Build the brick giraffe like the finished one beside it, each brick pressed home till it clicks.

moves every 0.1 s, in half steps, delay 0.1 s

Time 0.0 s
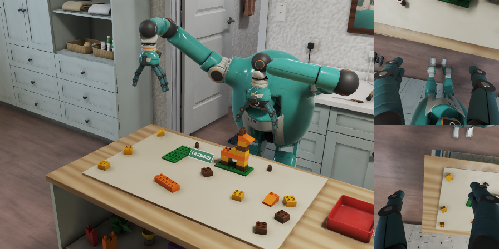C523 R464626659500600500590500457126t500425646i512574647m488574647e478580731 L569647612500600500410500544126t500575645i512426647m488426647e640602593

hold
B501500497
B504500489
B508499478
B511498468
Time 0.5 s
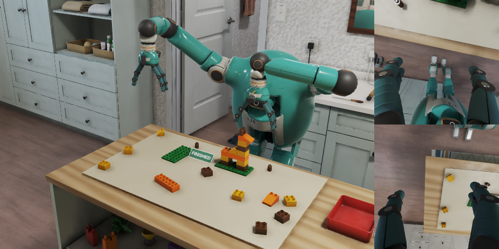C523 R462625662499600500589501454126t500425646i512574647m488574647e478580734 L565647612499600500412500547126t500575645i512426647m488426647e635602591

B515497458
B518497448
B521497440
B523496433
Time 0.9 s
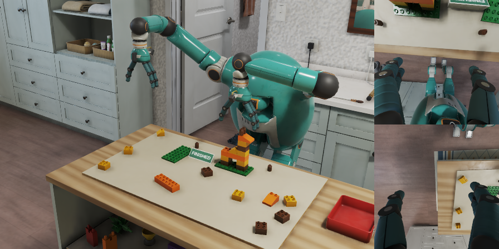C523 R450626678500600500581500441126t500425646i512574647m488574647e478580746 L545647613499600500420500559126t500575645i512426647m488426647e612602582

B525495428
B526495424
B527495421
B527495420
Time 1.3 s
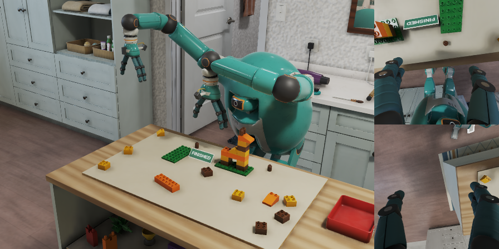C523 R438626704500600500566500425126t500425646i512574647m488574647e480580765 L516647620500600500435500576126t500575645i512426647m488426647e574602575

B527495421
B527495423
B526495426
B524496431
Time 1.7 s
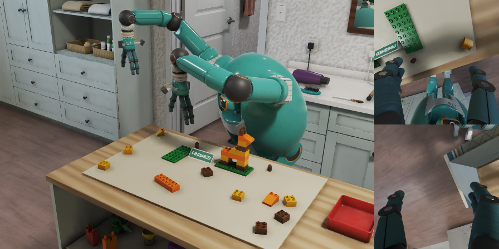C523 R432626734500600500546500411126t500425646i512574647m488574647e488580784 L489647634500600500454500589126t500575645i512426647m488426647e535602576

B521496437
B519497445
B516498454
B513498463
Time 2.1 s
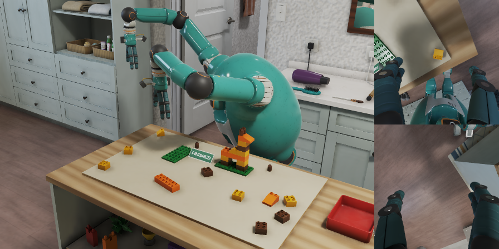C523 R433626756500600500531500405126t500425646i512574647m488574647e496580795 L471647648500600500470500595126t500575645i512426647m488426647e507602583

B509498474
B505499485
hold
hold
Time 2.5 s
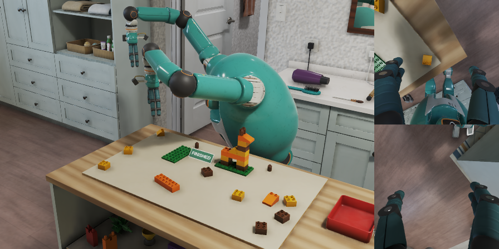C523 R434626763500600500525500403126t500425646i512574647m488574647e498580799 L466647653500600500475500597126t500575645i512426647m488426647e498602587

hold
hold
hold
L506502488t500494500i500506500m500506500
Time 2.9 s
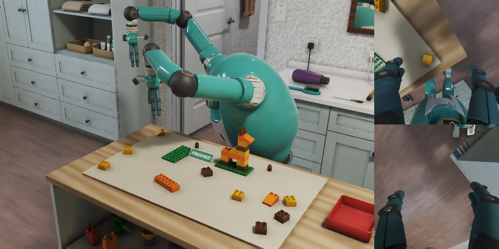C523 R434626763500600500526500403126t500425646i512574647m488574647e498580799 L466647653499600500475500597126t500575645i512426647m488426647e498602586

L516506474t500488500i500512500m500512500
L530510452t500488500i500512500m500512500
L542514431500498500500t500490500i500511500m500511500
L550516415t500493500i500511500m500511500
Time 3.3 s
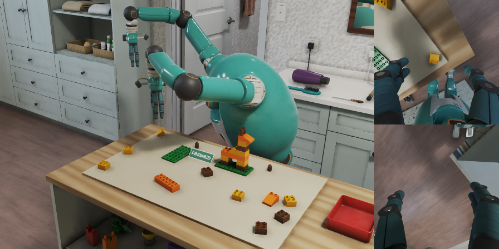C523 R434626763500600500526500403126t500425646i512574647m488574647e498580799 L472649643499600500474500597105t500562646i512440647m488440647e506603577

L554514407499498498500t500495500i500511500m500511500
L557512405499496498500t500495500i500511500m500511500
L557510405t500494500i500511500m500511500e607494436
L556508406500498500500t500492500i500511500m500511500
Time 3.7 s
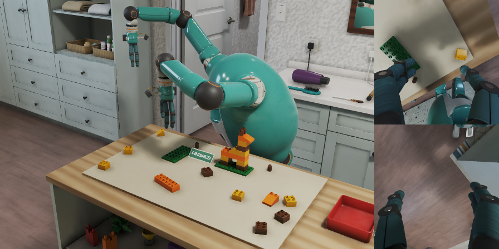C523 R434626763500600500526500403126t500425646i512574647m488574647e498580799 L484652623499600500472500596085t500555646i512453647m488453647e526604562

L556508406500498500500t500491500i500511500m500511500
L555510404499496498500t500491500i500505500m500505500
L555510404t500491500i500505500m500505500
L556508406t500492500i500504500m500504500
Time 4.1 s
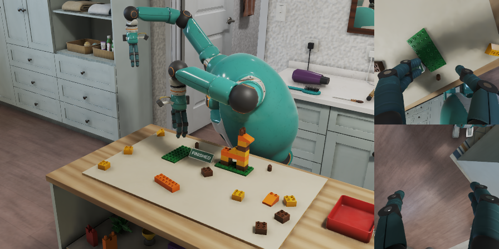C523 R434626763500600500526500403126t500425646i512574647m488574647e498580799 L496654602499600500470500596065t500544646i512462647m488462647e553603554

L557508405499498498500t500492500
L556510406499496498500t500494499i500507499m500507499
L555512404t500497500i500501500m500501500
L556514406500498500500t500498500e599484528
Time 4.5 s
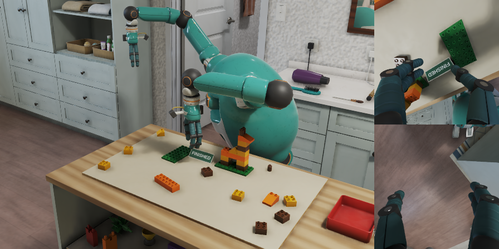C523 R434626763500600500526500403126t500425646i512574647m488574647e498580799 L509656582500600500469500595052t500537646i512468646m488468646e579599557

L554516410500498500500t500499500e584490528
L546518420500498500500
L536522437
L522524462
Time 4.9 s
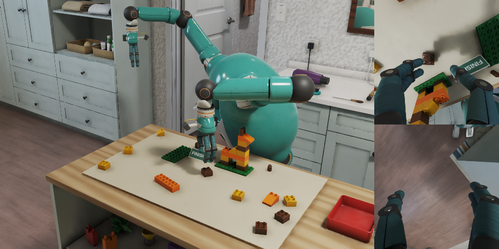C523 R434626763500600500526500403126t500425646i512574647m488574647e498580799 L519660565500600501467499595052t500536646i512466647m488466647e593597562

L508522484
L502514496
hold
L500502500500498500500
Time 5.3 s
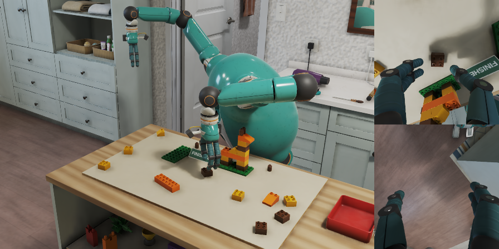C523 R434626763500600500526500403126t500425646i512574647m488574647e498580799 L520663563500600500468500595052t500536646i512466647m488466647e594596563

hold
hold
hold
L496506501t500495500i500505500m500505500
L493514500500498500500
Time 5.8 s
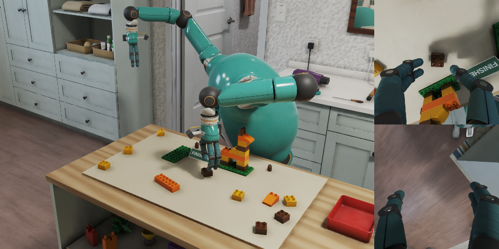C523 R434626763500600500526500403126t500425646i512574647m488574647e498580799 L520664563500600500467500594051t500535646i512467647m488467647e594596563

L493518500t500495500i500505500m500505500
L496518501t500495500i500506500m500506500
L498518501t500495500i500506500m500506500
L500518500t500495500i500506500m500506500
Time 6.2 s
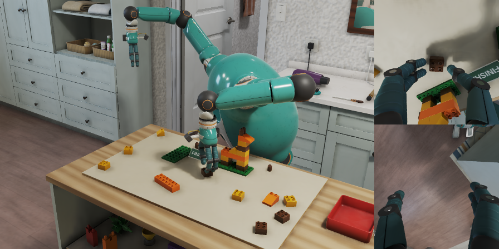C523 R434626763500600500526500403126t500425646i512574647m488574647e498580799 L519668563500600500466500594037t500528646i512474647m488474647e592596562

L500514500t500494500i500506500m500506500
L500510500t500495500i500506500m500506500
Lt500494500i500506500m500506500
Lt500495498i500505498m500505498
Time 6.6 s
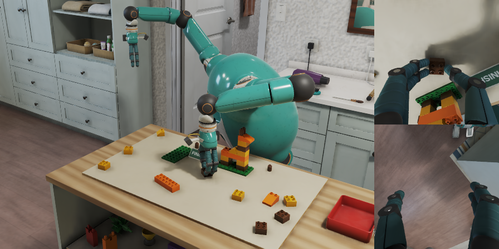C523 R434626763500600500526500403126t500425646i512574647m488574647e498580799 L519670563500600500466500594026t500522645i512479647m488479647e592596562

Lt500483493i500514495m500514495
Lt500472487i500522491m500522491
L500500500t500469485i500525490m500525490
L498490501500502500500t500471486i500524490
L497478507500508500500t500477490i500521492m500521492
L487468527500524500500t500480490i500517493m500517493
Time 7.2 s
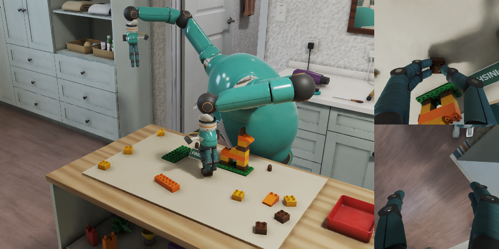C523 R434626763500600500526500403126t500425646i512574647m488574647e498580799 L519668563500600500468500595014t500516643i512484645m488484645e592596562

L476462549500540500500i500517493m500517493
L467466570500550500500t500489495i500511496m500511496
L460474585500556500500t500490496i500511497m500511497
L465484574500546500500t500510509i500494506m500494506
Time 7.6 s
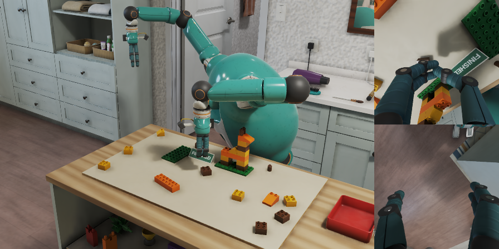C523 R434626763500600500526500403126t500425646i512574647m488574647e498580799 L512660577500600500503500600000t500501638i512496642m488496642e584598558

L482494537500522500500t500509508i500495505m500495505
L497498510t500506505i500498503m500498503
Lt500499502i500503501m500503501
Lt500496499i500503499m500503499
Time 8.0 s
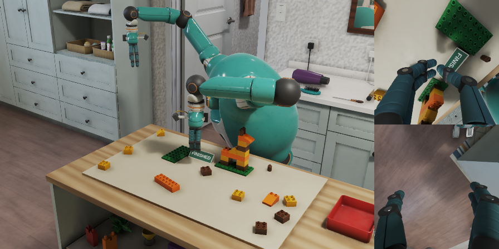C523 R434626763500600500526500403126t500425646i512574647m488574647e498580799 L510659582500600500513500599000t500508645i512493647m488493647e580599557

Lt500487493i500510495m500510495
L502498496500498500500t500494496i500503497m500503497
L504496492500496500500t500511501i500488501m500488501
L509496481500490500500t500526502i500474502m500474502
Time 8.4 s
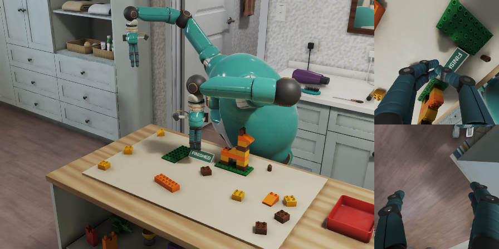C523 R434626763500600500526500403126t500425646i512574647m488574647e498580799 L510659582500600500511500599000t500506643i512494645m488494645e581598557

L513494471500482500500t500529502i500474502m500474502
L519494457500474500500t500520501i500481501m500481501
L523494447500468500500
L526500444500468500500
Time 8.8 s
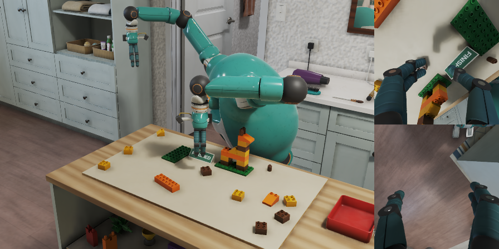C523 R434626763500600500526500403126t500425646i512574647m488574647e498580799 L514658573500600500493500600047t500533646i512469647m488469647e588597560

L524510448500470500500
L518520463500476500500
L509526479499486498500
L503524490499494498500
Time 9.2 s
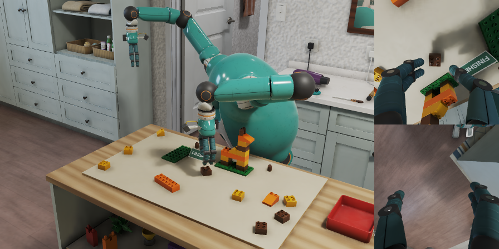C523 R434626763500600500526500403126t500425646i512574647m488574647e498580799 L518661565500600500476500597050t500534646i512467647m488467647e592595562

L500518497
L500510500
hold
L500502500
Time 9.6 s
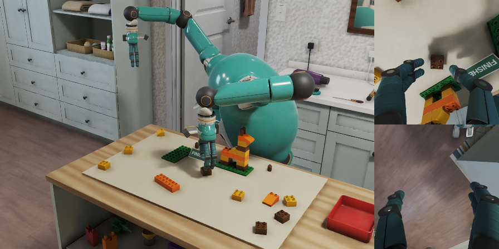C523 R434626763500600500526500403126t500425646i512574647m488574647e498580799 L518664564501600500475500597050t500534646i512467647m488467647e592595562

hold
L500500500
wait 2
L500508500t500495500i500506500m500506500
L500516500
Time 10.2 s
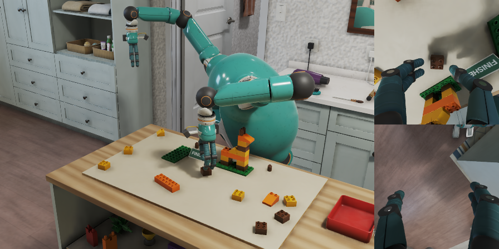C523 R434626763500600500526500403126t500425646i512574647m488574647e498580799 L518665564500600500475500597048t500533646i512468647m488468647e592595562

L501522502t500495500i500506500m500506500
L501524502t500495500i500506500m500506500
L500520500t500495500i500506500m500506500
L500514500t500495500i500506500m500506500e502508496
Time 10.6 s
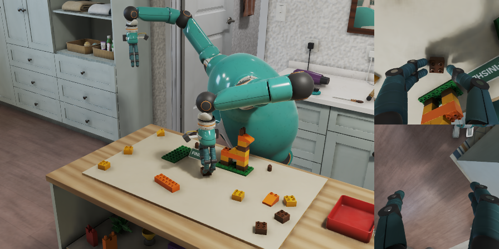C523 R434626763500600500526500403126t500425646i512574647m488574647e498580799 L518669564501600500475500597033t500527646i512476647m488476647e591595562

Lt500495500i500506500m500506500
L500502500t500494500i500503500m500506500
L500500500500498500500t500493498i500505498m500505498
Lt500482492i500515494m500514494
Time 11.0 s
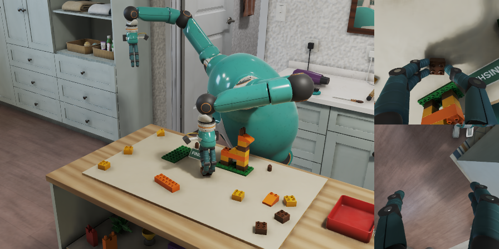C523 R434626763500600500526500403126t500425646i512574647m488574647e498580799 L518670564500600500475500597028t500524646i512479647m488479648e591596561

Lt500471486i500523490m500523490
Lt500469485i500524490m500524490
L500490500500502500500i500524490m500524490
L498476504500506500500t500470485
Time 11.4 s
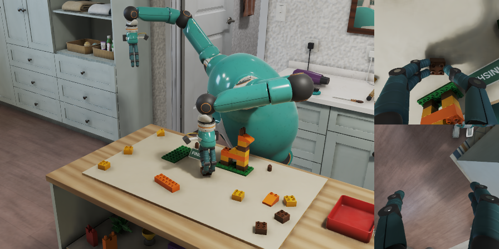C523 R434626763500600500526500403126t500425646i512574647m488574647e498580799 L518669564500600500475500597024t500522645i512480646m488480646e591596561

L489466523500520500500m500524490
L478462548500536500500
L467466570500548500500
L459474583500552500500t500488495i500513496m500513496
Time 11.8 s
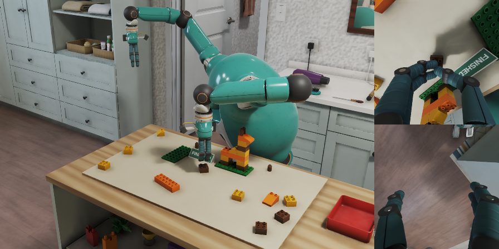C523 R434626763500600500526500403126t500425646i512574647m488574647e498580799 L514662574500600499499501600000t500501636i512496640m488496640e587597559

L457482592502552499500
L466488576502542499500t500511509i500494506m500494506
L482494537500522500500t500510508i500495505m500496505
Lt500507506i500498503m500498503
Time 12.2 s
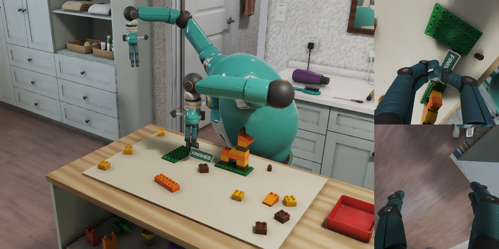C523 R434626763500600500526500403126t500425646i512574647m488574647e498580799 L507659588500600499528501596000t500507643i512494645m488494645e573600555

Lt500501502i500502501m500502501
Lt500507501i500491501m500491501
L500500497t500516500i500482500m500482500
L504498492500496500500t500523500i500476500m500476500
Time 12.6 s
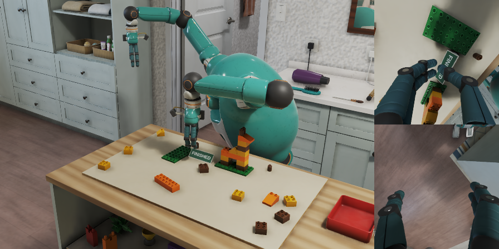C523 R434626763500600500526500403126t500425646i512574647m488574647e498580799 L507659588500600499528501596012t500516645i512487647m488487647e574600555

L508496484500492500500t500518500i500481500m500480500
L512494479500486500500m500488500
L515494472500482500500
L517496466500478500500
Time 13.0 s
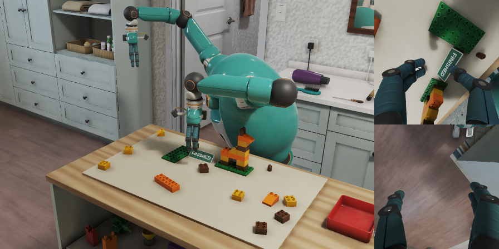C523 R434626763500600500526500403126t500425646i512574647m488574647e498580799 L509658584500600499518501598048t500533645i512468647m488468647e579599557

L520498459500474500500
L520500456500472500500
L520502456500472500500
L520508459500476500500
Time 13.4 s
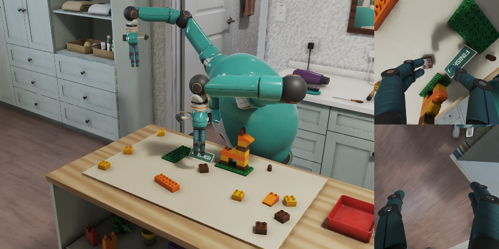C523 R434626763500600500526500403126t500425646i512574647m488574647e498580799 L514658574500600500498500600049t500534645i512468647m488468647e587596560

L517516468498480501500
L511520477498486501500
L506522488500492500500
L502520496500496500500
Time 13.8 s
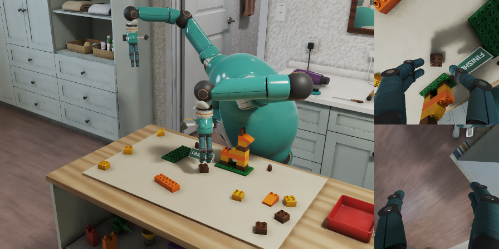C523 R434626763500600500526500403126t500425646i512574647m488574647e498580799 L516662569500600500487500599049t500534645i512468647m488467647e590595562

L500514500
L500508500
L500504500
L500502500
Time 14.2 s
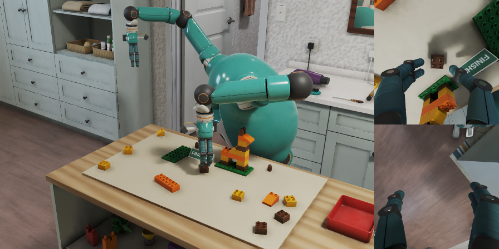C523 R434626763500600500526500403126t500425646i512574647m488574647e498580799 L516664569500600500486500599049t500534645i512468647m488467647e590595562

hold
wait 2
L500510503t500495500i500505500m500505500
L500520503
L500528500t500495500i500505500m500505500
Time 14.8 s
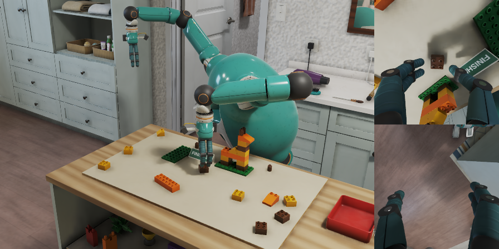C523 R434626763500600500526500403126t500425646i512574647m488574647e498580799 L516665569500600500486500599045t500532646i512470647m488469647e590595561

L500528500500498500500t500495500i500505500m500505500
L500524500t500495500i500505500m500505500
L500516500t500495500i500505500m500505500
Lt500495500i500505500m500505500
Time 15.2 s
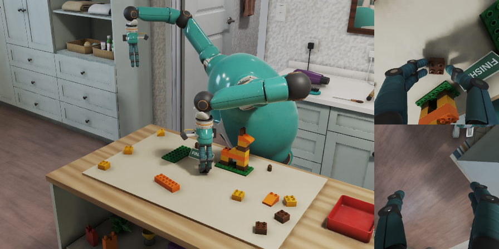C523 R434626763500600500526500403126t500425646i512574647m488574647e498580799 L516671569500600500486500599033t500525646i512476647m488475647e588595561

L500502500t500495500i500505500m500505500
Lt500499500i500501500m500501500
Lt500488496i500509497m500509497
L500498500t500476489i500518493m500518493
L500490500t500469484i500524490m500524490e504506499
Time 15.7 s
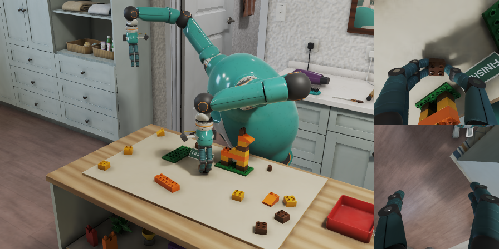C523 R434626763500600500526500403126t500425646i512574647m488574647e498580799 L516671569500600500486500599026t500522645i512479646m488478646e588595561

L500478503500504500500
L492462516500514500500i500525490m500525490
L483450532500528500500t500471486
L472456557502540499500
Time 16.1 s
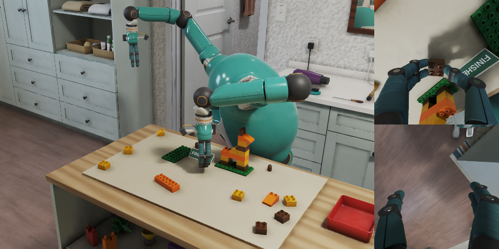C523 R434626763500600500526500403126t500425646i512574647m488574647e498580799 L515664573500600500496500600025t500521644i512479646m488478646e588596560

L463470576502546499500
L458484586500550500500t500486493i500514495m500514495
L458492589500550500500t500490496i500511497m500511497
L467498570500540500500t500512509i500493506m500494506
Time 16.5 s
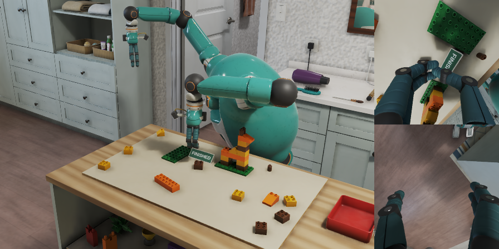C523 R434626763500600500526500403126t500425646i512574647m488574647e498580799 L506659590500600499532501595000t500500637i512496641m488496641e572600555

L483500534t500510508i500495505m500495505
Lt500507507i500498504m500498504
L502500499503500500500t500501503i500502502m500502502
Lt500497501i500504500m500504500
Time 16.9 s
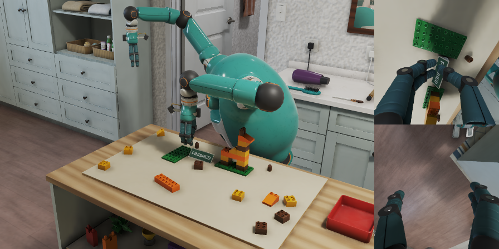C523 R434626763500600500526500403126t500425646i512574647m488574647e498580799 L504659595500600500540500592000t500509645i512492647m488493647e567602554

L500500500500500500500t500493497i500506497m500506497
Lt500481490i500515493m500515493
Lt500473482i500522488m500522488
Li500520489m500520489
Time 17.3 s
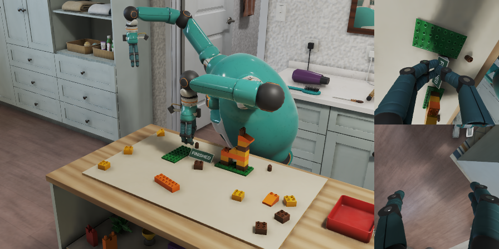C523 R434626763500600500526500403126t500425646i512574647m488574647e498580799 L504659595500600500540500592000t500502643i512498645m488498645e567602554

L502500496t500492493i500504496m500504496
L503498490500498500500t500518501i500482501m500482501
L506496484500494500500t500526503i500470502m500475502
L509496479500490500500t500530504m500477503
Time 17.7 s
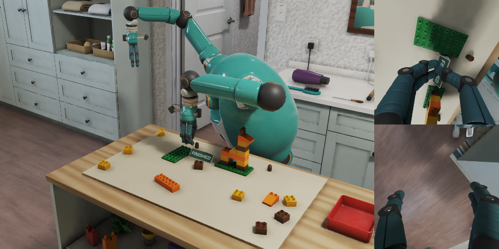C523 R434626763500600500526500403126t500425646i512574647m488574647e498580799 L505659593500600500538500592011t500514643i512486645m488487645e569601554

L512496469500488500500t500520502i500481502m500480502
L516496461500486500500
L519496454500482500500t500503500i500497500m500493500
L520500452500482500500
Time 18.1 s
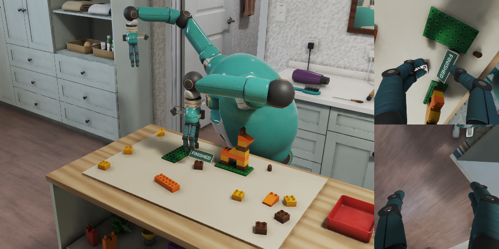C523 R434626763500600500526500403126t500425646i512574647m488574647e498580799 L508658585500600500528500596049t500534645i512467647m488468647e577598556

L519506454500484500500
L515510460499484498500
L511516470499488498500
L508520480500492500500
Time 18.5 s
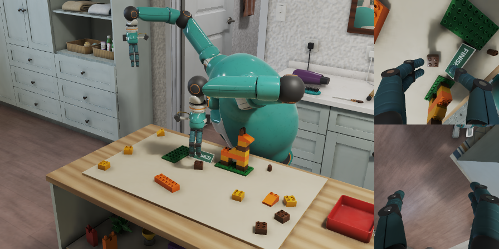C523 R434626763500600500526500403126t500425646i512574647m488574647e498580799 L511660576500600500517500599049t500534645i512468647m488467647e584596559

L505522489
L502518496500498500500
L502514499
L500508500
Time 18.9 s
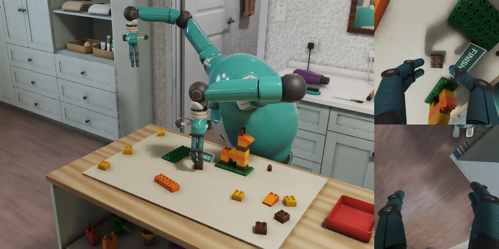C523 R434626763500600500526500403126t500425646i512574647m488574647e498580799 L512664575500600500515500599049t500534645i512468647m488467647e585596559

L500504500
L500502500
hold
hold
hold
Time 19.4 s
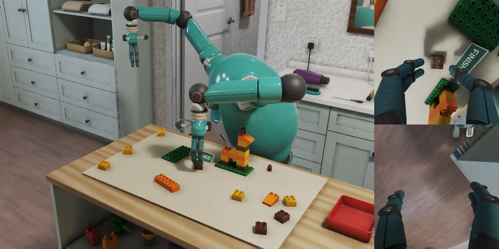C523 R434626763500600500526500403126t500425646i512574647m488574647e498580799 L512665575500600500515500599049t500534645i512468647m488467647e584596559

L500510500498498501500t500495500i500505500m500505500
L500520500
L498526501t500495500i500505500m500506500
L500528500t500495500i500505500m500506500
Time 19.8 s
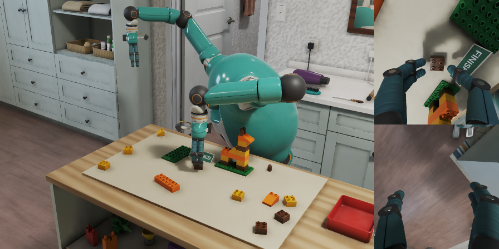C523 R434626763500600500526500403126t500425646i512574647m488574647e498580799 L512668575500600499514501599040t500529646i512472647m488471647e584596559

L501522502t500495500i500505500m500506500
L501514502t500495500i500505500m500506500
L500508500t500495500i500505500m500506500
Lt500495500i500505500m500506500
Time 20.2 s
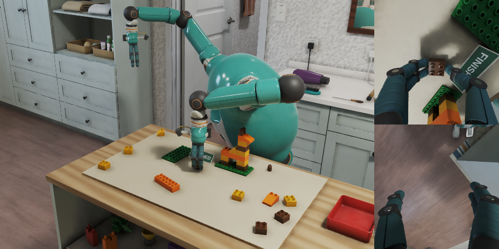C523 R434626763500600500526500403126t500425646i512574647m488574647e498580799 L512672575500600500514501599029t500524646i512477647m488478647e583596559

Lt500499500i500501500m500502500
Lt500495498i500503499m500504498
Lt500490496i500506497m500507497
Lt500488496i500508497m500509497
L500500500
Li500508498
hold
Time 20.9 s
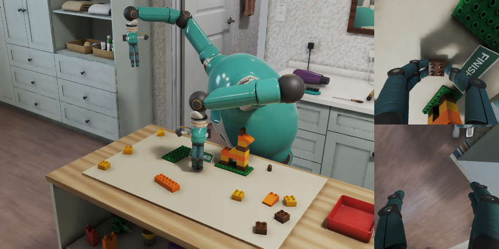C523 R434626763500600500526500403126t500425646i512574647m488574647e498580799 L512672575500600500514500599027t500523645i512479646m488479647e583596559

hold
L500494500
L500486500
L498476501500502500500
L498472501500504500500
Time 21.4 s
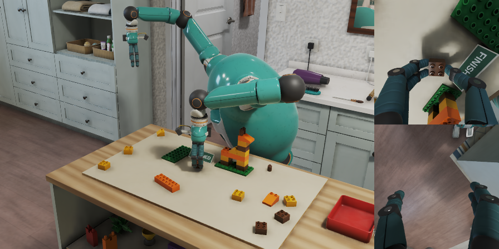C523 R434626763500600500526500403126t500425646i512574647m488574647e498580799 L512669575500600500515500599027t500523645i512479646m488479647e584596559

L497474502500506500500
L493478505502508499500
L495486503
L498494501500502500500
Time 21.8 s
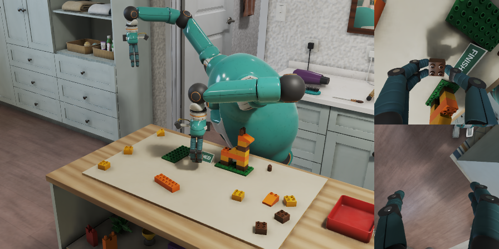C523 R434626763500600500526500403126t500425646i512574647m488574647e498580799 L511664576500600500519500598027t500523645i512479646m488479647e583596559

L500500500
hold
hold
hold
L498488504
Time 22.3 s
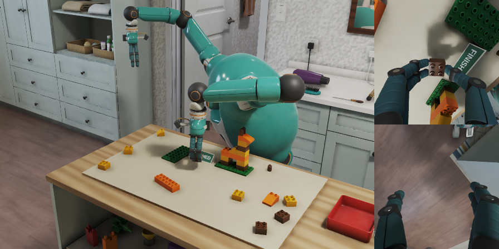C523 R434626763500600500526500403126t500425646i512574647m488574647e498580799 L511664576500600500519500598027t500523645i512479646m488479647e583596559

L496474508500502500500
L491454521500510500500
L484440539500518500500
L472458564500528500500
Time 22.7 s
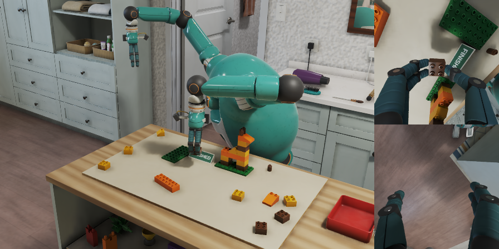C523 R434626763500600500526500403126t500425646i512574647m488574647e498580799 L509655581500600500526500597027t500523645i512478646m488479647e580597558

L464488584500536500500
L462516591500540500500
L464534587502538499500e397530487
L471544570502532499500
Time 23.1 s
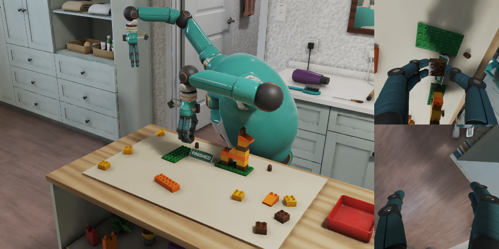C523 R434626763500600500526500403126t500425646i512574647m488574647e498580799 L501657599500600500552500586027t500523645i512479646m488479647e560603553

L480544551500524500500
L491536529501514502500
L495526511501506502500
L500516503
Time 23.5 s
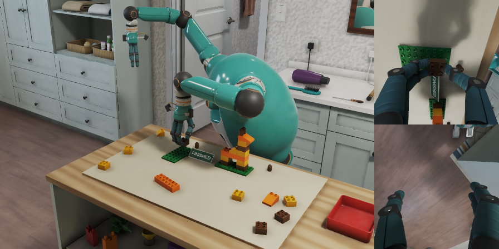C523 R434626763500600500526500403126t500425646i512574647m488574647e498580799 L498664606500600500562500579027t500523645i512479646m488479647e551607553

L500510500
hold
L500502500
hold
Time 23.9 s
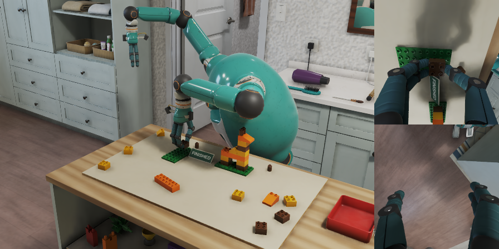C523 R434626763500600500526500403126t500425646i512574647m488574647e498580799 L498666606500600500562500579027t500523645i512479646m488479647e551607553

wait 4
L500508500499500498500
L500516503
L500518503499498498500
L501514502
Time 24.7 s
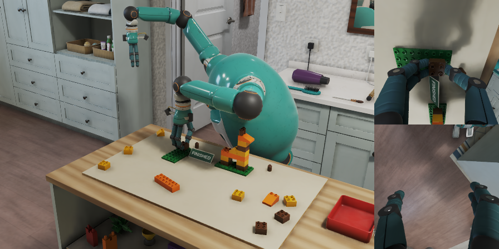C523 R434626763500600500526500403126t500425646i512574647m488574647e498580799 L498668607501600499561500579027t500523645i512479646m488479647e549609553

L502510499
L502510499
hold
hold
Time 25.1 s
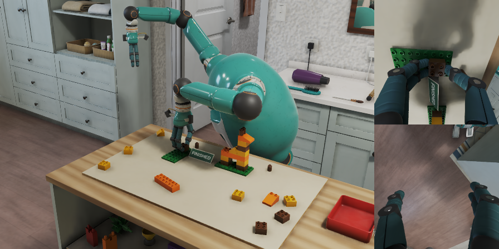C523 R434626763500600500526500403126t500425646i512574647m488574647e498580799 L498670607501600499561500579027t500522645i512479646m488479647e549609553

L500510497t500487496i500510498m500511497
L502514496t500480492i500515495m500517494
L504518495t500477490i500517494m500519493
L504522495
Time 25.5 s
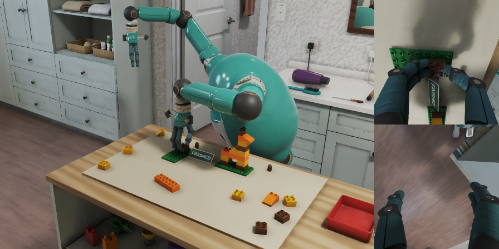C523 R434626763500600500526500403126t500425646i512574647m488574647e498580799 L498670607500600499561501579026t500522645i512479646m488479646e550609553

Li500517494
hold
hold
L504524495t500472487i500522492m500523492
L505526494t500470486m500524491
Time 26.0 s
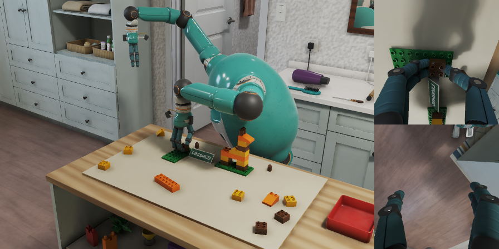C523 R434626763500600500526500403126t500425646i512574647m488574647e498580799 L498670607500600499561501579025t500522644i512480646m488480646e550609553

L505526494i500523491
hold
hold
L500512497t500484494i500512496m500513496
L500500500t500499500i500501500m500501500
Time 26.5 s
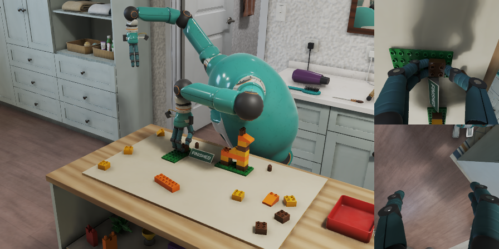C523 R434626763500600500526500403126t500425646i512574647m488574647e498580799 L498670607500600500561500579025t500522644i512480645m488480646e550609553

L500498500t500501500i500499500m500499500
L500496500t500502500i500497500m500497500
L500486500t500503500i500496500m500497500
L498476501t500503500i500496500m500497500
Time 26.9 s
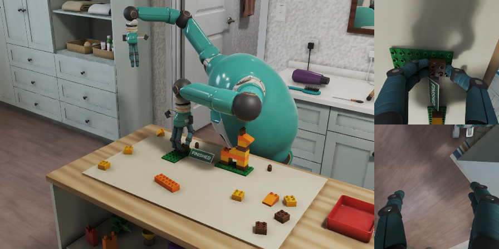C523 R434626763500600500526500403126t500425646i512574647m488574647e498580799 L499670607501600499561500579031t500525645i512477646m488477646e549609553

L498470501
L500470500t500502500i500497500m500496500
L500480500t500502500
L500492500t500502501i500498501
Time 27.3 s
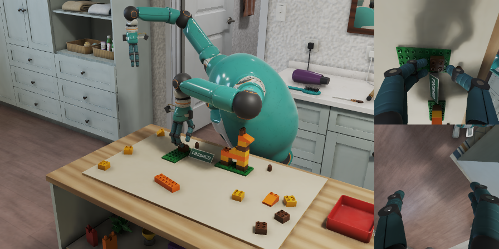C523 R434626763500600500526500403126t500425646i512574647m488574647e498580799 L498664607501600499561500579037t500528645i512473646m488473646e549608553

hold
hold
Lt500496500i500504500m500503500
L500502500t500488500i500512500m500511500
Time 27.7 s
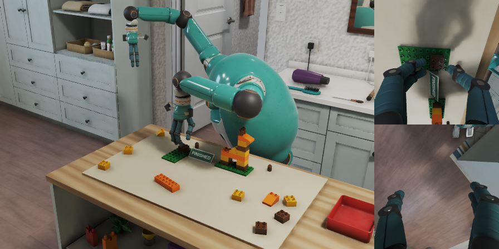C523 R434626763500600500526500403126t500425646i512574647m488574647e498580799 L498663607501600499561500579039t500529646i512472647m488472646e549608553

Lt500488500i500512500
L501502502501500502500t500488500i500512500m500511500
L501502502t500498500i500501500m500505501
L501502502t500492497i500507498m500506498
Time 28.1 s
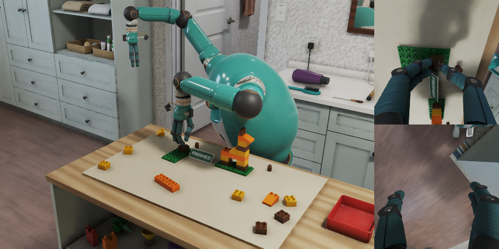C523 R434626763500600500526500403126t500425646i512574647m488574647e498580799 L498663607500600500561500579014t500516646i512485647m488484647e550607553

Lt500496500i500504500m500503500
L500502500i500505500m500505500
L500506500t500499501m500503501
L502510499t500494498i500505498m500504499
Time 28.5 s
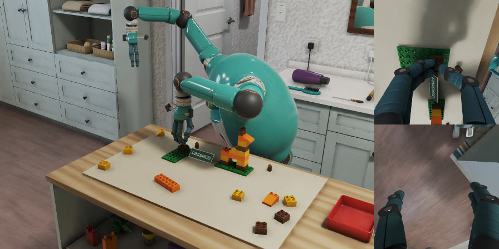C523 R434626763500600500526500403126t500425646i512574647m488574647e498580799 L498664607500600500561500579006t500512645i512489647m488489647e550608553

L502514499t500484493i500513495m500511495
L503516498t500501500i500500501m500501500
L503516498i500497502
L503518498t500508504i500494503m500495503
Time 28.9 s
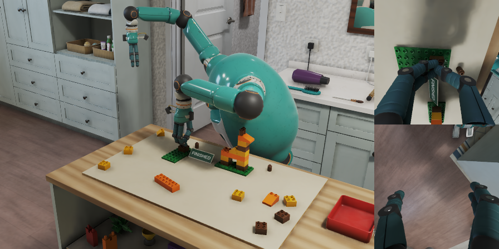C523 R434626763500600500526500403126t500425646i512574647m488574647e498580799 L499666607500600500561501579000t500504642i512496644m488495644e551608553

Lt500509504i500493503m500494503
Lt500510505i500491504m500493504
Lt500511505i500490504m500492504
Lt500513506i500489504m500491505
L503516498t500514506i500488504m500489505
L502508499t500516507i500487505m500488506
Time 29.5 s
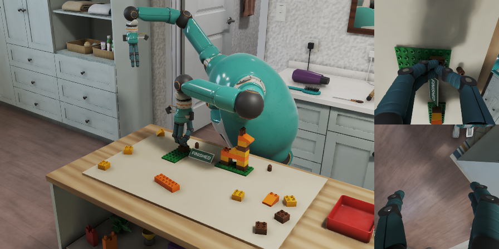C523 R434626763500600500526500403126t500425646i512574647m488574647e498580799 L499666607499600499561501579000t500505642i512495644m488495644e551608553

L501498502t500517507i500486506m500487506
L500498503t500517506i500486505m500487505
Lt500505501m500490503
Lt500494498i500493502
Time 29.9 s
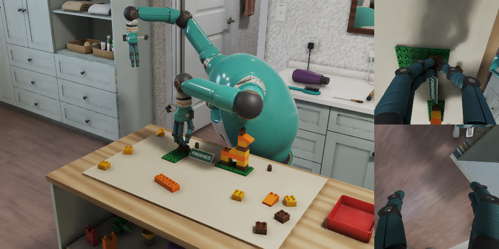C523 R434626763500600500526500403126t500425646i512574647m488574647e498580799 L499665607500600499561500579017t500521649i512486648m488487648e550608553

Lt500491497i500495502m500494502
Lt500498498i500491501m500490501
L499502498t500509499i500482500m500480500
L499496498t500519499i500477498m500470498
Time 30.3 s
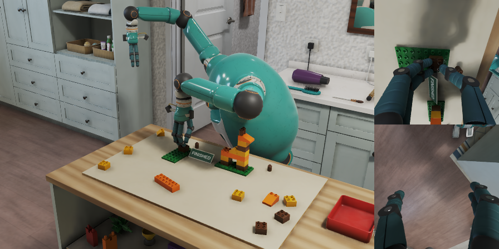C523 R434626763500600500526500403126t500425646i512574647m488574647e498580799 L499665607500600499561500579021t500517646i512478649m488480649e550608553

L499494498t500517500i500488498m500482498
L500494500i500496498m500496498
L500486500i500502499m500504499
L501474494500498500500
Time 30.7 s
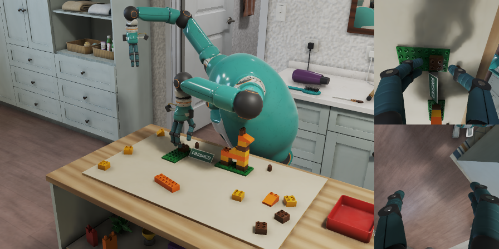C523 R434626763500600500526500403126t500425646i512574647m488574647e498580799 L499663607500600500561500579050t500533646i512466646m488465646e550608553

L509468471500486500500m500503500
L519466444500474500500
L531474419500468500500
L539486406500466500500
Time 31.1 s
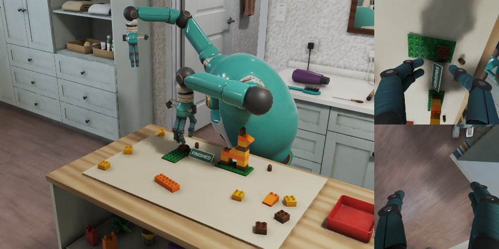C523 R434626763500600500526500403126t500425646i512574647m488574647e498580799 L503657596500600500548500588049t500533646i512467646m488467646e564602553

L543492403500468500500
L546496403500470500500e599474528
L546498403500470500500
L547498405500470500500
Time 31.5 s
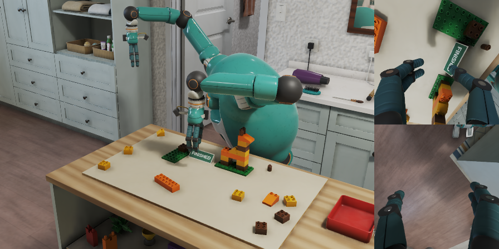C523 R434626763500600500526500403126t500425646i512574647m488574647e498580799 L512655575500600501526500597049t500533646i512467646m488467646e586596559

L550500405499472498500
L553502406497472500500
L554502407497472500500e547492528
L557502408499472498500e538496522
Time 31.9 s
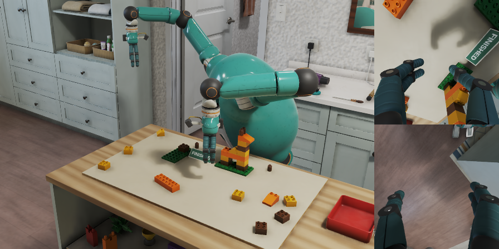C523 R434626763500600500526500403126t500425646i512574647m488574647e498580799 L524656555500600500504500600049t500533646i512467646m488467646e598593566

L558502409500472500500e531494520
L561502410500472500500e526492519
L563504413497472500500e518496514
L562504414497472500500e511498509
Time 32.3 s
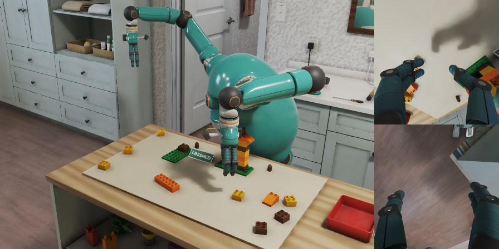C523 R434626763500600500526500403126t500425646i512574647m488574647e498580799 L537656535500600500483499599049t500533646i512467646m488467646e603592570

L564504415499470498500e506500505
L567506415499470498500e503502500
L568508417499472498500
L568510420498472501500
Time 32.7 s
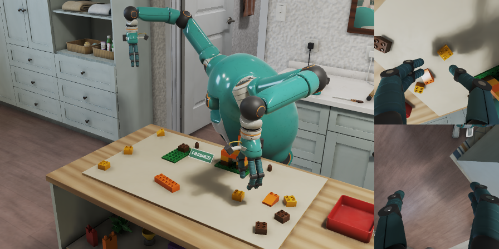C523 R434625763500600500526500403126t500425646i512574647m488574647e498580799 L552657517500600500462500593049t500533646i512467646m488467646e604592570

L570512423500472500500
L571512424499472498500
L561516437497474500500
L549520452497478500500
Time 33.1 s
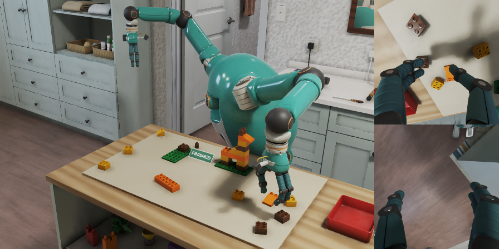C523 R434626763500600500526500403126t500425646i512574647m488574647e498580799 L567660501500600500444500583049t500533646i512467646m488467646e601594567

L532522472499486498500e495516489
L513520488499492498500
L503512498
L500506500
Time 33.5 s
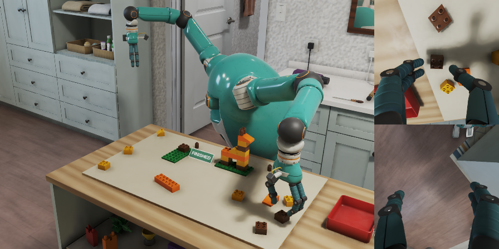C523 R434626763500600500526500403126t500425646i512574647m488574647e498580799 L571664498500600500438500578049t500533646i512467646m488467646e600596566

hold
hold
hold
L500508500t500494499i500505500m500505500
L500518500
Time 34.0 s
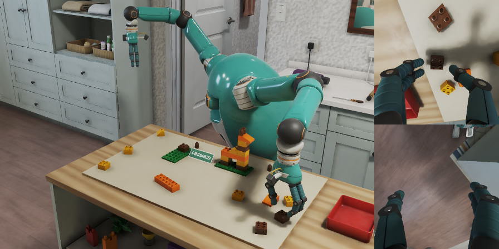C523 R434626763500600500526500403126t500425646i512574647m488574647e498580799 L571665498500600500438501578047t500532646i512468646m488468646e600596566

L500524500i500505500m500505500
L500526500t500495500i500505500m500505500
L500520500i500505500m500505500
L500514500t500496500i500505500m500504500
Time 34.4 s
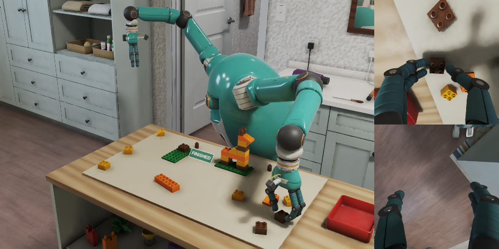C523 R434626763500600500526500403126t500425646i512574647m488574647e498580799 L571670497501600500438500578034t500526645i512474646m488475646e599597565

Lt500496500i500505500m500504500
L500502500t500496500i500504500m500504500
Lt500501500i500499500m500501500
Lt500497499i500503499m500503499
L500498500t500492497i500506498m500506498
L498488501501498502500t500488496i500509497m500508497
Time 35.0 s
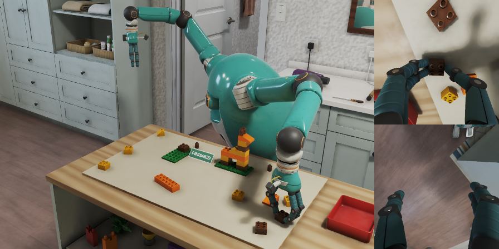C523 R434626763500600500526500403126t500425646i512574647m488574647e498580799 L571671497500600500438500578029t500524645i512477646m488478646e599597565

L495474506m500508498
L478464528500496500500i500509498
L458462552499494498500
L442468571500494500500e523478525
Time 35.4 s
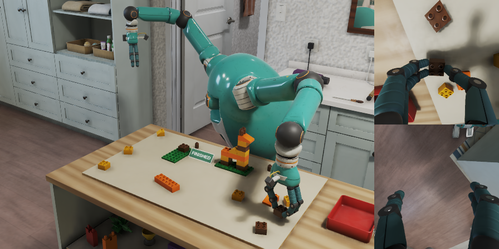C523 R434626763500600500526500403126t500425646i512574647m488574647e498580799 L568665502500600500436500577027t500522645i512478646m488478646e602593568

L432478580500494500500e518484522
L429486583500494500500e512486516
L428490586500494500500
L428492586501494502500
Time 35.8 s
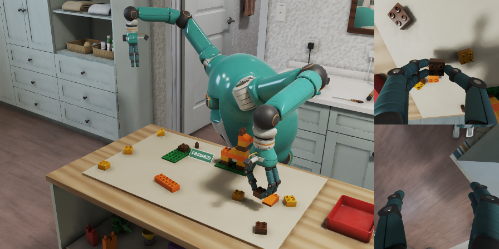C523 R434626763500600500526500403126t500425646i512574647m488574647e498580799 L553661519500600499433501574027t500522645i512478646m488478646e605590572

L428494586503494500500
L428496586503494500500
L428498586e483502487
L430498584501494502500e477508482
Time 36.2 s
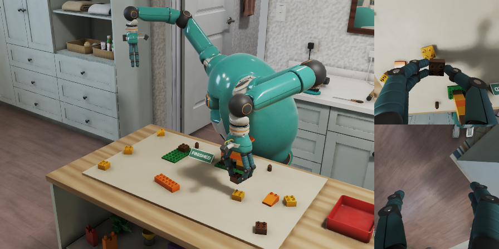C523 R434626763500600500526500403126t500425646i512574647m488574647e498580799 L537659537500600500430501571027t500522645i512478646m488478646e602588571

L427498584501494502500e469508478
L428500586500494500500e459508473
L428500586500494500500e451514466
L430500584501494502500
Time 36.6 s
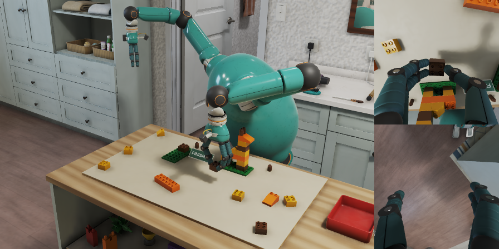C523 R434626763500600500526500403126t500425646i512574647m488574647e498580799 L522659556500600499427501568027t500522645i512478646m488478646e593590565

L429502583501494502500
L428504586502494499500
L428504586502494499500
L427508584501494502500
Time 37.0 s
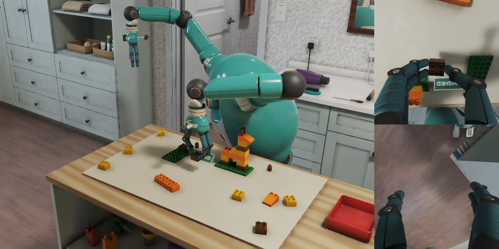C523 R434626763500600500526500403126t500425646i512574647m488574647e498580799 L506659574501600500424501565027t500522645i512478646m488478646e576598556

L431510582501494502500
L441514572500494500500
L450516558500494500500
L470518537
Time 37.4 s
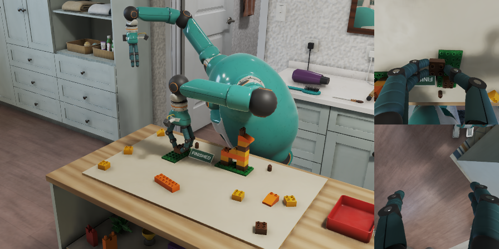C523 R434626763500600500526500403126t500425646i512574647m488574647e498580799 L492662591501600500422501562027t500522645i512478646m488478646e554610552

L486520518501498502500
L496516505e494500502
L500510500e501494502
hold
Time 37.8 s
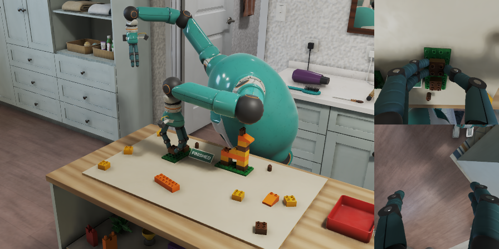C523 R434625763500600500526500403126t500425646i512574647m488574647e498580799 L489665594500600500421500561027t500522645i512478646m488478646e551611552

L500502500
hold
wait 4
L499506498499502498500
L498514497498502497500
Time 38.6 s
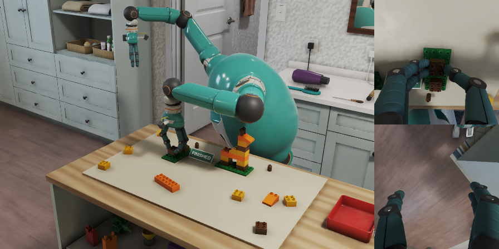C523 R434626763500600500526500403126t500425646i512574647m488574647e498580799 L489666594500600500421500561027t500522645i512478646m488478646e551611552

L496516498
L499512498
L502510499
L502508499
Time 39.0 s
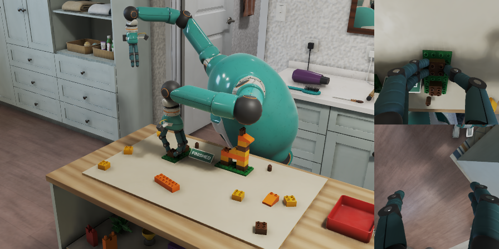C523 R434626763500600500526500403126t500425646i512574647m488574647e498580799 L489669594501600499421501562027t500522645i512478646m488478646e550612552

L502508499
hold
hold
L502512499t500484494i500513495m500513496
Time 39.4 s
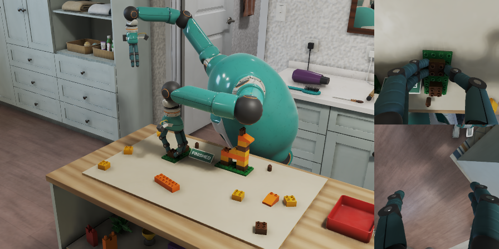C523 R434626763500600500526500403126t500425646i512574647m488574647e498580799 L489669594501600499421501562027t500522645i512478646m488478646e550612552

L503516498t500479492i500517494m500516494
L505520497m500517494
L505522497t500478492
L505524497
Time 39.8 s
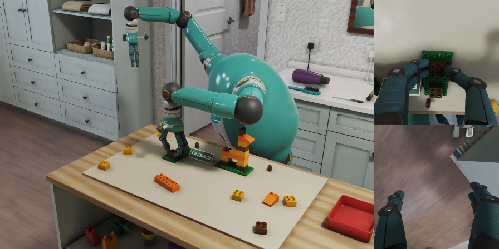C523 R434626763500600500526500403126t500425646i512574647m488574647e498580799 L489670594500600499421501562025t500522644i512479645m488480645e550612552

hold
hold
L503510498t500488496i500508498m500508498
L500500500t500499500i500501500m500501500
L498500501t500501500i500499500m500499500
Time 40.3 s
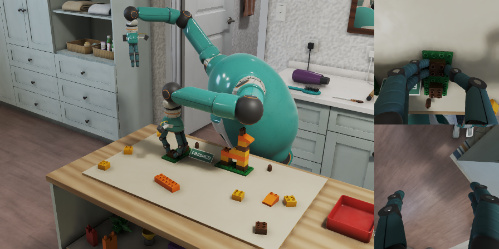C523 R434626763500600500526500403126t500425646i512574647m488574647e498580799 L489670594501600499421501562027t500523645i512479646m488479646e550612552

L500498500t500502500i500498500m500498500
L500488500t500503500i500497500m500497500
L497476502500498500500t500508500i500492500m500492500
L479462505500488500500t500508500i500492500
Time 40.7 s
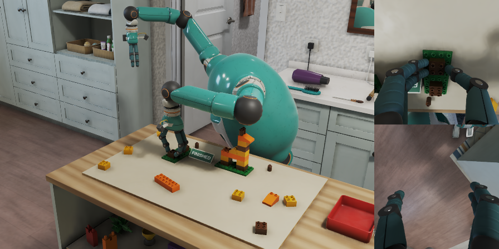C523 R434626763500600500526500403126t500425646i512574647m488574647e498580799 L488667594501600499421501561035t500527645i512475646m488475646e550612552

L457454511500478500500m500494500
L428462517500470500500i500497501m500497501
L410478522500464500500m500498501
L401490524498462501500
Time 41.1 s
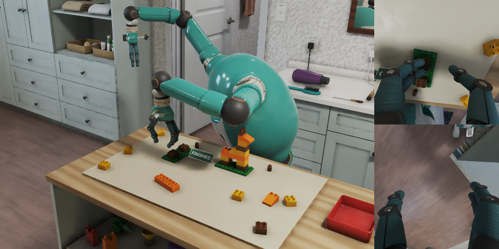C523 R434626763500600500526500403126t500425646i512574647m488574647e498580799 L475659597502600500410501543047t500533645i512468647m488469647e534615556

L400494525498464501500e409512541
L403500525500464503500e417506545
L407506525500466503500
L422516519500470503500
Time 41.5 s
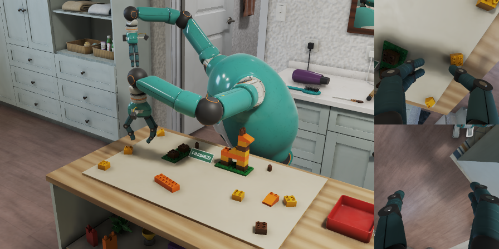C523 R434625763500600500526500403126t500425646i512574647m488574647e498580799 L454659602501600500402501518048t500533645i512468647m488468647e516618565

L440526513500476503500
L467526506500486503500
L490522503
L500514500
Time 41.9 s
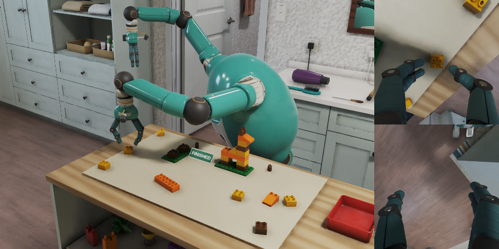C523 R434626763500600500526500403126t500425646i512574647m488574647e498580799 L445664604500600500400500506048t500533645i512468647m488468647e510620569

L500506500500500500500
hold
hold
hold
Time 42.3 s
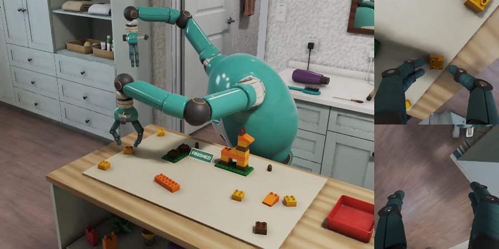C523 R434626763500600500526500403126t500425646i512574647m488574647e498580799 L445665604500600500400500506048t500533645i512468647m488468647e510621569

L502510499t500496501i500506500m500505500
L502520499500498500500
L502528499t500496501m500505500
L500528500t500495500i500506500m500505500
L500524500t500494500i500506500m500505500
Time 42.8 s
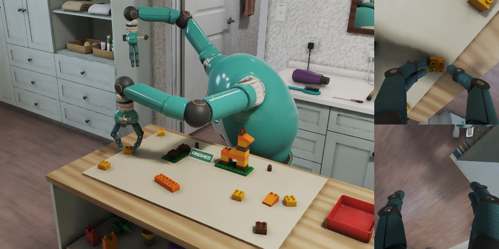C523 R434626763500600500526500403126t500425646i512574647m488574647e498580799 L445669604500600500400500505038t500529646i512474647m488473647e510623569

L500516500t500494500i500506500m500505500
L500508500t500494500i500506500m500505500
Lt500499500i500501500m500505500
Lt500497499i500503499m500502499
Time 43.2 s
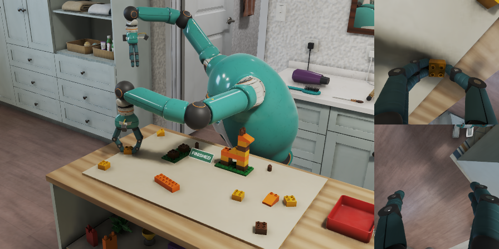C523 R434626763500600500526500403126t500425646i512574647m488574647e498580799 L445672604500600500400500505028t500524646i512479647m488478647e510624569

Lt500492497i500506498m500504498
L500500500t500487496i500509497m500507498
L502488499500502500500t500486495i500510496m500509497
L507474500500504500500i500510497
L536460502500514500500
L566456502500526500500t500488496
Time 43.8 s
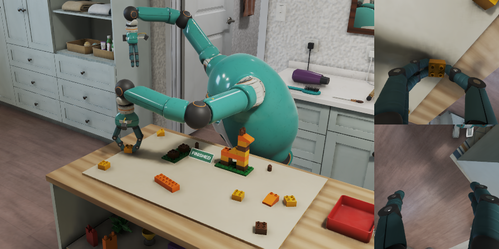C523 R434626763500600500526500403126t500425646i512574647m488574647e498580799 L447668604500600500400500508026t500522645i512479647m488479646e512622567

L590458502500532500500
L603466503500534500500
L608472504502532499500
L611478504502532499500
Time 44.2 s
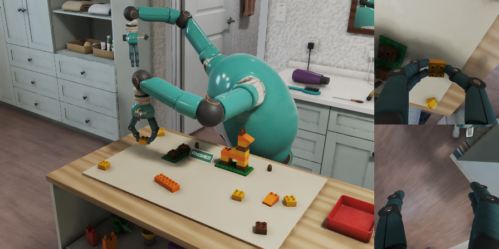C523 R434626763500600500526500403126t500425646i512574647m488574647e498580799 L467660605499600499405499531027t500522645i512479647m488479646e527617559

L611484504500534497500e582468471
L608490504500534497500
L595502506502530499500
L577514504502524499500
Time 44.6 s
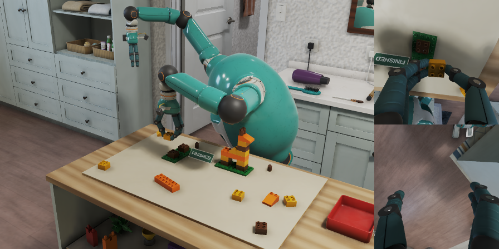C523 R434626763500600500526500403126t500425646i512574647m488574647e498580799 L490657606499600499415500553026t500522645i512479647m488479646e544611554

L546520502500516497500
L520520500500508497500
L506516501
L500510500
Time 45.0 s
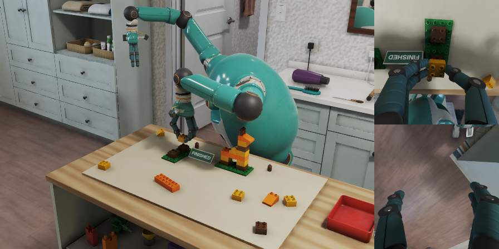C523 R434626763500600500526500403126t500425646i512574647m488574647e498580799 L499661606500600500421500561026t500522645i512479647m488479646e550610553

L499506498
hold
L500500500
hold
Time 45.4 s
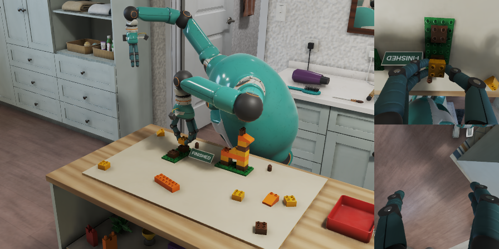C523 R434626763500600500526500403126t500425646i512574647m488574647e498580799 L499662606500600500421500561026t500522645i512479647m488479646e550610553

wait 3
L498506501
L500512503498498501500
L501514502
L500512500
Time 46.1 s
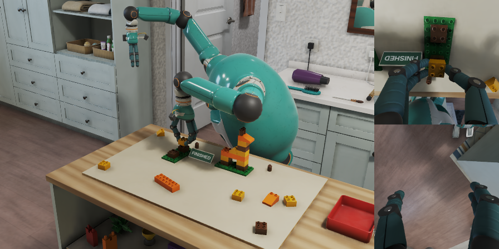C523 R434626763500600500526500403126t500425646i512574647m488574647e498580799 L499664607500600499420500560026t500522645i512479647m488479646e550610553

L500510500
L502510499
hold
hold
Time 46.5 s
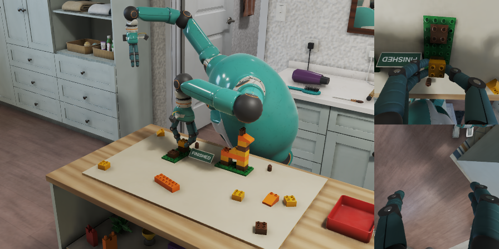C523 R434626763500600500526500403126t500425646i512574647m488574647e498580799 L498665606499600499420500560026t500522645i512479647m488479646e550611552

hold
L502510499t500482494i500516495m500514496
L502514499t500477491i500519493m500517494
L503520498t500477490i500520493m500518494
L503524498
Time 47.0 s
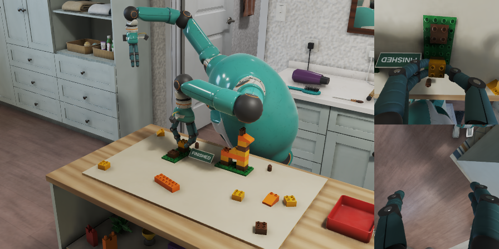C523 R434626763500600500526500403126t500425646i512574647m488574647e498580799 L499666606499600499420500560025t500522645i512480646m488479646e550611552

Lt500476490i500518494
L502520496500500497500
hold
hold
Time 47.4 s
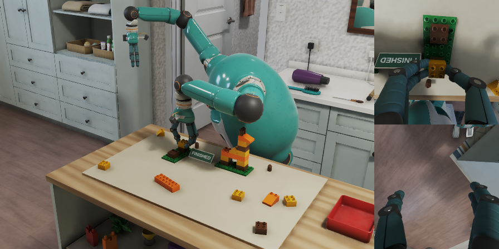C523 R434626763500600500526500403126t500425646i512574647m488574647e498580799 L499666606499600499420500560025t500522645i512480646m488480645e550611552

L502510499t500488496i500509498m500509498
L500500500t500499500i500501500m500501500
L500498500t500501500i500499500m500499500
L500498500t500502500i500498500m500498500
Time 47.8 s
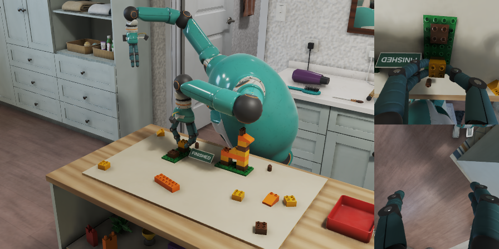C523 R434626763500600500526500403126t500425646i512574647m488574647e498580799 L499666606500600499420501560029t500524645i512478646m488478646e550611552

L500488500t500503500i500497500m500497500
L497474500t500508500i500491500m500492500
L481458494500498500500t500508500i500491500m500492500
L461450484500496500500t500505500
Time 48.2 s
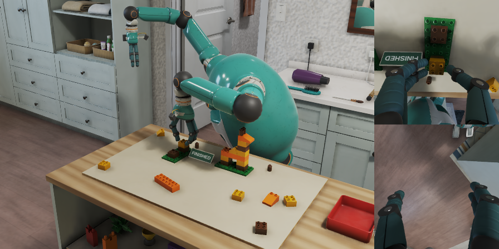C523 R434625763500600500526500403126t500425646i512574647m488574647e498580799 L497661606500600499420501560042t500531645i512471647m488472646e549610553

L436460472500496500500t500502500m500496500e461502508
L416476462500494500500e451508510
L408488457500494500500
L405496457500494500500
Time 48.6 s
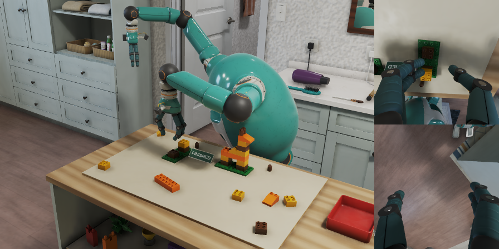C523 R434626763500600500526500403126t500425646i512574647m488574647e498580799 L481654598501600500418501557047t500533645i512468646m488468646e539612555

L404502458498494501500
L405506457498494501500
L405508457498494501500
L405510457500494503500
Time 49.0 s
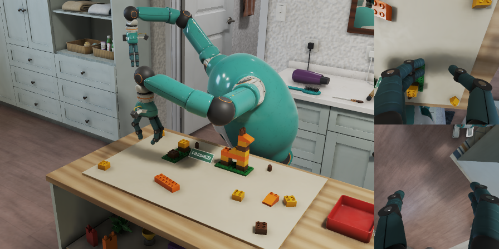C523 R434626763500600500526500403126t500425646i512574647m488574647e498580799 L460655589501600500415501553047t500533645i512468646m488468646e526617559

L404512458500496503500
L405514457498496501500
L405516457498494501500
L409520459500494503500
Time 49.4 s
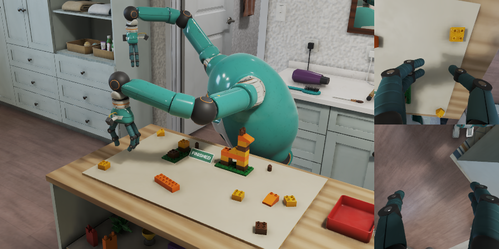C523 R434626763500600500526501403126t500425646i512574647m488574647e498580799 L440657580501600501413501550047t500533645i512468646m488468646e511619569

L424524466500496503500
L443528475497496502500
L467526484
L485522493
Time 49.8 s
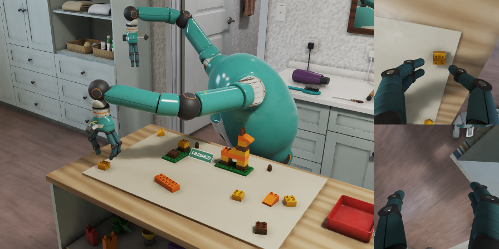C523 R434626763500600500526500403126t500425646i512574647m488574647e498580799 L428663574501600500412501547047t500533645i512468646m488468646e501619579

L496514498
hold
hold
hold
hold
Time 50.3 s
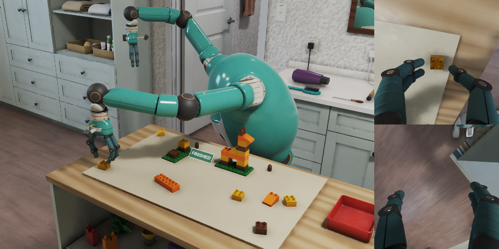C523 R434626763500600500526500403126t500425646i512574647m488574647e498580799 L427664574500600499412500547047t500533645i512468646m488468646e501620579

L499510498t500495500i500505500m500504500
L499522498
L500528500t500495500i500505500m500504500
L500528500t500495500i500505500m500504500
L500522500t500495500i500505500m500504500
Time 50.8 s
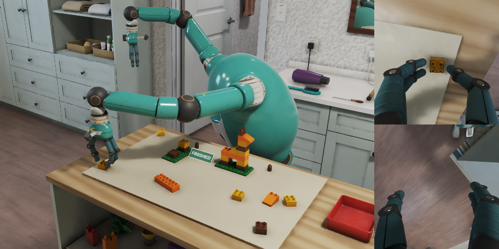C523 R434626763500600500526500403126t500425646i512574647m488574647e498580799 L427669574500600500412500547038t500528645i512473646m488472646e501623578

L500516500t500495500i500505500m500504500
L500508500t500495500i500505500m500504500
Lt500501500i500500501m500504500
Lt500501500i500499500m500504501
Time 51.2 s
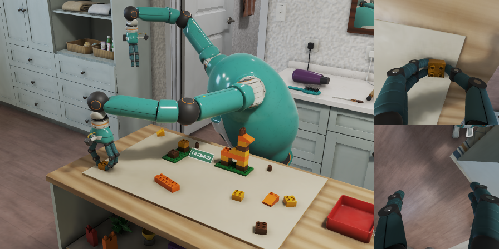C523 R434626763500600500526500403126t500425646i512574647m488574647e498580799 L427672574500600499412500547029t500523646i512477647m488477646e501624578

Lt500499500i500501500m500499501
L500498500t500493498i500505498m500502499
L501488502t500489497i500509498m500505498
L507474503500502500500t500487496i500510497m500509497
L534462510500504500500
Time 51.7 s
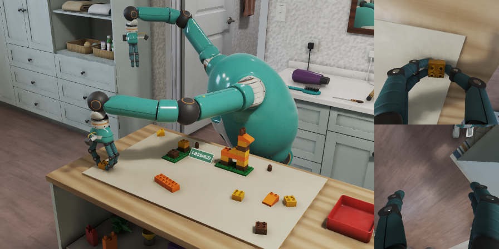C523 R434626763500600500526500403126t500425646i512574647m488574647e498580799 L427670574500600499412500547027t500522645i512478647m488477646e502623577

L564458521501506502500i500510497
L587464526502506499500
L600470529502508499500
L605476533502508499500
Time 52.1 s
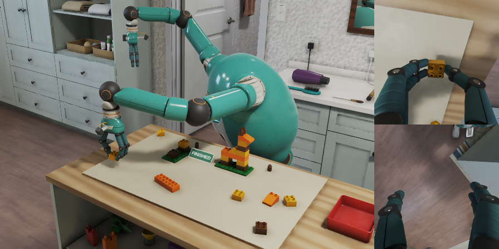C523 R434626763500600500526500403126t500425646i512574647m488574647e498580799 L442662578500600500414500551027t500522645i512478647m488477646e516620565

L606478535502506499500e578478454
L605482533502506499500
L605486533502508499500
L606490532502508499500
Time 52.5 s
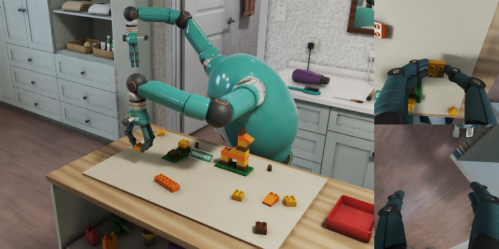C523 R434626763500600500526500403126t500425646i512574647m488574647e498580799 L464658586499600499417500555027t500522645i512478647m488477646e534616556

L605496533500508497500
L590506529500506497500
L572514525502504499500
L545520515503504498500
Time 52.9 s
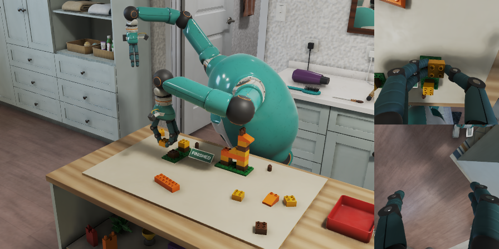C523 R434626763500600500526500403126t500425646i512574647m488574647e498580799 L485658592499600499420500560027t500522645i512478647m488477646e548611553

L519520506
L506516501
L500510500
L500506500
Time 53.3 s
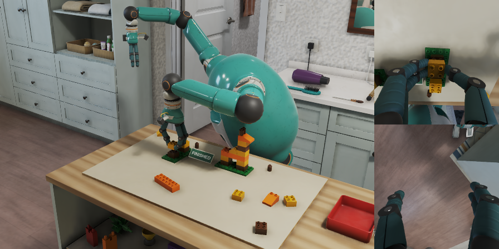C523 R434626763500600500526500403126t500425646i512574647m488574647e498580799 L489662594500600500421500561027t500522645i512478647m488477646e551611552

hold
hold
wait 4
L498506501498500501500
L498512504497500502500
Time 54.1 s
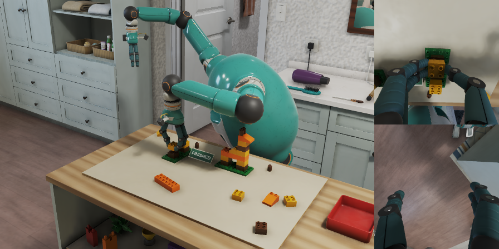C523 R434626763500600500526500403126t500425646i512574647m488574647e498580799 L489662594500600500421500561027t500522645i512478647m488477646e551611552

L500514503
L500512500498500501500
L502512499
L502510499
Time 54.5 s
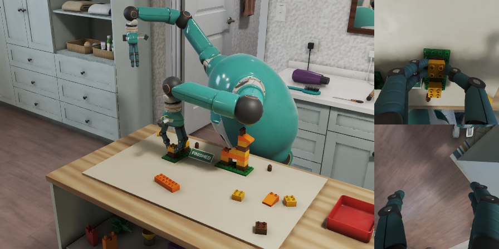C523 R434626763500600500526500403126t500425646i512574647m488574647e498580799 L489665594499600498421500561027t500521645i512478647m488478646e551612552

hold
hold
L502512499t500486495i500512497m500510498
L502516499t500479491i500518494m500515495
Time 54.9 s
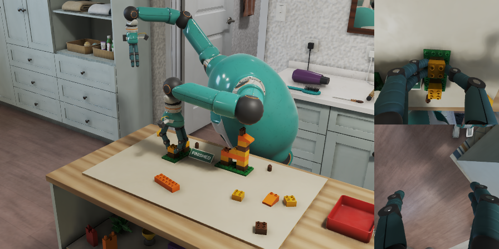C523 R434626763500600500526500403126t500425646i512574647m488574647e498580799 L489666594498600498421500561026t500521645i512478646m488478646e551612552

L502520499t500478490i500519493m500516495
L503522498
L503522498t500478491m500516495
L503522498
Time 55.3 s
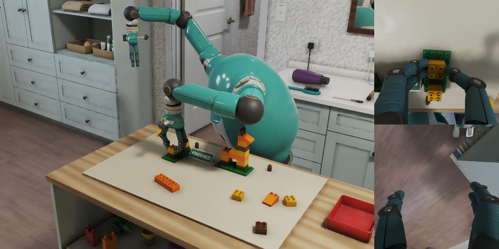C523 R434626763500600500526500403126t500425646i512574647m488574647e498580799 L489667594498600498421499561025t500521644i512479645m488479645e551612552

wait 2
L502510499t500488496i500509498m500508498
L500502500t500499500i500501500m500501500
L500500500t500501500i500499500m500499500
L500498500t500502500i500498500m500498500
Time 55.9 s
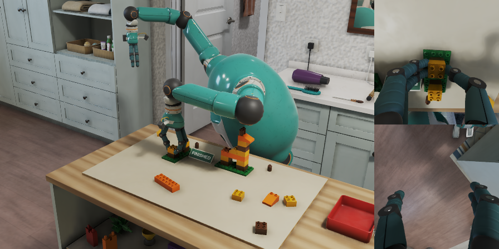C523 R434626763500600500526500403126t500425646i512574647m488574647e498580799 L489666594499600498421500561028t500522645i512478646m488477646e550613552

L500488500t500503500i500497500m500497500
L499476498500496500500t500508500i500492500m500492500
L498464487500482500500t500508500e508480501
L498462470500466500500
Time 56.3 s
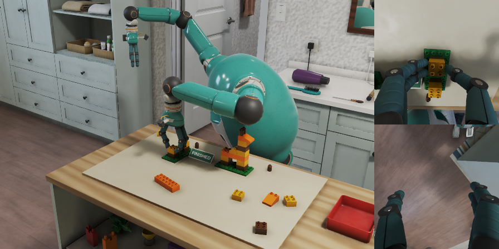C523 R434626763500600500526500403126t500425646i512574647m488574647e498580799 L489663593499600498419500559039t500528645i512472646m488472646e551611552

L497470451502452499500m500497501
L493484436502446499500i500498501
L492492427500444500500t500501501
L494496426500444500500i500499500
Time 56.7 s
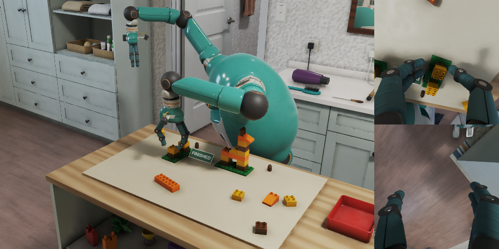C523 R434626763500600500526500403126t500425646i512574647m488574647e498580799 L488657582500600499404500526047t500532645i512468647m488468647e556608552

L494498423500446500500
L493502421500444500500
L493504421500444500500
L494506423499446498500
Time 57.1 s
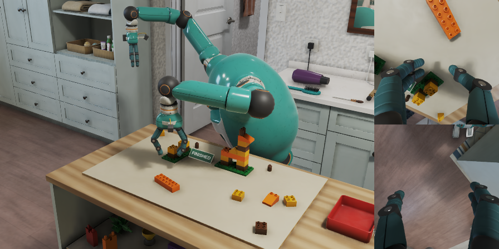C523 R434626763500600500526500403126t500425646i512574647m488574647e498580799 L486657565500600500401500484048t500533646i512468646m488468647e560607552

L495510425497446500500
L493514429498446501500
L496518439498452501500
L496524454498462501500
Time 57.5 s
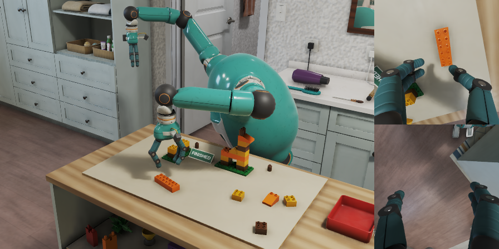C523 R434626763500600500526500403126t500425646i512574647m488574647e498580799 L485659549500600500415500447048t500533646i512468646m488468647e559608552

L497526472500476500500
L499522488500490500500
L499514498
hold
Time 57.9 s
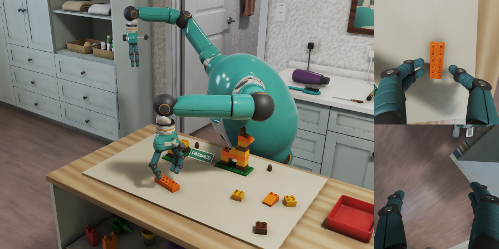C523 R434626763500600500526500403126t500425646i512574647m488574647e498580799 L485664544500600500424500435048t500533646i512468646m488468647e559609552

L500502500500500500500
L500500500
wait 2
L500510500t500494500i500505500m500505500
L502520499
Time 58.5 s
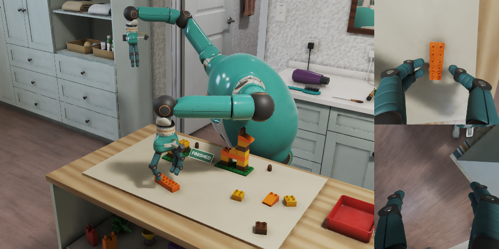C523 R434626763500600500526500403126t500425646i512574647m488574647e498580799 L485665544500600500424500435046t500532646i512469646m488469647e559609552

L503528500500498500500t500494500m500505500
L503530500t500494500i500505500m500505500
L500524500t500494500i500505500m500505500
L500516500t500494500m500505500
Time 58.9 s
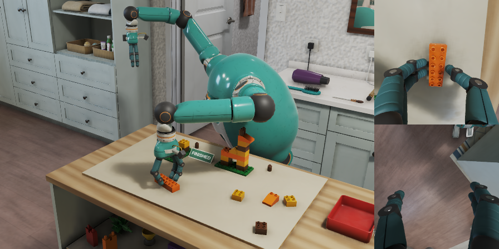C523 R434626763500600500526500403126t500425646i512574647m488574647e498580799 L485671544500600500425500434032t500524646i512475646m488475647e559610552

Lt500494500i500504500m500505500
L500502500t500499500i500501500m500501500
Lt500495498i500503499m500503499
Lt500490496i500506498m500507498
L500500500t500487495i500509498m500510497
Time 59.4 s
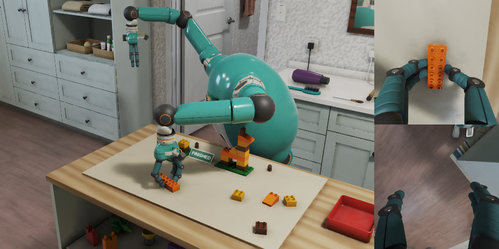C523 R434626763500600500526500403126t500425646i512574647m488574647e498580799 L485672544500600500425500434028t500522646i512477646m488477647e559610552

L500490500500502500500
L501478504500508500500t500488496i500509498m500510497
L502466520500522500500
L506460540500538500500
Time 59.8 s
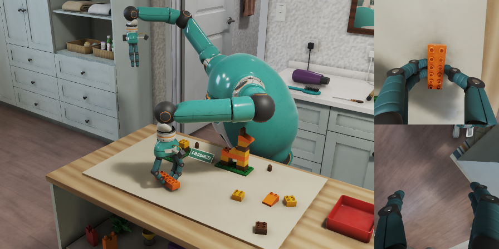C523 R434626763500600500526500403126t500425646i512574647m488574647e498580799 L485668546500600500420500440027t500521645i512477646m488477647e560609552

L510462559500548500500
L512464572500552500500
L513468580500554500500
L513470584502556499500
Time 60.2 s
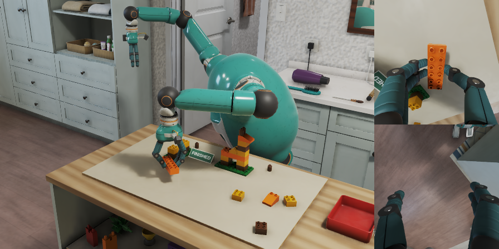C523 R434626763500600500526500403126t500425646i512574647m488574647e498580799 L488660561500600499403500474027t500521645i512477646m488477647e562606552

L513472584502556499500
L514474586502554499500
L513478587502554499500e486496500
L512482585502554499500e478496501
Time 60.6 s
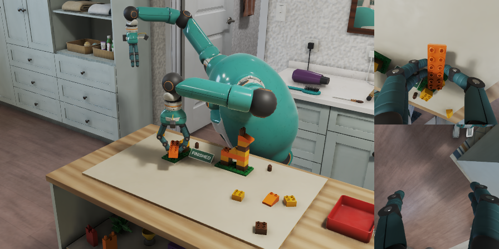C523 R434626763500600500526500403126t500425646i512574647m488574647e498580799 L491654579500600499401500515027t500521645i512477646m488477647e560606553

L512488582502554499500e468506500
L514496578502552499500
L510504566502546499500
L507512551501536502500
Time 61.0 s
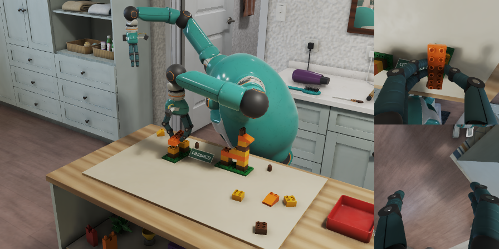C523 R434626763500600500526500403126t500425646i512574647m488574647e498580799 L493653596500600499414501551027t500521645i512477646m488477647e553608553

L505518531501524502500
L503520515502512499500
L501516504502504499500
L500510500
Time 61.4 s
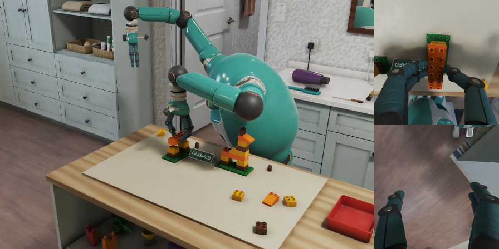C523 R434626763500600500526500403126t500425646i512574647m488574647e498580799 L494657600500600500421500561027t500521645i512477646m488477647e550609553

hold
L499502498
hold
L500500500
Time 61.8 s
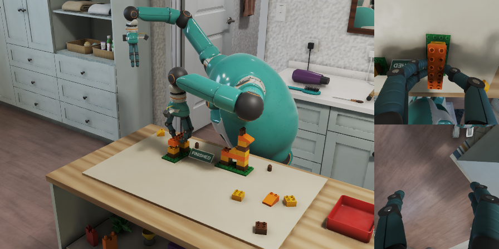C523 R434626763500600500526500403126t500425646i512574647m488574647e498580799 L494658600500600500421500561027t500521645i512477646m488477647e551609553

hold
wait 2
L498504501496502501500
L497508502493502500500
L497512502
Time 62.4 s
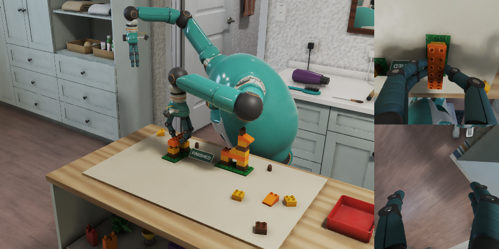C523 R434626763500600500526500403126t500425646i512574647m488574647e498580799 L493658600500600497421501561027t500521645i512477646m488477647e549610553

L498512501
L502512499
L503508500
L503506500
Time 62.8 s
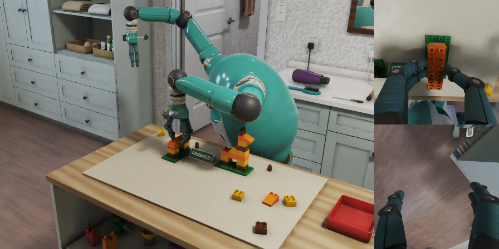C523 R434626763500600500526500403126t500425646i512574647m488574647e498580799 L493660600500600497421502561026t500521645i512477646m488477646e549610553

hold
hold
L503512500t500481493i500516495m500516495
L503516500t500471486i500523491m500524491
L504524499t500470485i500524490m500524491
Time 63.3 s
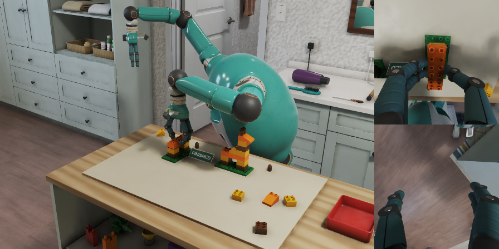C523 R434626763500600500526500403126t500425646i512574647m488574647e498580799 L493660600499600497421501561025t500520645i512478646m488478646e549610553

L504530499m500524491
L504528499t500470485i500523492
L504524499
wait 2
L503512500t500484494i500512497m500512497
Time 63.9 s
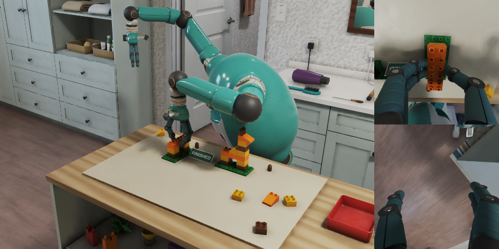C523 R434626763500600500526500403126t500425646i512574647m488574647e498580799 L493661600499600497421501561025t500520644i512478645m488478645e549611553

L502500499t500501500i500501500m500501500
L500498500t500501500i500499500m500499500
L500498500t500502500i500498500m500498500
L500486500t500502500i500497500m500497500
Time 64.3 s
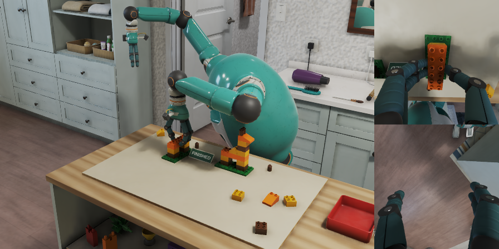C523 R434626763500600500526500403126t500425646i512574647m488574647e498580799 L493661600500600497421502561030t500523645i512476646m488476646e549611553

L498470504500502500500t500509500i500492500m500492500
L492454523500514500500t500510500i500492500m500492500
L481446546501528502500i500495500m500495500
L469464574502538499500e409510524
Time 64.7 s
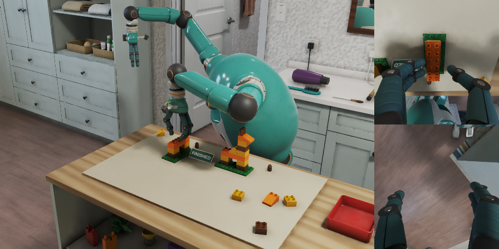C523 R434625763500600500526500403126t500425646i512574647m488574647e498580799 L491652605499600497428501569046t500532645i512468646m488468646e542611554

L460490595502544499500e385516538
L457510605502544499500e387508549
L457522602502544499500e397508556
L459528601502544499500e407504562
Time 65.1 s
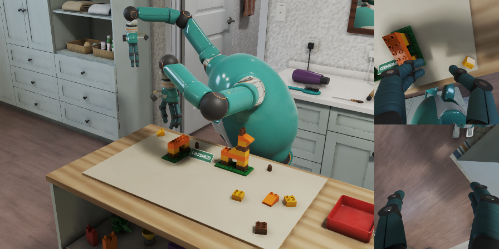C523 R434626763500600500526500403126t500425646i512574647m488574647e498580799 L482653626500600498454502589048t500533645i512468646m488468646e518613564

L461534597503542500500e419502563
L468540582503536500500e436508555
L474540563503528500500e451522545
L484534536503518500500
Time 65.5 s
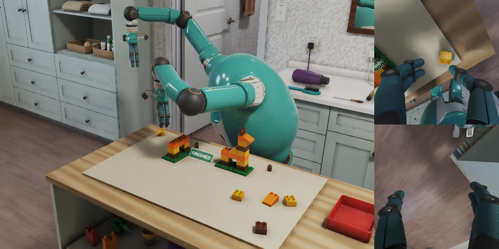C523 R434626763500600500526500403126t500425646i512574647m488574647e498580799 L475661644500600499480501598048t500533645i512468646m488468646e503615576

L495528513
L501516502
L500506500500500500500
hold
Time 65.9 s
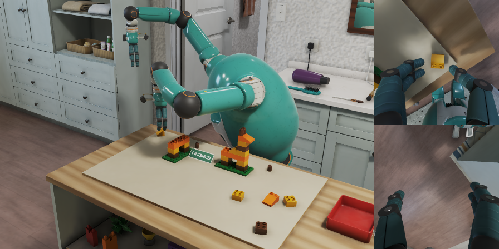C523 R434625763500600500526500403126t500425646i512574647m488574647e498580799 L474664646500600500483500599048t500533645i512468646m488468646e502618578

hold
hold
L500512500t500497500i500503500m500504500
L500522503t500496500i500504500
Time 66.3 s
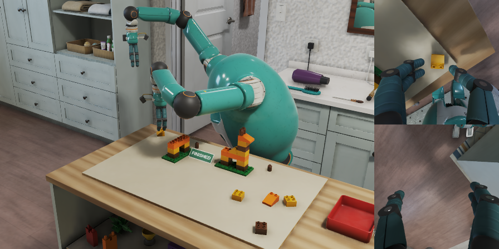C523 R434626763500600500526500403126t500425646i512574647m488574647e498580799 L474665646500600500483500599047t500533645i512469646m488469646e502618578

L500530503t500496500m500504500
L498530501t500496500i500504500m500504500
L500526500t500496500i500504500m500504500
L500518500t500496500i500504500m500504500
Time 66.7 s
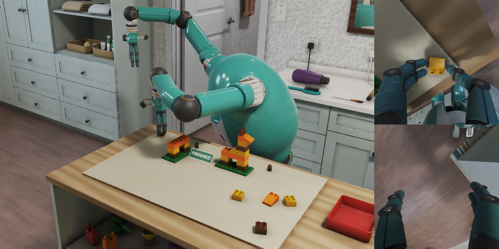C523 R434626763500600500526500403126t500425646i512574647m488574647e498580799 L474671646500600500483500599037t500528645i512473646m488474646e501622578

L501508502t500496500i500504500m500504500
Lt500496501i500504501m500504501
L500500500t500496501i500504501m500504501
Lt500498500i500504500m500501500
L500498500t500497499i500502499m500502499
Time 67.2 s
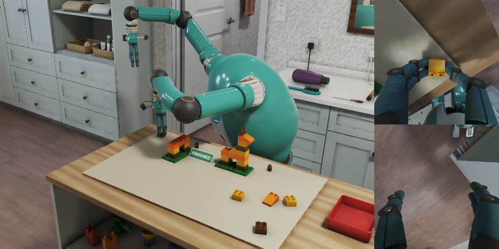C523 R434626763500600500526500403126t500425646i512574647m488574647e498580799 L474672647500600500483500599029t500524646i512478647m488478647e501622578

L500488500t500492497i500505498m500506498
L503474493500494500500t500488495i500508497m500509497
L512456469500482500500t500488496m500509497
L522444445500470500500t500488496i500509497m500510497
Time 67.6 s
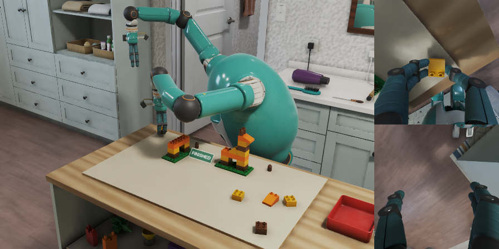C523 R434626763500600500526500403126t500425646i512574647m488574647e498580799 L475667644500600500477500597027t500522645i512478646m488478646e504619575

L533442425500464500500
L537448414500460500500e583458438
L540452408500460500500
L539454406499460498500
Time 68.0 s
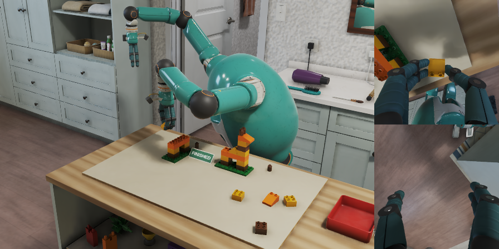C523 R434626763500600500526500403126t500425646i512574647m488574647e498580799 L483655626499600500451499587027t500522645i512478646m488478646e521611563

L539462403499460498500
L540472405499460498500
L536488416499462498500
L530504432499468498500
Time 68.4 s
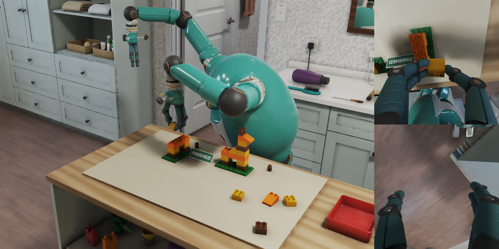C523 R434626763500600500526500403126t500425646i512574647m488574647e498580799 L491649606500600500427500569027t500522645i512478646m488478646e543606555

L517514458500480500500
L507518483500490500500
L501516494
L499512498
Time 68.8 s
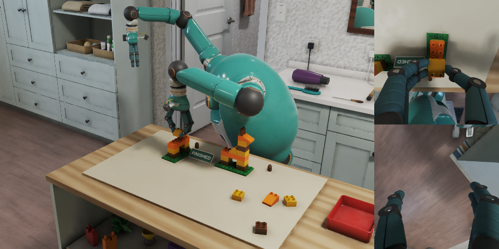C523 R434626763500600500526500403126t500425646i512574647m488574647e498580799 L494652601500600500421500561027t500522645i512478646m488478646e551606553

L500506500
hold
hold
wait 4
L500506500499502498500
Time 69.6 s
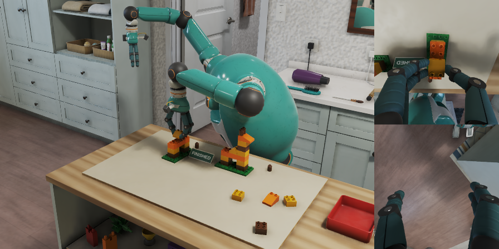C523 R434626763500600500526500403126t500425646i512574647m488574647e498580799 L494653601500600500421500561027t500522645i512478646m488478646e551606553

L501512502
L501514502500502497500
L500512500
L499510498
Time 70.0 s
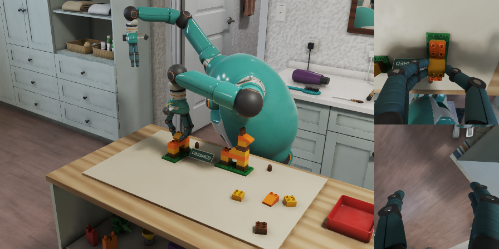C523 R434626763500600500526500403126t500425646i512574647m488574647e498580799 L494656601502600500422501562027t500522645i512478646m488478646e550607553

L502508499
L502508499
hold
hold
L500510497t500482494i500514496m500514496
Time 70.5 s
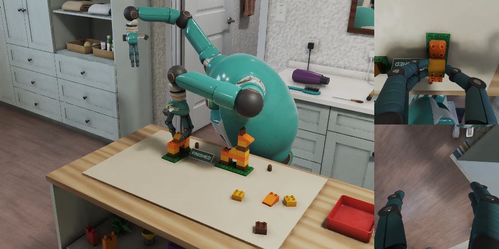C523 R434626763500600500526500403126t500425646i512574647m488574647e498580799 L494656601501600500422501562026t500522645i512479646m488479646e550607553

L500516497t500476490i500519494m500519493
L502522499m500520493
L502524499
Lt500476490
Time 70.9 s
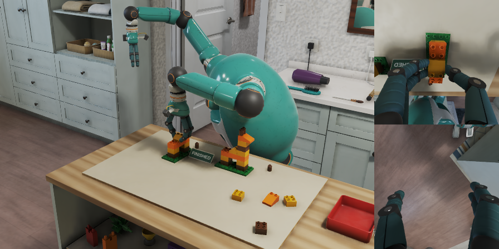C523 R434626763500600500526500403126t500425646i512574647m488574647e498580799 L494657601501600500422501562025t500521644i512479646m488479646e551607553

L502522496
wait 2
L502510499t500487496i500510498m500510498
L500500500t500499500i500501500m500501500
L500500500t500501500i500499500m500499500
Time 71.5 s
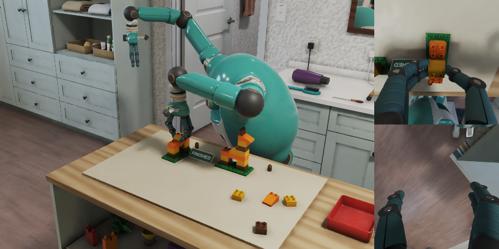C523 R434626763500600500526500403126t500425646i512574647m488574647e498580799 L494657601501600500422501562026t500522645i512479646m488479646e550607553

L500498500t500502500i500498500m500498500
L500488500t500503500i500497500m500497500
L502476496t500508500i500492500m500492500
L512460482500496500500t500508500i500492500m500492500
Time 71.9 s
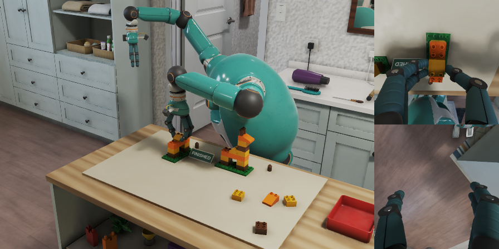C523 R434626763500600500526500403126t500425646i512574647m488574647e498580799 L494655601502600500422501562033t500525645i512476646m488476646e550607553

L523450464
L537462439500494500500
L549480421500494500500
L556494413500494500500
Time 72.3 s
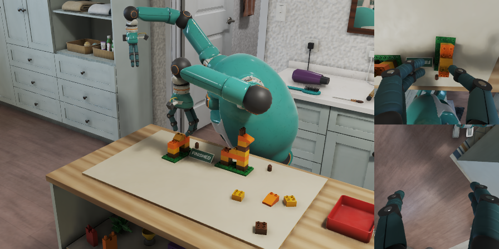C523 R434626763500600500526500403126t500425646i512574647m488574647e498580799 L500647591502600500419501559047t500533645i512469646m488469646e566601554

L558504412498494501500
L556510413498494501500e599478528
L554512414500494500500
L554514414500494500500
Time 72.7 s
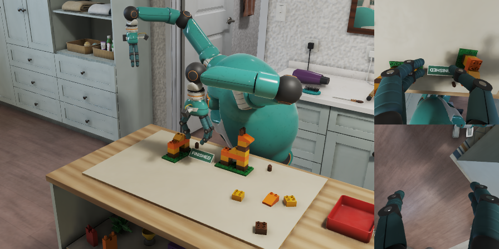C523 R434625763500600500526500403126t500425646i512574647m488574647e498580799 L513648572501600500417500556047t500533645i512468646m488468646e587596560

L556518413499494498500
L556520413500494500500
L553522413498494501500e542496524
L554522414498494501500e533500518
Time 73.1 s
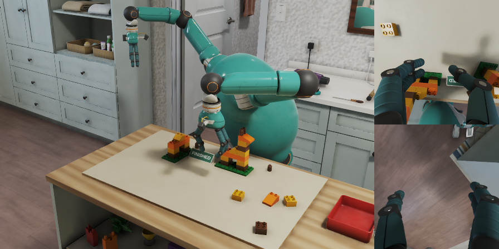C523 R434626763500600500526500403126t500425646i512574647m488574647e498580799 L525652553500600501414500552047t500533645i512468646m488468646e599594566

L553524416e524500513
L551526417499494498500e516500508
L551528420499494498500e509502506
L543530433498496501500e507504503
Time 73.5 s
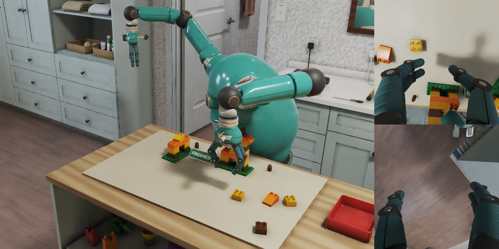C523 R434626763500600500526500403126t500425646i512574647m488574647e498580799 L536657535501600501412500548047t500533645i512468646m488468646e602594568

L533530450498496501500
L519528472
L507524490
L500514497
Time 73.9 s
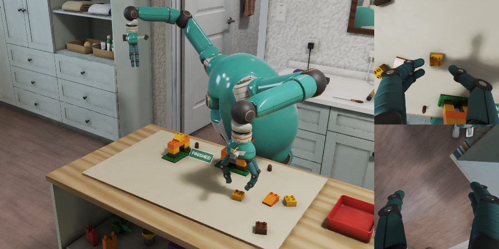C523 R434626763500600500526500403126t500425646i512574647m488574647e498580799 L542663526500600500411500546047t500533645i512468646m488468646e603594568

hold
hold
hold
hold
L500510500t500496500i500505500m500505500
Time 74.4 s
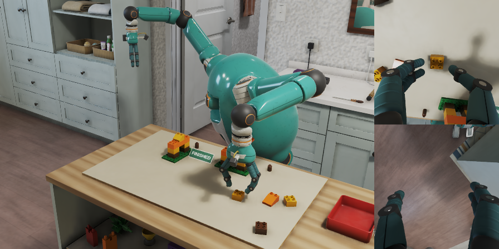C523 R434626763500600500526500403126t500425646i512574647m488574647e498580799 L542664525500600500411500546047t500533645i512468646m488468646e603594568

L500520500
L500528500t500496500
L499528498t500496500i500504500m500505500
L499524498t500496500i500504500
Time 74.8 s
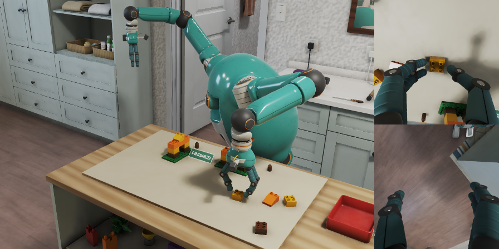C523 R434626763500600500526500403126t500425646i512574647m488574647e498580799 L542670525500600500411500546037t500528645i512473646m488474646e602595567

L500516500t500496500i500504500m500504500
Lt500496500i500504500m500504500
L500502500t500496500i500504500m500504500
Lt500501500i500504500m500505500
Lt500499500i500501500m500501500
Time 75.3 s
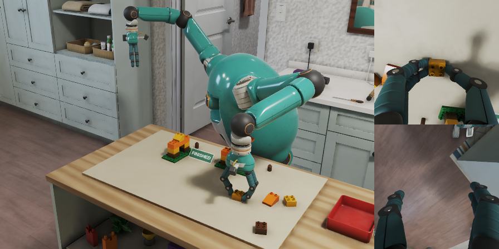C523 R434626763500600500526500403126t500425646i512574647m488574647e498580799 L542672525500600500411500546029t500525645i512478647m488479647e601595567

L500498500t500494498i500504499m500504499
L500490503t500488497i500506498m500507498
L497478507t500487496i500508497m500508497
L485464528500502500500i500509497m500509497e509500506
L473458551500504500500m500510497e509500506
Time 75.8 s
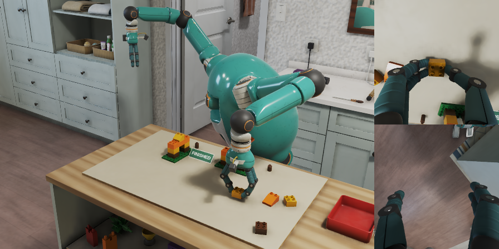C523 R434626763500600500526500403126t500425646i512574647m488574647e498580799 L541667528500600500412500547027t500523645i512479646m488479646e602594568

L462458571500506500500e506496505
L458462582500506500500e500496503
L454464587500506500500e493498497
L452466588502506499500e486500490
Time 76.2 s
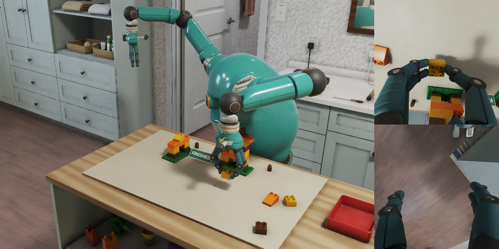C523 R434626763500600500526500403126t500425646i512574647m488574647e498580799 L532659545500600499414501550027t500523645i512479646m488479646e603594569

L454468590e477502485
L455470589503504500500
L454472590501506502500
L454474590500506500500
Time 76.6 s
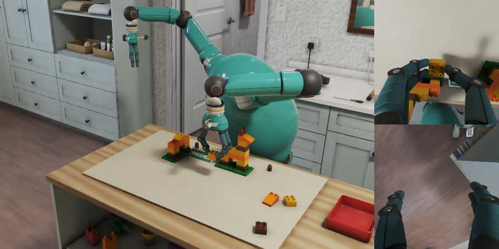C523 R434626763500600500526500403126t500425646i512574647m488574647e498580799 L522652564500600500416500554027t500523645i512479646m488479646e597594565

L454476590502506499500
L452476588503506500500
L452480591501506502500
L452482591500504500500
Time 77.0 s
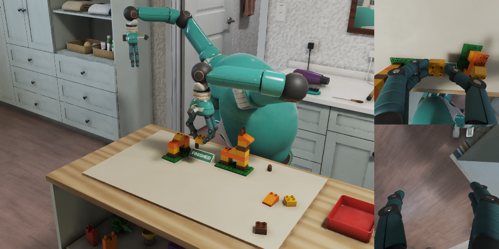C523 R434626763500600500526501403126t500425646i512574647m488574647e498580799 L512647584500600499418500557027t500523645i512479646m488479646e581597558

L452488591502504499500
L452494588502506499500
L460502575500506500500e395520494
L469510559501504502500
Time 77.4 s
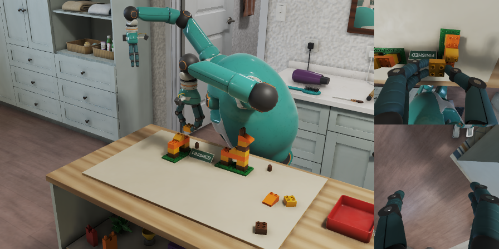C523 R434626763500600500526501403126t500425646i512574647m488574647e498580799 L502645602501600499420501561027t500523645i512479646m488479646e556603554

L482516537
L493520517
L498514504
L498508501
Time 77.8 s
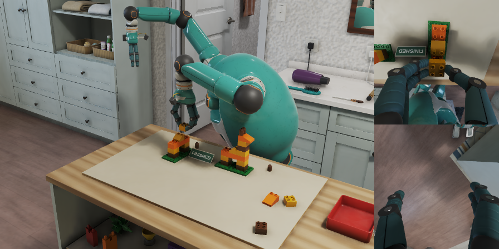C523 R434626763500600500526500403126t500425646i512574647m488574647e498580799 L499649607500600500421500561027t500523645i512479646m488479646e550604554

L500504500
L500504500
hold
hold
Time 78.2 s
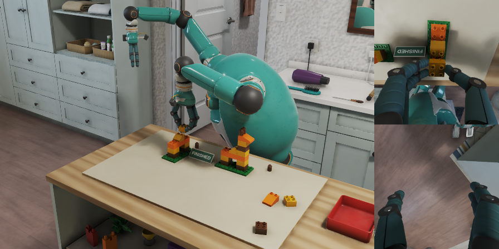C523 R434626763500600500526500403126t500425646i512574647m488574647e498580799 L499649607500600500421500561027t500523645i512479646m488479646e550604554

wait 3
L499500498502502499500
L499502498502504499500
L499510498
L502518499
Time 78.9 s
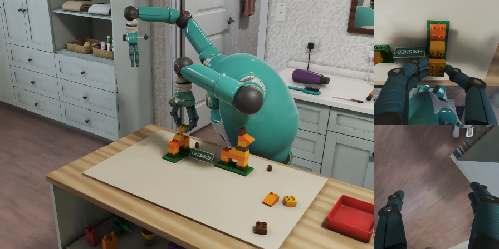C523 R434626763500600500526500403126t500425646i512574647m488574647e498580799 L499650607500600501422500563027t500523645i512479646m488479646e550605554

L500520497500500497500
L499520498
L497516500500500500500
L500512500
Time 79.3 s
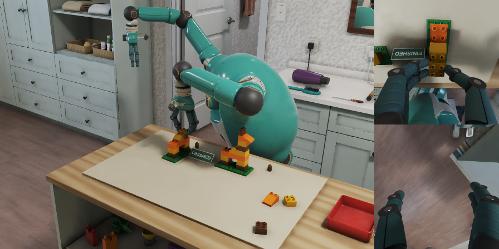C523 R434626763500600500526500403126t500425646i512574647m488574647e498580799 L499654607501600501422500563027t500523645i512479646m488479646e550606554

L502510499
L500508500
L500508500
hold
hold
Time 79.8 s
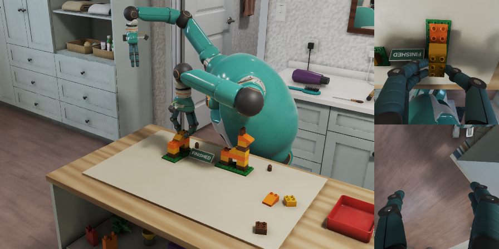C523 R434626763500600500526500403126t500425646i512574647m488574647e498580799 L499655607501600501422500562026t500522645i512479646m488479646e551606553

L502510499t500482493i500514496m500515495
L502516499t500476490i500518494m500519493
L502520499t500476490i500519494m500520493
L502522499
L502522499t500476490i500519494
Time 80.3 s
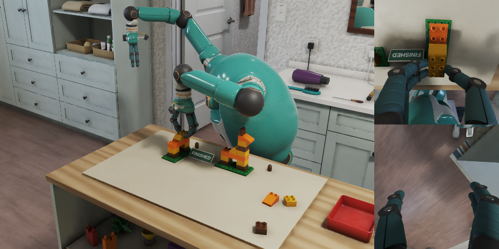C523 R434626763500600500526500403126t500425646i512574647m488574647e498580799 L499656607500600501422500562025t500522645i512479646m488480646e551606553

hold
hold
L502510499t500487496i500510498m500510498
L502500499t500501500i500501500m500501500
L500498500t500501500i500499500m500499500
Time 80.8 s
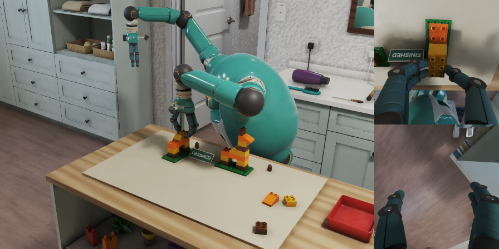C523 R434626763500600500526500403126t500425646i512574647m488574647e498580799 L499656607501600501422500563026t500522645i512479646m488479646e551606553

L500498500t500502500i500497500m500497500
L500486500t500502500i500496500m500496500
L502472496t500508500i500492500m500491500
L511460475500496500500t500508500i500492500
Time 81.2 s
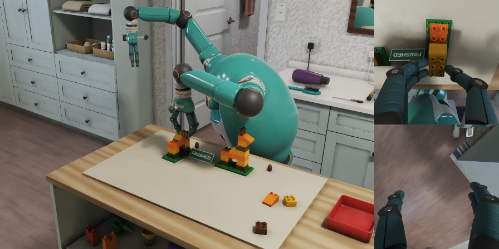C523 R434626763500600500526500403126t500425646i512574647m488574647e498580799 L499654606501600501422500563033t500526645i512475646m488476646e551605553

L522456448500490500500m500494500
L533464422500486500500
L541480407500488500500
L544492400500488500500
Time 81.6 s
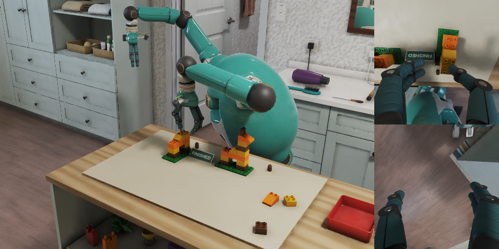C523 R434626763500600500526500403126t500425646i512574647m488574647e498580799 L504646594501600501418500557047t500533645i512469646m488469646e570600555

L544500400500488500500
L544504400498488501500e587482529
L546506399497490500500
L544508400499490498500
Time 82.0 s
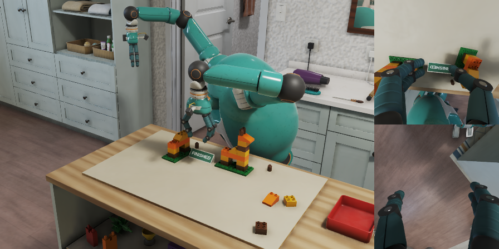C523 R434626763500600500526500403126t500425646i512574647m488574647e498580799 L514646572500600501413499549047t500533645i512468646m488469646e589595561

L544510400499488498500
L544512400498488501500
L544512400498490501500e528498515
L544512400497490500500e515504507
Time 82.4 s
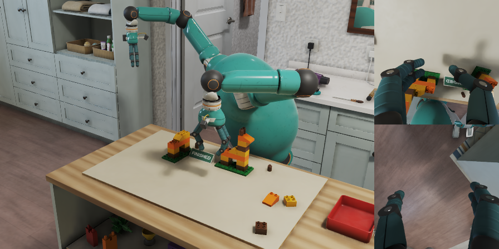C523 R434626763500600500526500403126t500425646i512574647m488574647e498580799 L524648550500600501409500542047t500533645i512468646m488468646e597593566

L544514400497490500500e507502503
L544516400497490500500e500502500
L542516401500490500500e494504495
L542518401500488500500e486506490
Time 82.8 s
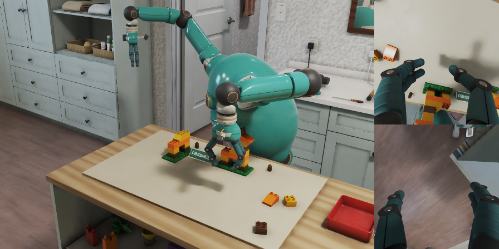C523 R434626763500600500526500403126t500425646i512574647m488574647e498580799 L534651528500600501406500535047t500533645i512468646m488468646e597594565

L541518399497488500500e481508487
L542518401497490500500
L542518401498490501500
L542522401498490501500
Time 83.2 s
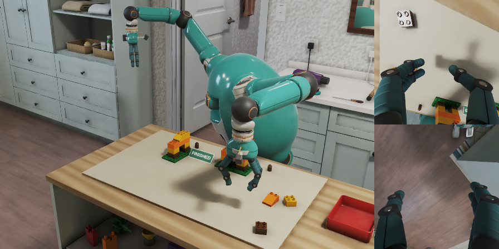C523 R434626763500600500526500403126t500425646i512574647m488574647e498580799 L543655507500600501404500527047t500533645i512468646m488468646e592596562

L540526405497490500500
L535526418499490498500
L527528434499490498500
L515526460497494500500
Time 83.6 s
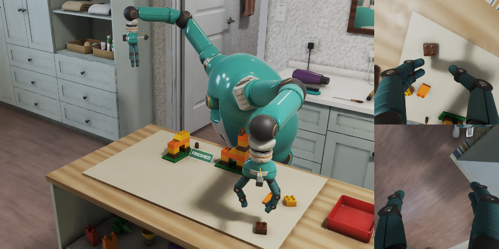C523 R434626763500600500526500403126t500425646i512574647m488574647e498580799 L552661488500600501402500520047t500533645i512468646m488468646e579602556

L506522481
L504512495
hold
L500502500
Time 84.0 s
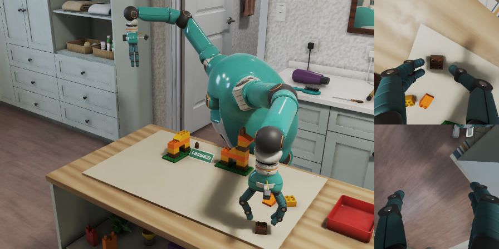C523 R434626763500600500526500403126t500425646i512574647m488574647e498580799 L553664484500600500402500518047t500533645i512468646m488468646e577603555

hold
hold
hold
L500510500500498500500t500496500i500504500m500505500
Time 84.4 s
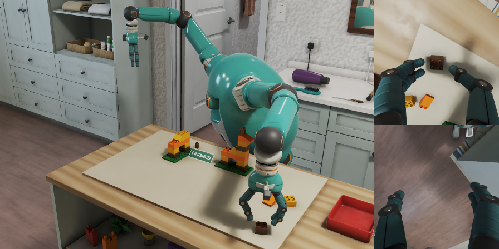C523 R434626763500600500526500403126t500425646i512574647m488574647e498580799 L553665484500600500402500518047t500533645i512468646m488468646e577603555

L500520500
L500528500t500496500i500504500
L500530500t500496500i500504500m500505500
L500524500t500496500i500504500
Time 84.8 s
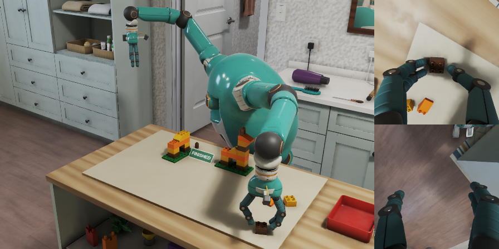C523 R434626763500600500526500403126t500425646i512574647m488574647e498580799 L553670484500600500401500517038t500529645i512473646m488474646e577604555

L501516502t500496500i500504500m500504500
L500508500t500496500i500504500m500504500
Lt500496500i500504500m500504500
Lt500496500i500504500m500504500
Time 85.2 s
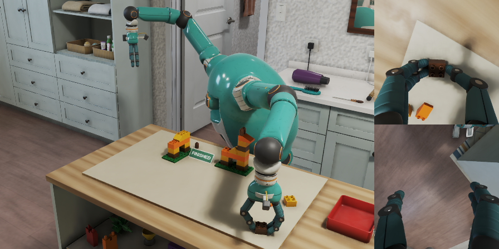C523 R434626763500600500526500403126t500425646i512574647m488574647e498580799 L553672484500600500401500517029t500524645i512478646m488478647e577604554

Lt500501500i500500501m500499500
L500498500t500496499i500502499m500503499
L498488501t500492497i500505498m500507498
L496476508500502500500t500488496i500508497m500510497
L486468535500506500500
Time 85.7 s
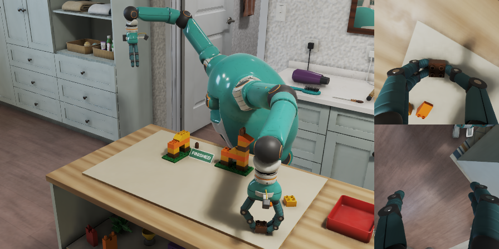C523 R434626763500600500526500403126t500425646i512574647m488574647e498580799 L553670485500600500402500518027t500523645i512478646m488479646e578603555

L474464563500510500500i500508498e561474523
L463464583500512500500
L460468592500512500500
L458470596502512499500
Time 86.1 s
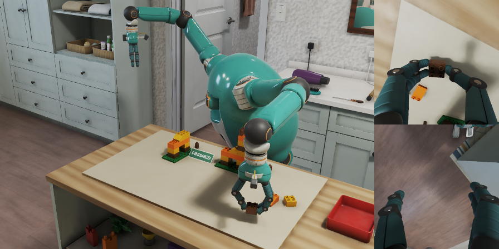C523 R434626763500600500526500403126t500425646i512574647m488574647e498580799 L546662501500600499403501526027t500523645i512479646m488479646e591597561

L457472597503512500500
L458474599503510500500e530490518
L458476599503510500500e525496514
L457476597503510500500
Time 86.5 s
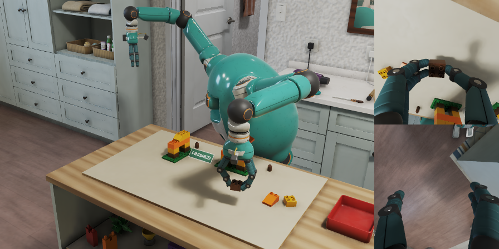C523 R434626763500600500526500403126t500425646i512574647m488574647e498580799 L537656522500600499406500533027t500523645i512479646m488479646e597594565

L457478597503510500500
L457478597503510500500
L458478599502512499500
L458480599500512500500e489506491
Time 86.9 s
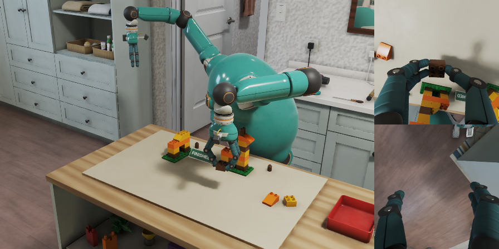C523 R434626763500600500526500403126t500425646i512574647m488574647e498580799 L527651543500600500409501541027t500523645i512479646m488479646e598592566

L457480597501510502500
L457480597503510500500
L457482597502510499500
L455484599502510499500
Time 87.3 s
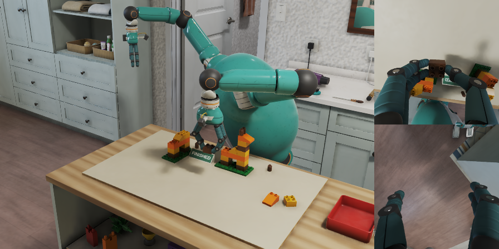C523 R434626763500600500526500403126t500425646i512574647m488574647e498580799 L518647564500600499412501548027t500523645i512479646m488479646e592594563

L455486599503510500500
L456488600501510502500
L458490599501510502500
L457494597502510499500
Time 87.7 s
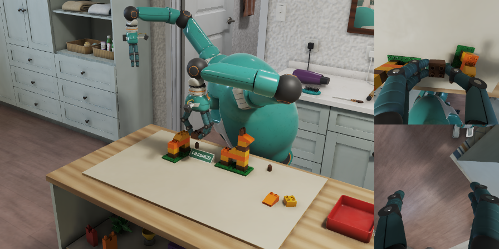C523 R434626763500600500526501403126t500425646i512574647m488574647e498580799 L508644586500600499416500554027t500523645i512479646m488479646e575598556

L455498596502512499500
L462504584501510502500e392526494
L472510567501508502500e418516502
L484516543
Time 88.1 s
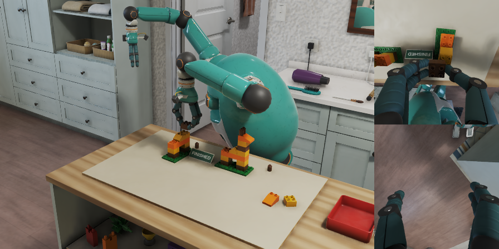C523 R434626763500600500526500403126t500425646i512574647m488574647e498580799 L500645604500600499420500560027t500523645i512479646m488479646e552604554

L491518521502504499500
L496514505
L498510501
hold
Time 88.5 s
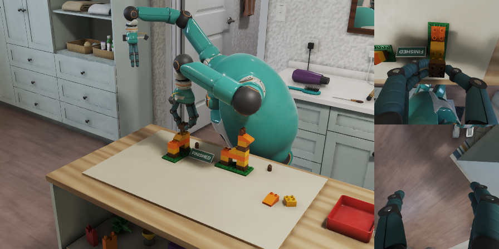C523 R434626763500600500526500403126t500425646i512574647m488574647e498580799 L499648607501600500421500562027t500523645i512479646m488479646e549605554

L500502500
hold
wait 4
L502506499
L502512499500502500500
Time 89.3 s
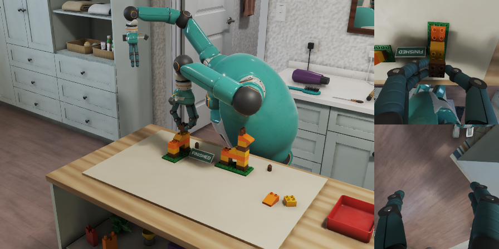C523 R434626763500600500526500403126t500425646i512574647m488574647e498580799 L499648607500600500421500562027t500523645i512479646m488479646e549605554

L502512499
L500512497
L500510500
L500508500
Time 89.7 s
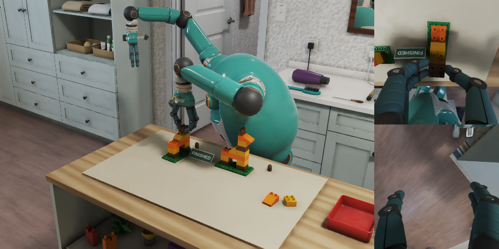C523 R434626763500600500526500403126t500425646i512574647m488574647e498580799 L499651606500600500422500563027t500523645i512479646m488479646e550606554

L500508500
hold
hold
L500510500t500483495i500513496m500514496
L500514500t500477491i500518494m500519494
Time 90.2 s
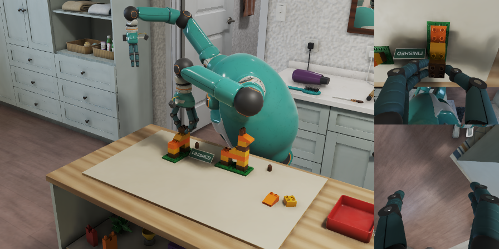C523 R434626763500600500526500403126t500425646i512574647m488574647e498580799 L499651606500600500422500562026t500522644i512479646m488479646e550606554

L502520499m500519493
L502522499t500477490i500519493m500520493
L502522499t500476490i500518494m500519493
hold
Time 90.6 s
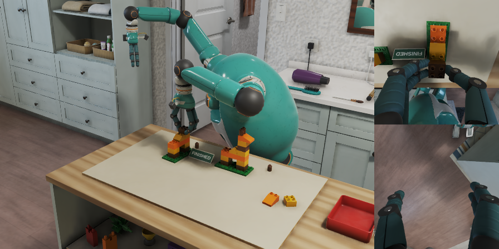C523 R434626763500600500526500403126t500425646i512574647m488574647e498580799 L499652606500600500422500562025t500522644i512479645m488480645e551606553

hold
L502510499t500488496i500509498m500510498
L500500500t500501500i500501500m500501500
L500498500t500501500i500499500m500499500
L500498500t500502500i500498500m500498500
L500488500t500503500i500497500m500497500
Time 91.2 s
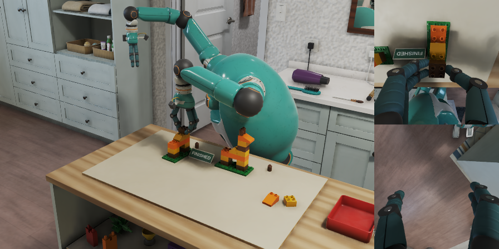C523 R434626763500600500526500403126t500425646i512574647m488574647e498580799 L499652606500600500422500563029t500524645i512478646m488478646e550606553

L500474497500504500500t500507500i500492500m500491500
L498458477500514500500t500508500i500492500
L496452449500526500500t500505501i500494501
L496466422500536500500i500497501
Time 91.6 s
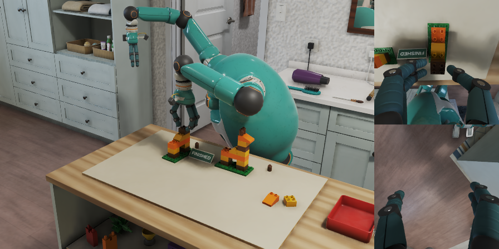C523 R434626763500600500526500403126t500425646i512574647m488574647e498580799 L499645603500600500427500568044t500532645i512471646m488470646e553604554

L493484401500540500500i500498501m500498501
L492500393500540500500t500501500i500499500
L492508393500538500500
L493514394498538501500
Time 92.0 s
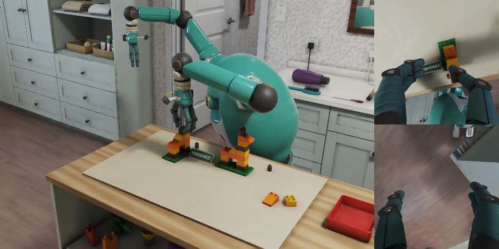C523 R434626763500600500526500403126t500425646i512574647m488574647e498580799 L497642582500600501449500586048t500533646i512468647m488468647e565602554

L493518394498538501500
L493522394500538500500
L493524394500538500500
L493526394498538501500
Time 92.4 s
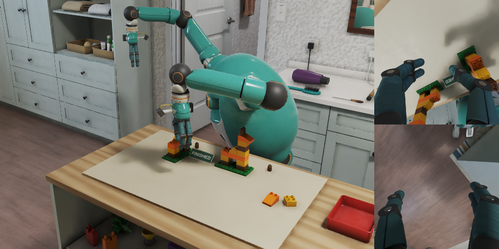C523 R434626763500600500526500403126t500425646i512574647m488574647e498580799 L496646559500600501474499597048t500533645i512468647m488468647e569601554

L492526395498538501500
L493526397498540501500
L493528397498540501500
L493526397498538501500
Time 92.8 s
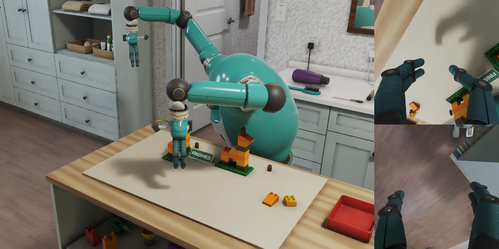C523 R434626763500600500526500403126t500425646i512574647m488574647e498580799 L495652536500600501502499600048t500533645i512468647m488468647e566604553

L492524400500534500500e459522495
L493520411498528501500
L492512427497522500500
L496508449497512500500
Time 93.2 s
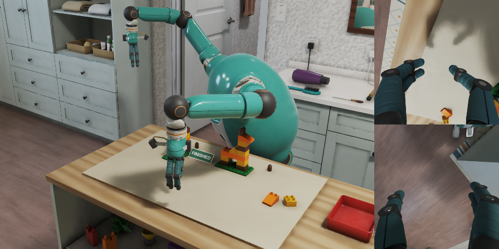C523 R434626763500600500526500403126t500425646i512574647m488574647e498580799 L494657516500600501525499597048t500533645i512468647m488468647e557609552

L496502471498506501500
L498500487
hold
hold
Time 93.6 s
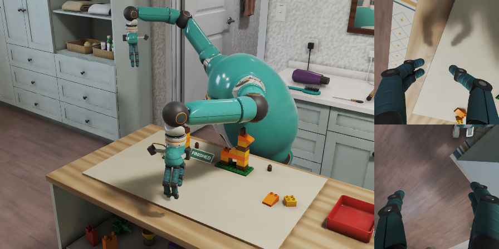C523 R434626763500600500526500403126t500425646i512574647m488574647e498580799 L493657510500600500529500596048t500533645i512468647m488468647e554610552

hold
B499500501
B495498509
B486494525
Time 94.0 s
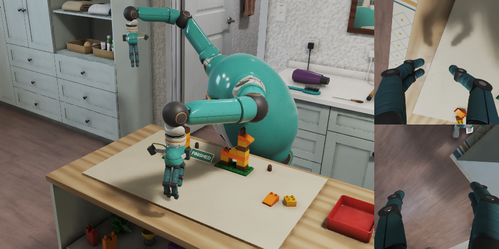C523 R433626762500600500527500404126t500425646i512574647m488574647e498580799 L495657509500600500528500596048t500533645i512468647m488468647e556610552

B476489542
L507494503500500500500 B469485556
B464482564
B463482567
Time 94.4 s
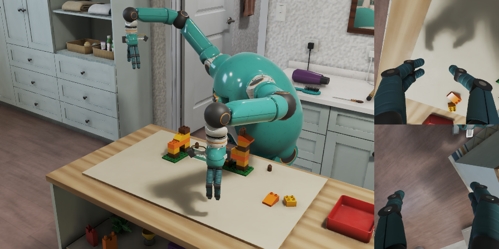C523 R435625749500600500541501409126t500425646i512574647m488574647e493580795 L535657509500600500513500599048t500533645i512468647m488468647e588610561

B465483564
B469485556
L497502500 B476489543
B486493526
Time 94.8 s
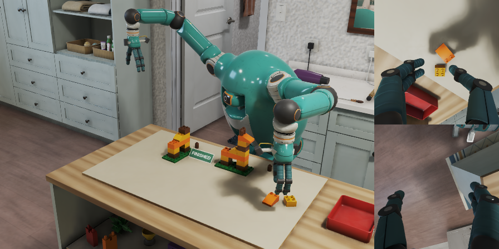C523 R439625737500600500556501417126t500425646i512574647m488574647e488580791 L578657517500600500496500600048t500533645i512468647m488468647e621610576

hold
hold
hold
hold
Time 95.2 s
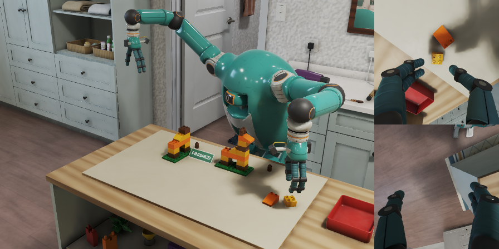C523 R439626735500600500557500418126t500425646i512574647m488574647e487580791 L581657517500600500494500600048t500533645i512468647m488468647e624610578

hold
hold
hold
L500508500
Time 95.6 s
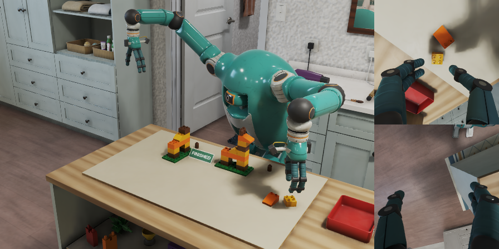C523 R439626735500600500557500418126t500425646i512574647m488574647e487580791 L581657517500600500494500600048t500533645i512468647m488468647e624610578

L500516500
L502526499
L502532499
L502528499
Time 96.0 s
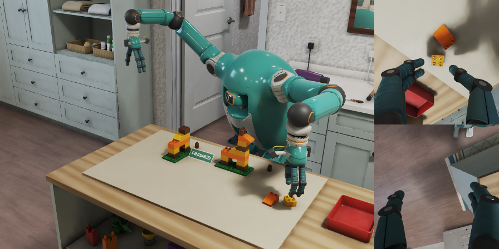C523 R439626735500600500557500418126t500425646i512574647m488574647e487580791 L581662517500600500494500600048t500533645i512468647m488468647e625611578

L502518499
L500508500
hold
hold
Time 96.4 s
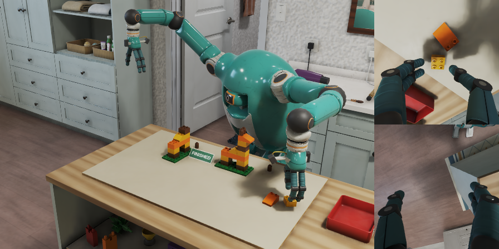C523 R439626735500600500557500418126t500425646i512574647m488574647e487580791 L582665517500600500494500600048t500533645i512468647m488468647e625611578

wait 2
L501510502t500495500i500505500m500506500
L501522504
L501528504t500495500i500505500m500506500
L501528502t500495500i500505500m500506500
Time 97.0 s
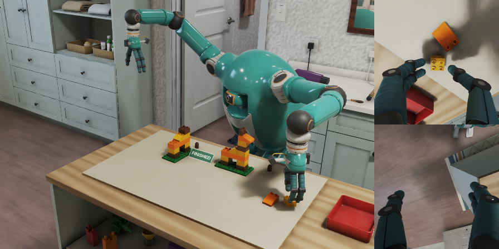C523 R439626735500600500557500418126t500425646i512574647m488574647e487580791 L582668518500600500494500600040t500530646i512472647m488472647e626612578

L501524502t500495500i500505500m500506500
L500516500t500495500i500505500m500506500
L500508500t500495500i500505500m500506500
Lt500499500i500505500m500506500
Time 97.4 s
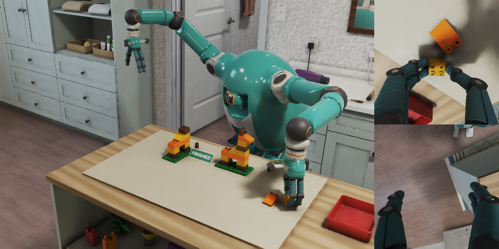C523 R439626735500600500557500418126t500425646i512574647m488574647e487580791 L582672518500600500494500600030t500525646i512477647m488478647e626613578

Lt500499500i500501500m500502500
Lt500494498i500504499m500505498
L500500500t500489497i500507498m500508497
L500488500500498500500t500487496i500509497m500510496
L495472503500496500500
L476452515500490500500t500487496i500509497m500511497
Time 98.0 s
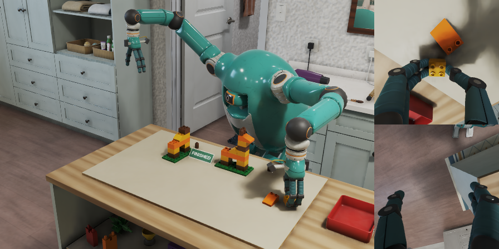C523 R439626735500600500557500418126t500425646i512574647m488574647e487580791 L582670518500600500493500600027t500523646i512479647m488480647e626612578

L454442528500484500500
L433444543500480500500
L422452556500480500500
L417458562500480500500
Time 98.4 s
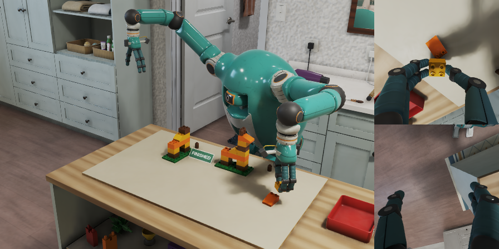C523 R439626735500600500557500418126t500425646i512574647m488574647e487580791 L571659525500600500481500598027t500523646i512479646m488480647e622611578

L416462565502478499500
L417468569502478499500
L418472571500480500500e460496496
L422472573500480500500
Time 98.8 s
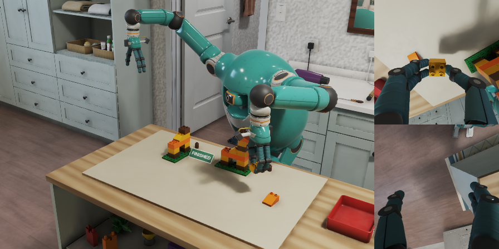C523 R439626735500600500557500418126t500425646i512574647m488574647e487580791 L553651540500600500466500594027t500523646i512479646m488480647e614611576

L423472575500480500500
L423476577501480502500
L424478579501480502500
L426478582500480500500e442490505
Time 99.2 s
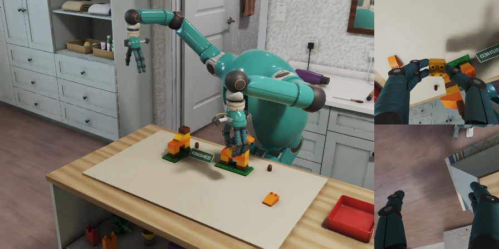C523 R439626735500600500557500418126t500425646i512574647m488574647e487580791 L536645556500600500453500588027t500523646i512479646m488480647e602610576

L429480583500480500500e443478509
L430482584501480502500e443468514
L431484586503478500500e440474516
L434484589500478500500e435476519
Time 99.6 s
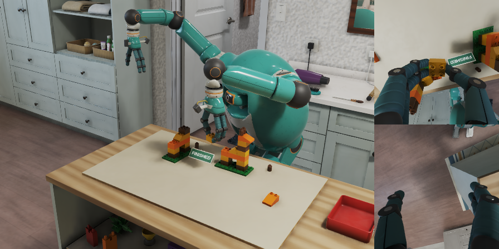C523 R439626735500600500557500418126t500425646i512574647m488574647e487580791 L520641574500600500440500580027t500523646i512479646m488480647e589605578

L436488590500480500500e437474523
L440494592500480500500e439482524
L442496591501478502500e437490525
L451506582500480500500e446496524
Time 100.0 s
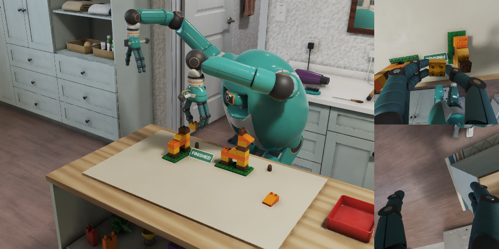C523 R439626735500600500557500418126t500425646i512574647m488574647e487580791 L506639594500600500429500570027t500523646i512479646m488480647e575601583

L462510567500484500500
L479516542500490500500
L490518520501494502500
L497514507
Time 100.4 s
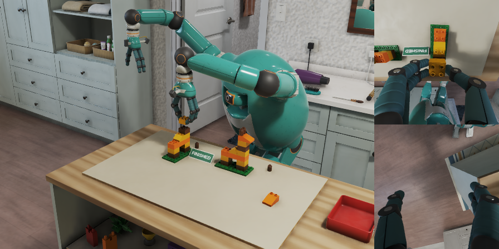C523 R439626735500600500557500418126t500425646i512574647m488574647e487580791 L499641606500600500422501562027t500523646i512479646m488480647e569601586

L501510502
hold
L499502498
hold
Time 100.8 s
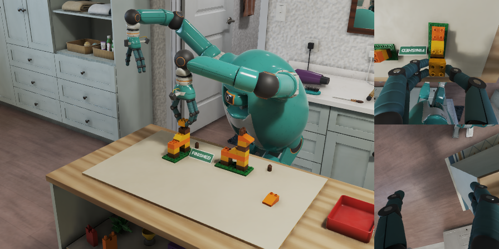C523 R439626735500600500557500418126t500425646i512574647m488574647e487580791 L499643607500600500421500562027t500523646i512479646m488480647e569602586

hold
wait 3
L503504500502502499500
L503510500503506500500
L503512500
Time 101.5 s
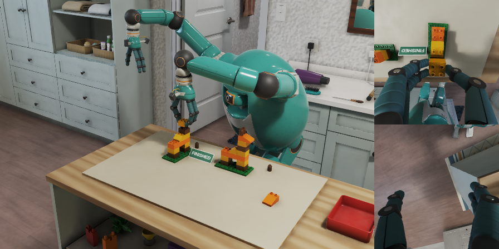C523 R439626735500600500557500418126t500425646i512574647m488574647e487580791 L499644607500600501422500563027t500523646i512479646m488480647e569603585

L502512499
L500510500
L500510500
hold
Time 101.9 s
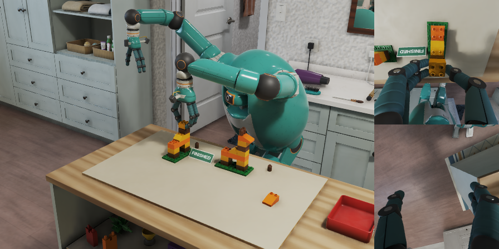C523 R439626735500600500557500418126t500425646i512574647m488574647e487580791 L499646607499600501423499564026t500523645i512479646m488480647e570604585

hold
L502512499t500485495i500511497m500513496
L502516499t500477490i500517494m500519492
L502522499t500475489i500519493m500521492
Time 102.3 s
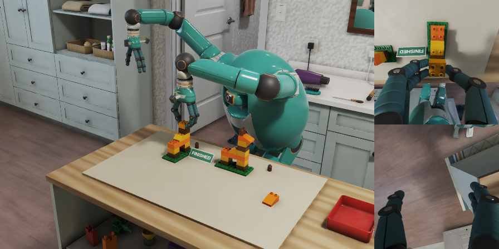C523 R439626735500600500557500418126t500425646i512574647m488574647e487580791 L500646607499600501423498564026t500523645i512479646m488480647e570604585

L502526499t500475489
L502524499500500497500
hold
hold
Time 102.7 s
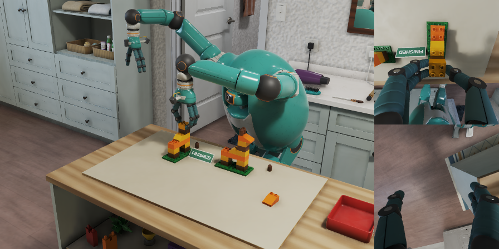C523 R439626735500600500557500418126t500425646i512574647m488574647e487580791 L500647607499600501423498564025t500522645i512480646m488481646e570604585

L502512499t500487496i500510498m500511497
L500502500t500500501i500501500m500501500
L500500500t500501500i500499500m500499500
L500498500t500502500i500497500m500497500
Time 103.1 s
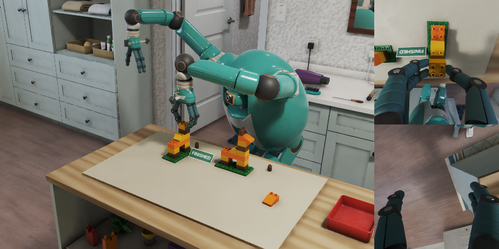C523 R439626735500600500557500418126t500425646i512574647m488574647e487580791 L500646607500600502423499564029t500525646i512479646m488479647e570604585

L500488500t500503500i500497500m500497500
L502474499500498500500t500507500i500492500m500490500
L502464489500482500500t500508500i500492500
L501462474500464500500t500505500i500493500
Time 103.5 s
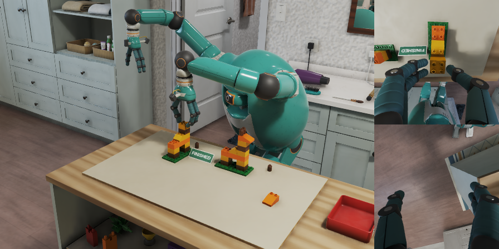C523 R439626735500600500557500418126t500425646i512574647m488574647e487580791 L500642606500600502420499560042t500531646i512472646m488471647e570602585

L506472457500452500500
L510482441500446500500m500498500
L516490432499442498500m500499500
L517496431497442500500
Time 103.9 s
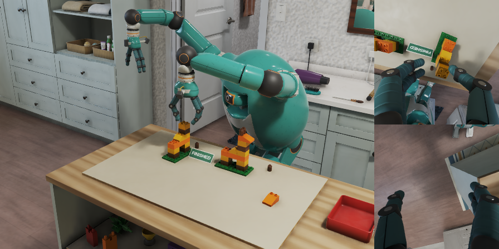C523 R439626735500600500557500418126t500425646i512574647m488574647e487580791 L502637594500600502403499524047t500533646i512468646m488468647e573600584

L519502430498444501500
L523506429500444500500
L529508430499444498500e530496491
L530510432499444498500
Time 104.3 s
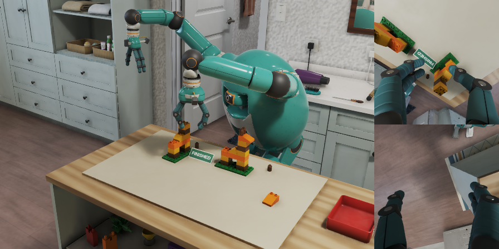C523 R439626735500600500557500418126t500425646i512574647m488574647e487580791 L507638579499600501402499482047t500533646i512468646m488468647e579600582

L533510432498444501500
L536514433498444501500
L538516433499444498500
L541516437499444498500
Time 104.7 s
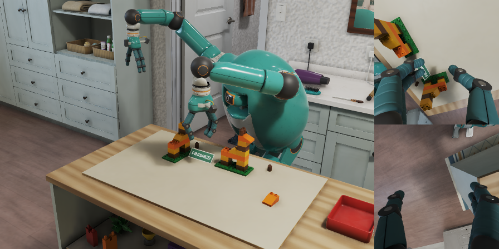C523 R439626735500600500557500418126t500425646i512574647m488574647e487580791 L515641564499600500418499443047t500533646i512468646m488468647e586601580

L545516439500444500500
L547518439500444500500
L549520441499446498500
L550522442499446498500
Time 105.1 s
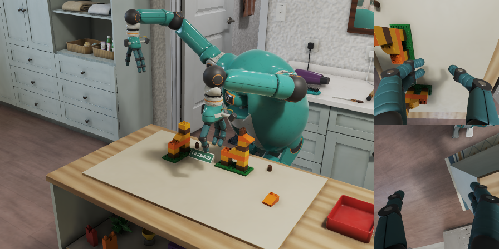C523 R439626735500600500557500418126t500425646i512574647m488574647e487580791 L525644551499600500448500415047t500533646i512468646m488468647e593603578

L553522443500444500500
L555520446500444500500
L557522449499444498500
L559522453499444498500
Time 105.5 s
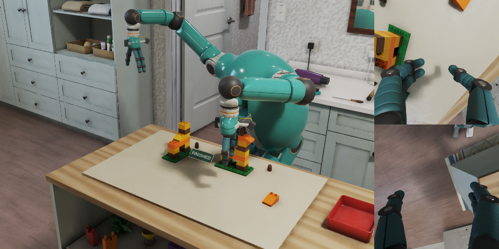C523 R439626735500600500557500418126t500425646i512574647m488574647e487580791 L537649540500600500488500401047t500533646i512468646m488468647e600605577

L562524453500444500500
L563524455498444501500
L566524458500444500500e538496502
L568524461500444500500e538498502
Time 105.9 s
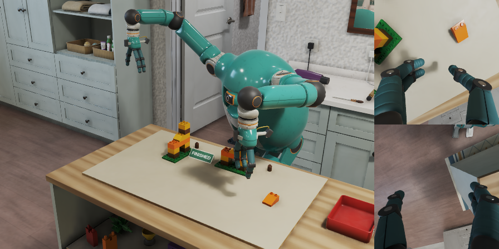C523 R439626735500600500557500418126t500425646i512574647m488574647e487580791 L551655530500600500530500405047t500533646i512468646m488468647e608606577

L568526464499444498500
L567528470499446498500
L557526476500454500500
L547526483500462500500
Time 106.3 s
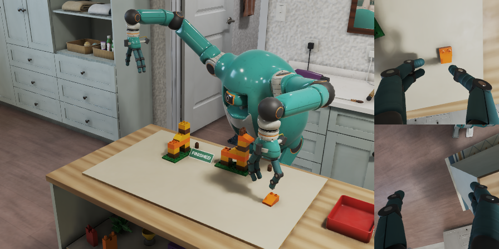C523 R439626735500600500557500418126t500425646i512574647m488574647e487580791 L565660523500600500564500423047t500533646i512468646m488468647e616607577

L527524490500474500500
L512522496500486500500
hold
L500506500
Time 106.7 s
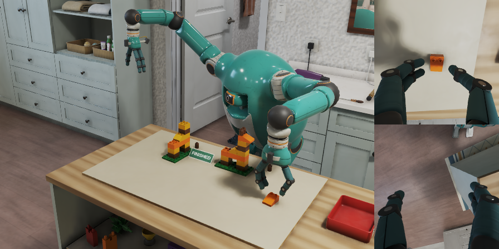C523 R439626735500600500557500418126t500425646i512574647m488574647e487580791 L568664522500600500574500433047t500533646i512468646m488468647e619608577

hold
hold
hold
L503510500t500495500i500504500m500505500
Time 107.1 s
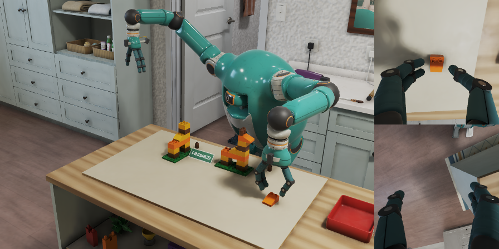C523 R439626735500600500557500418126t500425646i512574647m488574647e487580791 L568665522500600500574500432047t500533646i512468646m488468647e619608577

L503520500
L503528500t500495500i500504500m500505500
L500530500t500495500i500504500m500505500
L500526500t500495500i500504500m500505500
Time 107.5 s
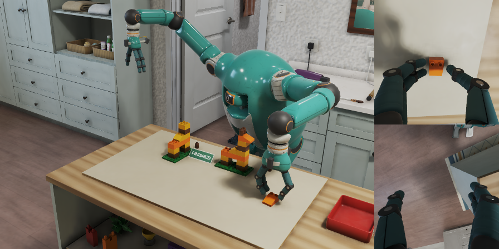C523 R439626735500600500557500418126t500425646i512574647m488574647e487580791 L569670522500600500574500432037t500527646i512473646m488474647e619609577

L500516500t500495500i500504500m500505500
L500508500t500495500i500504500m500505500
Lt500495500i500504500m500501500
Lt500501500i500504501
Lt500496499i500501500m500503499
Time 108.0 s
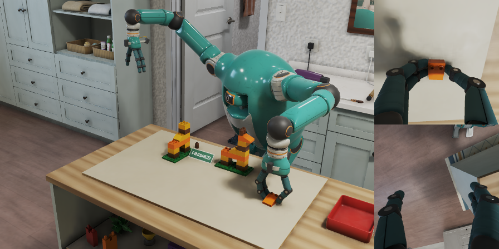C523 R439626735500600500557500418126t500425646i512574647m488574647e487580791 L569672522500600500574500432029t500523646i512477647m488477647e619610577

L500500500t500491497i500504499m500507498
L500492500500502500500t500487495i500507497m500510497
L498482501500508500500t500487495i500508497m500510497
L487474507500522500500t500488496i500509497m500511497
L476470515500538500500
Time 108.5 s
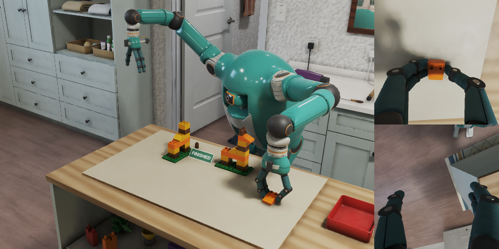C523 R439626735500600500557500418126t500425646i512574647m488574647e487580791 L568670522500600500570500429027t500521645i512477646m488477647e619609577

L464470526500548500500
L456470531500552500500
L451470538500556500500
L447470543500556500500
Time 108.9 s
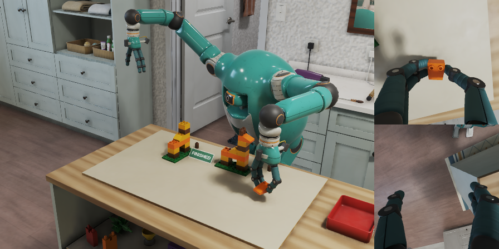C523 R439626735500600500557500418126t500425646i512574647m488574647e487580791 L560663528500600500541500409027t500521645i512477646m488478647e616608577

L447470546502556499500e476486500
L447470546502554499500
L446470548500554500500
L447472550500554500500
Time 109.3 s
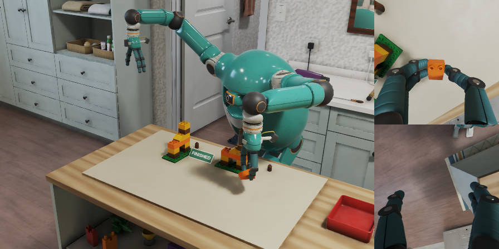C523 R439626735500600500557500418126t500425646i512574647m488574647e487580791 L549657538500600500500500400027t500521645i512477646m488478647e611605577

L447472553501556502500
L448472554503556500500
L448472554503554500500
L449472556500554500500
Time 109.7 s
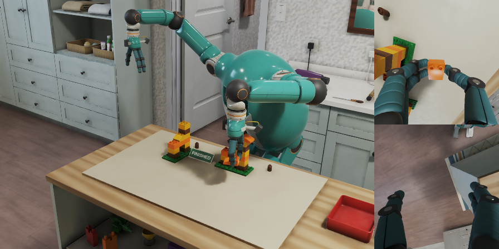C523 R439626735500600500557500418126t500425646i512574647m488574647e487580791 L537650549500600500459500409027t500521645i512477646m488478647e605604577

L450472558500554500500
L450472558500554500500
L451474559501556502500
L454476560501556502500
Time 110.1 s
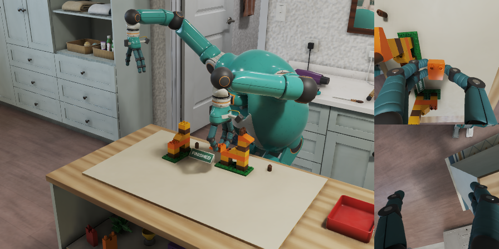C523 R439626735500600500557500418126t500425646i512574647m488574647e487580791 L526644561500600500426500432027t500521645i512477646m488478647e596603578

L455476561500554500500e460486509
L455476561500554500500e457484511
L458480562500554500500
L459482563502556499500
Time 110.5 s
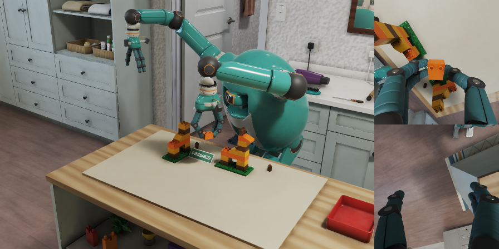C523 R439626735500600500557500418126t500425646i512574647m488574647e487580791 L517639575500600500405500468027t500521645i512477646m488478647e588600580

L459480563503556500500
L462484564501554502500
L464488563500554500500
L465490564500554500500
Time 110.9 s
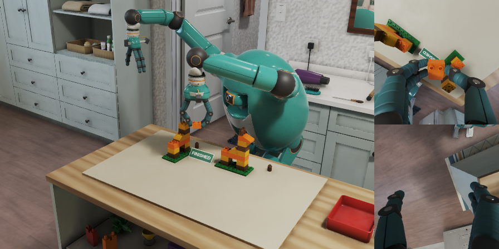C523 R439626735500600500557500418126t500425646i512574647m488574647e487580791 L508636589500600500400500509027t500521645i512477646m488478647e578599583

L468494565500554500500
L471498563500554500500
L477506551501546502500
L484512539501538502500
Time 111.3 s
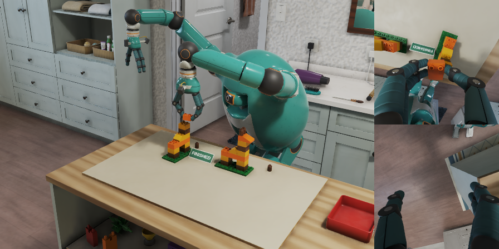C523 R439626735500600500557500418126t500425646i512574647m488574647e487580791 L501635602500600500412500548027t500521645i512477646m488478647e570599586

L490514524500526500500e487498507
L495514513500514500500
L500512503
L502510499
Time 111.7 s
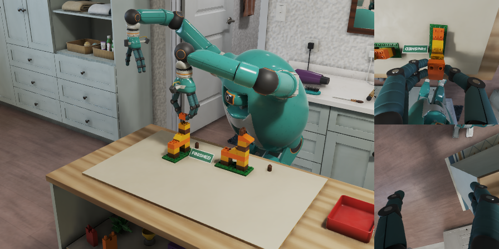C523 R439626735500600500557500418126t500425646i512574647m488574647e487580791 L499638607500600500421500562027t500521645i512477646m488478647e569600587

L499504498
L499502498
L500502500
hold
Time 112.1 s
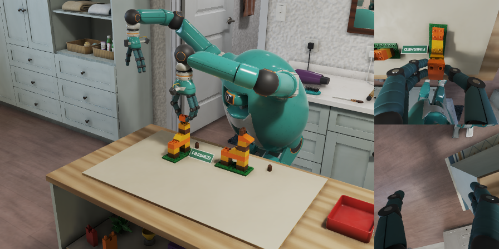C523 R439626735500600500557500418126t500425646i512574647m488574647e487580791 L499639607500600500421500561027t500521645i512477646m488478647e569600587

hold
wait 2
L498504501500502497500
L497510500499504496500
L497512500
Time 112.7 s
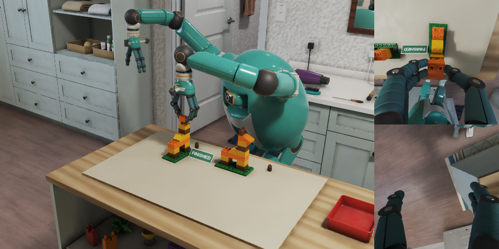C523 R439626735500600500557500418126t500425646i512574647m488574647e487580791 L499640607501600500422501562027t500521645i512477646m488478647e568600587

L500512500
L501512502
L500510500
hold
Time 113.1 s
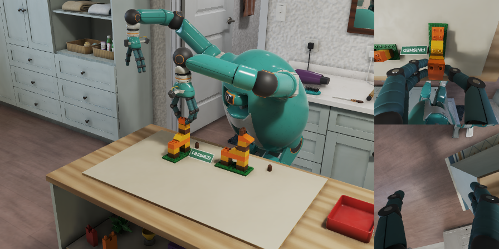C523 R439626735500600500557500418126t500425646i512574647m488574647e487580791 L499641607501600500422501563026t500521645i512477646m488478646e568601587

hold
L500512500t500482493i500515495m500516495
L500516500t500476490i500520493m500521493
L500522497
L500524497t500476490
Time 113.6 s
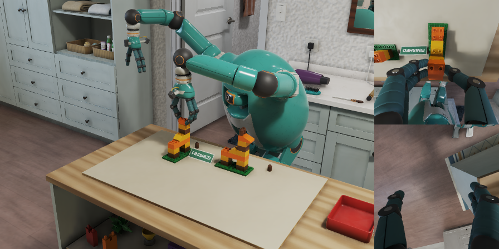C523 R439626735500600500557500418126t500425646i512574647m488574647e487580791 L499642607501600500422501563025t500520645i512478646m488478646e568602586

Lm500521493
L500522497t500475489i500518494
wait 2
L500510500t500487495i500510497m500511497
L500502500t500501500i500501500m500501500
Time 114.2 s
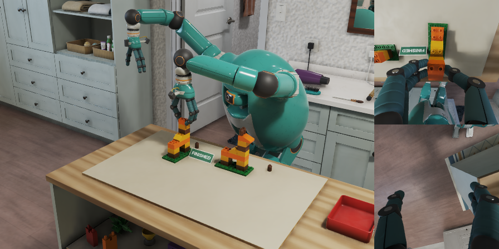C523 R439626735500600500557500418126t500425646i512574647m488574647e487580791 L499642607501600500422501563025t500520645i512478646m488478646e568602586

L500500500t500502500i500499500m500499500
L500498500t500502500i500498500m500498500
L500488500t500503500i500496500m500496500
L500476500500498500500t500503500
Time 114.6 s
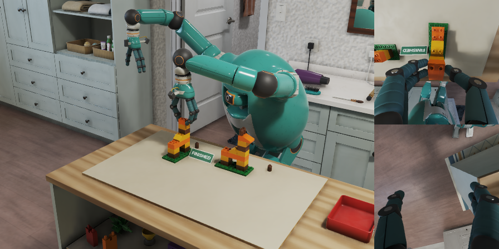C523 R439626735500600500557500418126t500425646i512574647m488574647e487580791 L499642607502600500422502563031t500524645i512476646m488476646e568601587

L501468502500484500500i500498500e504468509
L502470503502468499500t500503500e507466510
L505474504503456498500m500499500e507474507
L507482503503448498500e507486503
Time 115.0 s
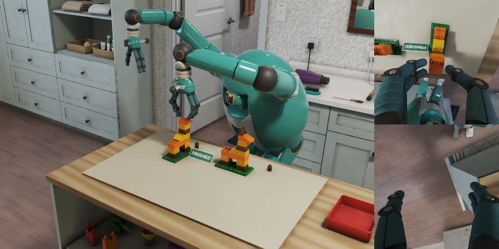C523 R439626735500600500557500418126t500425646i512574647m488574647e487580791 L499636607502600501413501549037t500527645i512473646m488473647e568595589

L510488503503446500500t500501501i500499501
L511492505504446499500
L509492506504446499500t500501500
L509494506504446499500
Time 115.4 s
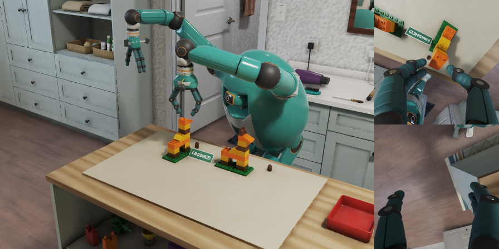C523 R439626735500600500557500418126t500425646i512574647m488574647e487580791 L501633608501600505401501511039t500528646i512472647m488473647e571594588

L512496506503446500500
L512498506503444500500
L512500506503444500500
L512500506504446502500
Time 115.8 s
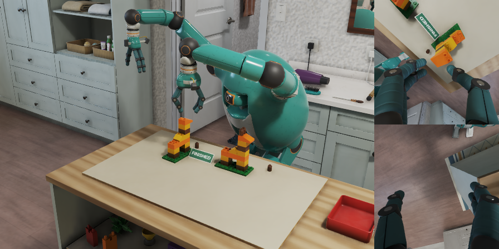C523 R439626735500600500557500418126t500425646i512574647m488574647e487580791 L504632610498600507404501471040t500529645i512472647m488473647e575593586

L510500507504446502500
L512502506504446502500e524488495
L512504506504446502500
L512504506502446503500
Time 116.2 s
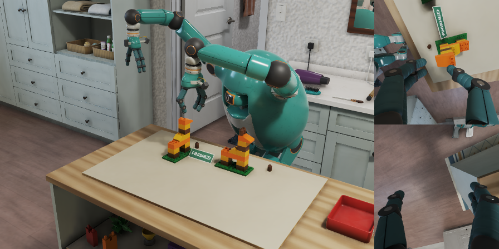C523 R439625735500600500557500418126t500425646i512574647m488574647e487580791 L506632611493599508424500435040t500529645i512472647m488473647e580591585

L512508506501446502500
L512508506502446503500
L510512507502446503500
L512516506501444504500
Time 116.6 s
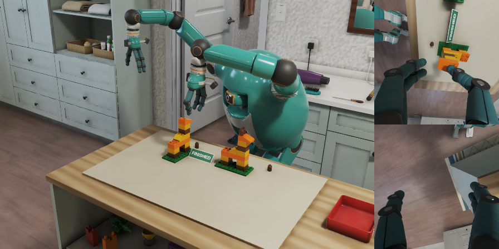C523 R439626735500600500557500418126t500425646i512574647m488574647e487580791 L508634612488599506455500411040t500529645i512472647m488473647e585591584

L510520507501444504500
L510526507500446503500
L511536509500446503500
L511548509501446504500
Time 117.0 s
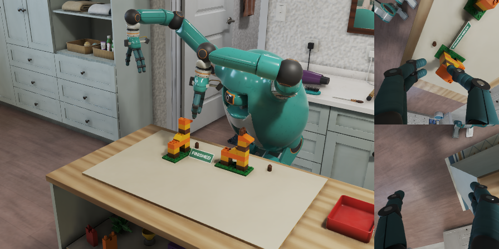C523 R439626735500600500557500418126t500425646i512574647m488574647e487580791 L510639614484599500495500400040t500529645i512472647m488473647e588591583

L511568505501450504500
L510584503500456503500
L505582504500468503500
L502570503500482500500
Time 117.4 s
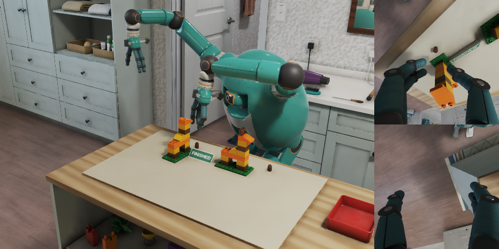C523 R439626735500600500557500418126t500425646i512574647m488574647e487580791 L513654615482598494529500404040t500529645i512472647m488473647e588595581

L501550502500492500500
L501530502
L500514500
hold
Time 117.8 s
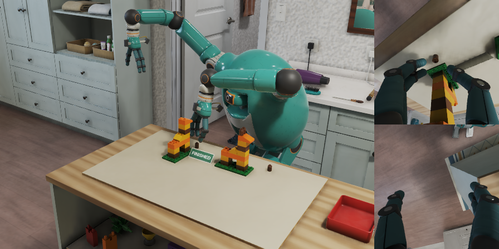C523 R439626735500600500557500418126t500425646i512574647m488574647e487580791 L513664615482598493535500406040t500529645i512472647m488473647e587598581

hold
hold
hold
L500508500t500492500i500509500m500508500
L502516499t500489500i500513500m500512500
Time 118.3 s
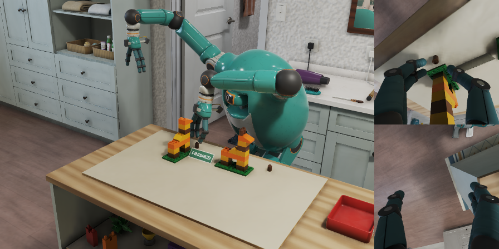C523 R439626735500600500557500418126t500425646i512574647m488574647e487580791 L513665615482598493535500406037t500528645i512474647m488474647e587598581

L502522499t500489500i500513500m500512500
L502522499t500489500i500511499m500511500
L500522500t500497499i500503499m500503499
L500520500t500498500i500503500m500503500e494502502
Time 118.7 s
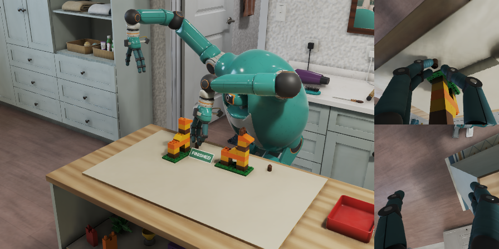C523 R439626735500600500557500418126t500425646i512574647m488574647e487580791 L513669615482598493535500406011t500515645i512487646m488487647e586600580

L500516500t500498500i500502500m500502500
L500512500t500493498i500506498m500506498
Lt500489496i500508497m500509497
Lt500491496
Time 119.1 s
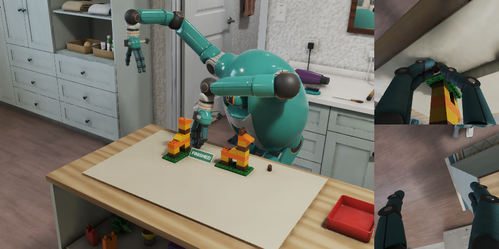C523 R439626735500600500557500418126t500425646i512574647m488574647e487580791 L513672615482598493535500406005t500512644i512490646m488489646e586601580

Lt500492497i500506498m500508497
hold
L500498500m500509497
L500488500i500503499
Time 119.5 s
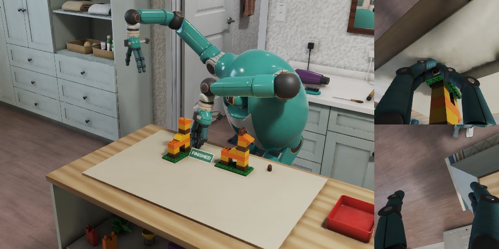C523 R439626735500600500557500418126t500425646i512574647m488574647e487580791 L513672615482598493535500406003t500511644i512493645m488488646e586600580

L500472500t500494498i500501500m500508497
L500446500500502500500i500501500
L499422498500504500500
L496404498500508500500
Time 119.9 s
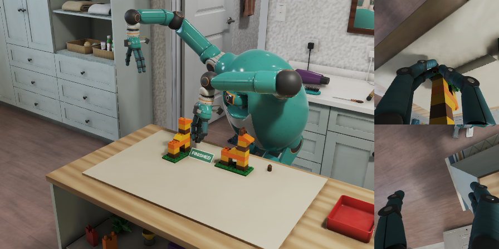C523 R439626735500600500557500418126t500425646i512574647m488574647e487580791 L513661615482598493533500406004t500511644i512492645m488489646e588597581

L492396496500512500500e508460514
L484394492500520500500t500495498i500501500
L474398484499528498500m500507497
L457414474500538497500i500500499
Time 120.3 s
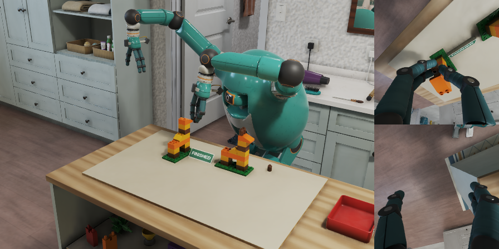C523 R439626735500600500557500418126t500425646i512574647m488574647e487580791 L510638613481598496519500402004t500511645i512492646m488489646e588590584

L442432467502546499500
L442466467500544500500
L453496472498538501500t500493497i500502500m500509497
L473516483498524501500t500491496i500504499m500511496
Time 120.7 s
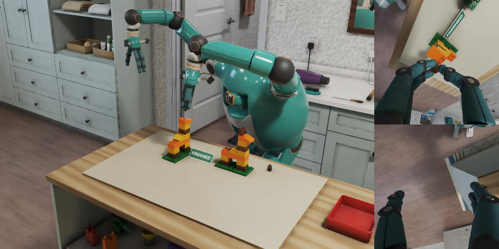C523 R439626735500600500557500418126t500425646i512574647m488574647e487580791 L498629607482598502488500401004t500511644i512492645m488488646e579590586

L490520493t500494498i500501500m500508497
L496516498
L499510498
L500506500500500500500t500495498
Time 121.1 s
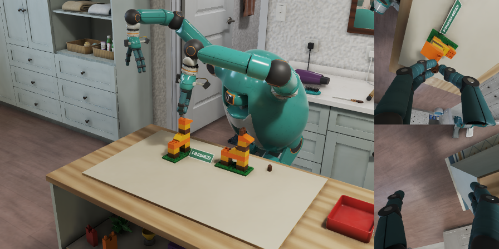C523 R439626735500600500557500418126t500425646i512574647m488574647e487580791 L497633606481598503484500401004t500511645i512492645m488489646e578592586

Lm500507497
Li500499500
hold
Lt500496498
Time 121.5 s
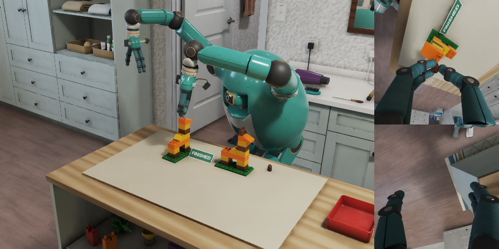C523 R439626735500600500557500418126t500425646i512574647m488574647e487580791 L497633606481598503484500401004t500511645i512492645m488488646e578592586

hold
hold
L500504500501500494500t500494497i500501500m500509496
L500506500500500490500
L500506500501502487500
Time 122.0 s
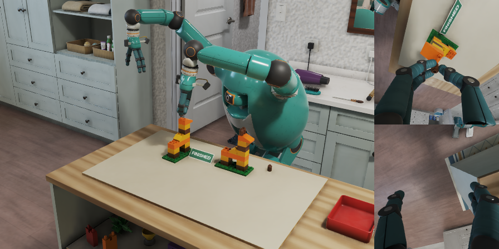C523 R439626735500600500557500418126t500425646i512574647m488574647e487580791 L497633606484599503484501401004t500511644i512492645m488489646e577592586

L500506500502502489500
L500508500
L500512500
L500514500
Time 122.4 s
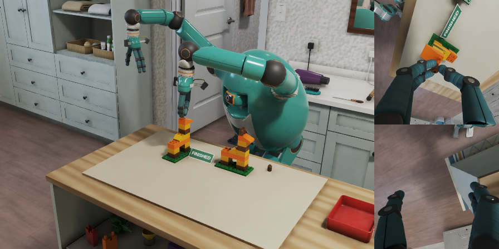C523 R439626735500600500557500418126t500425646i512574647m488574647e487580791 L497635606490599504483502401004t500511644i512492645m488489646e574592587

L499514498
L499514498499498498500t500494498i500501500m500510496
Lt500492497i500502500m500511496
Lt500491496i500503499m500512495
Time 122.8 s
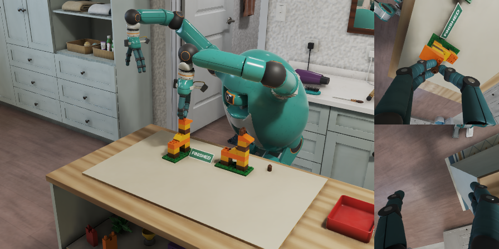C523 R439626735500600500557500418126t500425646i512574647m488574647e487580791 L497637606490599504484502401003t500511644i512492645m488489646e574593587

hold
Lt500493497i500502500m500509497
L500504500t500498499i500501500m500503499
L500500500t500501500i500499500m500499500
Lt500502500i500497500m500498500
L500498500t500503500i500496500m500497500
L500486500t500504500i500495500m500496500
L506474501500502500500t500511501i500484501m500488500
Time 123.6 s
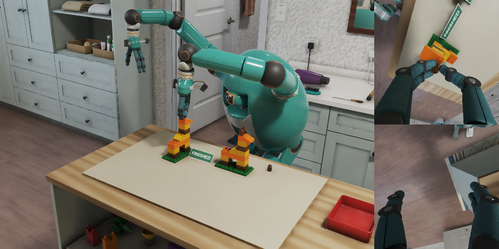C523 R439626735500600500557500418126t500425646i512574647m488574647e487580791 L497636605491599504484502401009t500514644i512490645m488486646e574592587

L528466505500510500500i500485501e526480499
L557466508499516498500t500508501i500489501m500493500
L583476507499520498500i500496501
L600492502499520496500
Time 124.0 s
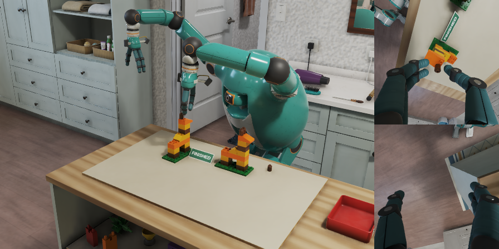C523 R439626735500600500557500418126t500425646i512574647m488574647e487580791 L505629607491600504476501403031t500524645i512476646m488476646e583589585

L606500493499520496500
L607506488499520496500
L605510482499520496500
L603514476499520496500
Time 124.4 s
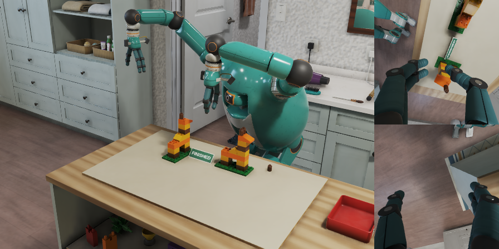C523 R439626735500600500557500418126t500425646i512574647m488574647e487580791 L528630605494600504461501408032t500525645i512475647m488476646e603592581

L601516469499520498500
L599518463499522498500
L595522457499522496500
L590524450499520496500
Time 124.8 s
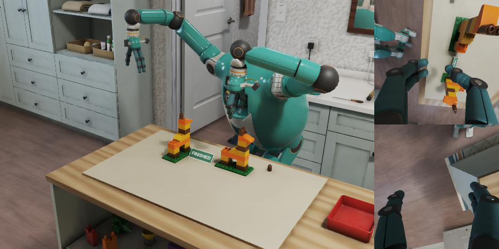C523 R439626735500600500557500418126t500425646i512574647m488574647e487580791 L550634598495600503447500415032t500525645i512475647m488476646e625597582

L584530442498522497500
L576534438498522497500
L567542432498522497500
L556550428496522498500e551518523
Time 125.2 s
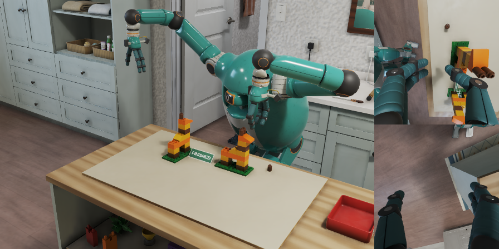C523 R439626735500600500557500418126t500425646i512574647m488574647e487580791 L568641586498600503435501424032t500525645i512475647m488476646e643601588

L540564432496522498500
L523574439496520498500
L510576456498514497500
L503566476499508498500
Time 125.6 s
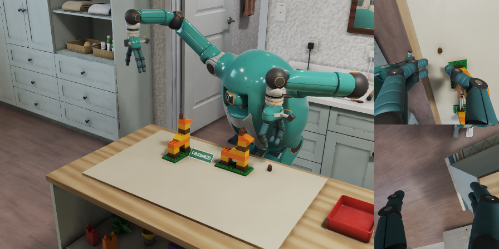C523 R439626735500600500557500418126t500425646i512574647m488574647e487580791 L576655572500600501424501435032t500525645i512476647m488476646e647603590

L500548490498504501500
L499530498
L500514500
hold
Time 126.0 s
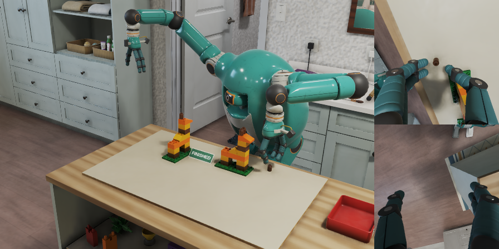C523 R439626735500600500557500418126t500425646i512574647m488574647e487580791 L576664570500600500422500437032t500525645i512476647m488476646e647603590

hold
L500500500
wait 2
L500510500t500492500i500509500m500507500
L497520500t500488500i500512500m500511500
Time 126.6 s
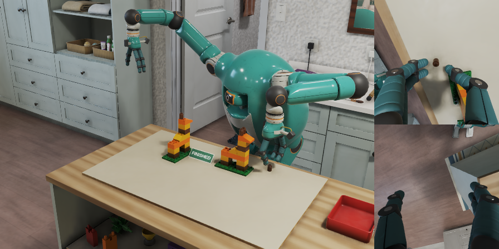C523 R439626735500600500557500418126t500425646i512574647m488574647e487580791 L576665570500600500422500437030t500524645i512477647m488477646e648603590

L497528500t500488500i500512500m500511500
L500528500t500495500i500506500m500506500
L500522500t500496500i500504500m500504500
L500516500t500498499i500502499m500501500
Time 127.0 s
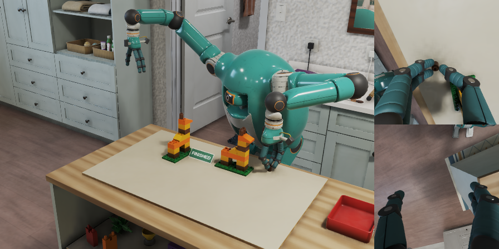C523 R439626735500600500557500418126t500425646i512574647m488574647e487580791 L575671569500600500422500437009t500513646i512488647m488486646e647603590

Lt500495498i500504498m500503499
Li500504498m500504498
Lt500494498i500504499m500505498
Lt500493497i500504498m500505498
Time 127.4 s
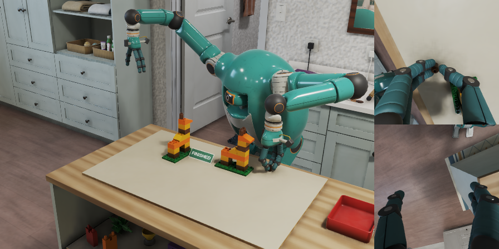C523 R439626735500600500557500418126t500425646i512574647m488574647e487580791 L575672569500600500422500437006t500512645i512490646m488487646e647603590

Lt500492497i500505498m500505498
L500488500m500506498
L500472500
L500448503500502500500
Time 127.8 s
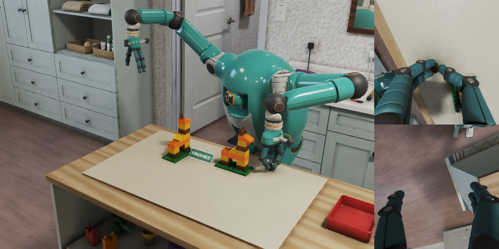C523 R439626735500600500557500418126t500425646i512574647m488574647e487580791 L575669569500600500422500437005t500511645i512490646m488487646e647603590

L497426507500504500500
L493410515500504500500
L485404523500504500500m500507497
L468408535500506500500t500491496i500506498m500508497
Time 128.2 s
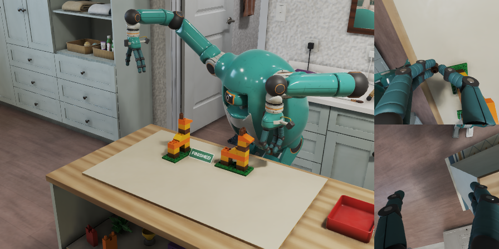C523 R439626735500600500557500418126t500425646i512574647m488574647e487580791 L574651573499600500421499439005t500511645i512490646m488487646e646602590

L455420544500508500500t500490496i500507498m500509497
L440434550502510499500m500510496
L428446551502510499500t500492496i500506498m500508497
L417456549500508500500t500493497i500504498e411476475
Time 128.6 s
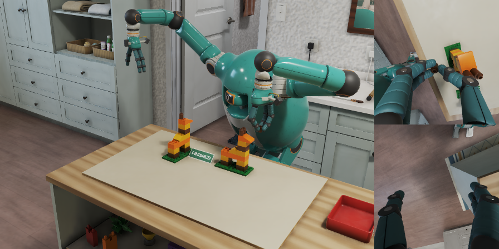C523 R439626735500600500557500418126t500425646i512574647m488574647e487580791 L562636583500600500417500445004t500510644i512491646m488487646e633599584

L413464547500506500500t500494498i500503499m500507498
L409468545500508500500
L407476542500508500500m500507497
L405480539500508500500
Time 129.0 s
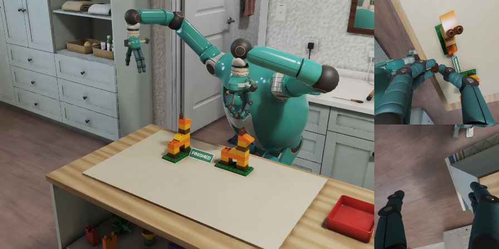C523 R439626735500600500557500418126t500425646i512574647m488574647e487580791 L542629593500600500414500449005t500511645i512491646m488487646e612594581

L402482535500508500500
L400486532501506502500m500507498e400478515
L399490531501506502500
L400494525498508501500
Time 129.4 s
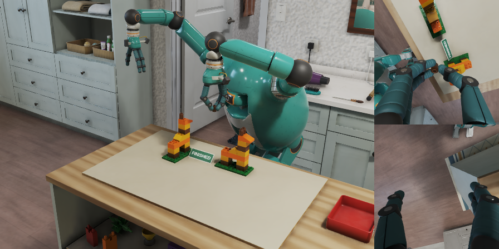C523 R439625735500600500557501418126t500425646i512574647m488574647e487580791 L521625600500600500411501454005t500511645i512491646m488487646e590589583

L402500521498508501500t500493497i500504499m500508497
L414506514500506503500t500492497
L433514509501506502500i500505499m500509497
L461518504t500494498i500503499m500507497
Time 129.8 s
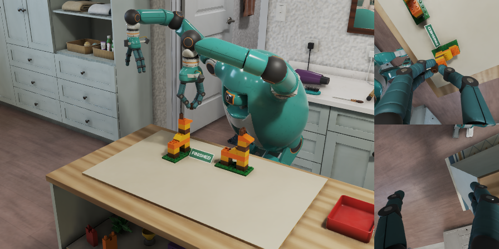C523 R439626735500600500557500418126t500425646i512574647m488574647e487580791 L502626603500600500409500459004t500511645i512491646m488487646e572590589

L481518501t500496498i500502499m500505498
L494514499
L500510500t500497499i500501500m500504499
Lm500505498
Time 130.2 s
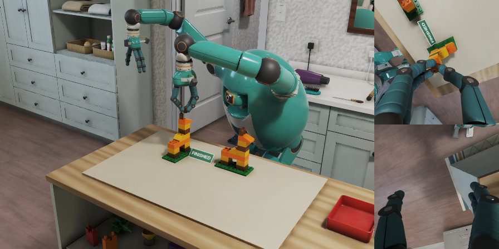C523 R439626735500600500557500418126t500425646i512574647m488574647e487580791 L500629603500600500409500459005t500511645i512490647m488487646e570591589

L500502500t500496498i500502499m500506498
Lt500496498
Li500501499m500505498
hold
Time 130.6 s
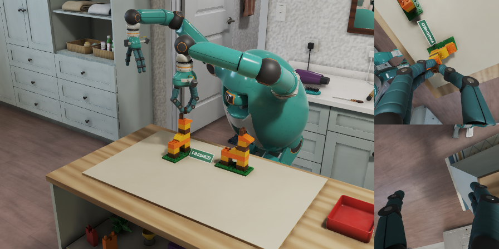C523 R439626735500600500557500418126t500425646i512574647m488574647e487580791 L500630603500600500409500459005t500511645i512490646m488488646e570591589

Lt500495498i500502499m500506498
Lt500494498i500503499
Lm500507497
hold
hold
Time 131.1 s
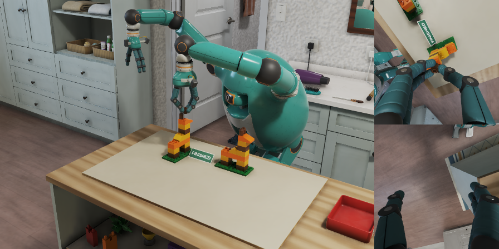C523 R439626735500600500557500418126t500425646i512574647m488574647e487580791 L500630603500600500409500459005t500511645i512490646m488488646e570591589

Lm500506498
hold
Lt500495498
Li500502500
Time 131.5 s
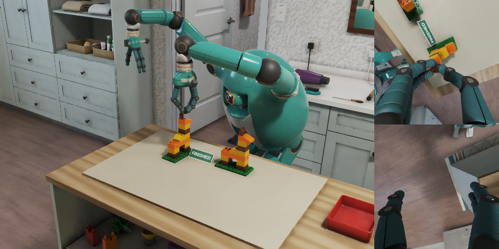C523 R439626735500600500557500418126t500425646i512574647m488574647e487580791 L500630603500600500409500459005t500511645i512490646m488488646e570591589

hold
hold
L499504498502500503500t500496498
L499508498503500505500m500505498
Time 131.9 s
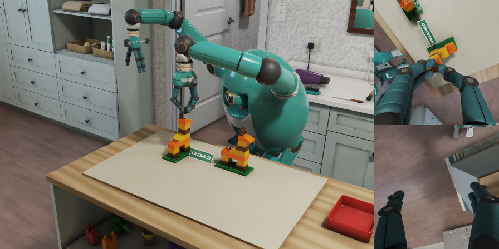C523 R439626735500600500557500418126t500425646i512574647m488574647e487580791 L499630603499600501409499459005t500511645i512490647m488488646e571591589

L500514497t500496499i500501499
L500518500
L498520501
L497518502
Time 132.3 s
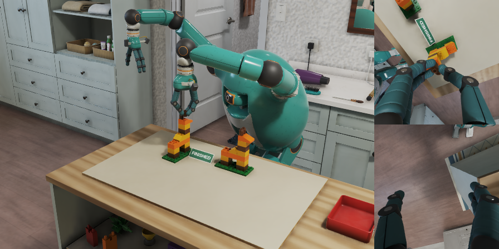C523 R439626735500600500557500418126t500425646i512574647m488574647e487580791 L499633603498600502409499459005t500511645i512490646m488488646e572593588

L498514501
L498512501
L498508501497502495500i500501500
L498506501493502490500t500497498
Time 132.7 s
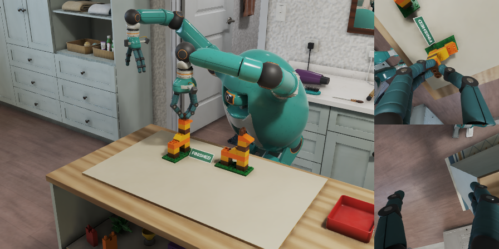C523 R439626735500600500557500418126t500425646i512574647m488574647e487580791 L499636603499600501409499460005t500511645i512490646m488488646e571594588

L498510501494500492500t500496498
L498514501
L500512500t500493498i500503499m500507498
Lt500492497i500505498m500508497
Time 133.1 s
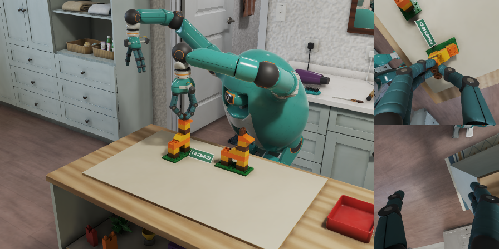C523 R439626735500600500557500418126t500425646i512574647m488574647e487580791 L499637603502600498409501460004t500511645i512491646m488488646e569594589

Lt500491496m500509497
Lm500508497
Lt500494498i500503499m500506498
L500504500t500498500i500501500m500502500
L500500500t500501500i500499500m500499500
L500500500t500502500i500498500m500498500
L500498500t500503500i500496500m500497500
L500490500t500504500i500495500m500496500
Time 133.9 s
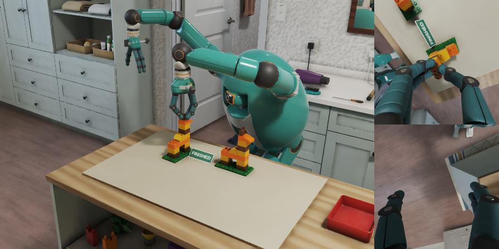C523 R439626735500600500557500418126t500425646i512574647m488574647e487580791 L499636603503600498409502460008t500513645i512490646m488487646e569594589

L500476503t500513500i500484500m500486500
L505456507t500520500i500478500m500478500
L512442516t500525500i500474500m500474500e507470513
L529450541501500502500t500527500i500473500m500473500e519468506
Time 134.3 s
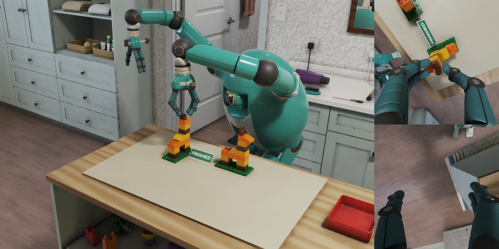C523 R439626735500600500557500418126t500425646i512574647m488574647e487580791 L500630604502600498409502460040t500529645i512472647m488470646e569590591

L547466565t500526500i500474500m500474500
L555478574501500502500t500518500m500484500
L554486572
L544484562503500500500
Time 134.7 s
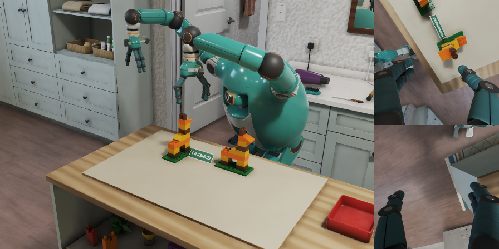C523 R439626735500600500557500418126t500425646i512574647m488574647e487580791 L509623618501600499409500460096t500557646i512444647m488443647e575585590

L535484549503500500500
L523484533
L513488518501500502500
L506494508
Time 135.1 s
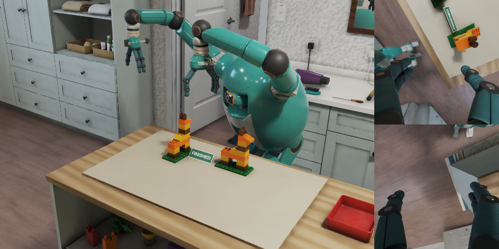C523 R439626735500600500557500418126t500425646i512574647m488574647e487580791 L516619627500600500409500460099t500558646i512443647m488443647e577583591

hold
hold
hold
hold
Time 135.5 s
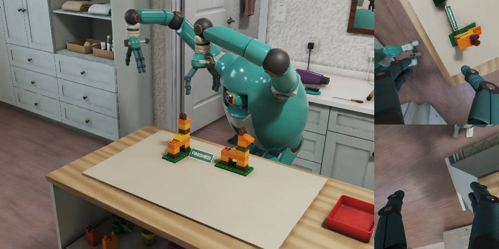C523 R439626735500600500557500418126t500425646i512574647m488574647e487580791 L516619628500600500409500460099t500559646i512443647m488443647e577583591

hold
hold
hold
hold
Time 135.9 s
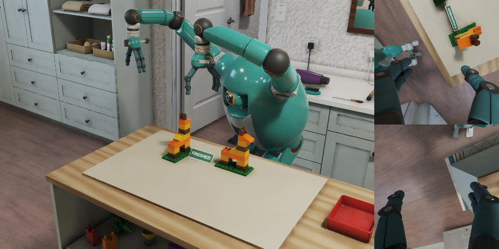C523 R439626735500600500557500418126t500425646i512574647m488574647e487580791 L516619628500600500409500460099t500559646i512443647m488443647e577583591

hold
hold
hold
hold
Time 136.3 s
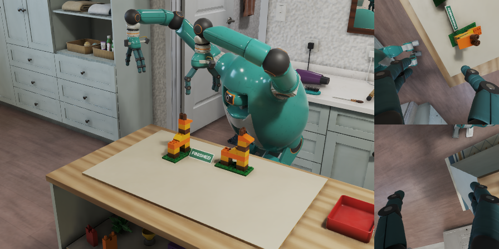C523 R439626735500600500557500418126t500425646i512574647m488574647e487580791 L516619628500600500409500460099t500559646i512443647m488443647e577583591

done
